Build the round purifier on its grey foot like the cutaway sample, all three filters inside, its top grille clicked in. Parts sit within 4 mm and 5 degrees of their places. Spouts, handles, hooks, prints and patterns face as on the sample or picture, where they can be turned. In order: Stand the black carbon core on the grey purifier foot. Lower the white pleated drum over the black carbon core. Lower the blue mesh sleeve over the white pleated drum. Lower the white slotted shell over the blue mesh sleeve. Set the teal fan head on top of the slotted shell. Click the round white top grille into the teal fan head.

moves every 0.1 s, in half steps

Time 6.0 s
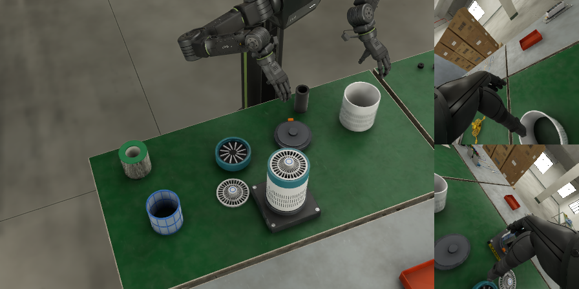C552 R538830564500600500566500425081t513490603i518589604m503590605r489590602l476588586e462817613 L622828583500600500434500575081t513510603i518411604m503410605r489410602l476412586e638772670

R500498504 L500498504
R500494504 L500494504
R501484503e500484500 L500484504e499488497
R501468503e500468500 L501468503e499472497
R499452502e501452498 L499452502e499456497
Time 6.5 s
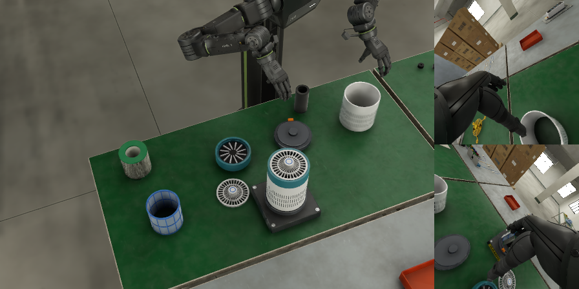C552 R538829564500600500566500425081t513490603i518589604m503590605r489590602l476588586e462815613 L622827583500600500434500575081t513510603i518411604m503410605r489410602l476412586e638770670

R499436504e501444496 L499438504e496446499
R499432504e503442497 L499434504e496444499
R500432504e503442497 L500434504e498444499
R501438503e501442496 L501438503e499446497
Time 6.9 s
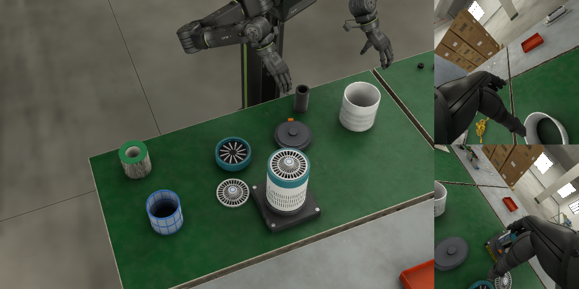C552 R538818564500600500566500425081t513490603i518589604m503590605r489590602l476588586e462807612 L622816583500600500434500575081t513510603i518411604m503410605r489410602l476412586e637761670

R501440503e501442498 L501440503e499446497
R501444503e500444500 L501444503e499446497
R500442504e500444500 L500442504e499444497
R500440504e500442500 L500440504e499444497
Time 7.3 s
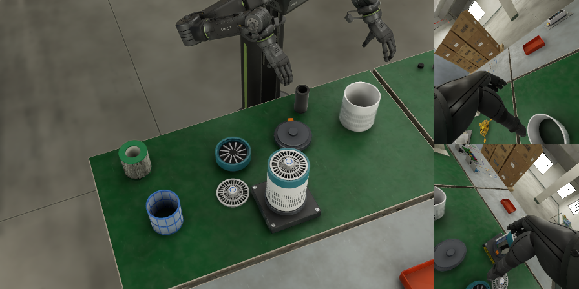C552 R538809564500600500566500425081t513490603i518589604m503590605r489590602l476588586e462797612 L622807583500600500434500575081t513510603i518411604m503410605r489410602l476412586e638752670

R500440504e500442500 L500442504e499444497
R500444504e500442500 L499444504e497444497
R500452504e499444504 L499452504e498448495
R499464502e496456505 L499464504e500458496
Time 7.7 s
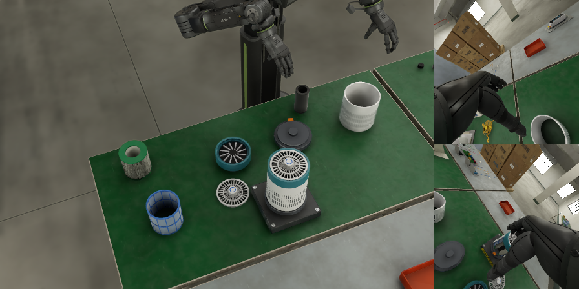C552 R538801564500600500566500425081t513490603i518589604m503590605r489590602l476588586e462788612 L622799583500600500434500575081t513510603i518411604m503410605r489410602l476412586e637742670

hold
hold
hold
R500496504
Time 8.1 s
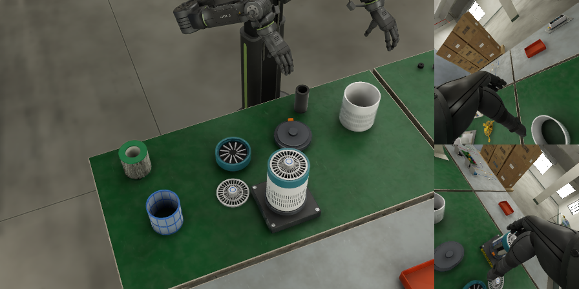C552 R538798563500600500566500425081t513490603i518589604m503590605r489590602l476588586e462785613 L622796583500600500434500575081t513510603i518411604m503410605r489410602l476412586e638739670

hold
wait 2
Lr500504501
Li501500500m501500500r500524499l501513505
Li502500500r501551481l504539502
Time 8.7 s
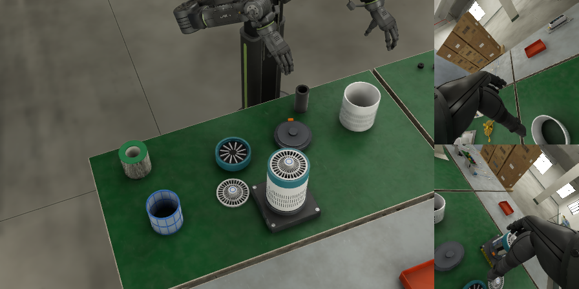C552 R538797564500600500566500425081t513490603i518589604m503590605r489590602l476588586e462785613 L622796583500600500434500575081t513510603i518411604m504410605r489426603l477420589e638739670

Lm502500500r502550460l506553481
Lr503529456l504540462
Ll503516464
Ll501502482
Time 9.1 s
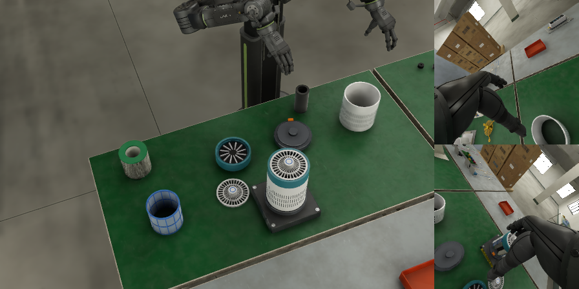C552 R538797564500600500566500425081t513490603i518589604m503590605r489590602l476588586e462785613 L622796583500600500434500575081t513511603i520411604m505410605r492466557l482468554e638739670

Ll500500494
Lr500500499l500499498 B500499500
Ll500499498 B499496499
B497490498
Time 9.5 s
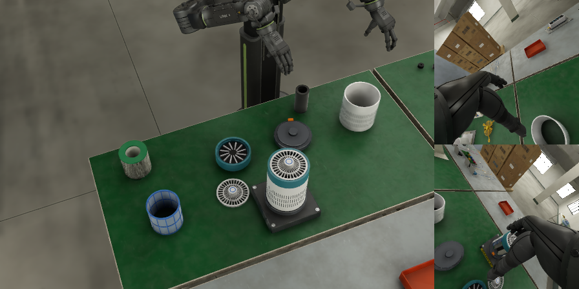C552 R538797563500600500566500425081t513490603i518589604m503590605r489590602l476588586e461785613 L622796583500600500434500575081t513511603i520411604m505410605r492466556l482467551e637739670

B495484497
B494479496
B492474495
B491468494
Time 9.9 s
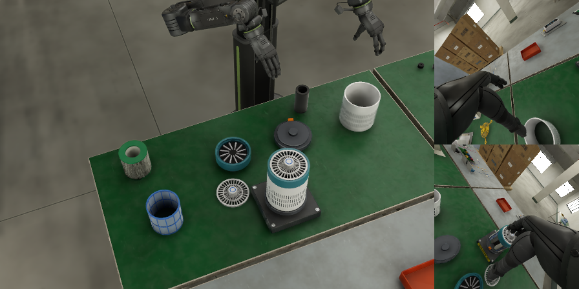C552 R527797560500600500565500424081t513490603i518589604m503590605r489590602l476588586e452785610 L612796578500600500435500576081t513511603i520411604m505410605r492466556l482467550e628739665

B489463494
B488460493
B487456492
B486452491
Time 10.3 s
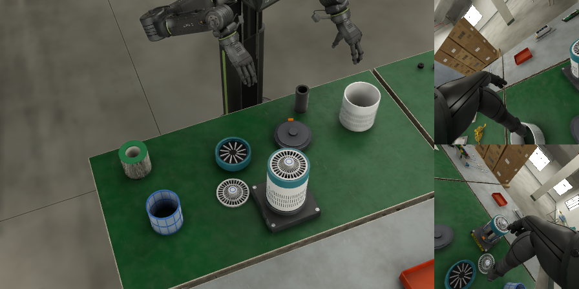C552 R504797552500600500563500422081t513490603i518589604m503590605r489590602l476588586e433785605 L589796568500600500437500578081t513511603i520411604m505410605r492466556l482467550e610739656

B485449490
B484446490
B484444490
B483443490
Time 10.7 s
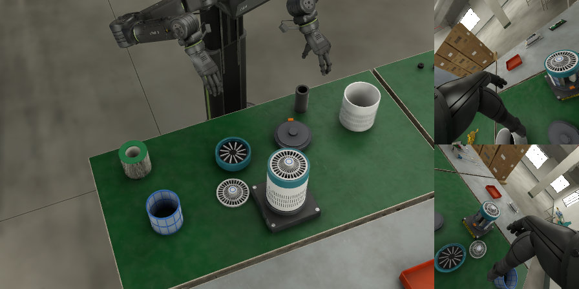C552 R476797543500600500560500420081t513490603i518589604m503590605r489590602l476588586e408785598 L562796556500600500440500580081t513511603i520411604m505410605r492466556l482467550e586739644

B483442489
L502498505 B483442489
B483442489
B483443489
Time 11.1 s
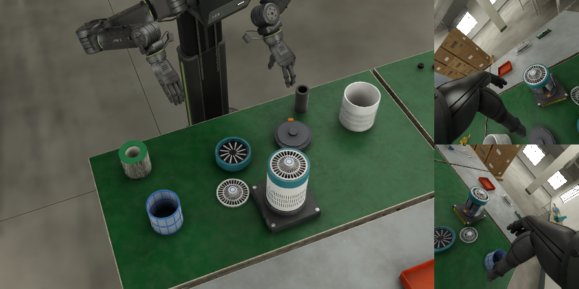C552 R447797535500600500558500418081t513490603i518589604m503590605r489590602l476588586e380785592 L532796545500600500442500582081t513511603i520411604m505410605r492466556l482467550e560739632

B483444490
B484446490
B485448491
B485451491
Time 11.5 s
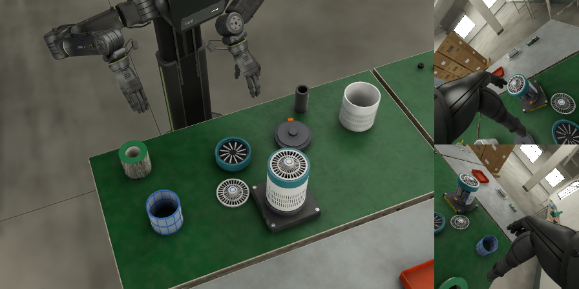C552 R419797528500600500555500417081t513490603i518589604m503590605r489590602l476588586e354785587 L505796536500600500445500583081t513511603i520411604m505410605r492466556l482467550e535739621

B486455492
B488459492
B489463493
B491468494
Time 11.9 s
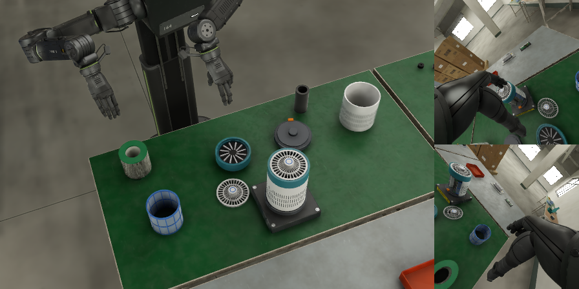C552 R398797523500600500553500415081t513490603i518589604m503590605r489590602l476588586e333785584 L484796529500600500447500585081t513511603i520411604m505410605r492466556l482467550e516739614

B492473495
B494478496
B495483497
B497489498
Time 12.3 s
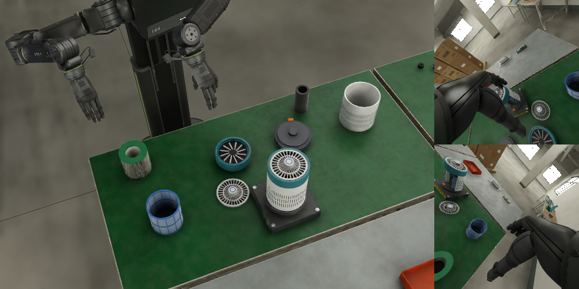C552 R388797521500600500552500415081t513490603i518589604m503590605r489590602l476588586e322785582 L474796526500600500448500585081t513511603i520411604m505410605r492466556l482467550e505739610

hold
hold
hold
hold
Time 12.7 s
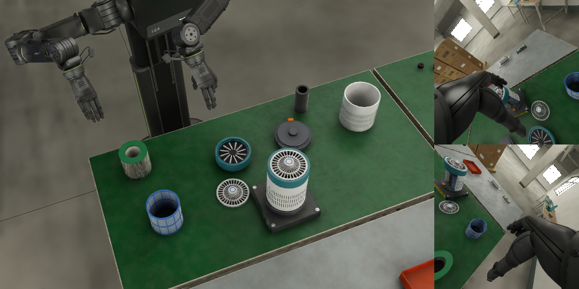C552 R388797521500600500552500415081t513490603i518589604m503590605r489590602l476588586e321785582 L474796526500600500448500585081t513511603i520411604m505410605r492466556l482467550e504739610

hold
hold
hold
hold
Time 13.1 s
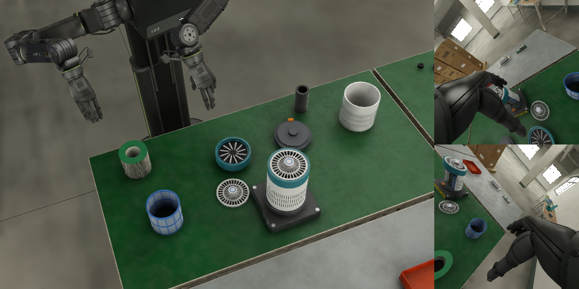C552 R387797521500600500552500415081t513490603i518589604m503590605r489590602l476588586e321785582 L473796526500600500448500585081t513511603i520411604m505410605r492466556l482467550e503739609

hold
hold
hold
hold
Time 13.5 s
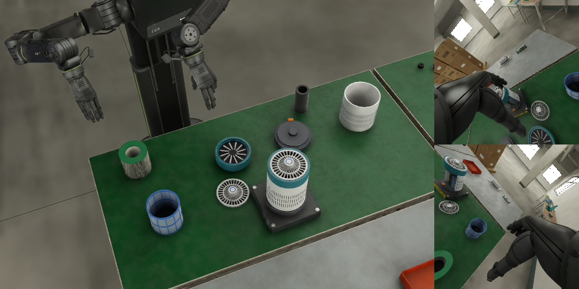C552 R387797521500600500552500415081t513490603i518589604m503590605r489590602l476588586e321785582 L474796526500600500448500585081t513511603i520411604m505410605r492466556l482467550e504739610

L508506512e515508501
L522516526e531508508
L547536546e560512521
L567552564500502500500e581512535
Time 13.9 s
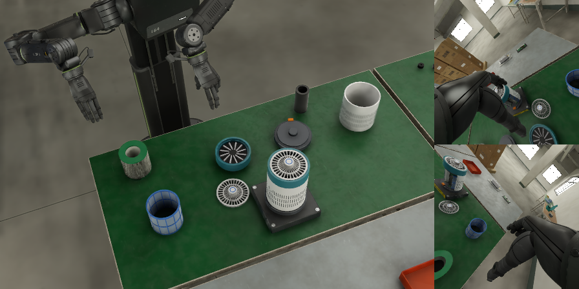C552 R387797521500600500552500415081t513490603i518589604m503590605r489590602l476588586e321785582 L476798529500600500448500585081t513511603i520411604m505410605r492466556l482467550e508740611

L581566580
L588574589500504500500
L591576593
L593578593
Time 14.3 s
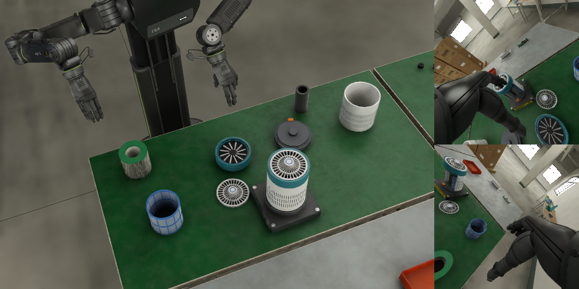C552 R387797521500600500552500415081t513490603i518589604m503590605r489590602l476588586e321785582 L492811543500600499449501586081t513511603i520411604m505410605r492466556l482467550e523742619

L593578593502502501500
L593578593
L593578593502504501500e576534576
L592578595e578550581
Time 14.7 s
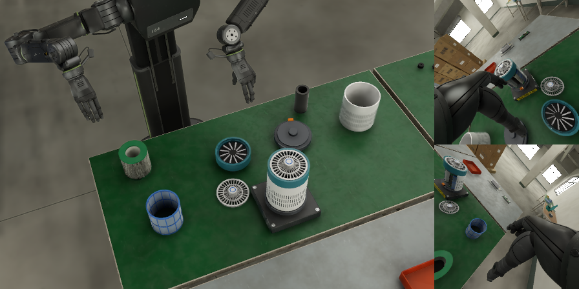C552 R387797521500600500552500415081t513490603i518589604m503590605r489590602l476588586e321785582 L507824557500600499451501587081t513511603i520411604m505410605r492466556l482467550e537747631

L592578595502504501500e586578595
L593578593e584596605
L593580593500502500500e575608617
L593580593500502500500e560604624
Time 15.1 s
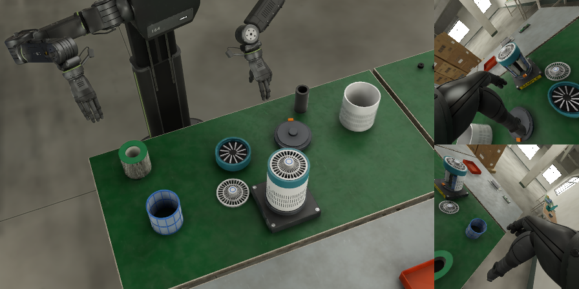C552 R387797521500600500552500415081t513490603i518589604m503590605r489590602l476588586e321785582 L520835570500600500452500588081t513511603i520411604m505410605r492466556l482467550e550760647

L593580593500502500500e543598628
L593578593500502500500e528592633
L595578594501502498500
Re501500498 L595580594501502498500e502566623
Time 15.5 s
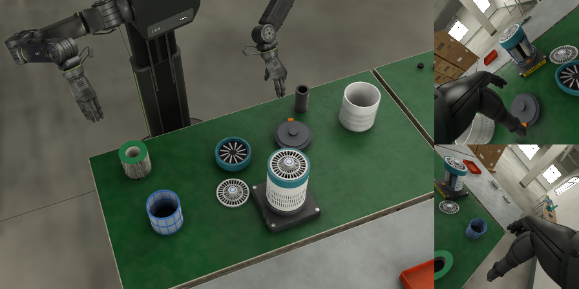C552 R387797521500600500552500415081t513490603i518589604m503590605r489590602l476588586e321785582 L537849586499600500453500588081t513511603i520411604m505410605r492466556l482467550e556775668

L595578594
L593580593500502500500
L595578594500504500500
L593578591
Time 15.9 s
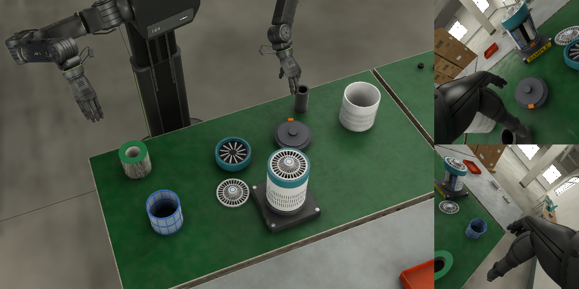C552 R387797521500600500552500415081t513490603i518589604m503590605r489590602l476588586e321785582 L551860599499600500455500589081t513511603i520411604m505410605r492466556l482467550e555782685

L592576591
L586572584e483520551
L568558569501502498500
L551542552
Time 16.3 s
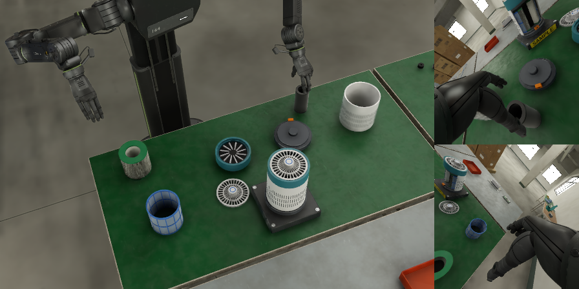C552 R388797521500600500552500415081t513490603i518589604m503590605r489590602l476588586e321785582 L565873613499600500456500590081t513511603i520411604m505410605r492466556l482467550e553785694

L529522530
L513510516
L504502506
hold
hold
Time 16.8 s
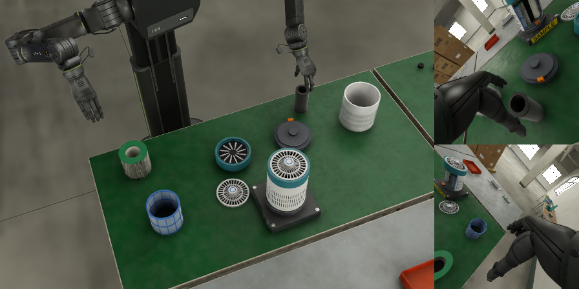C552 R388797521500600500552500415081t513490603i518589604m503590605r489590602l476588586e321785582 L568875615500600500456500590081t513511603i520411604m505410605r492466556l482467550e552786696

hold
hold
hold
L497498501
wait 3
L499512502t500495501i500508501m500505500
L499526502497500501500
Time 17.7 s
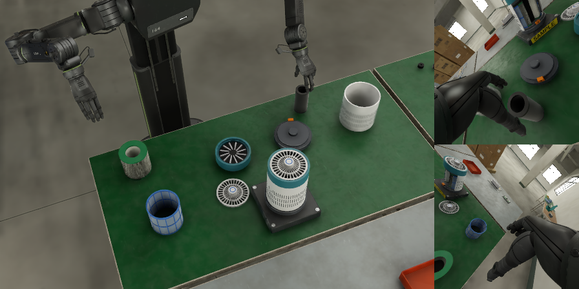C552 R388797521500600500552500415081t513490603i518589604m503590605r489590602l476588586e321785582 L568876615500600500456500590081t513508604i520416605m505413605r492466556l482467550e552786695

L500550500i500507501m500505500
L500566500t500494500i500505500m500505500
L499568502t500494500i500505500m500505500e503542471
L497556501t500494500m500505500e499540480
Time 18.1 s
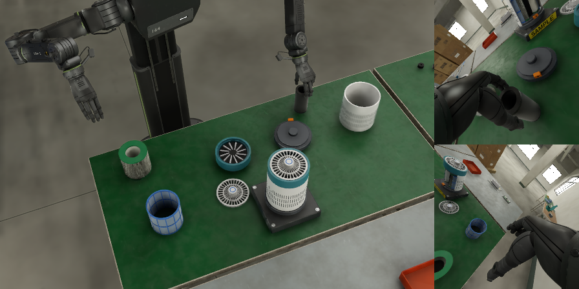C552 R388797521500600500552500415081t513490603i518589604m503590605r489590602l476588586e321785582 L568886615499600500456500590067t513501604i520423605m505419605r492466556l482467550e553790691

L497534501t500494500i500504500m500505500
L499516504t500494500i500505500m500505500
Lt500494500i501500500m500505500
Lt500494500i500499500m500505500
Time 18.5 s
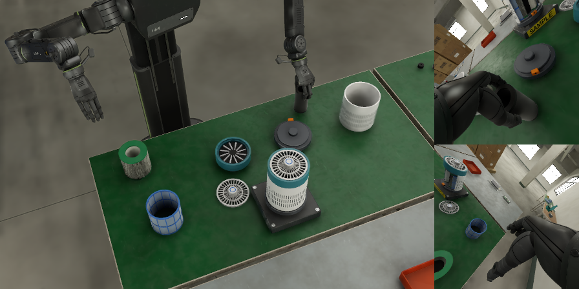C552 R387797521500600500552500415081t513490603i518589604m503590605r489590602l476588586e321785582 L568889615500600499456500590056t513494604i520425605m505425605r492466556l482467550e553793690

Lt500495500m500505500
Lt500495500m500499500
Lt500498500i500501500m500501500
Lt500491499i500505500m500505499r500500498l500500499
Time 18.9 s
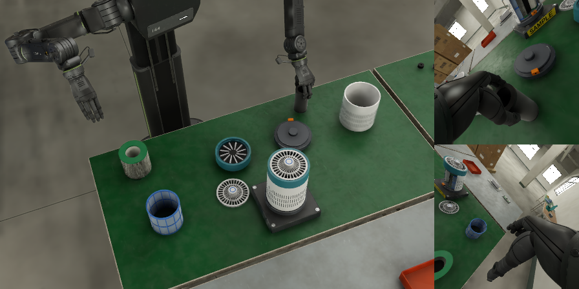C552 R388797521500600500552500415081t513490603i518589604m503590605r489590602l476588586e321785582 L568889615500600499456500590054t513491604i520424605m505425605r492466556l482467550e553793690

Lt500485499i500508500m500510499l501500498
Lt501483498i499509500m500511498r500500497
Lt501482498i499509500m500512499l501500498
Lt501482497m500513498r500500498l501500498
Lm500512498r500500498
Lr500500498l500500498
hold
Lr500500498l500500498
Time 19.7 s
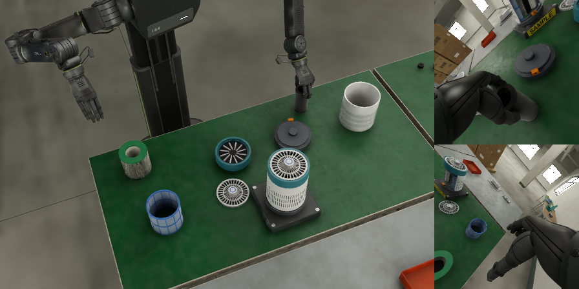C552 R388797521500600500552500415081t513490603i518589604m503590605r489590602l476588586e321785582 L568889615500600499456500590050t513490604i520427605m505427605r492466551l483467546e553793690

L500496500
L498486499r500500498l500500498
L496470494
L491448473
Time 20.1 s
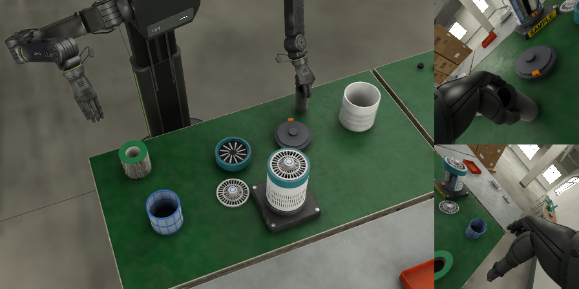C552 R388797521500600500552500415081t513490603i518589604m503590605r489590602l476588586e321785582 L568887614500600499456500590050t513490604i520427605m505427605r492466549l482467544e553792690

L483432449r500499499l500499499
L475426420
L467430397
L462444381
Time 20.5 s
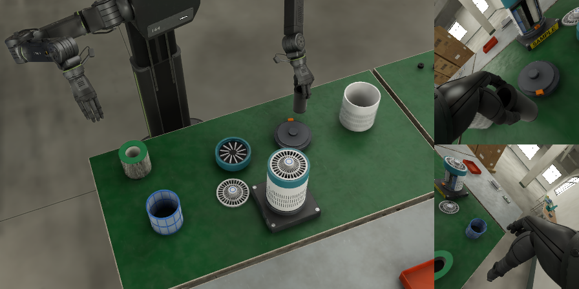C552 R388797521500600500552500415081t513490603i518589604m503590605r489590602l476588586e321785582 L564876601500600499456500590050t513490604i520427605m505427605r492466548l482466543e554790687

L461458374t500481497r499499499l500499500
L461472374
L460480380
L468486404
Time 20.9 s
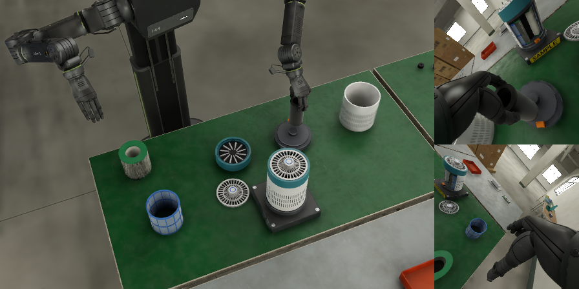C552 R388797521500600500552500415081t513490603i518589604m503590605r489590602l476588586e321785582 L558872581499600500456500590050t513490604i520427605m505427605r491465547l482465543e556792671

L477490431
L487494461
hold
hold
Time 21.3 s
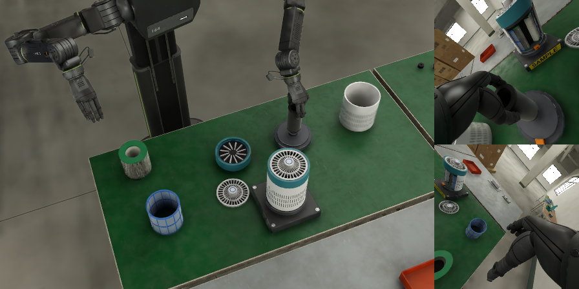C552 R387797521500600500552500415081t513490603i518589604m503590605r489590602l476588586e321785583 L556871574500600500456500590050t513490604i520427605m505427605r491465547l482465543e555793663

hold
hold
L499510504
L499522504499500502500
L499528504
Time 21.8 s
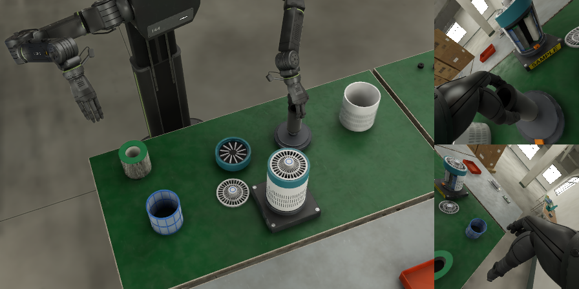C552 R387797521500600500552500415081t513490603i518589604m503590605r489590602l476588586e321785583 L556872574499600499456500590050t513490604i520427605m505427605r491465547l482465543e555794663

L499530504
L499528502
L499526502
L499524502
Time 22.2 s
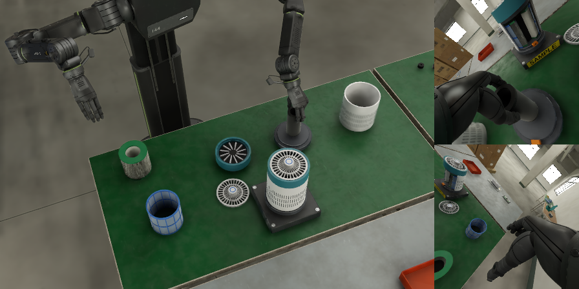C552 R388797521500600500552500415081t513490603i518589604m503590605r489590602l476588586e321785582 L556877574499600499456500590050t513490604i520427605m505427605r491465547l482465543e554796661

L500522504
L499514502
L499508502
L499502502
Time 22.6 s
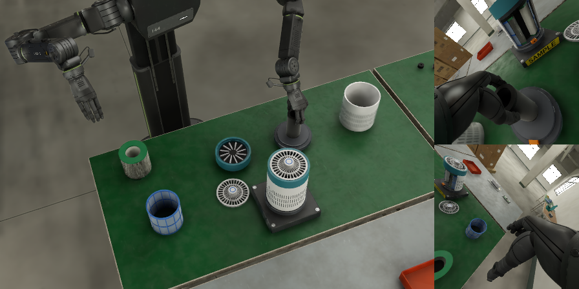C552 R387797521500600500552500415081t513490603i518589604m503590605r489590602l476588586e321785582 L556880574499600499456500590050t513490604i520427605m505427605r491465547l482465543e554798661

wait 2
Lt500491499i500504500m500506499
Lt501500500i500501500m500501500
Lt500501500i500499500m500499500
Lt500501500i500498500m500498500
Lt500501500i500497500m500498500
Lt500502500i500497500m500497500
Lt500510500i500492500m500492500r500500502l500501502
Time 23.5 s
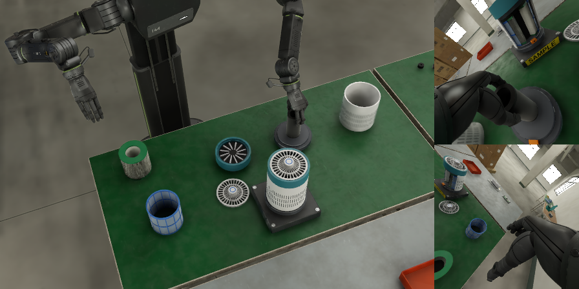C552 R387797521500600500552500415081t513490603i518589604m503590605r489590602l476588586e321785582 L556881575499600499456500590056t513493604i520424605m505424605r491465547l482465543e554798661

Lt500510500i500494500m500493500r500501503
Li500497500m500497500r501502504l501502505
Lr500501505l500500503
Ll500500503
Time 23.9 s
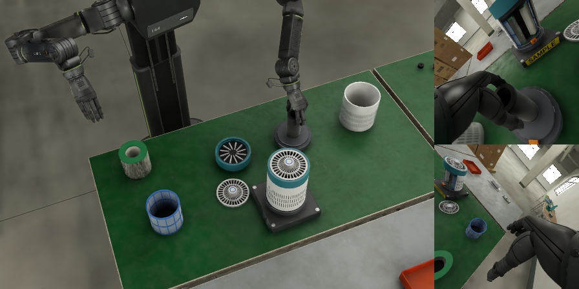C552 R387797521500600500552500415081t513490603i518589604m503590605r489590602l476588586e321785582 L556881575499600499456500590071t513502604i520419606m505418605r492466552l482467547e554798661

Lr500499503
Lr500500502
Ll501500501
L499494502
L499484502
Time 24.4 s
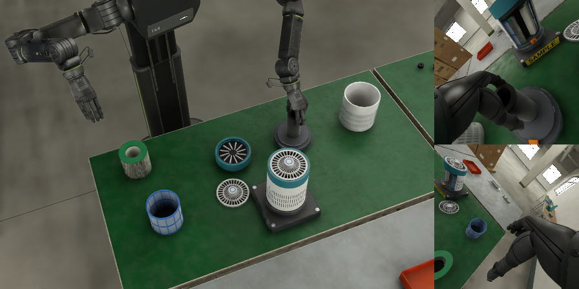C552 R387797521500600500552500415081t513490603i518589604m503590605r489590602l476588586e321785582 L556880575499600499456500590071t513503604i520419606m505419605r492466555l482466549e554798661

L499464502l500501501e507474505
L499434502
L499414502
L501404503
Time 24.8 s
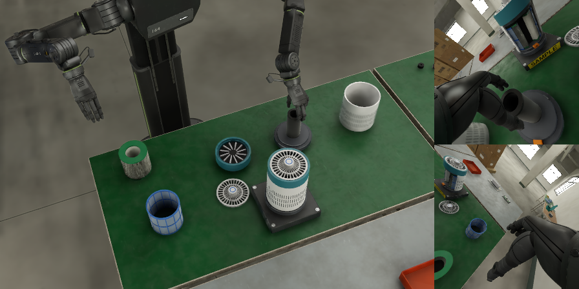C552 R387797521500600500552500415081t513490603i518589604m503590605r489590602l476588586e321785582 L556874574499600499456500590071t513503604i520419606m505419605r492466555l482467550e555793662

L499420504
L499448504501500503500
hold
hold
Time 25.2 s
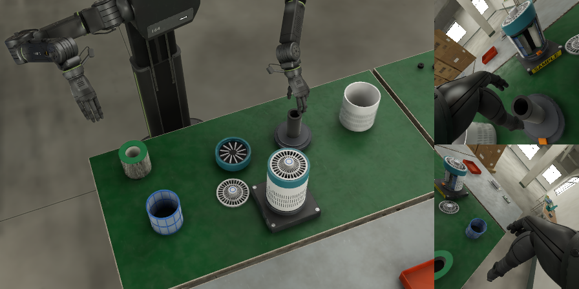C552 R387797521500600500552500415081t513490603i518589604m503590605r489590602l476588586e321785582 L556862575498600499456500590071t513503604i520419606m505419605r492466555l482467550e556788665

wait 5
L501498503
hold
hold
L501500503
hold
hold
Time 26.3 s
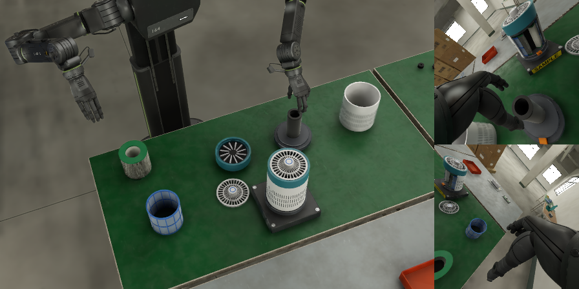C552 R387797521500600500552500415081t513490603i518589604m503590605r489590602l476588586e321785582 L556862575498600500456499590071t513503604i520419606m505419605r492466555l482467550e556788665

hold
hold
Lt514491502i500493498m500497500r500500501
Lt537472497i501483494m500488499r500500513l501501505
Lt547449482i502469484m499472495r497478540l497493525
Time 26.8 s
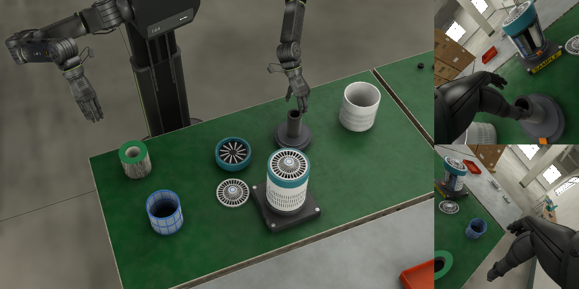C552 R387797521500600500552500415081t513490603i518589604m503590605r489590602l476588586e321785582 L556862575498600500456499590068t528494606i520412604m505415605r492467558l482468551e556788665

Lt533434466i502470480m498459483r494435540l490464537
Lt503436461i501480484m498471487r494418515l481437520
Lt487457472m499485489r497436490l486440499
Li500495495m500493493l495461484
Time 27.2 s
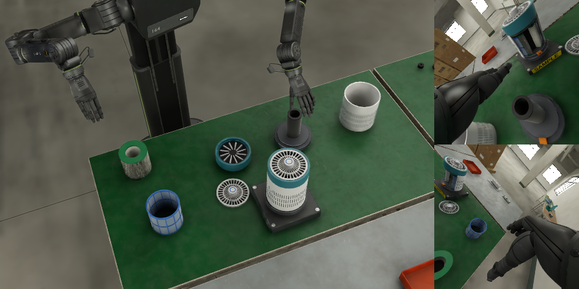C552 R387797521500600500552500415081t513490603i518589604m503590605r489590602l476588586e321785582 L556862575498600500456499590026t555417564i522382584m504376591r486387589l466406580e556788665

Lt490493497r500490492l500488491
Lt494497500m500496496l501495496
Rt515507502i501506498m500503500 Lr500497497l501497497
Rt540533497i502517491m500513497r499506498l499501499 Lt498499500r500497497
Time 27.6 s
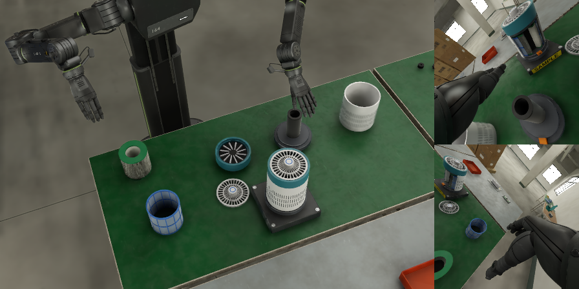C552 R387797521500600500552500415081t521493604i518591603m503591605r489590602l476588586e321785582 L556862575498600500456499590025t547413563i522379581m504371586r485380584l467397572e556788665

Rt550558483i503524485m500523493r498518492l497505497
Rt532575466i504526480m500529487r497522488l493510492
Rt500568462m500523487r497523484l492513488
Rt485544474i502508491l493512487 Lt501500500
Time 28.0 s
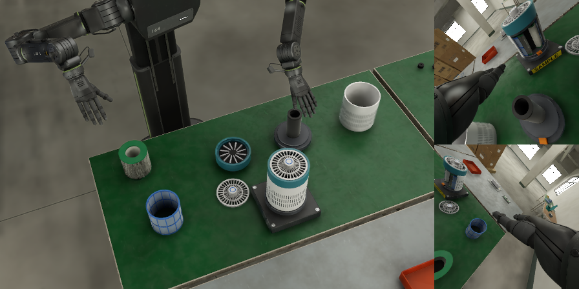C552 R387797521500600500552500415035t561573571i522619584m503623592r486616588l470597579e321785582 L556862575498600500456499590025t547413563i522379581m504371586r485378581l467396571e556788665

Rt484521488m501507493r499508492l496507492
Rt490508496m501505495r499504496l498504495
Rt494504499i500500499l499502497
L496498500499498502500t499499500
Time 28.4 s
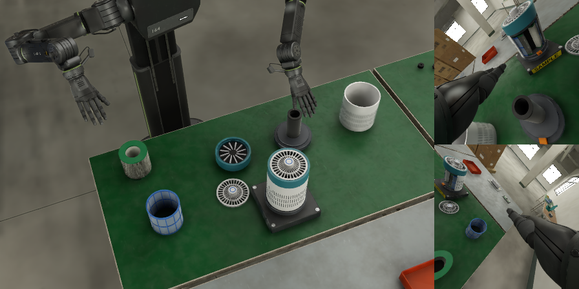C552 R387797521500600500552500415024t548587563i522617586m504629586r485622582l467601575e321785582 L556862575498600500456499590025t548413563i522379581m504371586r485378581l467396571e556788665

Ri500501499 L482500495496496509500
Ri500504496 L464502488494490521500
L443506482490482537500e498508484
L420506474488472553500e497508480
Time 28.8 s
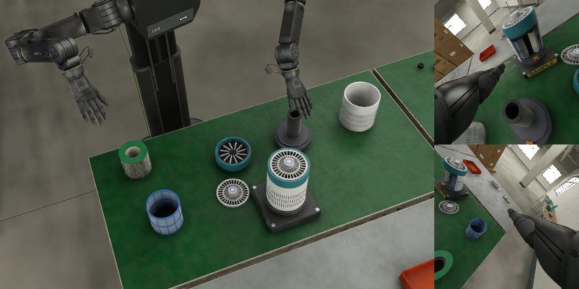C552 R387797521500600500552500415025t547587563i522619583m504629586r485622582l467601575e321785582 L550863572485599496451496587025t547413562i522379581m504371586r485378581l467396571e556789664

Ri500501499 L400502466488464570500e496512477
L380496461489456586500e494516470
Ri500501499 L365488455491446602500e492524469
L351480452496436616500e490526464
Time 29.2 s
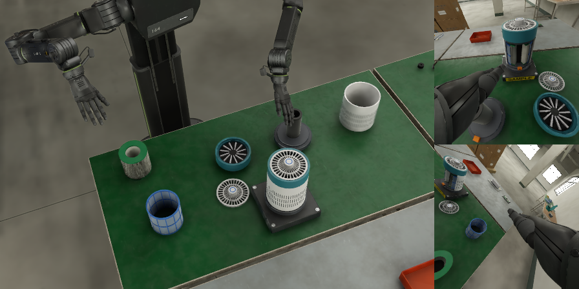C552 R387797521500600500552500415025t547587563i522620582m504629586r485622582l467601575e321785582 L529862565444581481437474573025t547413562i522379581m504371586r485378581l467396571e555791660

Ri500501499 L345468447503428632500e488534465
L343456446513422644500e483540459
L345446445525416657500e480542456
L355440447541412668500e477546455
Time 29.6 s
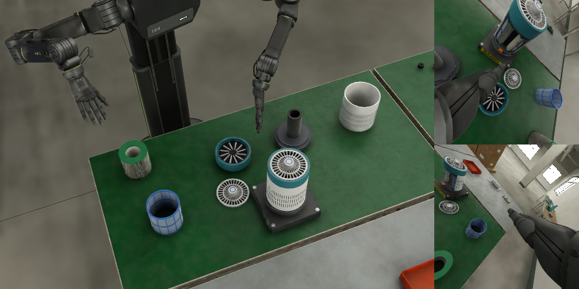C552 R387797521500600500552500415025t547587563i522621581m504629586r485622582l467601574e321785582 L506855556416532456448429547025t547413562i522379581m504371586r485378582l467396571e553797653

L368440447554410679500e474548456
L380444450570410687500e470554456
L391454454584412695500e465558457
L402466460596416702500
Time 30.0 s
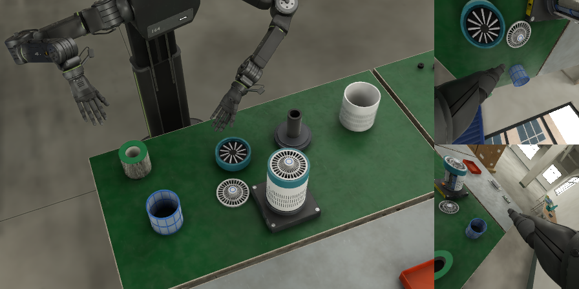C552 R387797521500600500552500415025t547587563i522621581m504629586r485622582l467601574e321785582 L486844546446478419528404507025t547413562i522379581m504371586r485378582l467396571e548805646

L407480469607420706500
L411494476616426707500e452566464
L409506487621432709500e448564467
L405514498626436709500e445564470
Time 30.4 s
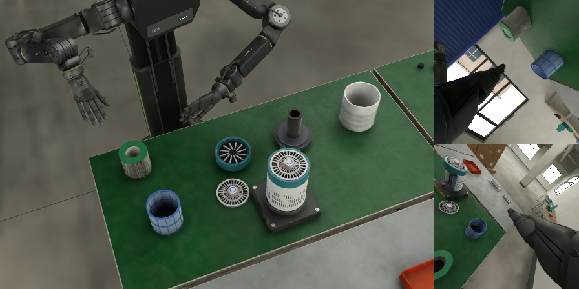C552 R387797521500600500552500415025t547587563i522621581m504629586r485622582l467601574e321785582 L472843540504519402600502504025t547413562i522379581m504371586r485378582l467396571e541815640

L401518507626438707500e444562474
L397520516627442701500e442560478
L395520522626444692500e440558479
L395516528625444683500e440556483
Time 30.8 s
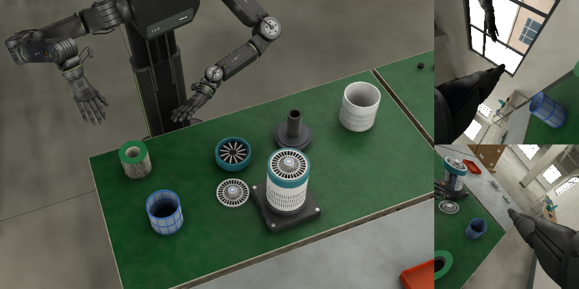C552 R387797521500600500552500415025t547587563i522621581m504629586r485622582l467601574e321785582 L455849543475573436542567561025t547413562i522379581m504371586r485378582l467396571e532824636

L397512533624446669500e439552485
L403510536622448658500e442546489
L408508540617450643500e443542491
L416504541612452626500e447536493
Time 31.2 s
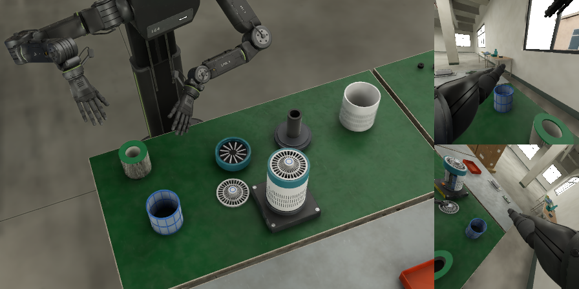C552 R387797521500600500552500415025t547587563i522621581m504629586r485622582l467601574e321785582 L437850550426560470475516595025t547413562i522379581m504371586r485378582l467396571e522832634

L424502542605456611500e451532494
L431500540597460595500e455528495
L440500539587466580500e458524497
L448498536576472565500e465518497
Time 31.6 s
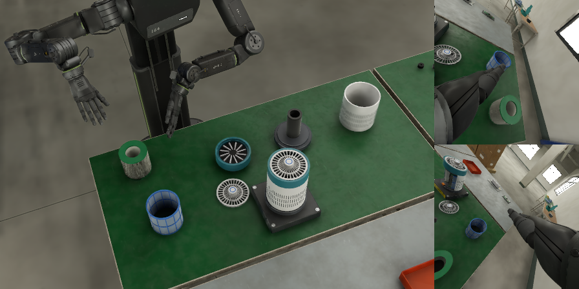C552 R387797521500600500552500415025t547587563i522621581m504629586r485622582l467601574e321785582 L426850556407529476464450579025t547413562i522379581m504371586r485378582l467396571e515837634

L457498533564476552500e471514497
L467496526551482539500e477510498
L477498521537488527500e484508498
L486498514521494517500e490504498
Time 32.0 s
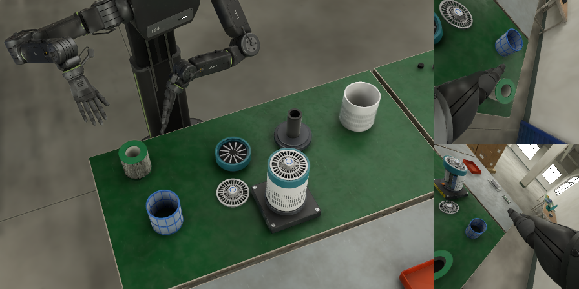C552 R387797521500600500552500415025t547587563i522621581m504629586r485622582l467601574e321785582 L420849559405515473471424558025t547413562i522379581m504371586r485378582l467396571e511839634

hold
hold
L501498503502500501500
hold
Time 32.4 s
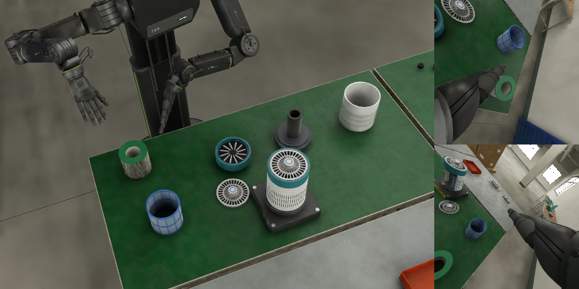C552 R387797521500600500552500415025t547587563i522621581m504629586r485622582l467601574e321785582 L420849560405514472473421555025t547413562i522379581m504371586r485378582l467396571e510840634

L501498503
hold
R500502506501502498500
R494512515502508494500
R487526529505514487500e489536534 L499500502
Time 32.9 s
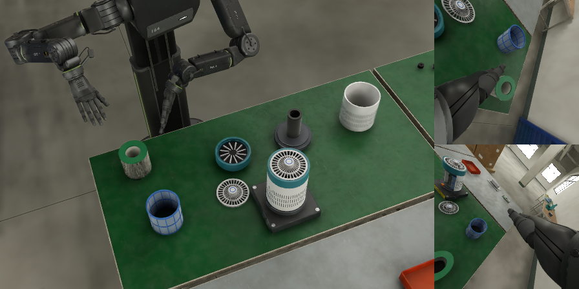C552 R387799522502600501550500414025t547587563i522621581m504629586r485622582l467601574e320785583 L420849560405514473473421555025t547413562i522379581m504371586r485378582l467396571e510840634

R478546547508522479500 L497500501
R471564559510528474500 L496500500
R468574567511534472500 L496500500
R470578568511536470500 L494502500
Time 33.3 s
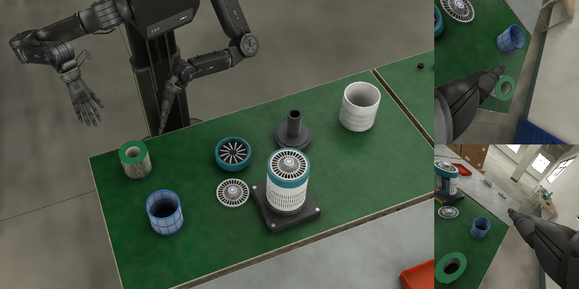C552 R383809531516599504536498407025t547587563i522621581m504629586r485622582l467601574e317795595 L419849559405514473473421555025t547413562i522379581m504371586r485378582l467396571e510840633

R475578565512536468500 L494504498
R478578562512536468500 L493504497
R480576557514536469500e513556618 L491504496
R482574553514536469500e525558614 L487504495
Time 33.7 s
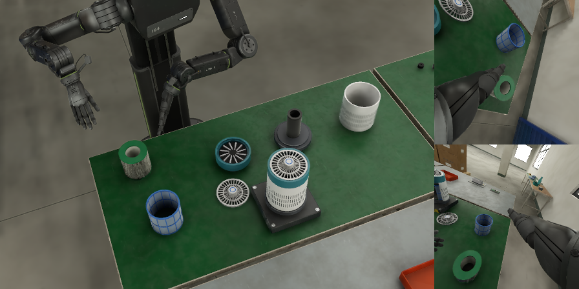C552 R379821540534594506516500401025t547587563i522621581m504629586r485622582l467601574e318807615 L418850559405514473473421555025t547413562i522379581m504371586r485378582l467396571e508840633

R485572550512536468500e542572608 L485506494
R489570545512536468500e551574601 L485508494
R494570538512536468500 L486508492
R498568533512534468500 L484508492
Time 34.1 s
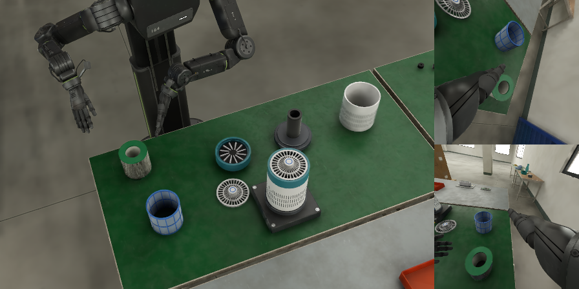C552 R378831546549587504499505400025t547587563i522621581m504629586r485622582l467601574e325818632 L415851557405514473473421555025t547413562i522379581m504371586r485378582l467396571e506840631

R501564530514534469500 L482508491
R503558527514534469500e563550565 L480508490
R504546519518530469500e554544544 L478508490
R504538512522528466500e541534526 L480510490
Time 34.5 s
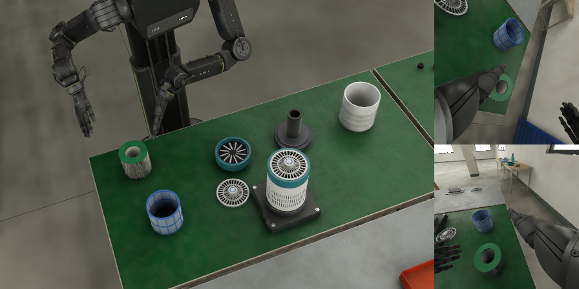C552 R379841550566575499481516403025t547587563i522621581m504629586r485622582l467601574e334825643 L412853555405514473473421555025t547413562i522379581m504371586r485378582l467396571e503841630

R505532508526524467500e528524515 L480510490
R505528508526524465500e524520511 L482508491
R506526507526522465500 L485508490
R506526507526522465500 L484506492
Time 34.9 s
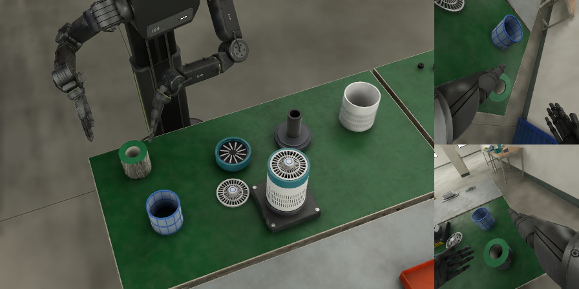C552 R380846551580560500473535410025t547587563i522621581m504629586r485622582l467601574e339829645 L409854553405514473473421555025t547413562i522379581m504371586r485378582l467396571e499841628

R507526505526522465500 L486506492
R507526505526524465500 L487506495
R507526505524524464500 L489504496
R509526504524524464500 L491504496
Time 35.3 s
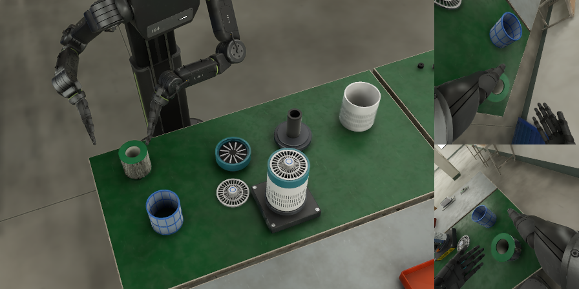C552 R381850551590544496471553420025t547587563i522621581m504629586r485622582l467601574e342832646 L406855552405514473473421555025t547413562i522379581m504371586r485378582l467396571e497841627

R512524502524522464500 L493502497
R513524501526522465500e507502505 L494502498e494496493
R513524501526522465500e498494506 L494502498e500492489
R513524501526522467500e502498507 Le505488487
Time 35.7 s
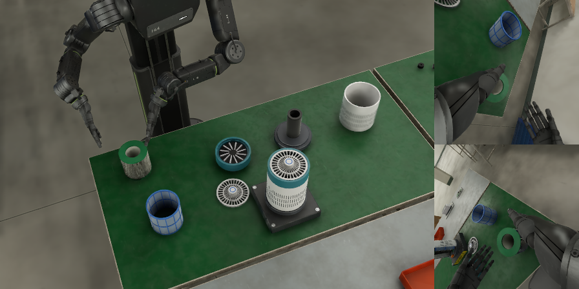C552 R383853551596526489474569432025t547587563i522621581m504629586r485622582l467601574e345833647 L405856551405514472473421555025t547413562i522379581m504371586r485378582l467396571e496840626

R513524501523522468500e510506506 L496500500e508488486
R513520501518518475500e516512504 Le507488488
R510512502513512483500
L501500503498500499500
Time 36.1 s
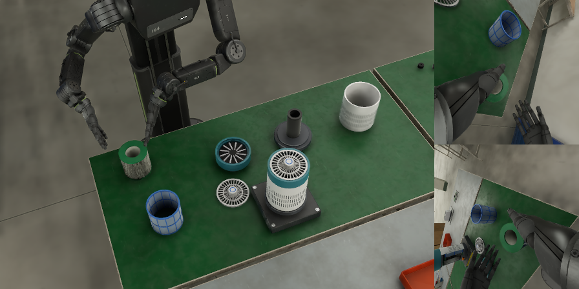C552 R385856550597514482478578442025t547587563i522621581m504629586r485622582l467601574e347834648 L405856551405514473473421555025t547413562i522379581m504371586r485378582l467396571e497839624

hold
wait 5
R500498504
hold
hold
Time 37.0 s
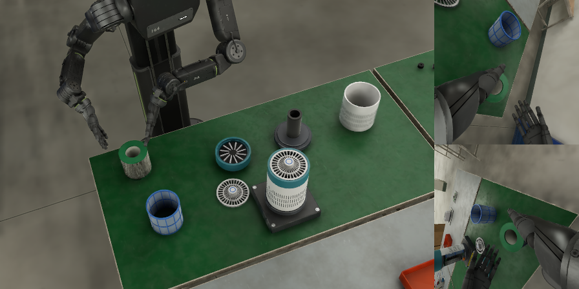C552 R385856550597514482478579442025t547587563i522621581m504629586r485622582l467601574e347834648 L405856551405514472472422556025t547413562i522379581m504371586r485378582l467396571e497839625

R501498503
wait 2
R510508502 L510508502
R519520501500498500500e493498495 L516520502500498500500
R526542499e490496492 L521542502
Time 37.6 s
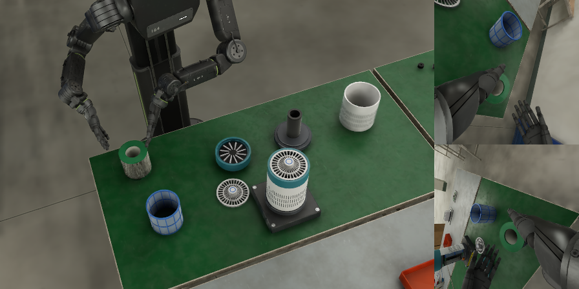C552 R387858550597514482479579442025t547587563i522621581m504629586r485622582l467601574e347835648 L406858551405514472472422556025t547413562i522379581m504371586r485378582l467396571e498839625

R528564500e497504490 L521564502
R523580502e504508491 L512580502500498500500
R516586502e506510490 L503586503
R514576503e498506489 L495576502
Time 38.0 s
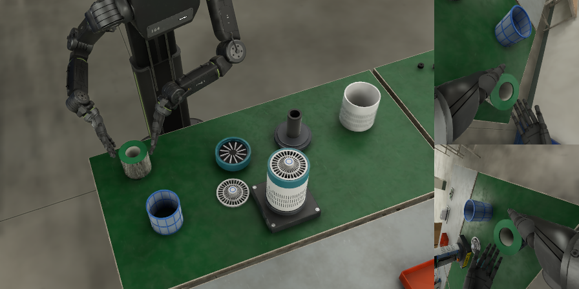C552 R390868550598513483479579442025t547587563i522621581m504629586r485622582l467601574e347835647 L408869551405514471472421555025t547413562i522379581m504371586r485378582l467396571e497841628

R513562505e500506489 L490560503
R515540506 L487538501500500500500
R518520505 L482520502
R520506503 L480506501
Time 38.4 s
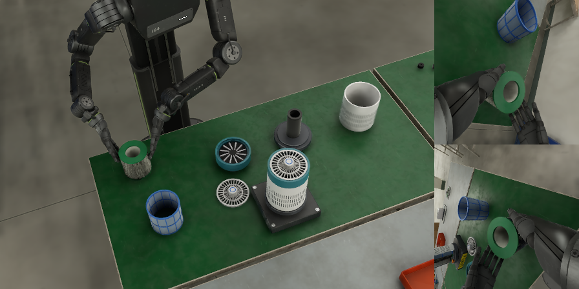C552 R393877550598513483479579442025t547587563i522621581m504629586r485622582l467601574e347836645 L405877551405513471472421555025t547413562i522379581m504371585r485378581l467396571e493843629

R520502503 L482502502
Rm500498502 L487500501
Rm499497503r500501499 Lr499501502
R506498502m498497502 Lm499502503
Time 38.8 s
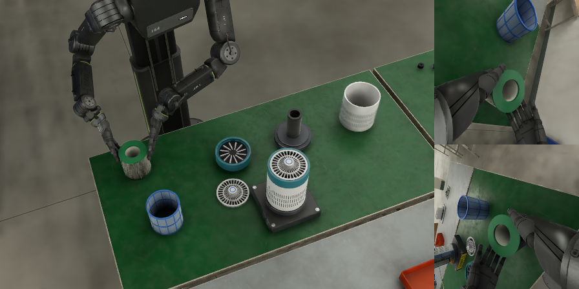C552 R394877550597515482478579442026t547587563i522621581m505630584r485623580l467601574e348837645 L404877551406515471471422555026t547413562i522379581m504369583r486376579l467396571e491843629

Rm498498502 Lm499503504
Rr500499501 Lr499502502
Rm498498502 Lm499504504r499503503
R504496501m498497503r500499501 L497496503m498504504r499503503
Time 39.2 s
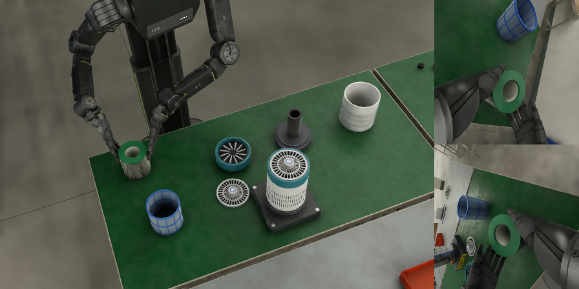C552 R394877550597515482478579442026t547587563i522621581m505631582r485624579l467601574e348837645 L404877550406515471470422555025t547413562i522379581m504370585r485378581l467396571e491843629

R507484503r500498502 L499484502r499503503
R516470502499498497500m497497503r500497503l499502497 L509470504r500502501
R545452500499494497500m498496504r500496504 L537452504500496504500m499503503e540492502
R578444498499488497500 L568442502499492504500m500503503r501501500e562490511
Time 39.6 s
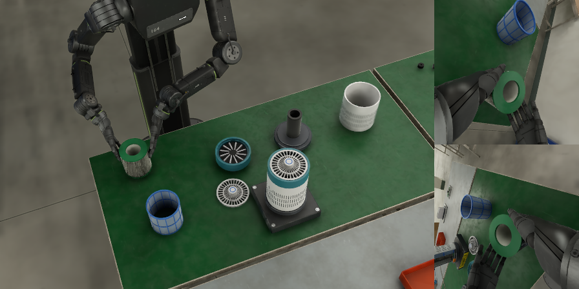C552 R397873550597515483478578442026t547587563i522621581m503631582r484624579l467602574e348837646 L407873550406515469470421554025t547413562i522379581m503371585r484379583l467396571e493843629

R609444495501486498500m499496506r501495506l500502498 L601442500499488504500r501501500e582488521
R630448492501484498500m499495506r501494507 L620448501499486504500m500503504r501501500e592484529
R640454493501482498500m499495507 L630454503499486504500r501501499
R643456495500482496500r501496505 L632456503499486504500
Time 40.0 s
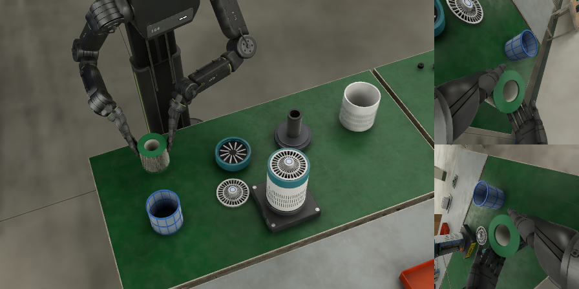C552 R417865549598515492483579441026t547587563i522621581m503630584r484622581l467603572e351842639 L427865550409515462465422551025t547413562i522379581m503370584r485377581l467396571e507841633

R644456499500482496500m499495506r502495505l500500499 L633456506499486504500r501501499
R645456502500482496500m499494507r502495505e556546427 L633456510499486504500r500502500e591470548
R645454506499482497500r502495505e552540419 L634456513499486504500m500504505r500503502e590464550
R645456508499482497500m500494507r502496504l500499500e561538418 L634458515499484504500r500502502e587460553
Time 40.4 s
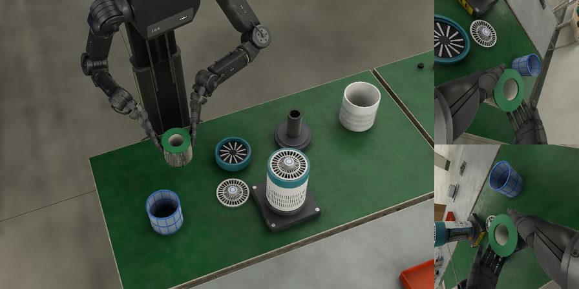C552 R436860548599515499488579440025t547587563i522621581m503630585r485621582l467602574e360849629 L446860550412515455461422549026t547413562i522379581m504369583r485377578l467396571e522836640

R645456513499482497500e573534421 L632458518499484504500i501500500e583456557
R644456515499480497500m500495505e570528413 L633456521499484504500r500502503
R645456519501480498500r501497504l499503496e573522410 L632456525499486504500
R644458521501480496500e569514402 L631456527497486503500m499506507r500503504
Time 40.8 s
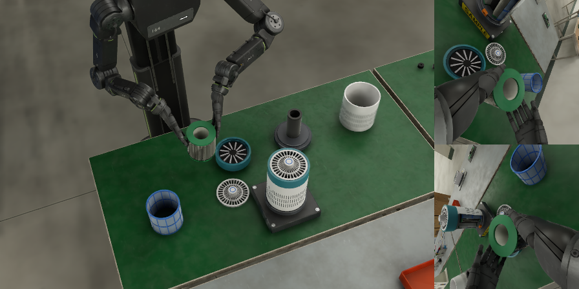C552 R462853550598515510494579438025t547587563i522621581m504629585r485621582l467600575e370854616 L471853553418515446456421544026t547413562i523379581m504368583r485377578l467396571e535829650

R643456525501482496500m499495506e571506399 L630456530497486503500i500501501r500503504
R641458528501482496500e573498399 L629458532497484503500r500503505
R640458532499482497500e577490399 L628456536499484504500m499507507
R639458534499480497500m499493507e583482401 L627456538499486504500r500504505
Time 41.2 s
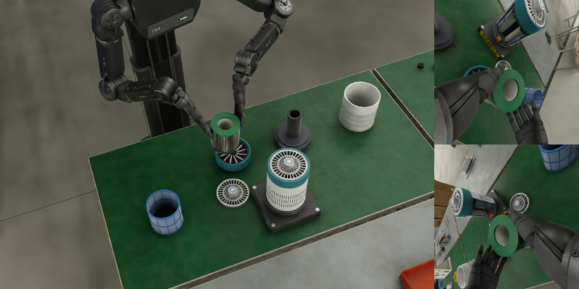C552 R484847554597515518499579438025t547587563i522621581m504630585r485622582l467601574e382854600 L493847558423515438452422540026t547413562i523379581m504369583r485377580l467396571e545820661

R638458538499480497500m499492508e583472395 L625456542499486504500m499508508r500504505
R637456540501480496500e586460394 L625456543497486503500m499509509
R635458543501480496500m499494505e588448394 L621456546497484503500m499508508r501504505
R634458547501482496500m498495505e592438398 L621456548497486503500m499508508r501504505
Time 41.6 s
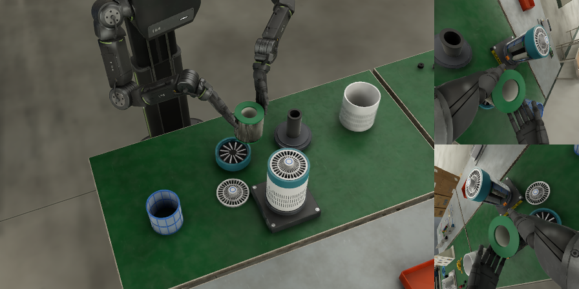C552 R505840560595515528506578438025t547587563i522621581m504629586r485621582l467601574e395849583 L514841565429516431449422535025t547413562i523379581m504370584r485377581l467396571e551808674

R633458549501482496500e602436419 L620456550497486503500m499509508r501505506
R633460551501482496500m498494506e613442451 L620458550497486503500m499508508
R634464553501480496500m498494506e620448482 L619462554497484503500
R632470559501480496500e620448499 L617470558497484503500m498506507
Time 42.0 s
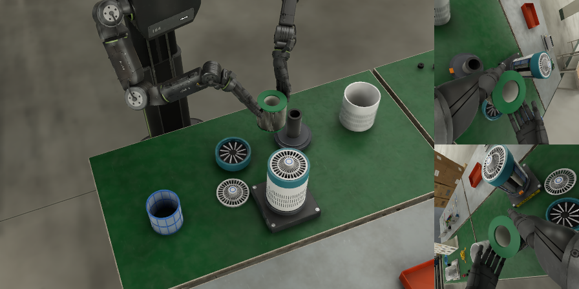C552 R527835567592515536511578439025t547587563i522621581m504629585r485622582l467602574e412840574 L535835573436516425446422530025t547413562i523380581m504371585r485378582l467396571e553797686

R628478562501480496500m498494506e612438493 L612478560497484503500
R619486563503482497500m498494507e600426485 L604484557495486502500m498507508
R596492552503486497500m498493507e580428481 L581490546495490502500m499508509
R569494537501490496500m498493507e558440484 L556492532497494503500
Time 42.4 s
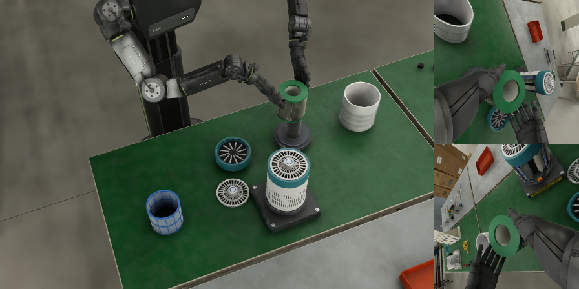C552 R543834575589515543516578440026t547587563i522621581m504630585r485622581l467602574e428830571 L551834581441515420444422526025t547413562i523380581m504371585r485378582l467396571e552791695

R541494522e536460490 L528494517497496503500m499509509
L509494505m499508508r502504505
R507494509m498493508
Lm498508507r502505504
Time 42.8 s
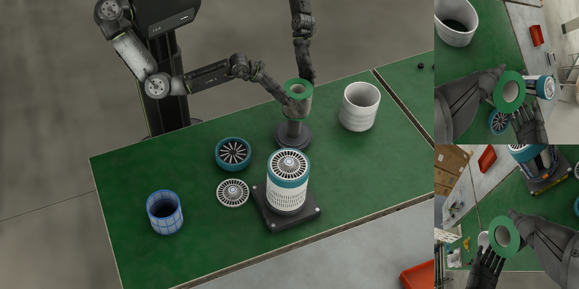C552 R548833577588515545517578440025t547587563i522621581m504629585r485622582l467602573e432825570 L556834584444515419443422525025t547413562i523380581m504372586r485379583l467396571e551789697

Lr502507507
R502496507503498497500l501500500 Lr501506505
Rm498493507l501500500 Lm498507507r501503502
Rr501495505l500500499 Lm498506506r501502502
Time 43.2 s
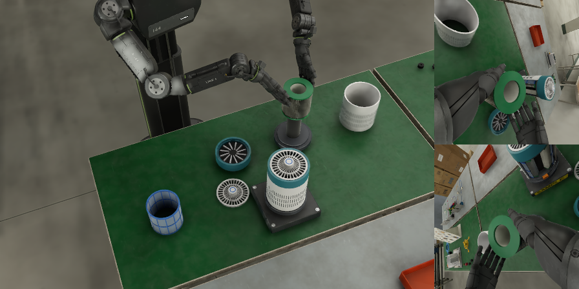C552 R548833577588516545517578440025t547587563i522621581m504629585r485622582l467601575e432825570 L556834584444515419443422525024t547413562i523380581m504373587r485380583l467396571e551789697

R498504506l499500500 L485504494r501502502
R496512505m498493507r501496505l499503497e497500497 L483512494r501502502
R496520505e494500493 L483520494r501503503
R496524505502498494500r501496504e495498492 L485522494497502501500
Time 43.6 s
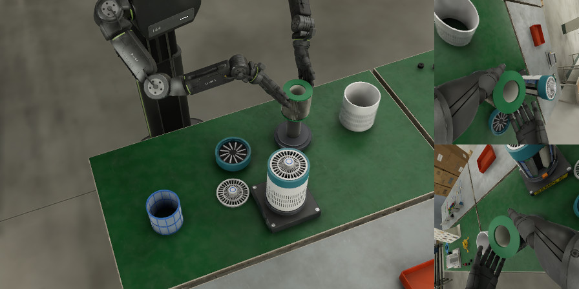C552 R548836577588516545517578440025t547587563i522621581m504629586r485621583l467602573e431825569 L555836584444515419443422525024t547413562i523380581m504372586r485379582l467396571e551790696

R498524506r501497504l500500499e497498492 L486522492
R500522506e498496493 L487522495
R500518506m498494506e500494494 L487520495
R500516506r502497503l500499500e502492494 L489518496
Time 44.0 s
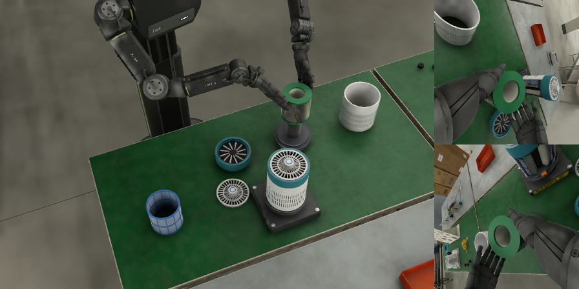C552 R547840577588515545517578440025t547587563i522621581m503629586r485622582l467601575e430825568 L555840584444516419442422525024t547413562i523380581m504372586r485379582l467396571e552792696

R500510506r502496504l499502497
Rr502497503
hold
Rr502496503
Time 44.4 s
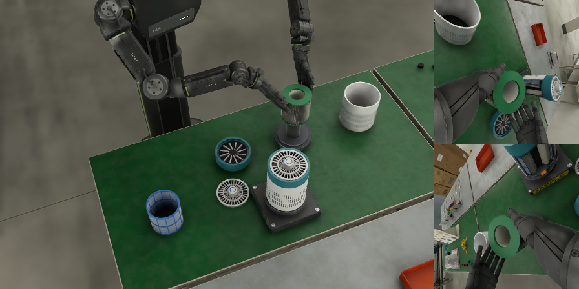C552 R547841577588515545517578440025t547587563i522621581m503629586r485622582l467601575e430824567 L555841584444516419442422525024t547413562i523380581m504372586r485379582l467396571e552792695

Lr502503504
Lm498506507
R500498506m499494506r501495505 L489498496
R500506504r501496504 L488506493
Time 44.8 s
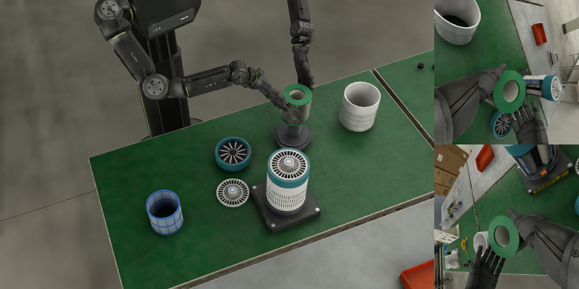C552 R547841577588515545517578440025t547587563i522621581m503629586r486621582l467601575e430824567 L555841584444516419442422525025t547413562i523380581m504371586r485378582l467396571e552792695

R499518504506498496500 L488518493r501503504
R499540504 L488540493499502502500m498507508
R499562504l500502497e500512511 L488560493r501502503
R500580504r501497504e504504506 L488578493m498508508r501503504
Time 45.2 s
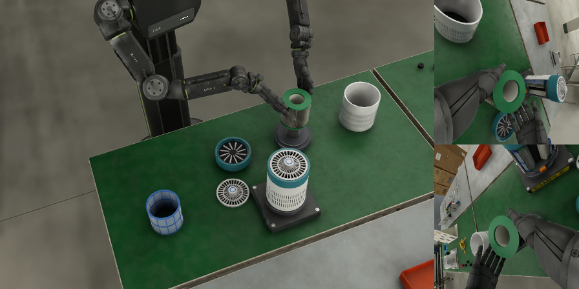C552 R547849577588514545518579441025t547587563i522621581m504629586r486621582l467601574e429826568 L555849583444516419442422525025t547413562i523380581m504371586r485378582l467396571e552795694

R500592504504498495500e509496504 L488590493499502502500m498507507
R500592504e513500511 L488594493m498510509
R500586504r501497504 L487588495m498507507r501503503
R500568506 L487570495m498506506
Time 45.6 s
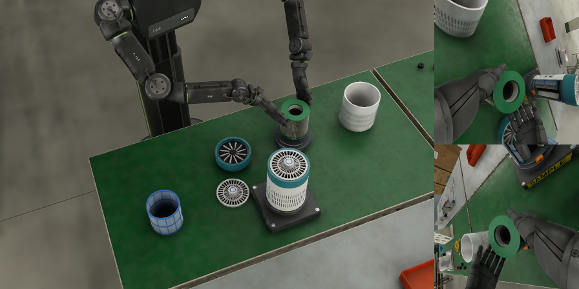C552 R547864576588513545518579441025t547587563i522621581m504629585r485622582l467601574e430826569 L555863583444517419442422524025t547413562i523380581m504371586r485378582l467396571e550803690

R499548508 L486548497m498506506r501502502
Rr500497503 L489526496
R499510508 L489512496r501503503
hold
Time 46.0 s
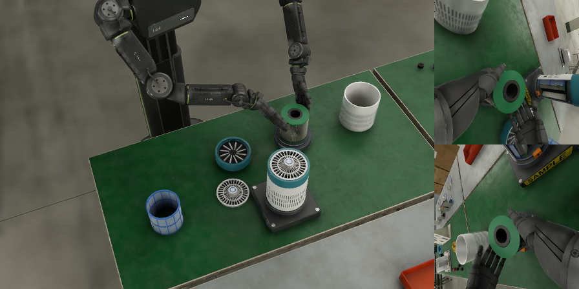C552 R547868576588513545518579441025t547587563i522621581m504629585r485622582l467601574e431828572 L555868583444517419442422524025t547413562i523380581m504371586r486378582l467396571e549807689

Rr500497504
Rm498494507
hold
R500498506r500494506
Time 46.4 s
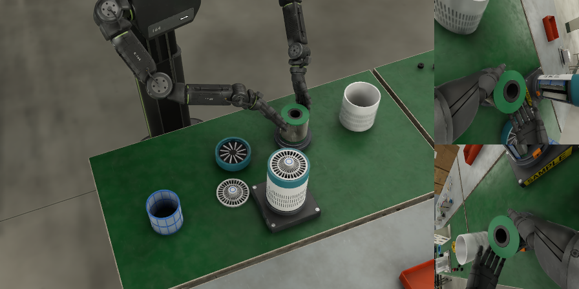C552 R547869576588513545518579441025t547587563i522621581m504629586r486621583l467601574e431828572 L555869583444517419442422524025t547413562i523380581m505371586r486379582l467396571e549808688

R496498500m497495506r500497503 L496496499
R490498494m497493507r500494505 L505496504
R485490488m497492507r500497502 L510488508m496506506
R482478487m498496503r500499501 L511476511m497505504r500501501
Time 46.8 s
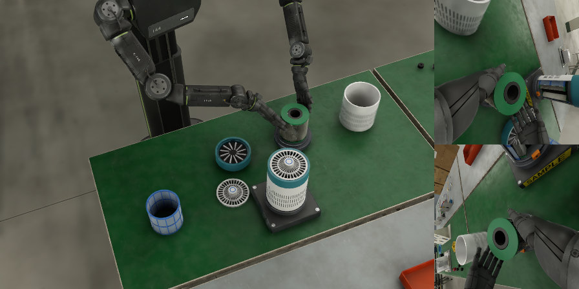C552 R546868575588513545519579441022t547587563i522621581m502624591r486617586l467602574e430828571 L557868584443516419442422525023t547413562i523380581m502374589r486380584l467396571e549808689

R484446492m499499501r500503497 L507446509497502501500m498503503
R484416496m500501499r500504496e481476461 L498416506m500501501r499498498
R467400485502502501500m502504496 L476398491499504502500m502497497
R445400470504504501500m502505495 L451398471503506503500m502495495
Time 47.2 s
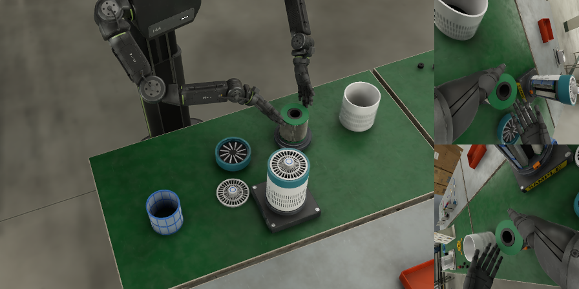C552 R543856573588512545519579442023t547587563i522621581m503625589r486621583l467602574e426825565 L556856584442515420443422526023t547413562i523380581m502375589r485379582l467396571e550802692

R416426451506506502500 L423426449505508504500m502496496
R396454437507508505500m501502497e402486443 L404456433507510505500m501497497
R382480427507510505500l500499500e391488448 L394480423507510505500
R377492423509510505500e387486455 L390492419507512505500
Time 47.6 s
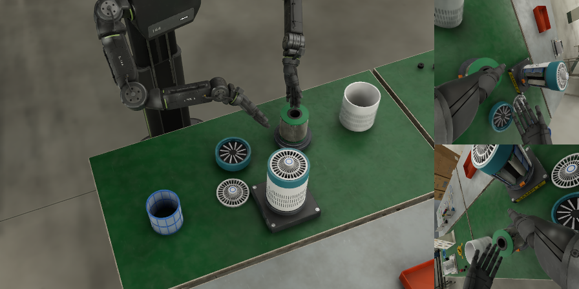C552 R529849564590513542515581444025t547587563i522621581m504628586r486621582l467601574e411823556 L543849575438517423447419526025t547413562i523380581m503371586r485379582l467396571e552800687

R377500423509510505500e384484462 L388498418507512505500
R376504422509512505500l499503496e384480468 L388500418507512505500
R376506422507512505500e385476475 L388504418509510505500
R376510422507512505500e387472482 L388508418509510505500
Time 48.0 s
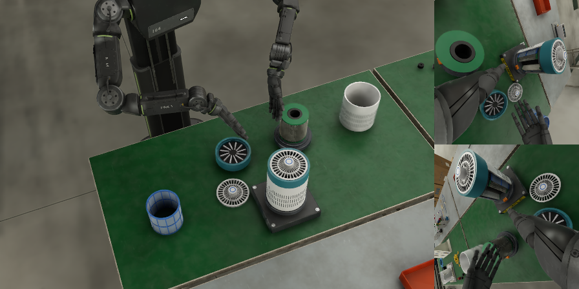C552 R508850550592514536508584447025t547587563i522621581m504629585r486621582l467601575e393820551 L524850561432518429451416525025t547413562i523380581m503371586r485379582l467396571e552807673

R376512422509510505500e391468488 L388510418509510505500
R375512424509510505500e394464492 L388512418507512505500
R377512425509510505500e398462497 L388512418507512505500
R377512425507512505500e405460502 L390512419507512505500
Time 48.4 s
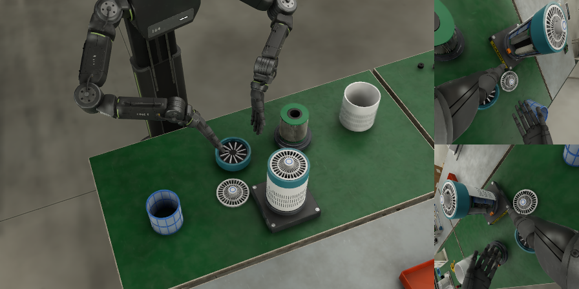C552 R488852538594515531502587451025t547587563i522621581m504629585r486621582l467601574e375815549 L506852547427518434456414525025t547413562i523380581m503371586r485379582l467396571e547814657

R379512424507512505500e410458506 L390512419507512505500
R379512424507512505500 L390512419509510505500
R379512424509512505500 L388514418509510505500
R379512426508512507500 L390512419507510505500e428512391
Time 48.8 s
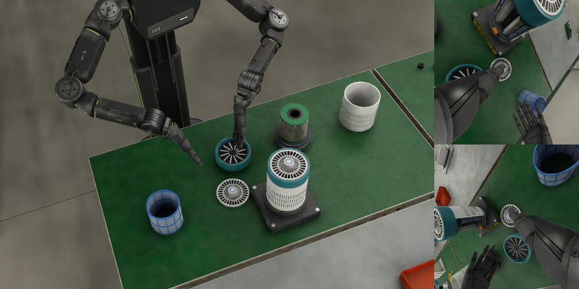C552 R469854525595517525496589455025t547587563i522621581m504629585r486621582l467601574e361809551 L488854534422519440460411524025t547413562i523380581m503371586r485379582l467396571e538818639

R382512427507510505500 L393514423507510505500e422506395
R389510432507510505500 L400512425507510505500e421500403
R412508445505508504500 L418510441505508504500
R437504463503506503500 L441506458504506501500
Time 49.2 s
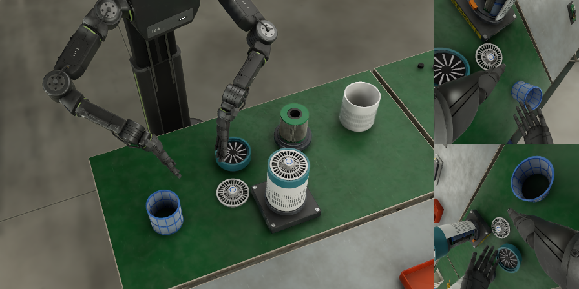C552 R452856514596519520491591458025t547587563i522621581m504629585r486621582l467601574e351804554 L472856522419519445464410523025t547413562i523380581m503371586r485379582l467396571e526819624

R463502479 L466502476
hold
L496500499500500500500
hold
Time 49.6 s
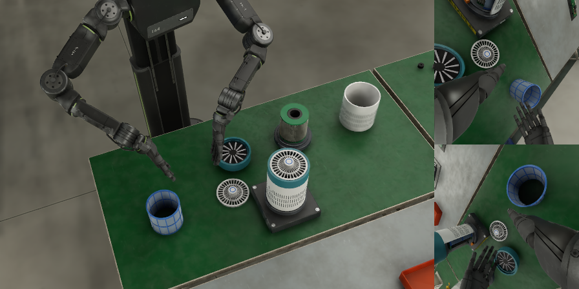C552 R448857512596519520490591459025t547587563i522621581m504629585r486621582l467601574e349803555 L469857520418519446464409523025t547413562i523380581m503371586r485379582l467396571e522819620

hold
hold
R501498503 B503499497
B511495487
B523490474
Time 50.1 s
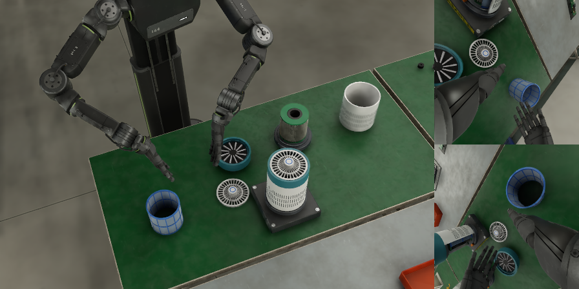C552 R447856511596519519490590459025t547587563i522621581m504629585r486621582l467601574e348804554 L468857519418519447464410523025t547413562i523380581m503371586r485379582l467396571e522819616

L500502496 B534486462
L499504491502500501500 B539483455
B539483455
B535485461
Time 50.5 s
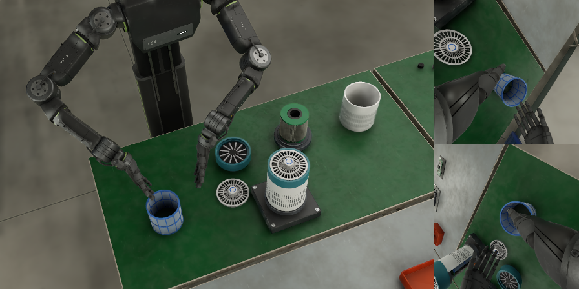C552 R430857490598519506485591461025t547587563i522621581m504629585r486621582l467601574e338804547 L451857495411519458468409527025t547413562i523380581m503371586r485379582l467396571e518819587

B525489471
B512495485
hold
hold
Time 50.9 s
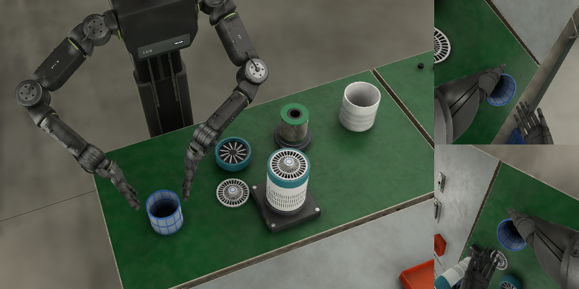C552 R421857483598519500483591461025t547587563i522621581m504629585r486621582l467601574e332803545 L443857487409519463469409529025t547413562i523380581m503371586r485379582l467396571e516819575

hold
hold
hold
hold
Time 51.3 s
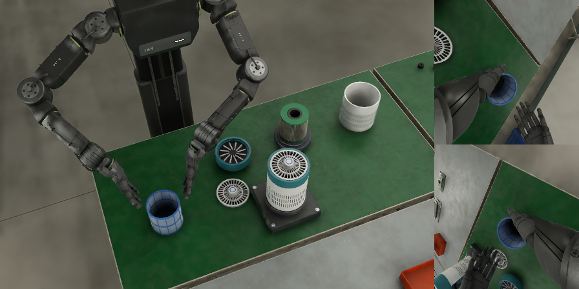C552 R422857484598519500482591462025t547587563i522621581m504629585r486621582l467601574e333804545 L443857487409519463469409529025t547413562i523380581m503371586r485379582l467396571e515819575

hold
hold
hold
hold
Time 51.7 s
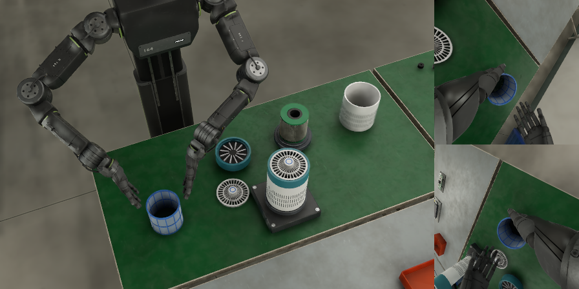C552 R422856484598519500482591461025t547587563i522621581m504629585r486621582l467601574e333803545 L443857488409519463469409529025t547413562i523380581m503371586r485379582l467396571e515819575

hold
R500510500 L499510502
R499522502 L499522502
R501544503 L497544503
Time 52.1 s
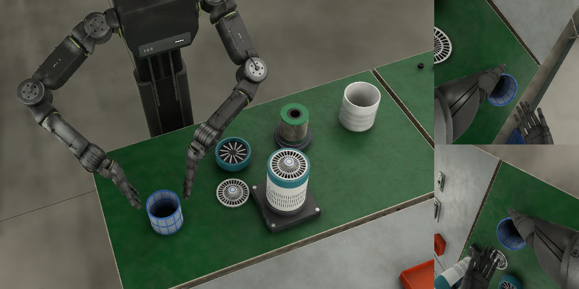C552 R421858483598519501483591461025t547587563i522621581m504629585r486621582l467601574e333804545 L443858488409519463469409529025t547413562i523380581m503371586r485379582l467396571e514820575

R502564501 L496562500
R506578502 L493578502
R507582503 L491580501
R509570505 L491570501
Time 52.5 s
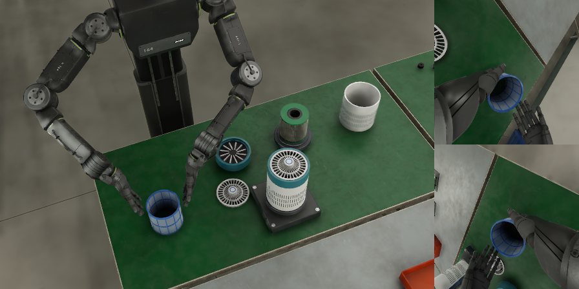C552 R422869483598519501483591461025t547587563i522621581m504629585r486621582l467601574e337810545 L442869487409519463470409529025t547413562i523380581m503371586r485379582l467396571e509824576

R510550506 L489550500
R514530508 L487530501
R519514507 L485514501
R519504505 L483504500
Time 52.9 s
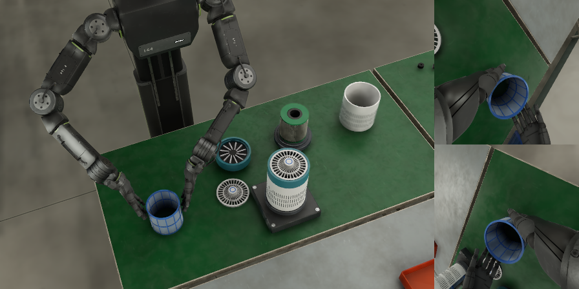C552 R424876484598519501483591461025t547587563i522621581m504629585r486621582l467601574e340814545 L440876487409519463470409529025t547413562i523380581m503371586r485379582l467396571e504827576

R519500505 L483500500
Rm500499501
Rm499499501r499499501 Lr500501501
Lm499502502
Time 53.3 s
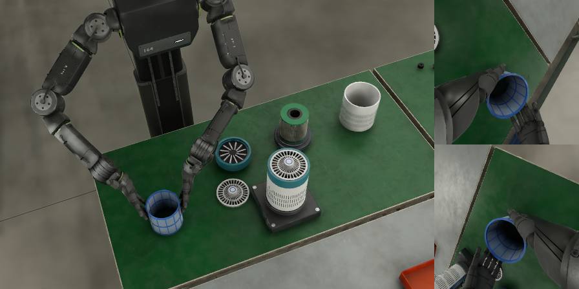C552 R425876484598520500482590461026t547587563i522621581m505630584r486623580l467601574e341814544 L438876486409520463469410529025t547413562i523380581m504370584r485377580l467396571e503826575

Lm499502503
Rm498497504 Lm499503503r500502503
Rr499498503 Lm499503504
R507494505m498499503 L497496503r499503503
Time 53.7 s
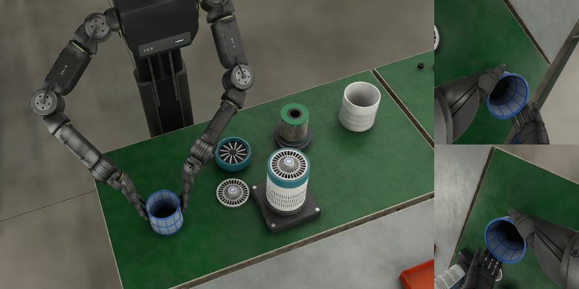C552 R425876484598520500481590461026t547587563i522621581m504630584r486623580l467601574e341814544 L438876486409520463468410529025t547413562i523380581m504370584r486377580l467396571e502826575

R509484505r498497503 L499484504m499503504r499503503
R512466509m498498503 L502466507m499503503r499503503e520488497
R523436517501496496500m499498502r499496504 L511434517499496504500m499502502e550478504
R538408530501492496500 L523408530499494504500r500503504
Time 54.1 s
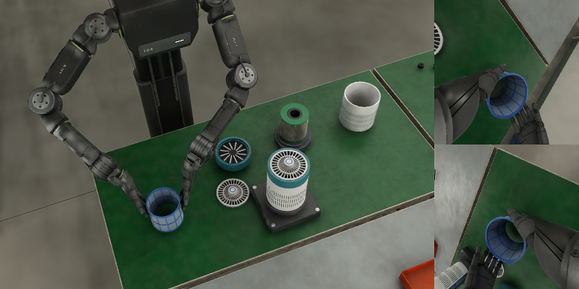C552 R427871485598520501482590461026t547587563i522621581m503631584r484623580l467601574e340812543 L439871487410520462468410528026t547413562i523380581m503369584r485377580l467396571e506825575

R555388540501490498500m500497504r500497504 L536388546499490504500m499504505r500504504
R568380552501486498500 L548378555499490504500m499505506r500505505
R575376556501486496500m500497504r501496505e502460479 L552376561499488504500
R577376557500484496500 L554376561499488504500m500506506
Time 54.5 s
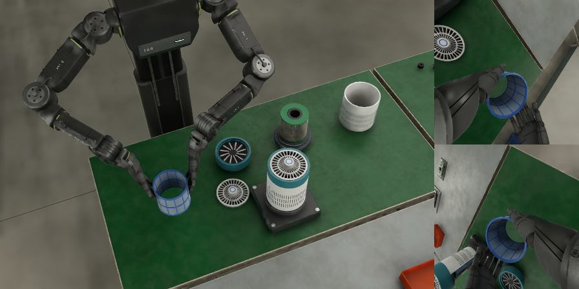C552 R436852492598521507483590460026t547587563i522621581m503631583r485624579l467602574e338805541 L448853495413521456465410526026t547413562i523380581m503369583r485377579l467396571e521820580

R575380556500484496500m500496504 L553380559499488504500e578462536
R571388555500484496500r500494507 L547386556498490506500r500506507e569460533
R561408547m499495505 L536408546498492506500m499506507
R548432538502490494500m499495505 L523432535498494506500r500507508
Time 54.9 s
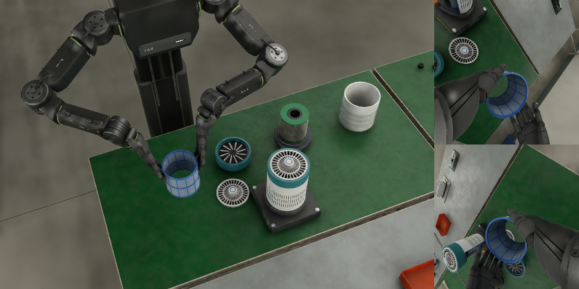C552 R446836499597522513485590458026t547587563i522621581m504631584r485624579l467602574e339800538 L456836503416522450463410523026t547413562i523380581m504369582r485376579l467396571e533814585

R531458525m499495505r500494507l500499500 L512458520r500506507
Rm499496504 Lm499508509
Rm499494505r500492508 L494488504m500509510r501507508
Rm498495504r500492508l500503496 Lr501508509
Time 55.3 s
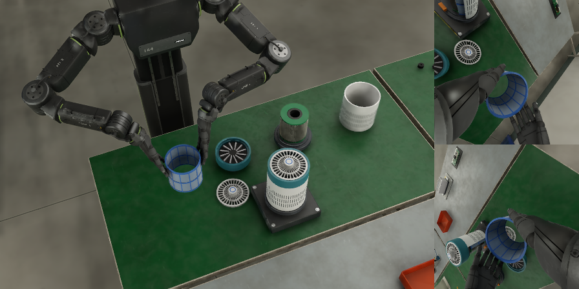C552 R447833500596522515486590459026t547587563i522621581m504630584r485623580l467599576e341799537 L458833504417522449462410522026t547413562i523380581m504368582r485376578l467396571e535812586

Rm498495504r500492508 Lm500510511
Rm498497502r500492508 Lm499511511r500509510
R512496509m498496503 Lm499511512
Rm498498500r500492509l499502497 Lm499512512r500510510 B499507506
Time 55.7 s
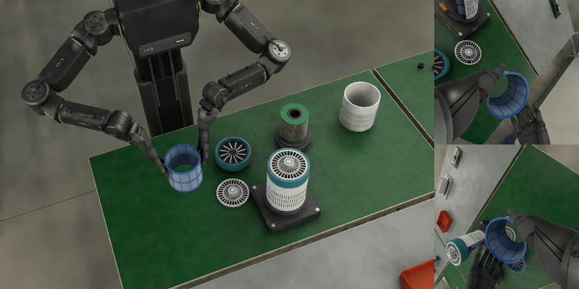C552 R448833501596522515486590458026t547587563i522621581m504630584r485623580l467601574e341799537 L458833504417523449462410522026t547413562i523380581m504369583r485377580l467396571e536812587

Rm498497501 Lr500510510 B496518517
Rm498498500 Lr500510510 B493530528
Rm498497501r500488512 Lm498511510 B491541538
Ri500498502m498496503r500487513 Lr500509509 B489550547
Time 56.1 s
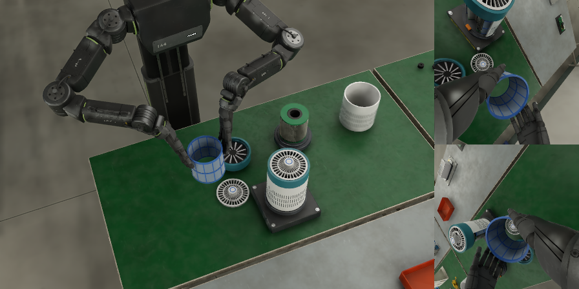C552 R473833511594522524490590458027t547587563i522621581m503632579r484625577l467601574e359799536 L483833516422523441460410518024t547413562i523380581m505372586r485379582l467396571e550812603

Rm498496505r501487514 Lm498510510 B486556553
Ri500499501m499496506r501486515 Lm497511510 B485560557
Ri500500499m499495506 Lm497510510r500508508 B485561558
Rm499495506r502486514 Lm497509509 B485559556
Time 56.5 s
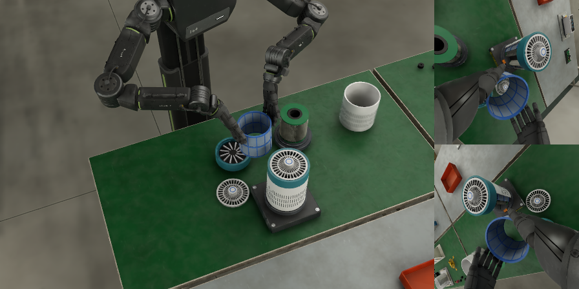C552 R515833537589523540497590456026t547587563i522620582m503631581r484625578l467601574e397799542 L524833544434522428457410511024t547413562i523380581m505372586r485379582l467396571e574812639

Rm499495507r502486515 B486555552
Rm499495507r502485515 Lm497509509r500508508 B488548546
Rm499494507r502484515 Lm497509509 B491539538
Rm499494507r502483516 B494528527
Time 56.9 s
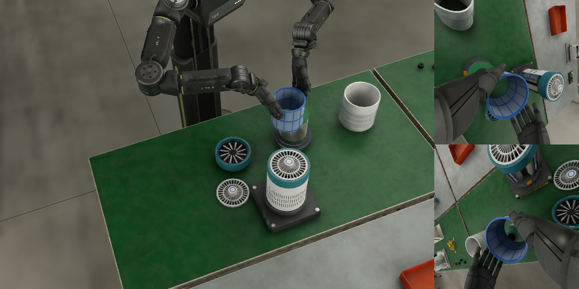C552 R544833562582523552502590456026t547587563i522620581m504630582r485623580l467602574e429799551 L553833570444522420456410506025t547413562i523380581m504371585r485378581l467396571e590812672

R499498502m499494507 Lm497509509 B497517516
Rm499494507
Rm499494507r502484515
Rm499494507r502484515l500499500
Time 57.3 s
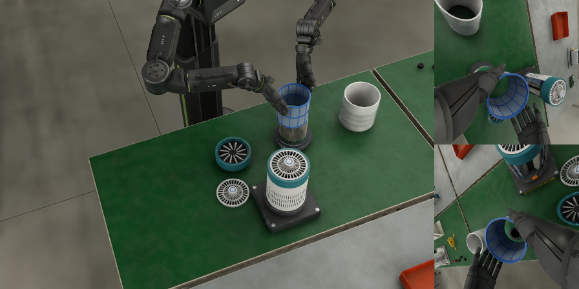C552 R547833564582523553503590456025t547587563i522620581m504630584r485623581l467602574e434799554 L555833572445523420456410505025t547413562i523380581m504371585r485378581l467396571e592811679

Rm498494508r502484514 Lm496509509
Rm498493508r501484514
Rm498493508l500503496
Lr500510510
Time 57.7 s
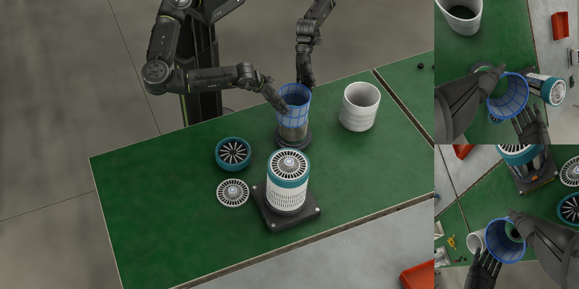C552 R547833564582523553503590456025t547587563i522620581m504629586r486621582l467600576e434799554 L555833572445523420456410504025t547413562i523380581m503370584r485377581l467396571e592811679

Lm497510510
Rm497495506
Rr500485513l499502497 Lm498511510
hold
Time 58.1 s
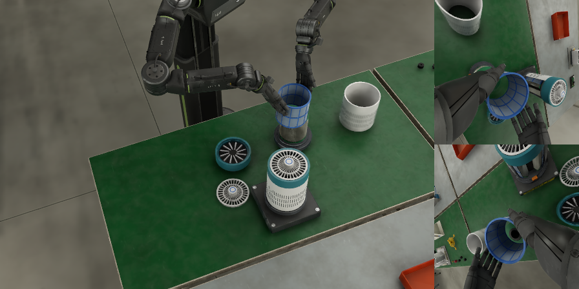C552 R546833564582523553503590456025t547587563i522620581m504629586r485621582l467601574e434799554 L555833572445523420456410504025t547413562i523380581m503370584r484378581l467396571e592811679

Rm498494506 Lr501511511
Lm499511511
Rm498494506r501485512 Lm499512511r502511511
R511500521505498491500m498495505 L490498503492500505500
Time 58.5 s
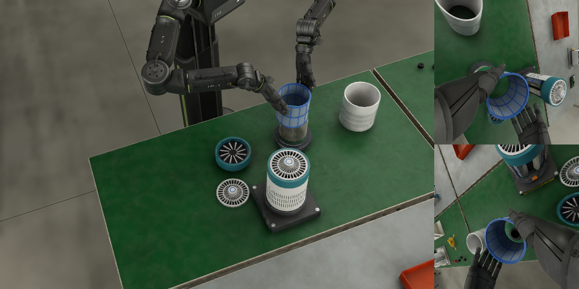C552 R547833564582523553503590456025t547587563i522620581m504629586r485621582l467601574e434799554 L555833572445523420456410504025t547413562i523380581m503370584r485378581l467396571e592811679

R517504534505496491500 L494504515
R524512550504494489500 L499510530490498503500
R528518562502492488500m498494506r501484513 L503516542489496502500
R525522557 L501522537e491536546
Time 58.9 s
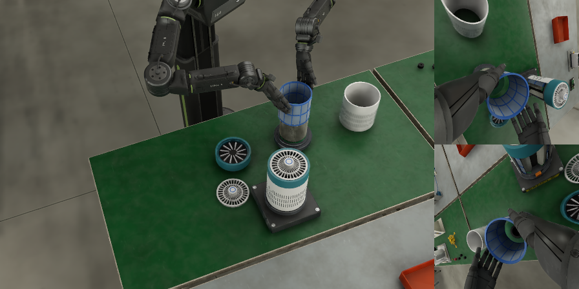C552 R549835569581522554506589454025t547587563i522620581m504629585r485621582l467601574e436801554 L557835578448523418454411504025t547413562i523380581m504371585r485378581l467396571e593813684

R520524544 L498524523e485540533
R515524529505496491500 L493524508e483538517
R510524519m497493506r501484514 L490522498492502505500m497511511
R509518516 L487516495
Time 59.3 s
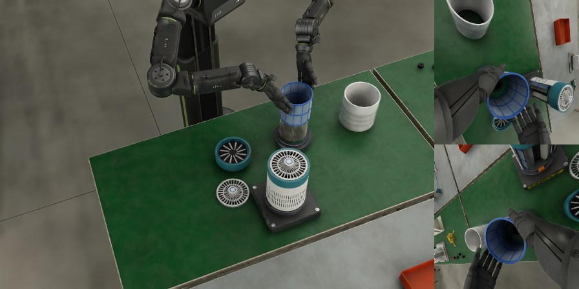C552 R550839572581522555507588453025t547587563i522620581m504629585r485621582l467601574e438803554 L558839580449523417453412505025t547413562i523380581m504371585r485378581l467396571e591817688

Lm497511512r501512511
Rm498493507 Lm497513513
Rm498492508
L488498493
Rm498491509r501484515 L488498493r500512511
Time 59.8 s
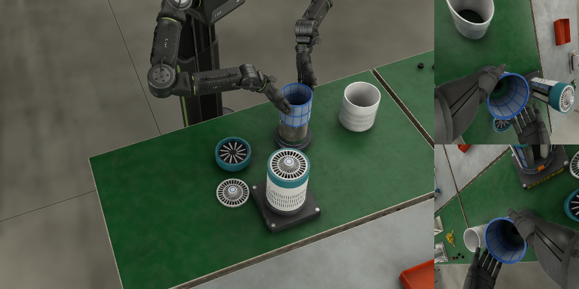C552 R550841572580522555507588454025t547587563i522620581m503629584r485622581l467601574e438804554 L558841580449523417452412505025t547413562i523380581m504371585r485378581l467396571e591818688

Lm497513512
R510504514 L488504493493500508500
R510516514507496494500m498492508r501485514 L487516495e484526502
R512538513508494495500r502484514 L488538493492498510500m497512511e472544506
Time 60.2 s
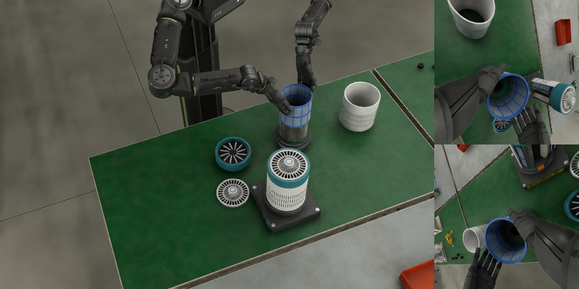C552 R550842572580523555507588454025t547587563i522620581m503629585r485622582l467601574e438804554 L558842580449523417453412504025t547413562i523380581m504371586r485378582l467396571e590819689

R512560513508494495500m498492509 L490560494492498510500e467552509
R511580515 L490580494e466552511
R509594516 L487594495e467548509
R509594516m498493508 L485596494e467542507
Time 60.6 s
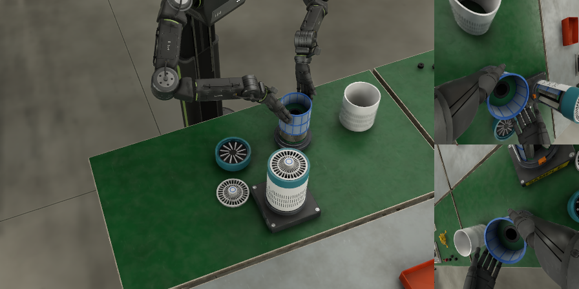C552 R550855572579523557507589454025t547587563i522620581m504629585r485622582l467602574e440809556 L558855580450523416453412504025t547413562i523380581m504371585r485378582l467396571e586826690

R509590516 L485590494493502508500
R509574516 L488572493
R509552516m498492509r501484513 L488552493
R509530516m498491509r501486513 L488530493r501512511
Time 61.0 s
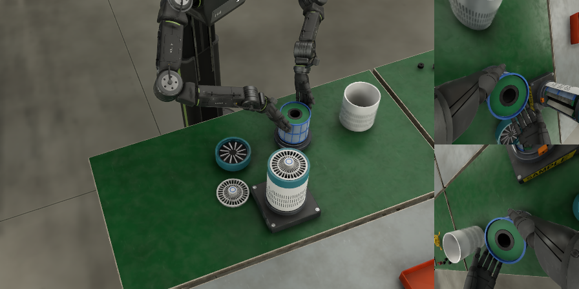C552 R550867572579523557507589454025t547587563i522620581m504629586r485622582l467602574e442814558 L558867580450523416454411503025t547413562i523380581m504371585r485378582l467396571e583830691

R509514516507498494500m498490510r501485513
Rm498489510l500499500 Lm497513511
Rm498491508
Rm498492507
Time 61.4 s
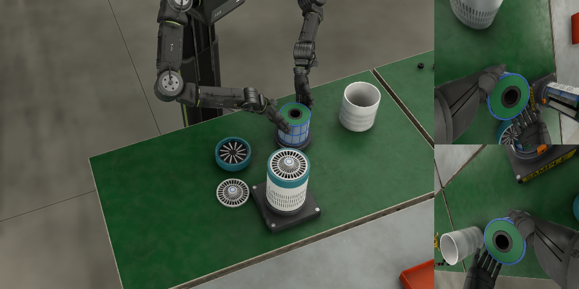C552 R550868571579524557507588454024t547587563i522620581m504628586r486621583l467599576e442815558 L558868580451523416453412503024t547413562i523380581m504372586r485379583l467396571e582831691

Rm498494506l499503496 Lm497513511
hold
R506498511r500487511 L493498495m497513511
R501500503 L499498502m497513511
R494502493m497494506 L509500510m497513511
R488500487l500502497 L515500516
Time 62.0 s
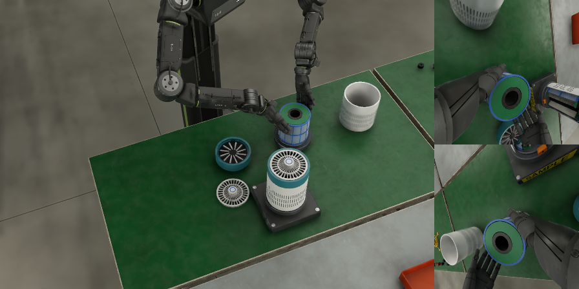C552 R550868570579523557508589454023t547587563i522620581m504626589r485618585l467601574e442815558 L560869581450522416454411504022t547413562i523380581m503376590r485383586l467396571e582831692

R484490485r500489509 L516488519m497509508
R483472487m498497503r501490508 L514472518m498506505r501506506
R490440494m501503497r501494504e483470489 L509440516m498503503r501503503e524472516
R496406500m502506494r501497502e485458484 L508408514r501499500e530462511
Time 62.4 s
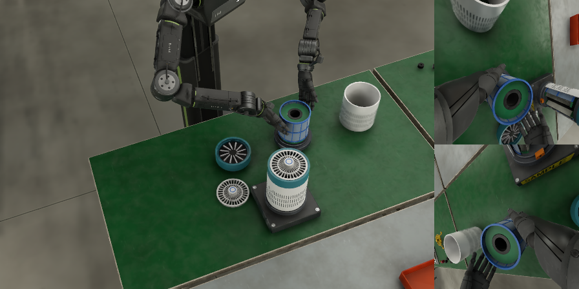C552 R548865568579520558509589456022t547587563i522620581m501623592r486609593l467601574e439812558 L562865584449519416456410506019t547413562i523380581m501383596r486390593l467396571e585829696

R522396515500500496500r500501500e506464483 L531398520496502500500m501496497r500494495e539450521
R555406530496502494500r500509493e537480486 L564406533495504496500m502492494r500491492
R589434542493504491500r499512490 L596434545492506493500m503492493r499493493
R611462551491506490500r499510491 L621462553490506492500m502493493
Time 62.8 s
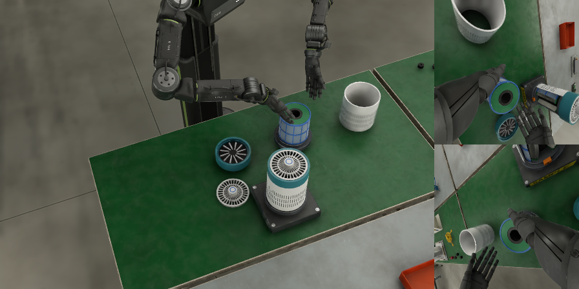C552 R552851570580519557511589456025t547587563i522620581m503628586r486613590l467601574e443808555 L568852587449519416455411508022t547413562i523380581m502377592r486383587l467396571e591820701

R622484555491506490500r499506494 L634484558488506491500m501495494r500496495
R626492557491508490500r500502497 L639494557488506491500
R626498557491508490500e621538536 L641498558489506489500
R626500557489508489500e623534543 L641500558489506489500
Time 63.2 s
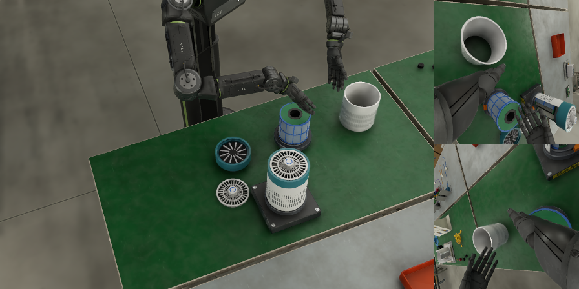C552 R574848579583517554514586450025t547587563i522620581m503628586r485621582l467602574e460814559 L592849596446516417451414515024t547413562i523380581m504371586r486378582l467396571e594813711

R626502557489508489500e623532553 L641500558489506489500
R628502558489508489500e621540570 L638502559489506489500
R624504556491508490500e617538581 L635500556489506489500
R618506556491508490500e612528583 L629502554489506489500
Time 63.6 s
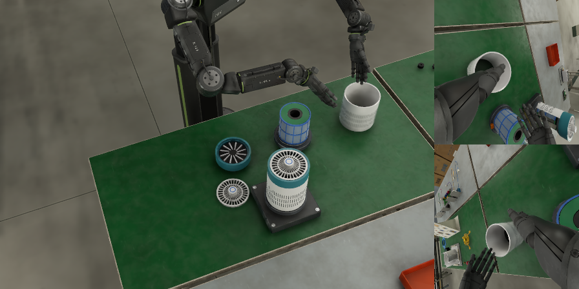C552 R595849588585515550517582445025t547587563i522620581m503628586r485621582l467602574e480820568 L615849605444515418447418521025t547413562i523380581m504371585r486378581l467396571e594812714

R596506545492508493500 L607502545490506492500
R573504534494506493500 L577500534494504493500
R543502521 L546498520
L520498510
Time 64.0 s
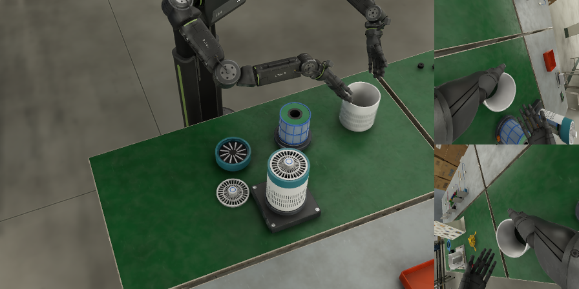C552 R609850593587514547519579442025t547587563i522620581m503628586r485621582l467602574e492822578 L629850611442513419445421526025t547413562i523380581m504371585r486378581l467396571e594813711

hold
hold
hold
hold
hold
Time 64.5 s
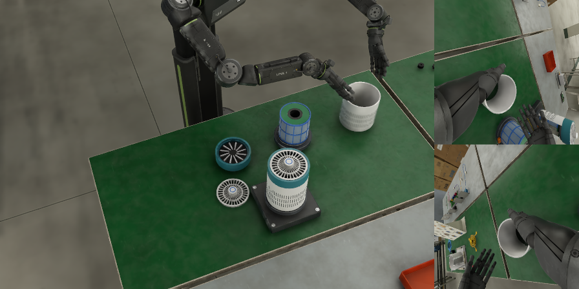C552 R610850594588514546519579441025t547587563i522620581m503628586r485621582l467602574e493822579 L631850612443514419445421526025t547413562i523380581m504371585r486378581l467396571e594813711

hold
R494498498 L494498498
hold
hold
hold
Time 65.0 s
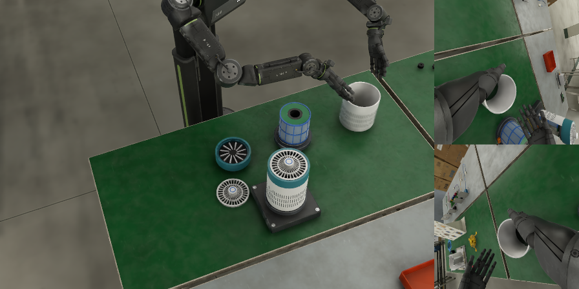C552 R610850594588514546519579441025t547587563i522620581m503628586r485621582l467602574e493822578 L631850612443514419445421526025t547413562i523380581m504371585r486378581l467396571e594813711

R496514500 L496512500498500499500
R495534502 L496530500
R497560503 L494558500
R499582504e509522531 L493580497
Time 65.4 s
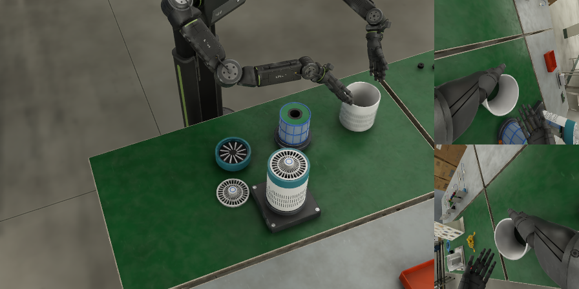C552 R610856594588514546519579441025t547587563i522620581m503628586r485621582l467602574e493824580 L631856612442513419444421527025t547413562i523380581m504371585r486378581l467396571e593815710

R500594504e515522538 L491594496
R500598504e520520542 L490596494
R502582507e522514543 L488582493
R503562508498502499500e524508537 L486562492
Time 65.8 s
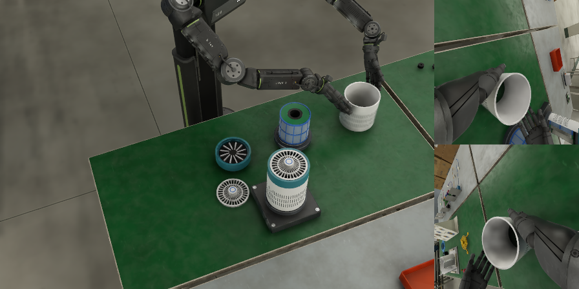C552 R611871595588513546519579441025t547587563i522620581m503628586r485621582l467602574e495827586 L630870611442513419445421527025t547413562i523380581m504371585r486378581l467396571e589822703

R506536511 L483536489
R511518515 L481518488
R513504516 L480506486
R511500515 L482500487
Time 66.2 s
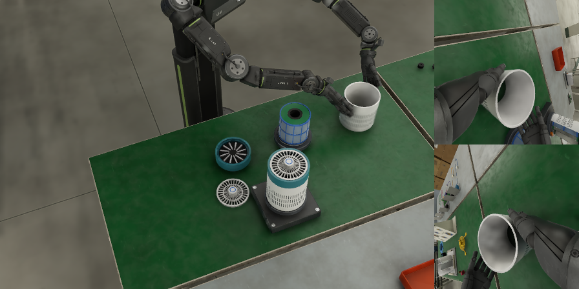C552 R613874597588514546518578440025t547587563i522620581m504630585r485622580l467602574e498827590 L627874609443513419444421527025t547413562i523380581m504370584r486377580l467396571e588824701

R508498512 L485498490m500501501
R505498508r499500501 L488498491500502500500m499501502r499502502
Rr499497504 Lm499501502r499502503
Rm499497504r499498503 Lm499502503r498502503
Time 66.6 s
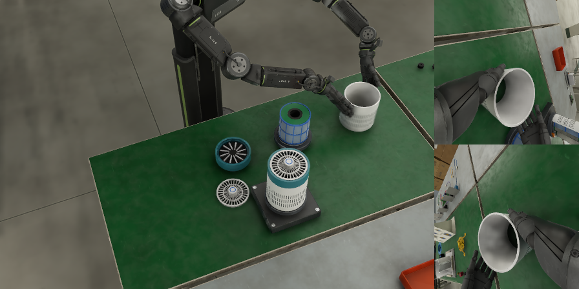C552 R614874597588515545517578440026t547587563i522620581m504631583r485624579l467602574e500827592 L627874609443515419443422526026t547413562i523380581m504368582r486375578l467396571e588824701

Rm499496505r500496505 Lm499503504r498503504
R500496506503498497500l500499500 Lr499505506
Rm499495506r500495506 Lm499504505
Rm499495506 Lr499506507
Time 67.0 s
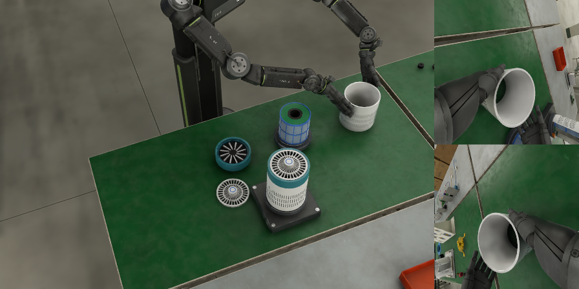C552 R614874597588516545517578440026t547587563i522620581m504631583r485624579l467600576e500827592 L627874609443515419443422525026t547413562i523380581m504368583r485376579l467396571e588824701

R500494506m499494506r499494506l499503496 L491496495r499505506
R498484506r499494506 L490486494m499504505r499505506
R494468504r500494506 L485470494m499505505r499506506
R480442501m499495506r500495506e472492455 L470444489m499505506
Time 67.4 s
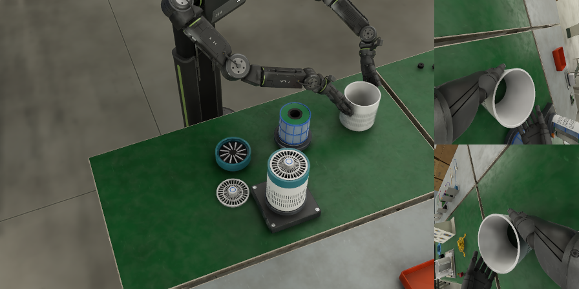C552 R614873597588516545516578440025t547587563i522620581m504630584r484623580l467601575e499827591 L627873608443516419443422525026t547413562i523380581m503369583r484376579l467396571e589824702

R459418495m499495506e451494436 L451418483m499506506r500507507
R438400489e432496425 L428400477m500507508r500506507
R421394483504496495500m499493507r501493508e420498424 L411394470
R414392480m500493507e414506439 L401394467497502503500m500507508r501506507
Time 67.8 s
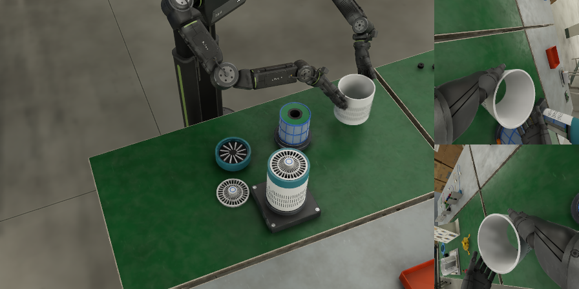C552 R606860594588516544516578440025t547587563i522620581m503630584r484623580l467601574e489827580 L619860606444516419443422525025t547413562i523380581m503370584r484377580l467396571e592817711

R411392476m500493507r501493508e413514454 L398394465m500508508r501507508
R409392476502494494500m500493507r501493508e416508457 L395396466496502505500r501508509
R407394475 L393396466496502505500m500508508
R403400474502494494500m499493508r501492508 L388402463e515466493
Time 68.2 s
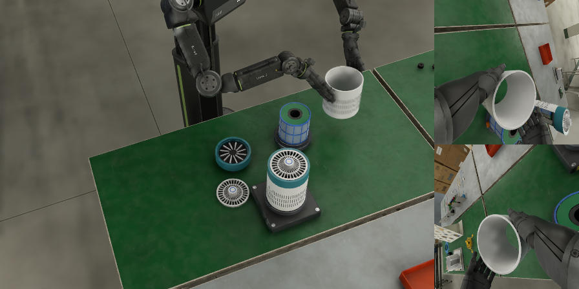C552 R591844589588516545516578440025t547587563i522620581m504629585r485623581l467601574e475828572 L605844601444516418442422524025t547413562i523380581m504371585r485378581l467396571e595810715

R397410471m499493508 L383412459496502505500r501507507
R388428468504494495500r501492508 L373430456
R380448467 L363450454496502505500
R374468465e371466463 L358466452
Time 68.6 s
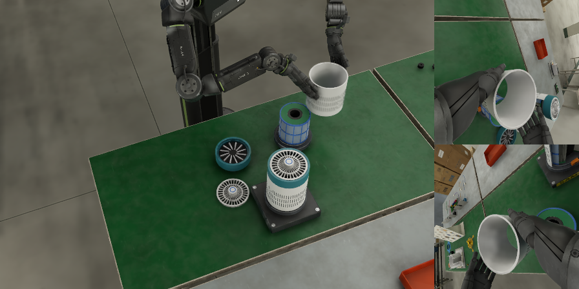C552 R574832583588516545516578440025t547587563i522620581m504629586r485622581l467602574e460823564 L587833595445516418442422523025t547413562i523380581m504371585r485378582l467396571e596807712

R372482464504494495500 L356480451494500504500
R374490467 L360488453r500507507
R383494470504492495500 L369492456
R407496479r501492508 L394494464m499507508
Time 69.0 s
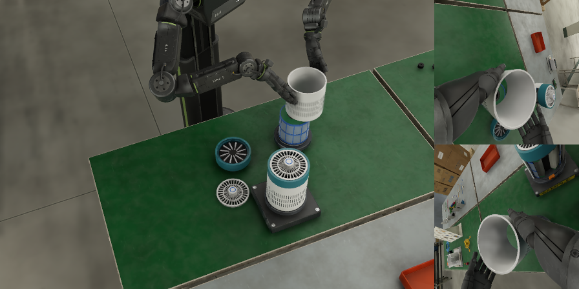C552 R551831575587516546517578440025t547587563i522620581m504629586r485622581l467602574e438817560 L564831587446516418442422523025t547413562i523380581m504371585r485378581l467396571e594814702

R436496488 L422494474494502504500
R465496497 L453496484
Rl500499500 L473496492m499508508r501508508
hold
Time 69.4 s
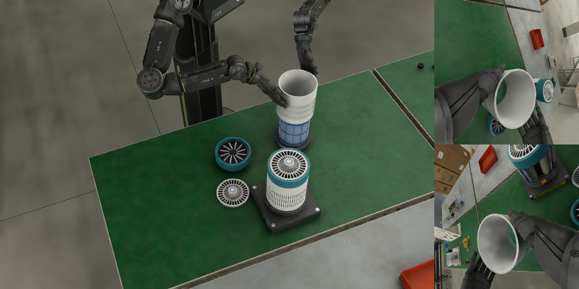C552 R545831573587516547518578440025t547587563i522620581m504629586r485622581l467600575e428812560 L558831585446516417442422523025t547413562i523380581m504371585r485378581l467396571e592818697

hold
Rl500503496
Rm498493507
R504498512 L491498496m499508508r500508508
R506508513 L491508496
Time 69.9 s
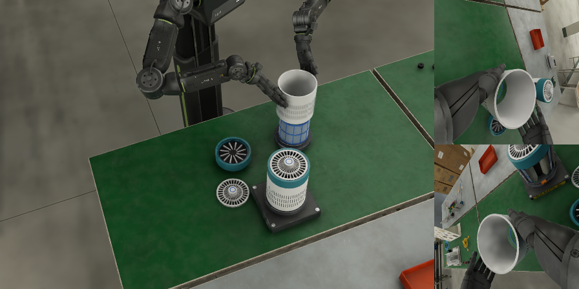C552 R544831573587516547518578440025t547587563i522620581m504629586r485622581l467601575e428812560 L558831585446516417442422523025t547413562i523380581m504371585r485378582l467396571e591819696

R506520511505496493500 L493520497497502503500
R506528511 L493528497e495510502
R506532511l499502497 L493532497e494512504
R506538513r501491509 L492538499e485524505
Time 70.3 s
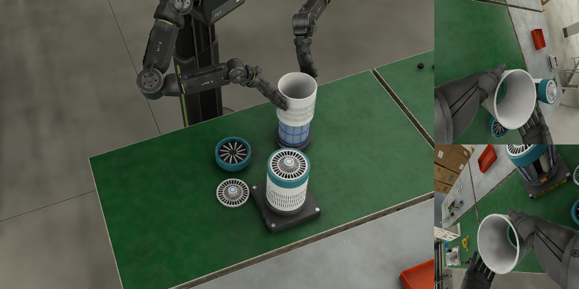C552 R545835573586516548519578440025t547587563i522620581m504629585r485622581l467601575e428814561 L558835585446517417441422522025t547413562i523380581m504371585r485378582l467396571e591820697

R506546513 L492546499e476538508
R504566512 L490564498
R504586512504498495500e504532517 L491586496
R504600512 L491600496r501508509
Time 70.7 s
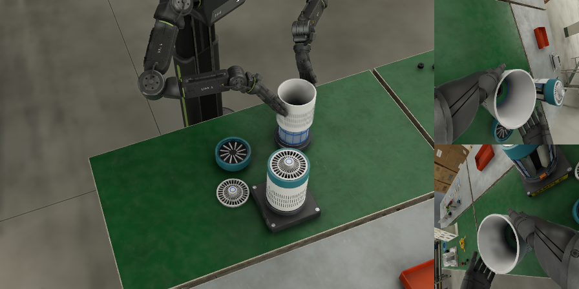C552 R545843573586515548519578440025t547587563i522620581m504629585r485622581l467601574e428817563 L558842585446517417441422522025t547413562i523380581m504371585r485378582l467396571e587825699

R504602512 L491604496
R504588512 L490588498
R504566512 L490566498r501508508
R504538512m499492507 L490540498
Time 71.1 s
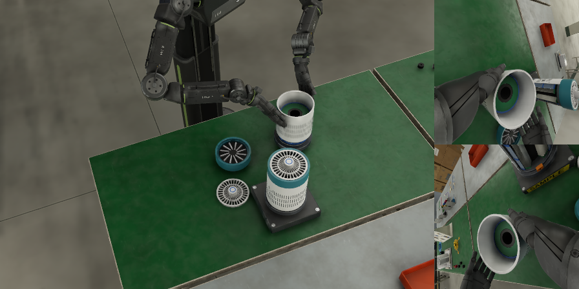C552 R545860573587515548519578440025t547587563i522620581m504629585r485622581l467601574e428823566 L558859585446517417441422522025t547413562i523380581m504371585r485378582l467396571e583831700

Lm499509508
Rr502491509
Rm499491508 Lm499508508
Rm498492508 Lr501508507
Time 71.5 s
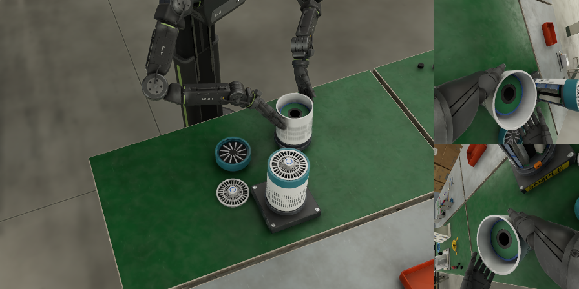C552 R544862573587516547519578440024t547587563i522620581m504628586r485622582l467601574e428824567 L558862585446517417441422522024t547413562i523380581m504372586r485378582l467396571e582832700

hold
hold
R506496511m498492508 Lr501508508
R508502512506496496500 L491502495496502505500
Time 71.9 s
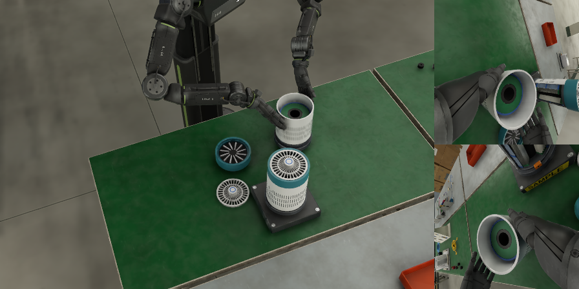C552 R544862573587516547518578440024t547587563i522620581m504628586r485621582l467601574e428824567 L558862585447517417441422522024t547413562i523380581m504372586r485379582l467396571e582832700

R509510510508496497500 L491508495498502506500
R510516508507496498500m498493508 L494516493499502508500
R510518508509496499500 L495520492501502509500
R510520508509496499500m498494507r501492508 L495520492501502509500
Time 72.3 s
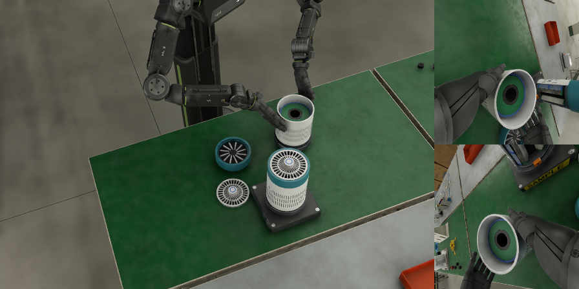C552 R545865573586516548518580442025t547587563i522620581m504629586r486621582l467601574e430824567 L558865585447518417442421520025t547413562i523380581m504371586r486379582l467396571e581833700

R510518508509498499500m498494506 L495516492r500508508
R509512510m498492508 L492510493
R506504511 L491504495498504506500m498507508
Rm497494506
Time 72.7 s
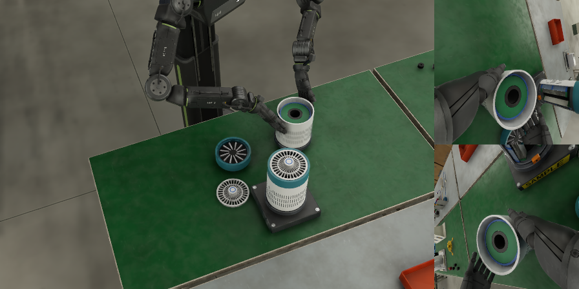C552 R545868572586517548516581443024t547587563i522620581m505628587r486621582l467602574e431825567 L559867585447519418443420519025t547413562i523380581m504371586r485378582l467396571e581833699

Rr500492508
Lm498507507
hold
R506498511m496495505l500499500 L493498497
R500500504r499493507 L499500502e506492500
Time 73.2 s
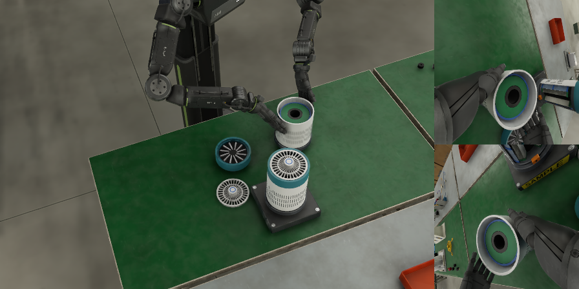C552 R545868572586517548516581443024t547587563i522620581m505628587r486621583l467601574e431825567 L559867585446519418443420518025t547413562i523380581m504371586r485379582l467396571e581833698

R495500496m496495504 L508500507r501507507e510488506
R487498489m496496504r499494506l499503496 L515496512e515484512
R482488485m496497502r499494505 L517488517m498506505e517480517
R485460490m497500500r500495504 L513460516m498503502e521476517
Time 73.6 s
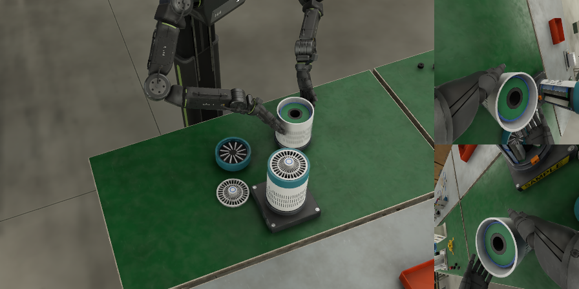C552 R544868570586515549517581444023t547587563i522620581m502624590r485617587l467600576e430823566 L560867586445518418444419520023t547413562i523380581m503375590r485383587l467396571e583831700

R488428498m501503497 L508430514m500499499r500499500e525470512
R493394502m503505496r500506495e483452476 L501396509m501495495r499494495e529462507
R490378503m503504496r500507493l500502497 L494376504499500502500m502494495r499494494e531458497
R467388492504500501500r500507493 L469388490501502503500m501496496r500496495
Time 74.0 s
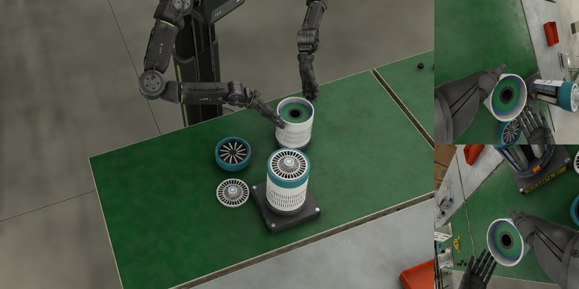C552 R543856569586514549518582445024t547587563i522620581m502628587r485617587l467601574e427816563 L562856587445517418445419520023t547413562i523380581m502375589r485381586l467396571e587825701

R435416479505504504500m501502498 L441416475504506506500m501498498r500500499
R401450467507506505500m500502497 L409448459506508507500m500498498
R379474458509508505500m500502497 L389474449508510507500m500498497r500498497e475520409
R369488452510510508500 L378490445508510507500e456534402
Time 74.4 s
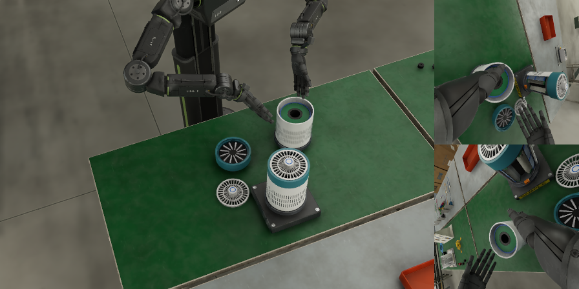C552 R530844565587515547514584448024t547587563i522620581m503628588r485622582l467601574e415803562 L550843582442517421449416520024t547413562i523380581m503372587r486382587l467396571e587825692

R365496450510510508500 L374496443510512508500e440542400
R365498450510510508500 L374498443510512508500e429542400
R367504449510510508500 L376504444509510510500e414546407
R379530454508510507500 L389532449507510509500e413544424
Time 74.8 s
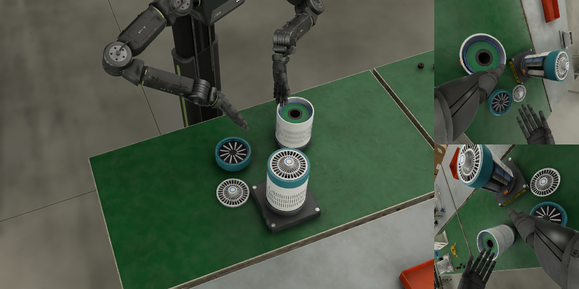C552 R508844556589516543507587452024t547587563i522620581m503627589r485622582l467601574e401786567 L530843572436518425454413518024t547413562i523380581m503373588r486381586l467396571e576832676

R395560460508508507500 L402562454508508507500e419540443
R410590466506508507500 L416592462506506507500e427536461
R420606469504506506500 L427608468505506504500e432532470
R427614472504506506500 L433616472505506504500e435528475
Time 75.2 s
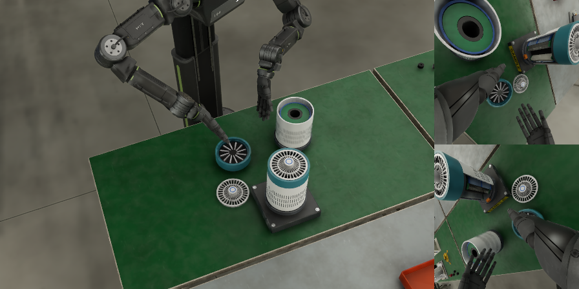C552 R493856550590518540502590456024t547587563i522620581m503627589r485622582l467601574e398783570 L515855565432518429458411517024t547413562i523380581m503373588r486381586l467396571e564838668

R432610476504506506500 L439612475505504504500e438522476
R444588483 L451592481503504503500
R459564489501504503500 L466568489
R476536495 L482540495502502501500
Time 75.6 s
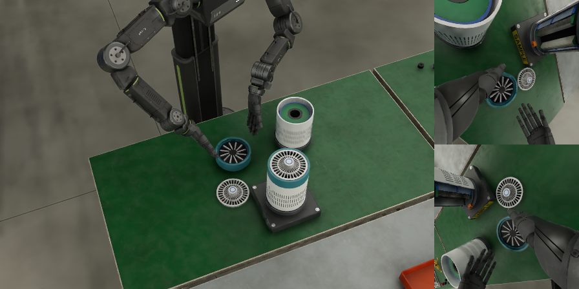C552 R484870546591519538499591457024t547587563i522620581m503627589r485622582l467601574e400788569 L506870561430518431460410516024t547413562i523380581m503373588r486381586l467396571e555841665

hold
hold
hold
hold
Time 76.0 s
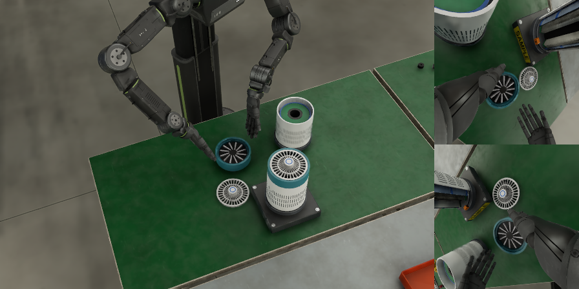C552 R482873545591519537498591458024t547587563i522620581m503627589r485622582l467601574e400789569 L505873561430519432461409515024t547413562i523380581m503373588r486381586l467396571e554842664

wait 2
R500498504
R504498506 L502498505
hold
L502498505
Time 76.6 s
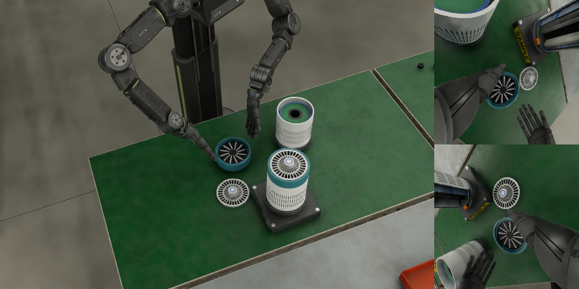C552 R482873546591519537498590457024t547587563i522620581m503627589r485622582l467601574e400789569 L505873561430519432461409515024t547413562i523380581m503373588r486381586l467396571e554842665

hold
L501498503
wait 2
R501512503 L501514503
R503530503 L499530502
R506552507 L496552500500498500500
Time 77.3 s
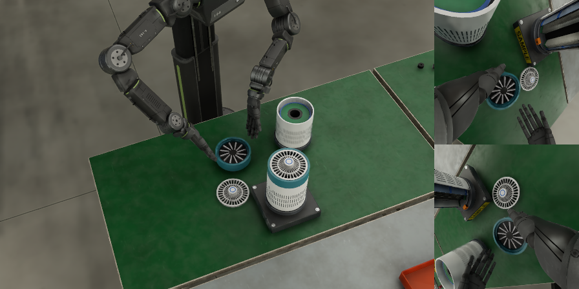C552 R482875546591519537499591458024t547587563i522620581m503627589r485622582l467601574e401791568 L505875561430519432461409515024t547413562i523380581m503373588r486381586l467396571e554842665

R507566509 L493566497
R513558511 L487556495
R514540514e511542504 L485540494e479500483
R518518515e507528505 L481520493e486494480
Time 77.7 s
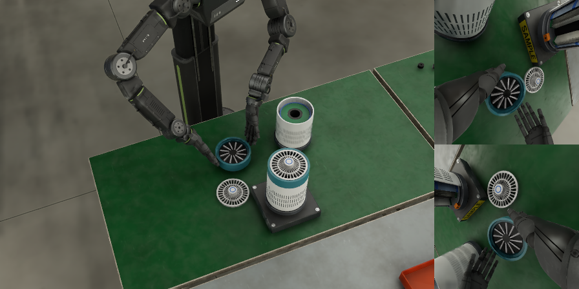C552 R484884547591519538499591458024t547587563i522620581m503627589r485622582l467601574e403799568 L504884560430519431461409515024t547413562i523380581m503373588r486381586l467396571e549843664

R518506515e503518503 L482508491e491490477
R520500516m500502498e504512501 L482502491m500499499r499497496e494488476
R520500516m499501499e504512501 L480498490m500498497e494488476
Rm499500500 L485498490r499499497
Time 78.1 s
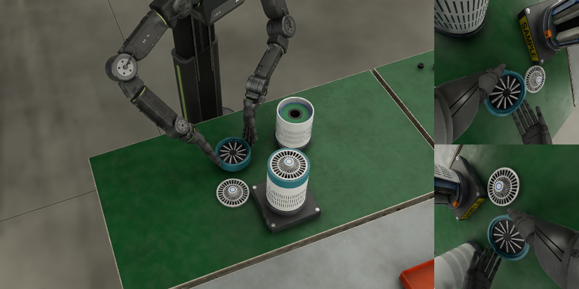C552 R486885549591520537497590457026t547587563i522620581m505631583r485624579l467601574e403801569 L501885558431520431459410514025t547413562i523380581m504371585r486378582l467396571e549842661

Rm498499501r500498502 Lm499502502
Rm498499501 Lm499501500r499503502
Rm497498501r500496504 Lm499503503r498501499
Rm497498502r500497504 Lm499501500r498503502
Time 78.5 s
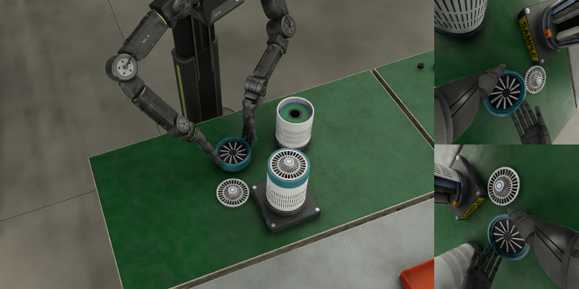C552 R487885549591521537497590456026t547587563i522620581m505632582r485624578l467602574e404801569 L501885558431522431458410513025t547413562i523380581m504370585r486377581l467396571e548841659

Rm497497502 Lm499504502r498501499
R508496507m496497503 L492496499m499501499r498503502
R510486508m496496503r499495506 L494486500m499503500r498503500e508494497
R514470509m496496503r499494507l500499500 L497468501r499501499e518490498
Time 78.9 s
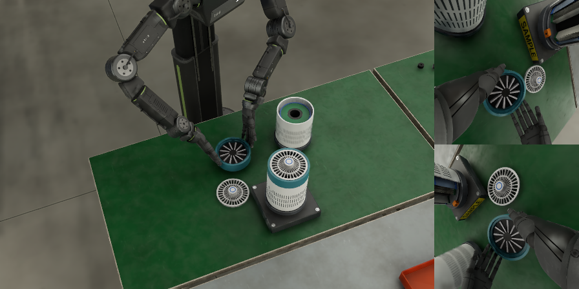C552 R487885549591521537497590456026t547587563i522620581m505631583r485624579l467602574e403800569 L501885557431522431459410513026t547413562i523380581m504369581r485376578l467396571e549841659

R523440513m496497502 L509438505m499503503r499502501e533488502
R536410518503496497500m497498501r501494507 L521410512m499504505e546484509
R549388523m498498500l499503496 L535390520496500505500m499505507r500504505e559480514
R561378525503496497500m499499499r502494507 L547378522m500506508r500505506e565474516
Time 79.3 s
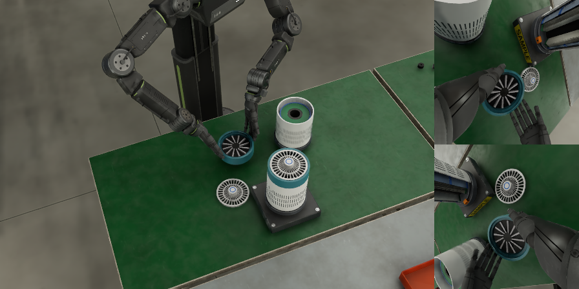C552 R490874550590521538497590457026t547587563i522620581m502631583r483623580l467599576e402793568 L504874559431521431459410513026t547413562i523379581m503368579r484375575l467396571e556838661

R568374528503496497500m499500498r503494506 L553374524497498503500m500506508r500505507e567470515
R574372530m499497501 L556372526497498503500m500506508r500505507e567466515
R575372533501496496500m500498502 L558372527497498503500m500506508r500505507e565462514
R577376534m500497503r502492508l500502497 L562374528m500507508r500505507e565458516
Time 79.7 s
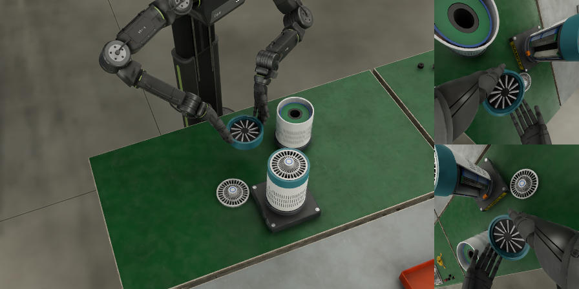C552 R500855553589521539497590457026t547587563i522620581m503631581r485624579l467601574e401786568 L514855562433521429458410513026t547413562i523380581m503369582r484376577l467396571e567833663

R588386538502496494500m500497504r502493508 L573386532496498505500m500507508e565458525
R601404543502494494500 L586402539496498505500m500508509r500506507e567460536
R616430549502494494500m499497505r502491510e564556462 L601430543496496505500m500509510e565466555
R628454551502494494500m499496506r502491510 L613454547496496505500r500505507e562472569
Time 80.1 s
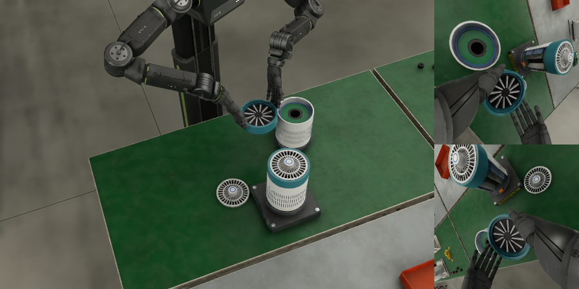C552 R512841558589521541498590457026t547587563i522620581m504631581r485624579l467601574e405788564 L526840567434521428458410512025t547413562i523380581m504369583r485376579l467396571e578827668

R636474554502494494500 L620474550496496505500m499508509e555476579
R639484555502494494500m499495506r501490511 L622484551496496505500m499507508r500506507e550478583
R635490556502494494500m499495506r501490511 L617490551497496503500m499507508r500508509e542478580
R625494554502494494500m499495507r501489512 L609494546497496503500m499508509r500509509e535480576
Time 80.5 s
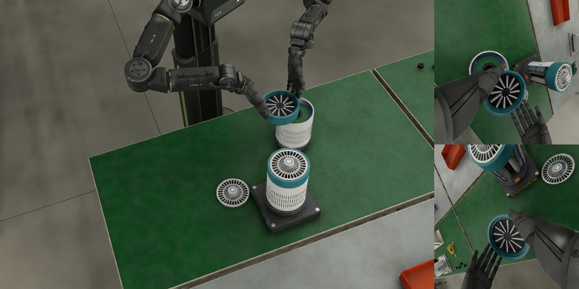C552 R535837566587522544500590457026t547587563i522620581m504631582r486624580l467601574e422801558 L548837576437522426458410510026t547413562i523380581m504369583r485376580l467396571e587822681

R602494547m498494507 L584494537496496505500m499508509r500508509
R574496537504496495500m498494507r500490510 L558494527m499509510r500508509
R546496524 L531494514m498509510r500509509
Lr500508509
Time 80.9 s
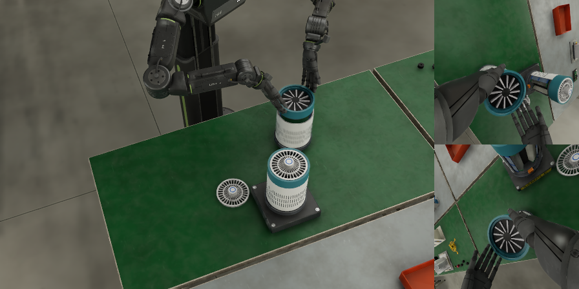C552 R548836570586522546500590456026t547587563i522620581m504631583r485623580l467602574e435807556 L561836581438522424457410509025t547413562i523380581m504369584r485377580l467396571e590820689

Rr501489511 Lm498510510
Rm499494507r501488511 Lr500509509
Rr501488512
Rm499493508 Lm498510510
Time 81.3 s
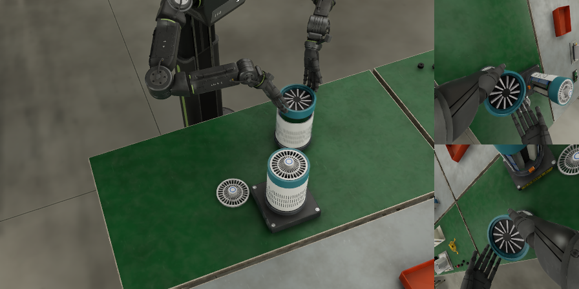C552 R549837571586522546500590457026t547587563i522620581m504631583r485623581l467602574e436807556 L562836581438522424457410509025t547413562i523380581m504371585r485378581l467396571e590819690

Rm499492509r500488512 L488498498
R506504513501498492500r500487512l500499500 L487504499492502503500r500509509
R503514514497498490500 L482514502489500502500
R501522515 L482522502489500502500
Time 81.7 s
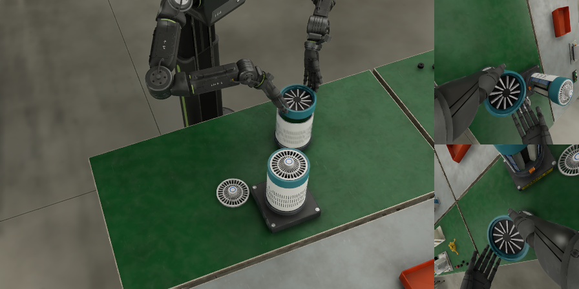C552 R549838571586522546501589455025t547587563i522620581m504630585r485622582l467600576e436807556 L562837582439522424456411509025t547413562i523380581m504371585r485378581l467396571e590820690

R501524515499498491500l499503496 L482526502
R503524514 L485526499492502505500
R506524513 L486526497
R506524511 L488524498m499510510r501510509
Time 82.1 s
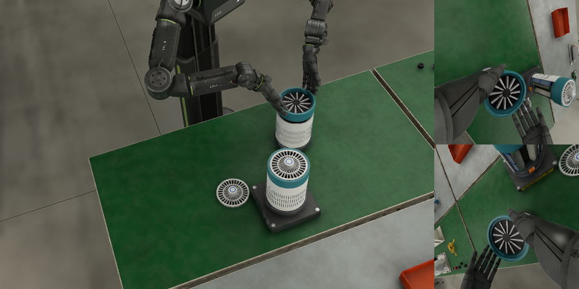C552 R548842571586523545502588453025t547587563i522620581m504629585r485621582l467601575e435809557 L561842582439521423455411511025t547413562i523380581m504371585r485378581l467396571e589822692

R506522511 L489520496
R506516511m499493507 L489514496m499511510
Lr501510509
L486500497m498510510r500509509
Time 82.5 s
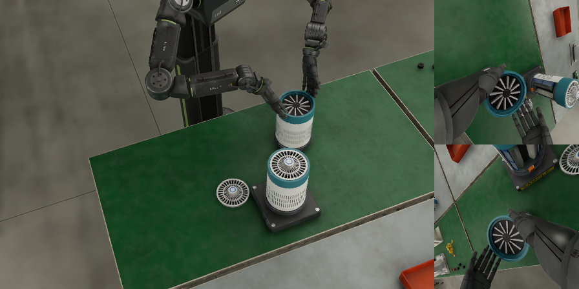C552 R548845571586523545502588453025t547587563i522620581m504629585r485621582l467601574e435811558 L562845582439521423455411511024t547413562i523380581m504372586r486379582l467396571e588823693

Rm499492508 L486498497m498510510
Rr501489510
Lr500510510
Lm497510509r500509509
R504498506 L494498500
R498500499r500490510 L501500503m497509509
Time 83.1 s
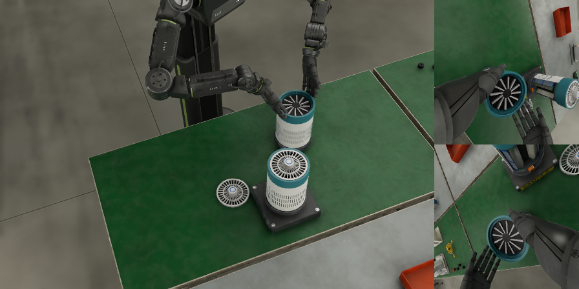C552 R548845571586523545502588453025t547587563i522620581m504628586r486621583l467601574e435811558 L562845582439521423455411511024t547413562i523380581m504373587r486380583l467396571e588823693

R489500489r500490509 L512500509m497508508r499508508
R480500484 L518500515
R477484483r500492507 L522484521m498507506r500506506
R472464483m499496503 L524464526m499503502
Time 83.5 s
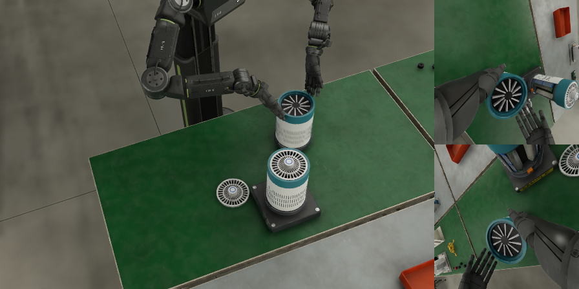C552 R545845568586520546504589454021t547587563i522620581m503622593r485612591l467601574e432809558 L565845584438519423457411513020t547413562i523380581m502380594r485387591l467396571e589823695

R467434479m500504496r500501499 L527436530m501497497r501497496e523464524
R464410478m501507493r500506494 L530412533m502493493r500492492e529452526
R466410478r500508493 L529410530m502493493r500492492
R472426485m501504496r500508493 L522424526m501495495r500495495
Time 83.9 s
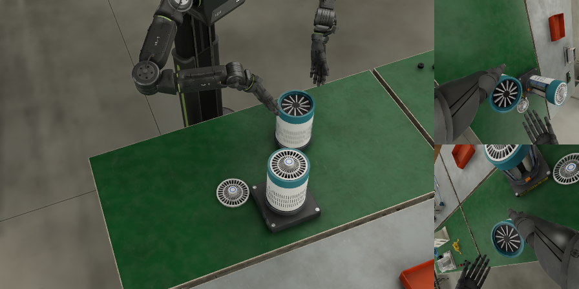C552 R540832564587519546504589455024t547587563i522620581m503628587r485618585l467601574e426802557 L570832589438518423457410513024t547413562i523380581m503373588r485380583l467396571e593817700

R482452491 L513450518
Lr500499499
R496488500
L501496503
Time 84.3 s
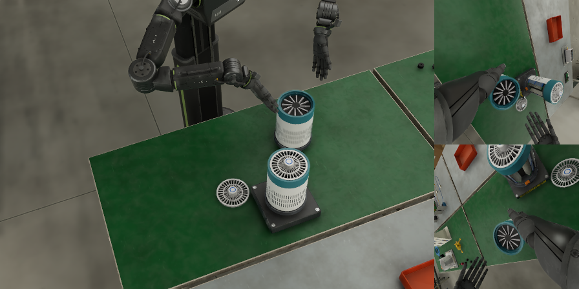C552 R538827563586519546504589455025t547587563i522620581m504629585r485622582l467602574e424799557 L571828590438518423458410513024t547413562i523380581m504371586r485378582l467396571e594814701

hold
R499498502
Rl500499500
Rt505497501i500498503m500499501
Rt518480512i499490511m500492507r500488510
Rt516455528i498479518m501480515r502450519l503479511
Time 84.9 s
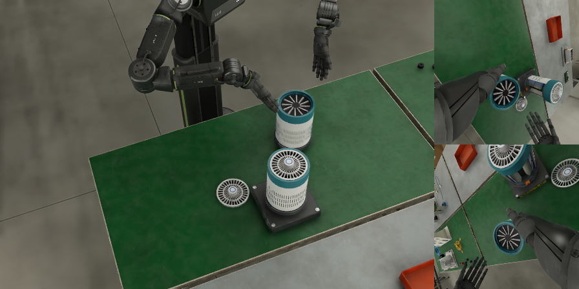C552 R538827563586519546504589455026t549586563i522619582m504628586r485622583l467599576e424799557 L571828590438518423458410514024t547413562i523380581m504371586r485378582l467396571e594814701

Rt494432538i498473519m501468517r505420496l511446504
Rt456422531m501469512r506429466l514436480
Rt454446516i499488506r506461459l509456463
Rt467467502r503492474l505486471
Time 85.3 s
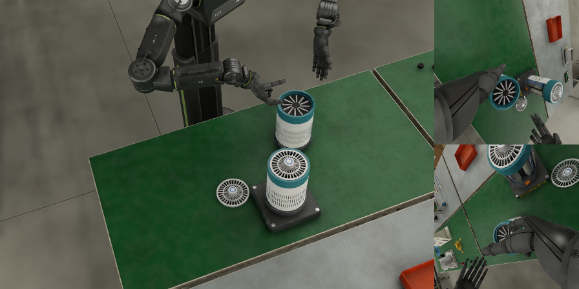C552 R538827563586519546504589455076t529503606i520592603m505592605r492535567l479533564e424799557 L571828590438518423458410514024t547413562i523380581m504371586r485378582l467396571e594814701

Rt488485497r500498492l504499489
Rt492493498r500500495l502500496
R497502501500498500500t495505500i500492501m500496500
R492510493495494502500t496506501i500491501m500494500
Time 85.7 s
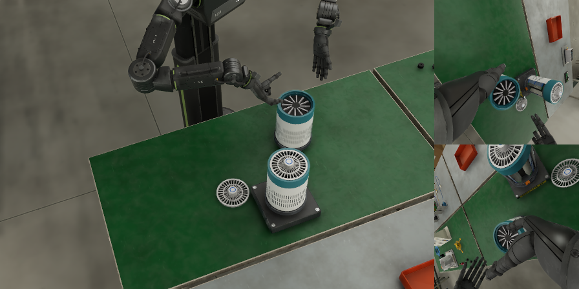C552 R538827563586519547505589455081t514491604i520588604m505589605r492534557l482532551e424799557 L571828590438518423458410514024t547413562i523380581m504371586r485378582l467396571e594814701

R485522484487488506500t499508501i500492501m500494500
R475538471477482509500m500494500
R466550459470476512500t500505501i500496501m500497501
R462558453465472514500t500516501i500491501m500492501r500500498l500501498
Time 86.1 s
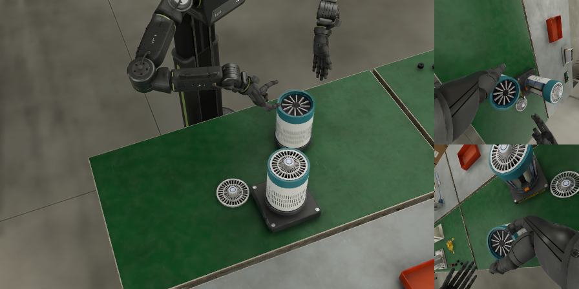C552 R535833559581527552505584447069t513499605i520579605m505582605r492534556l482532550e422799557 L571828590438518423458410514024t547413562i523380581m504371586r485378582l467396571e594814701

R459562450462470515500t500504500i500498500m500497500r500500499l500501500
R459564450462470515500t500513500i500494500m500492499r500500498l500501499
R459564450462470515500t500491499i500505500m501502500r500500501l500500501
R459564450462470515500i500505499e501496498
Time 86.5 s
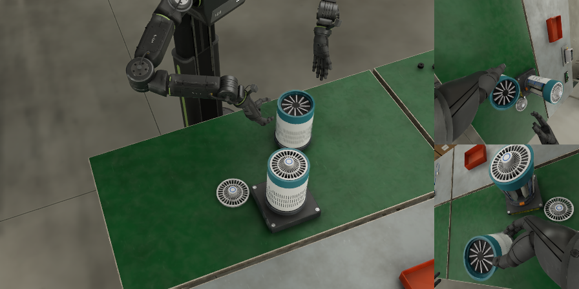C552 R528844551569545557509572432053t513509606i520574606m505575605r492534554l482533549e421799558 L571828590438518423458410514024t547413562i523380581m504371586r485378582l467396571e594814701

R458564452461468517500e503500499
R460562453461468517500e503502499
R460564453462470515500
R460564453462470515500
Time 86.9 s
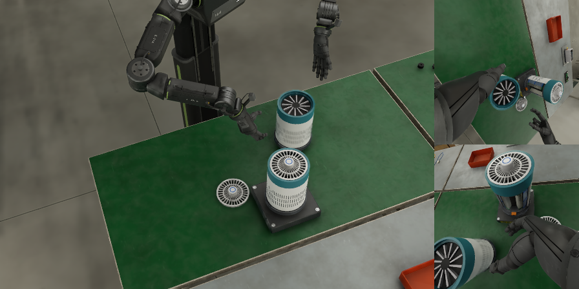C552 R521855543554562556516558420068t513499605i520580605m506579606r492534556l482533550e421799558 L571828590438518423458410514024t547413562i523380581m504371586r485378582l467396571e594814701

R460564453462470515500
R460564455461470517500
R460564455461470517500
R461564455462470515500
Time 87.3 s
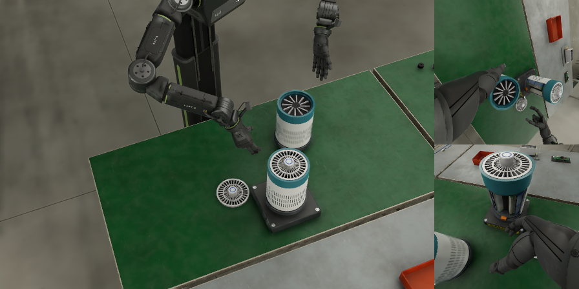C552 R514866535539578549526542413068t513499605i520580605m506579606r492534556l482533550e422801558 L571828590438518423458410514024t547413562i523380581m504371586r485378582l467396571e594814701

R461566455462468515500
R461566455462468515500
R460566455462470515500
R460564455462470515500
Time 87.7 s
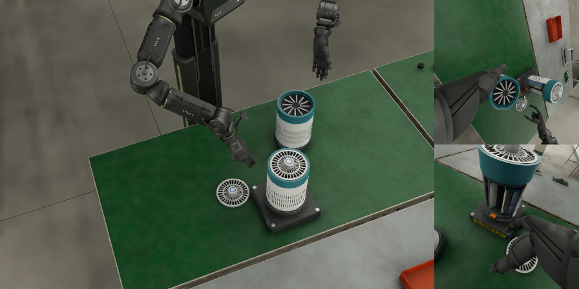C552 R508877527524589538539527412068t513499605i520580605m506579606r492534556l482533550e423803558 L571828590438518423458410514024t547413562i523380581m504371586r485378582l467396571e594814701

R459564456462470515500
R459566456459470517500
R459566456459470517500
R459566456462470515500
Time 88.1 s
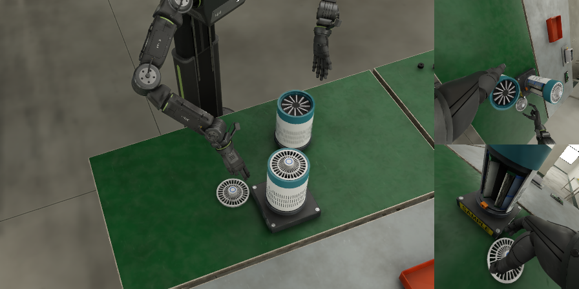C552 R501888519511597521552512415068t513499605i520580605m506579606r492534556l482533550e424807559 L571828590438518423458410514024t547413562i523380581m504371586r485378582l467396571e594814701

R460564459464470516500
R466556466467474513500
R474542473475480510500
R485526484483488506500
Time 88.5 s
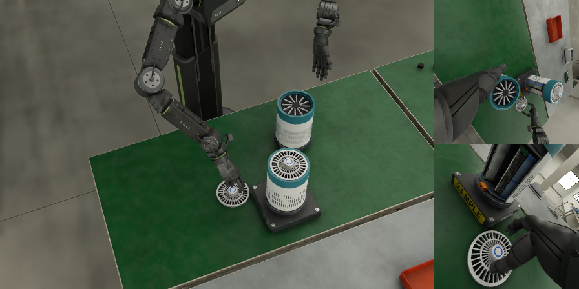C552 R495898512501600504564502423068t513499605i520580605m506579606r492534556l482533550e426811560 L571828590438518423458410514024t547413562i523380581m504371586r485378582l467396571e594814701

hold
hold
hold
R499498502500500500500
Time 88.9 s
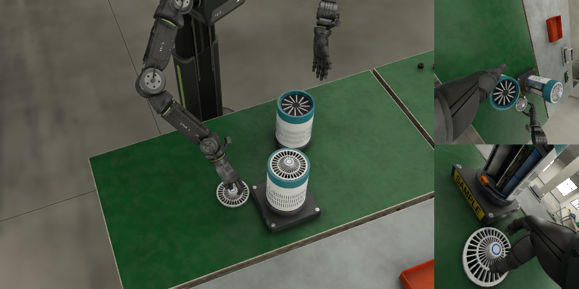C552 R494900510500600500566500425068t513499605i520580605m506579606r492534556l482533550e427812561 L571828590438518423458410514024t547413562i523380581m504371586r485378582l467396571e594814701

hold
hold
hold
R499506502t500502500i500495501m500497500
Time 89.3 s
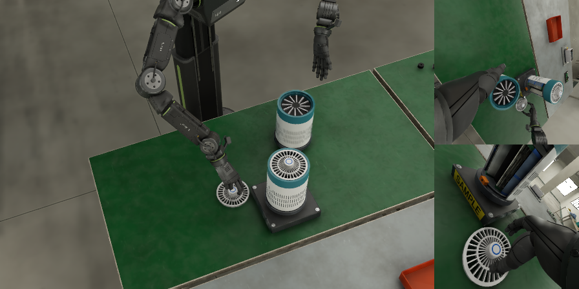C552 R494900510500600500566500425068t513499605i520580605m506579606r492534556l482533550e427812561 L571828590438518423458410514024t547413562i523380581m504371586r485378582l467396571e594814701

R499516502t500504500i500493501m500496500
R499534504m500495500e523516500
R499546504t500503500i500496500m500495500
R499544502t500503500i500497500m500495500
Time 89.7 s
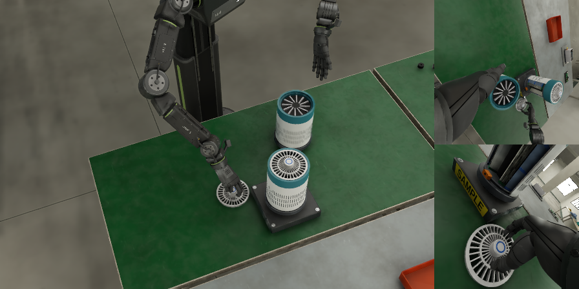C552 R494904510500600500566500425058t513503605i520573606m506574606r492534556l482533550e429814561 L571828590438518423458410514024t547413562i523380581m504371586r485378582l467396571e594814701

R499536502t499503500i500497500m500495500
Rt499503500i500497500m500495500
R499510504t500503500i500497500m500495500
Rt500503500i500496500m500494500
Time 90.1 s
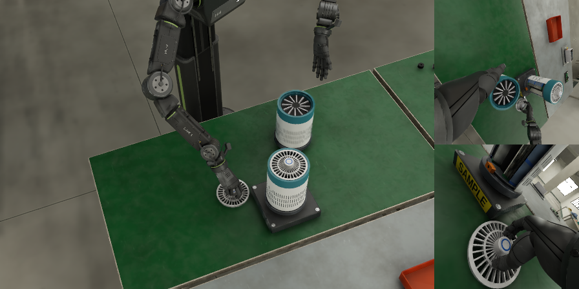C552 R494909510500600500566500425049t513506605i520569606m506567606r492534556l482533550e432817561 L571828590438518423458410514024t547413562i523380581m504371586r485378582l467396571e594814701

Rt500503500i500496500m500494500
Rt500504500i500495500m500494500
Ri500495500m500494500
Rt500504500i500494500m500494500
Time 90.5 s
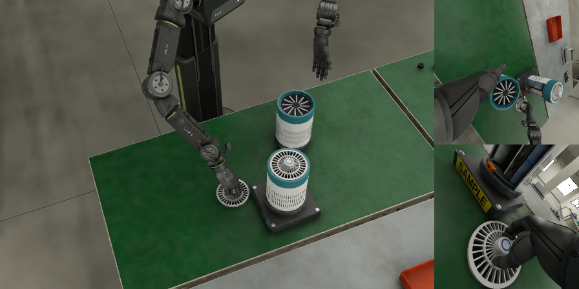C552 R494909510500600500566500425039t513510605i520563606m506560606r492534556l482533550e432817562 L571828590438518423458410514024t547413562i523380581m504371586r485378582l467396571e594814701

Rt500505500i500494500m500494500
Ri500493500m500499500
Rt500505499i500493499
Rt500505499i500493499m500501499
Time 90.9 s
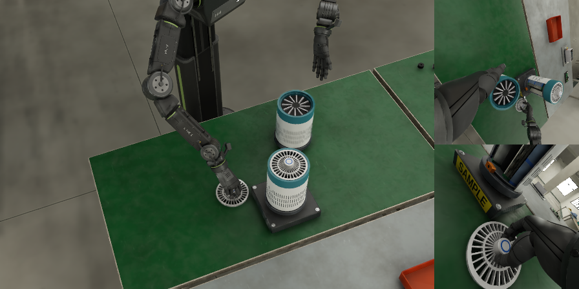C552 R494909510500600500566500425030t513515604i520556606m506558606r492534556l482533550e432817562 L571828590438518423458410514024t547413562i523380581m504371586r485378582l467396571e594814701

Rt500501500i500498500m500498500
R499498502t501508499i500496499m500495499r500500499l500500499
Rt501515498i499493498m499492498r500500497l500500498
Rt502520496i499490497m499491497l501500498
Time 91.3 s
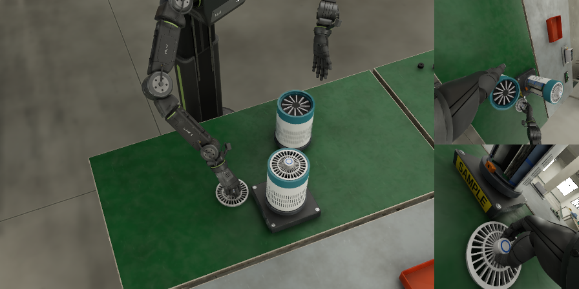C552 R494909510500600500566500424027t512516605i520555606m505556605r492534554l482533549e432817561 L571828590438518423458410514024t547413562i523380581m504371586r485378582l467396571e594814701

Rt501513498i499493498m500495498l501500498
R499496502r500500498l501501498
R501486503r500500498
R502468505t501513497r500500498l500500498
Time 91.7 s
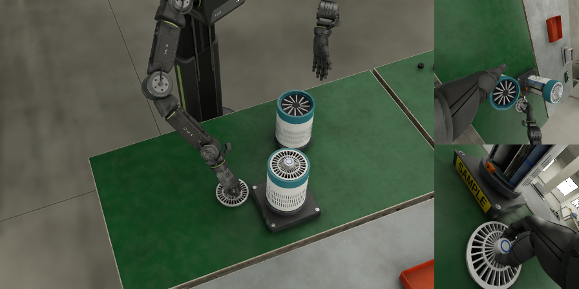C552 R494908510500600500566500424027t512516605i520555606m506556605r492534551l483534547e432816561 L571828590438518423458410514024t547413562i523380581m504371586r485378582l467396571e594814701

R508438512
R516412521r500500498l500500498
R533396536
R548392553t502515497i498492498m499494498r500500498l500501498
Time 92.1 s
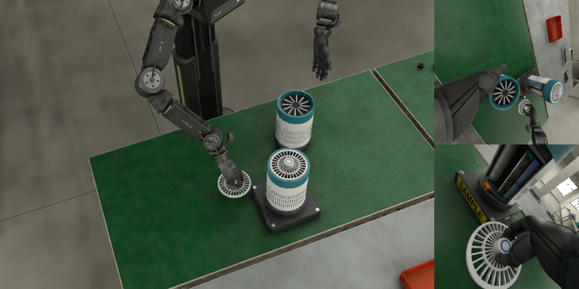C552 R497895514500600500565500424027t512516604i520555606m506556605r492534549l482534545e426811560 L571828590438518423458410514024t547413562i523380581m504371586r485378582l467396571e594814701

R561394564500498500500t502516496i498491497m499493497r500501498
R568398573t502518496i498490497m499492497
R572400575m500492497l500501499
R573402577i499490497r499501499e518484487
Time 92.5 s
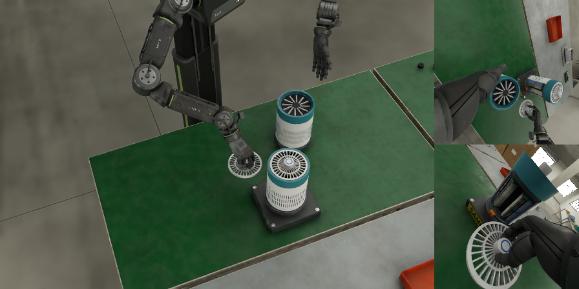C552 R508879525500600500566500425026t513517604i519555605m505556605r492535548l482535543e424807559 L571828590438518423458410514024t547413562i523380581m504371586r485378582l467396571e594814701

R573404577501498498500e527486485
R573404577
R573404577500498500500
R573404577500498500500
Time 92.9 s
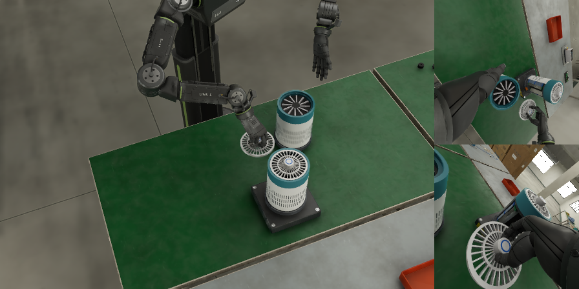C552 R520864536500600500566500425026t513517604i520555605m505556605r491535547l482535543e429805557 L571828590438518423458410514024t547413562i523380581m504371586r485378582l467396571e594814701

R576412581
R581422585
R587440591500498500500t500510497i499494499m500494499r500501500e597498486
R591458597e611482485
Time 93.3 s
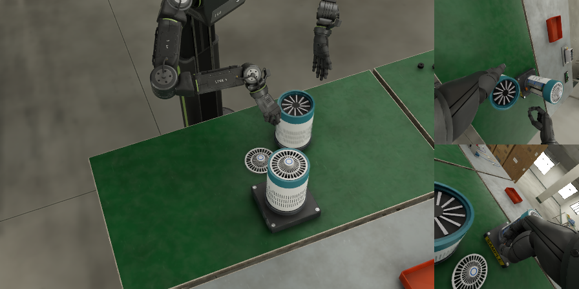C552 R533852550500600500567500426000t514535600i518545603m505547602r491536547l482535543e440805555 L571828590438518423458410514024t547413562i523380581m504371586r485378582l467396571e594814701

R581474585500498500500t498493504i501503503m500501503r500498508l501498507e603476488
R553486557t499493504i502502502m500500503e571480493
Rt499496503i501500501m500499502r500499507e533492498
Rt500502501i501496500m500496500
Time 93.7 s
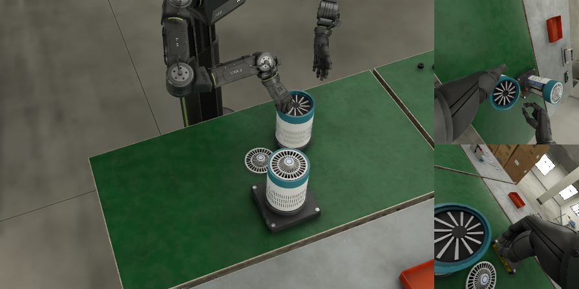C552 R542850559500600500567500426004t513529604i520546605m505546605r491534555l482533550e453802553 L571828591438517423458410514024t547413562i523380581m504371586r485378582l467396571e594814701

Rt500504500i500496500m500495500
Rt500504500i500496500
Rt500504500
Rt500501500i500501500m500503500
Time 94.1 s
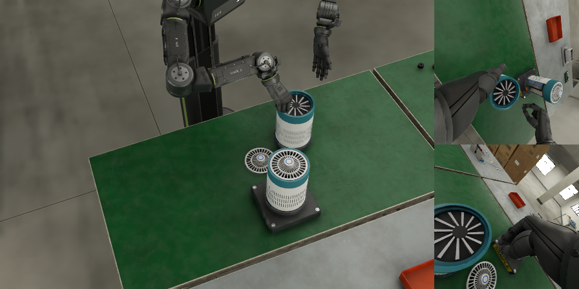C552 R542850559500600500568500426000t513533604i520542605m505542605r491534555l482533550e453802553 L571828590438518423458410514024t547413562i523380581m504371586r485378582l467396571e594814701

R496502500t500494500i500510500m500510500
R493508497t500488500i501517501m500515500e496496499
R483522494t500483500i501518500m500518500e491490496
R476536489t500481500i500518500m500518500e484494498
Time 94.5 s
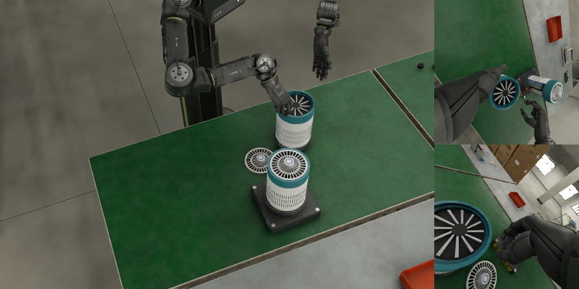C552 R541852558500600500567500426026t513520605i521559606m505559605r491534555l482533550e452802553 L571828591438518423458410514024t547413562i523380581m504371586r485378582l467396571e594814701

R470554484500502500500t500483500i499516500m500516500e476506501
R467570481i499511500m500511500e473516504
R465582480
R463588479
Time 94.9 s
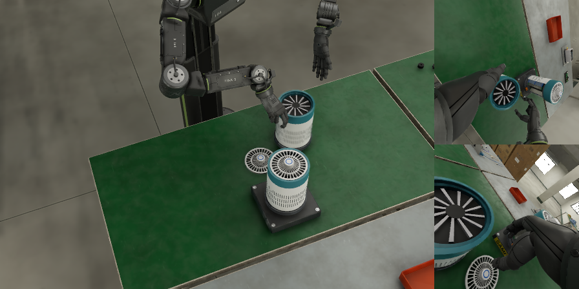C552 R536863555500600500567500426053t513507605i520572606m505572605r491534555l482533550e448803553 L571828590438518423458410514024t547413562i523380581m504371586r485378582l467396571e594814701

R463592479
R462592481
R462592481500502500500
R462592481
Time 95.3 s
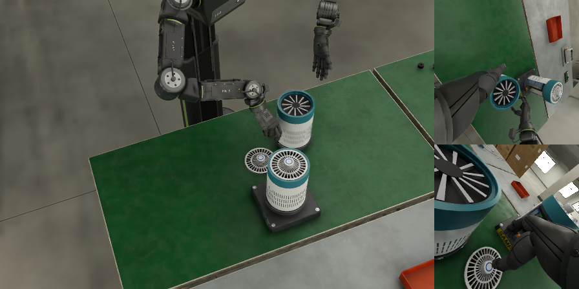C552 R530878551500600500567500425054t513506605i520573606m505573605r491534555l482533550e444809555 L571828590438518423458410514024t547413562i523380581m504371586r485378582l467396571e594814701

R462592481
R462590481
R466584483
R470574484498502499500
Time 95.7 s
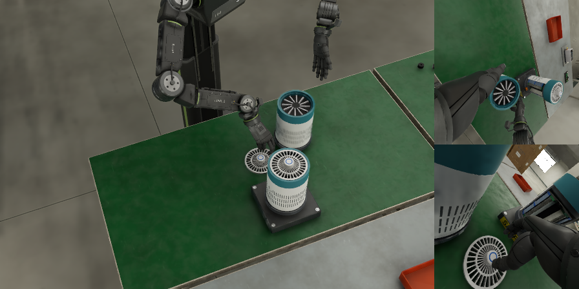C552 R525893548500600500566500425054t513506605i520573606m505573605r491534555l482533550e441814558 L571828590438518423458410514024t547413562i523380581m504371586r485378582l467396571e594814701

R476558489
R481540493
R489524496
R494510500500500500500
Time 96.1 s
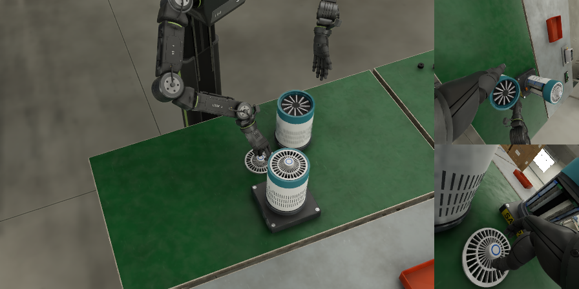C552 R522899547500600500566500425054t513506605i520573606m505573605r491534555l482533550e441817560 L571828590438518423458410514024t547413562i523380581m504371586r485378582l467396571e594814701

hold
R499500502
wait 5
R498498499
hold
hold
hold
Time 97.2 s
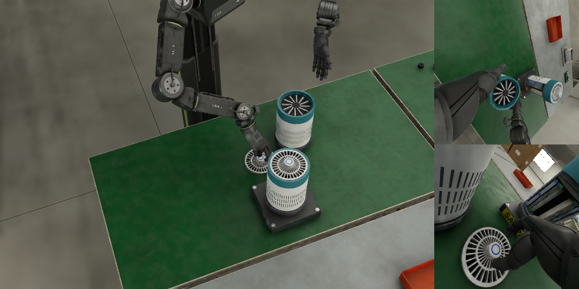C552 R522900546500600500566500425054t513506605i520573606m505573605r491534555l482533550e441818560 L571828590438518423458410514024t547413562i523380581m504371586r485378582l467396571e594814701

R499508502
R499518502
R499534502
R499546502
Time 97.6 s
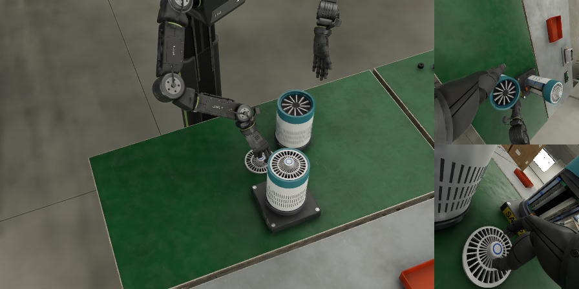C552 R522901546500600500566500425054t513506605i520573606m505573605r491534555l482533550e442819561 L571828590438518423458410514024t547413562i523380581m504371586r485378582l467396571e594814701

R497546501
R497538501
hold
R499510502
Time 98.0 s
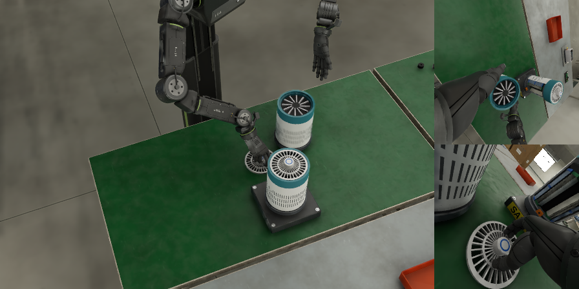C552 R522909546500600500566500425054t513506605i520573606m505573605r491534555l482533550e443822563 L571828590438518423458410514024t547413562i523380581m504371586r485378582l467396571e594814701

hold
hold
hold
Rt500506500i500496500m500495500
hold
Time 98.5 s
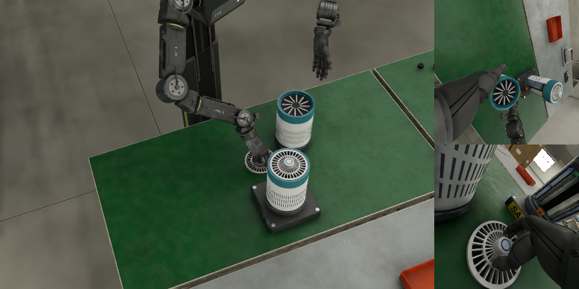C552 R522909546500600500566500425050t513509605i520571606m505572605r491534555l482533550e444823563 L571828590438518423458410514024t547413562i523380581m504371586r485378582l467396571e594814701

Ri500496500
Rt500505500i500495500m500495500
Ri500495500m500495500
Rt500504500i500495500m500495500
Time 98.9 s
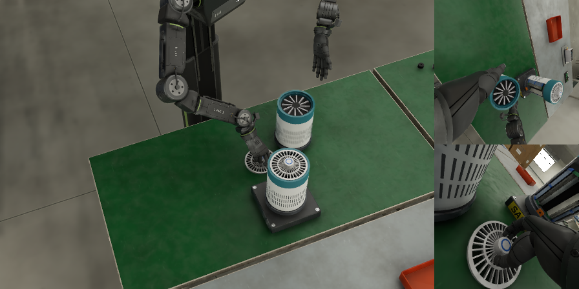C552 R522909546500600500566500425040t513513605i520566606m505566605r491534555l482533550e444823563 L571828591438518423458410514024t547413562i523380581m504371586r485378582l467396571e594814701

Rt500504500i500495500m500495500
Rt500504500i500494500m500495500
Rt500504500i500494500m500495500
Rt500505500i500494500m500495500
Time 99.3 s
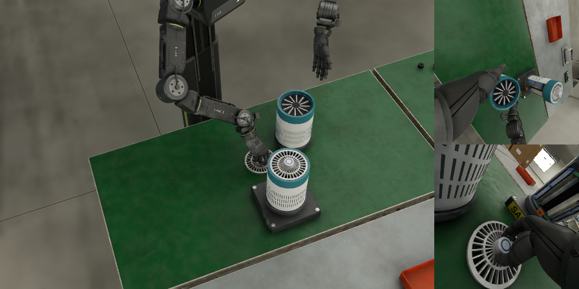C552 R522909546500600500566500425032t513516605i520561606m505560605r491534555l482533550e444823563 L571828590438518423458410514024t547413562i523380581m504371586r485378582l467396571e594814701

Rt500505500i500493500m500495500
Rt500500499i500493500m500495500
Ri500492500m501500500
Rt500507499i499496499m500498499
R497502503t501515498i499494498m500495498r500500498l500500498
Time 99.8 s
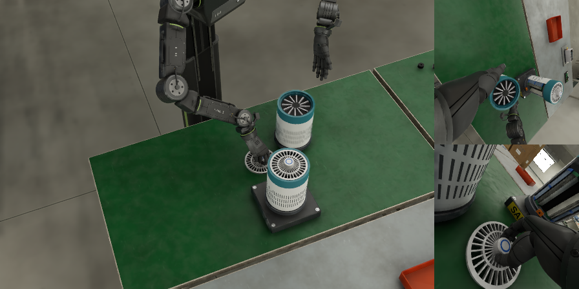C552 R522909546500600500566500425028t513517604i520557606m505557605r491534555l482533550e444823563 L571828590438518423458410514024t547413562i523380581m504371586r485378582l467396571e594814701

Rt501521496i498491497m500492497
Rt502520495i499490497m500491497r500500497
Rt502520495i498488497m500490497l501500498
Rr500500498
Rr500500498l501500498
Rr500500498l500500498
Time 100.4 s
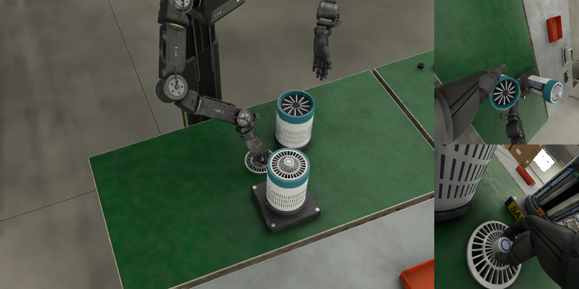C552 R522909546500600500566500425026t513518605i520557606m506557606r492534551l483533546e444823563 L571828591438518423458410514024t547413562i523380581m504371586r485378582l467396571e594814701

hold
Rr500500498l500500498
R499494502e506492496
R499482502
R501456503r500501498l500501499
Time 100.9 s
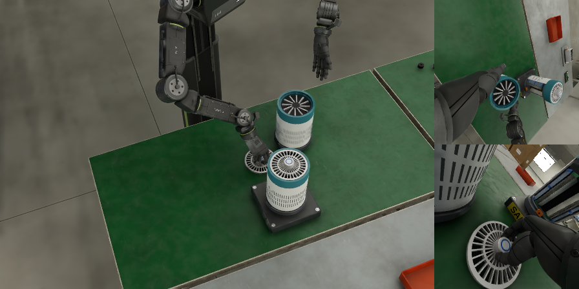C552 R522908546500600500566500425026t513518605i520557606m506557606r492534549l482533544e444822563 L571828590438518423458410514024t547413562i523380581m504371586r485378582l467396571e594814701

R502424505
R504396506
R505376508e477442472
R507366509e479436471
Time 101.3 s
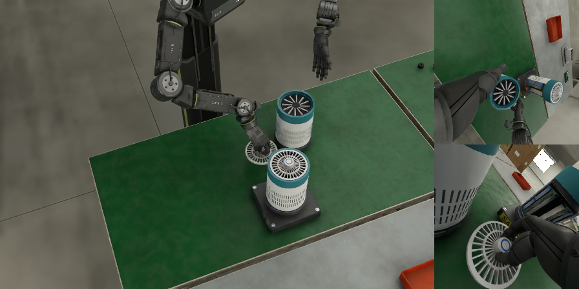C552 R523892547500600500566499425026t513518605i520557606m506557606r492535548l482534543e440815559 L571828590438518423458410514024t547413562i523380581m504371586r485378582l467396571e594814701

R509360510500498500500
R509360510
R510358512
R517362517
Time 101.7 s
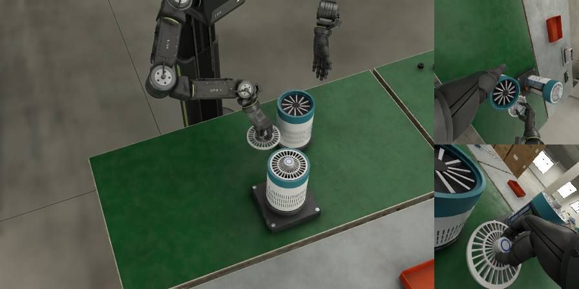C552 R525869548500600499566499425026t513518605i520557606m506557606r492535548l482534543e437806555 L571828590438518423458410514024t547413562i523380581m504371586r485378582l467396571e594814701

R527366525502498501500
R546386541502496501500e543462482
R570416559500492500500
R589448575500490500500e602488490
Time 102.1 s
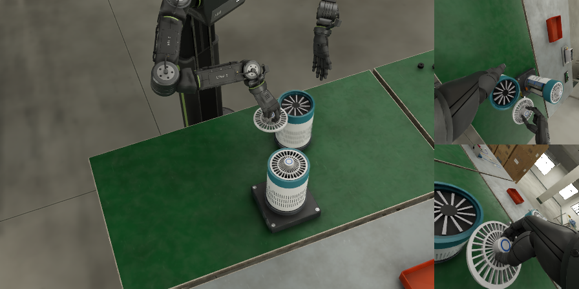C552 R533853555500600500568500427026t513518605i520557606m506557606r492535548l482534543e441800553 L571828590438518423458410514024t547413562i523380581m504371586r485378582l467396571e594814701

R601472584500488500500e622482495
R602486586500490500500e633464499
R600494585500490500500e635452507
R585496573500492500500e622446512
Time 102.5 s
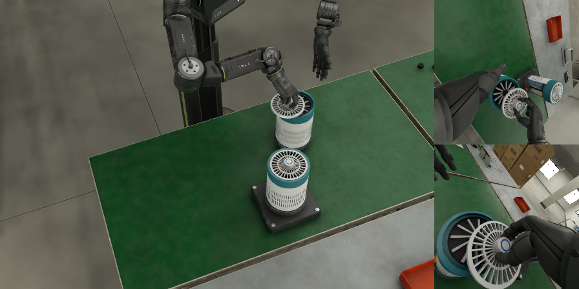C552 R549851568500600500572500431026t513518605i520557606m506557606r492535548l482534543e461796552 L571828590438518423458410514024t547413562i523380581m504371586r485378582l467396571e594814701

R564496557500492500500e595450515
R540496535e560458510
R519498518
hold
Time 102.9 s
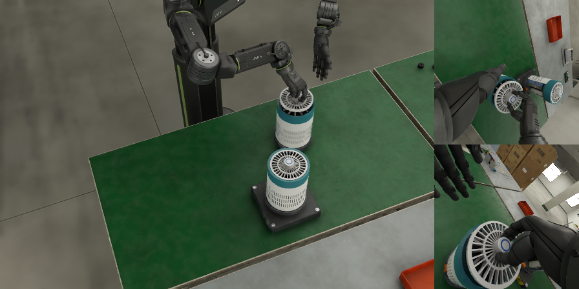C552 R556850574500600500574500433026t513518605i520557606m506557606r492535548l482534543e473789554 L571828591438518423458410514024t547413562i523380581m504371586r485378582l467396571e594814701

hold
hold
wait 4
R496498500
hold
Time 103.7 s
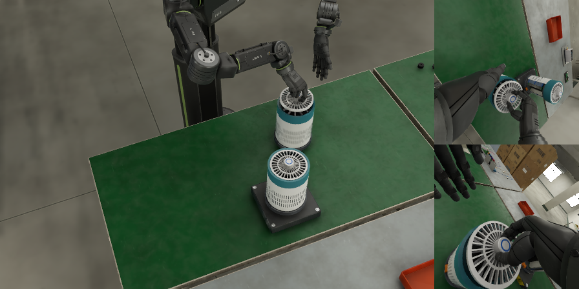C552 R556850574500600500574500433026t513518605i520557606m506557606r492535548l482534543e474788554 L571828591438518423458410514024t547413562i523380581m504371586r485378582l467396571e594814701

hold
hold
R499510502
R499522502498500499500
R499528502
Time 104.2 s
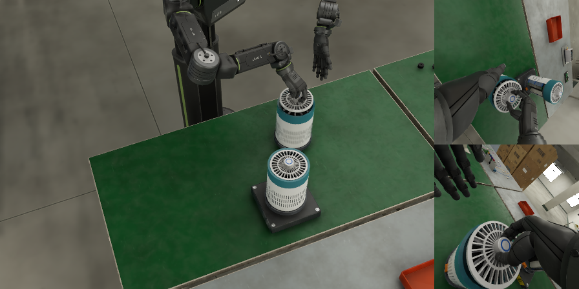C552 R556851574500600500574500433026t513518605i520557606m506557606r492535548l482534543e474789554 L571828591438518423458410514024t547413562i523380581m504371586r485378582l467396571e594814701

R497528501
R497528501
R497524501
R499516502
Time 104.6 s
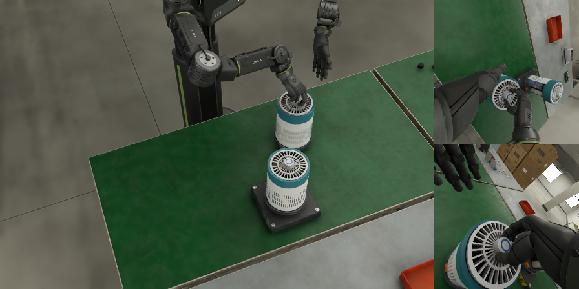C552 R556856574500600500574500433026t513518605i520557606m506557606r492535548l482534543e474792555 L571828591438518423458410514024t547413562i523380581m504371586r485378582l467396571e594814701

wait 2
R497500501
hold
Ri499489497m499490496r500501499l500501499
hold
R497504501
R498508499
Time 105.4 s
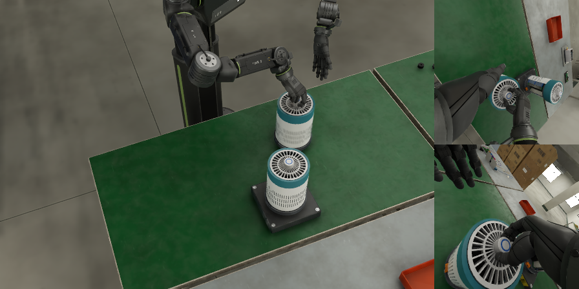C552 R556857574500600500574499433026t513518605i521557606m505557605r492535547l482535542e474793555 L571828591438518423458410514024t547413562i523380581m504371586r485378582l467396571e594814701

R498512499
R497516501
R497520501
R498524499
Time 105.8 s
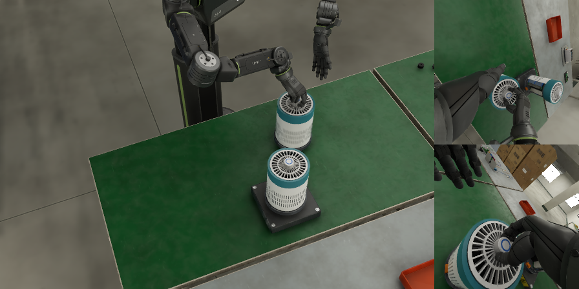C552 R557858574501600499574499433026t513518605i520557606m505557605r492535547l482535542e474793555 L571827591438518423458411514024t547413562i523380581m504371586r485378582l467396571e594814701

R498528499
R498530499
R497530501
hold
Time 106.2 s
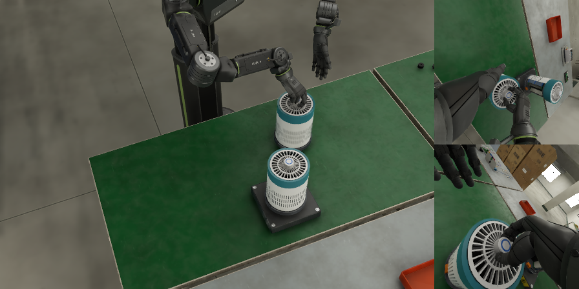C552 R557858574501600500574499433026t512518604i520556606m505556605r492535547l482535542e474793555 L571827591438518423458411514024t547413562i523380581m504371586r485378582l467396571e594814701

hold
R497520501501500503500t501515497i499492498m500493498r500501500
R497512501t500505499i500497499m500498499r500501500
R497504501t500499500i500501500m500501500r500499500e503492499
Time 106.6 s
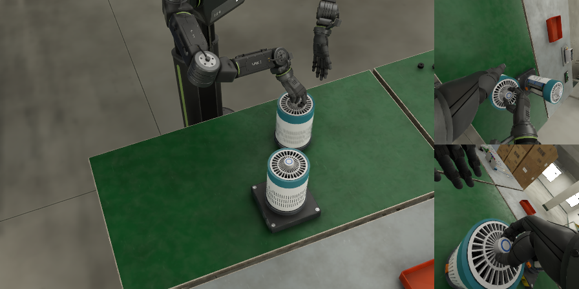C552 R557858574501600500574500433027t512517604i520556605m505557605r492536547l482535542e474793555 L571828591438518423458410514024t547413562i523380581m504371586r485378582l467396571e594814701

R497500501t500499500i500502500r500499500e501490498
R495496502t500499500i500503500m500502500e504496501
R495494502t500498500i500504500m500503500e502496501
R496484500t500495500i500508500m500507500r500500501l500499501
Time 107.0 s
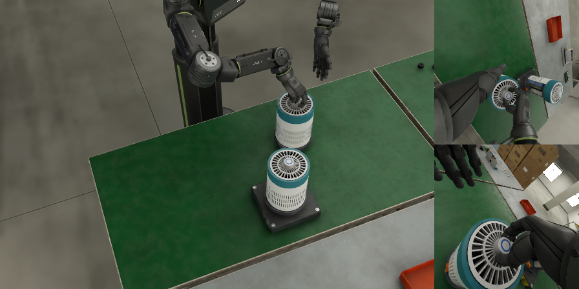C552 R557858574500600500574500433032t512515604i520560605m505560605r492535547l482535542e474792555 L571828590438518423458410514024t547413562i523380581m504371586r485378582l467396571e594814701

R497470501t500490500i500513500m500511500r500499503l501498502
R497442501t500494500i500510500r500499506l500499503
R499412502i500505500l500499503e504430495
R499390502m501502500l500499505e506394496 Le500496500
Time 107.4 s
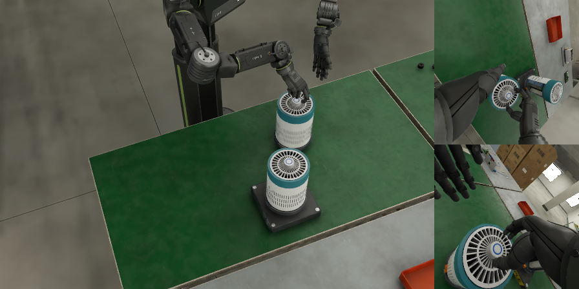C552 R557850574500600500574500433049t512508604i520570605m505569605r492534552l482534545e474788554 L571828591438518423458410514024t547413562i523380581m504371586r485378582l467396571e594814701

R497384501r500500502e506376502
R497396501r500500502e500392504
R497416501e499418508
R497446501r500500502l500500501e498452506
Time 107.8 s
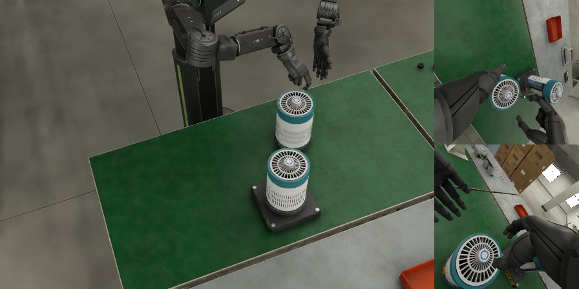C552 R557832574500600500574500433049t512508604i520570605m506570605r492534554l482533549e474770554 L571828591438517423458410514024t547413562i523380581m504371586r485378582l467396571e594813701

hold
R497488501
hold
hold
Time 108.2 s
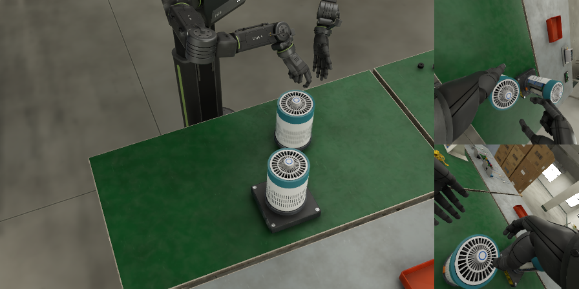C552 R557830574500600500574500433049t512508604i520570605m506570605r492534556l482533550e474767554 L571828590438518423458410514024t547413562i523380581m504371586r485378582l467396571e594814701

hold
hold
R497500501
hold
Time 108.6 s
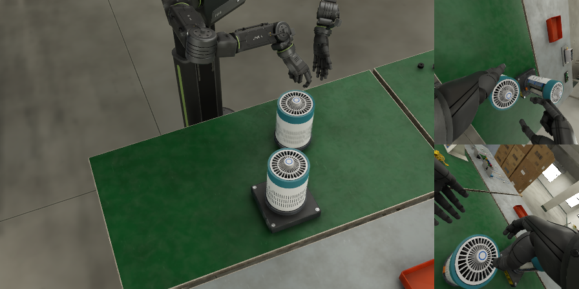C552 R556830574500600500574500433049t512508604i520570605m506570605r492534556l482533550e474767554 L571828591438518423458410514024t547413562i523380581m504371586r485378582l467396571e594814701

hold
hold
hold
hold
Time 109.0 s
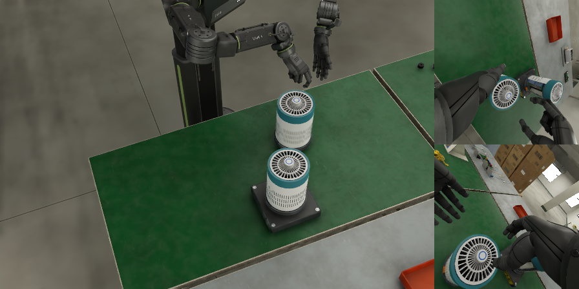C552 R556830574500600500574500433049t512508604i520570605m506570605r492534556l482533550e474767554 L571828591438518423458410514024t547413562i523380581m504371586r485378582l467396571e594814701

done
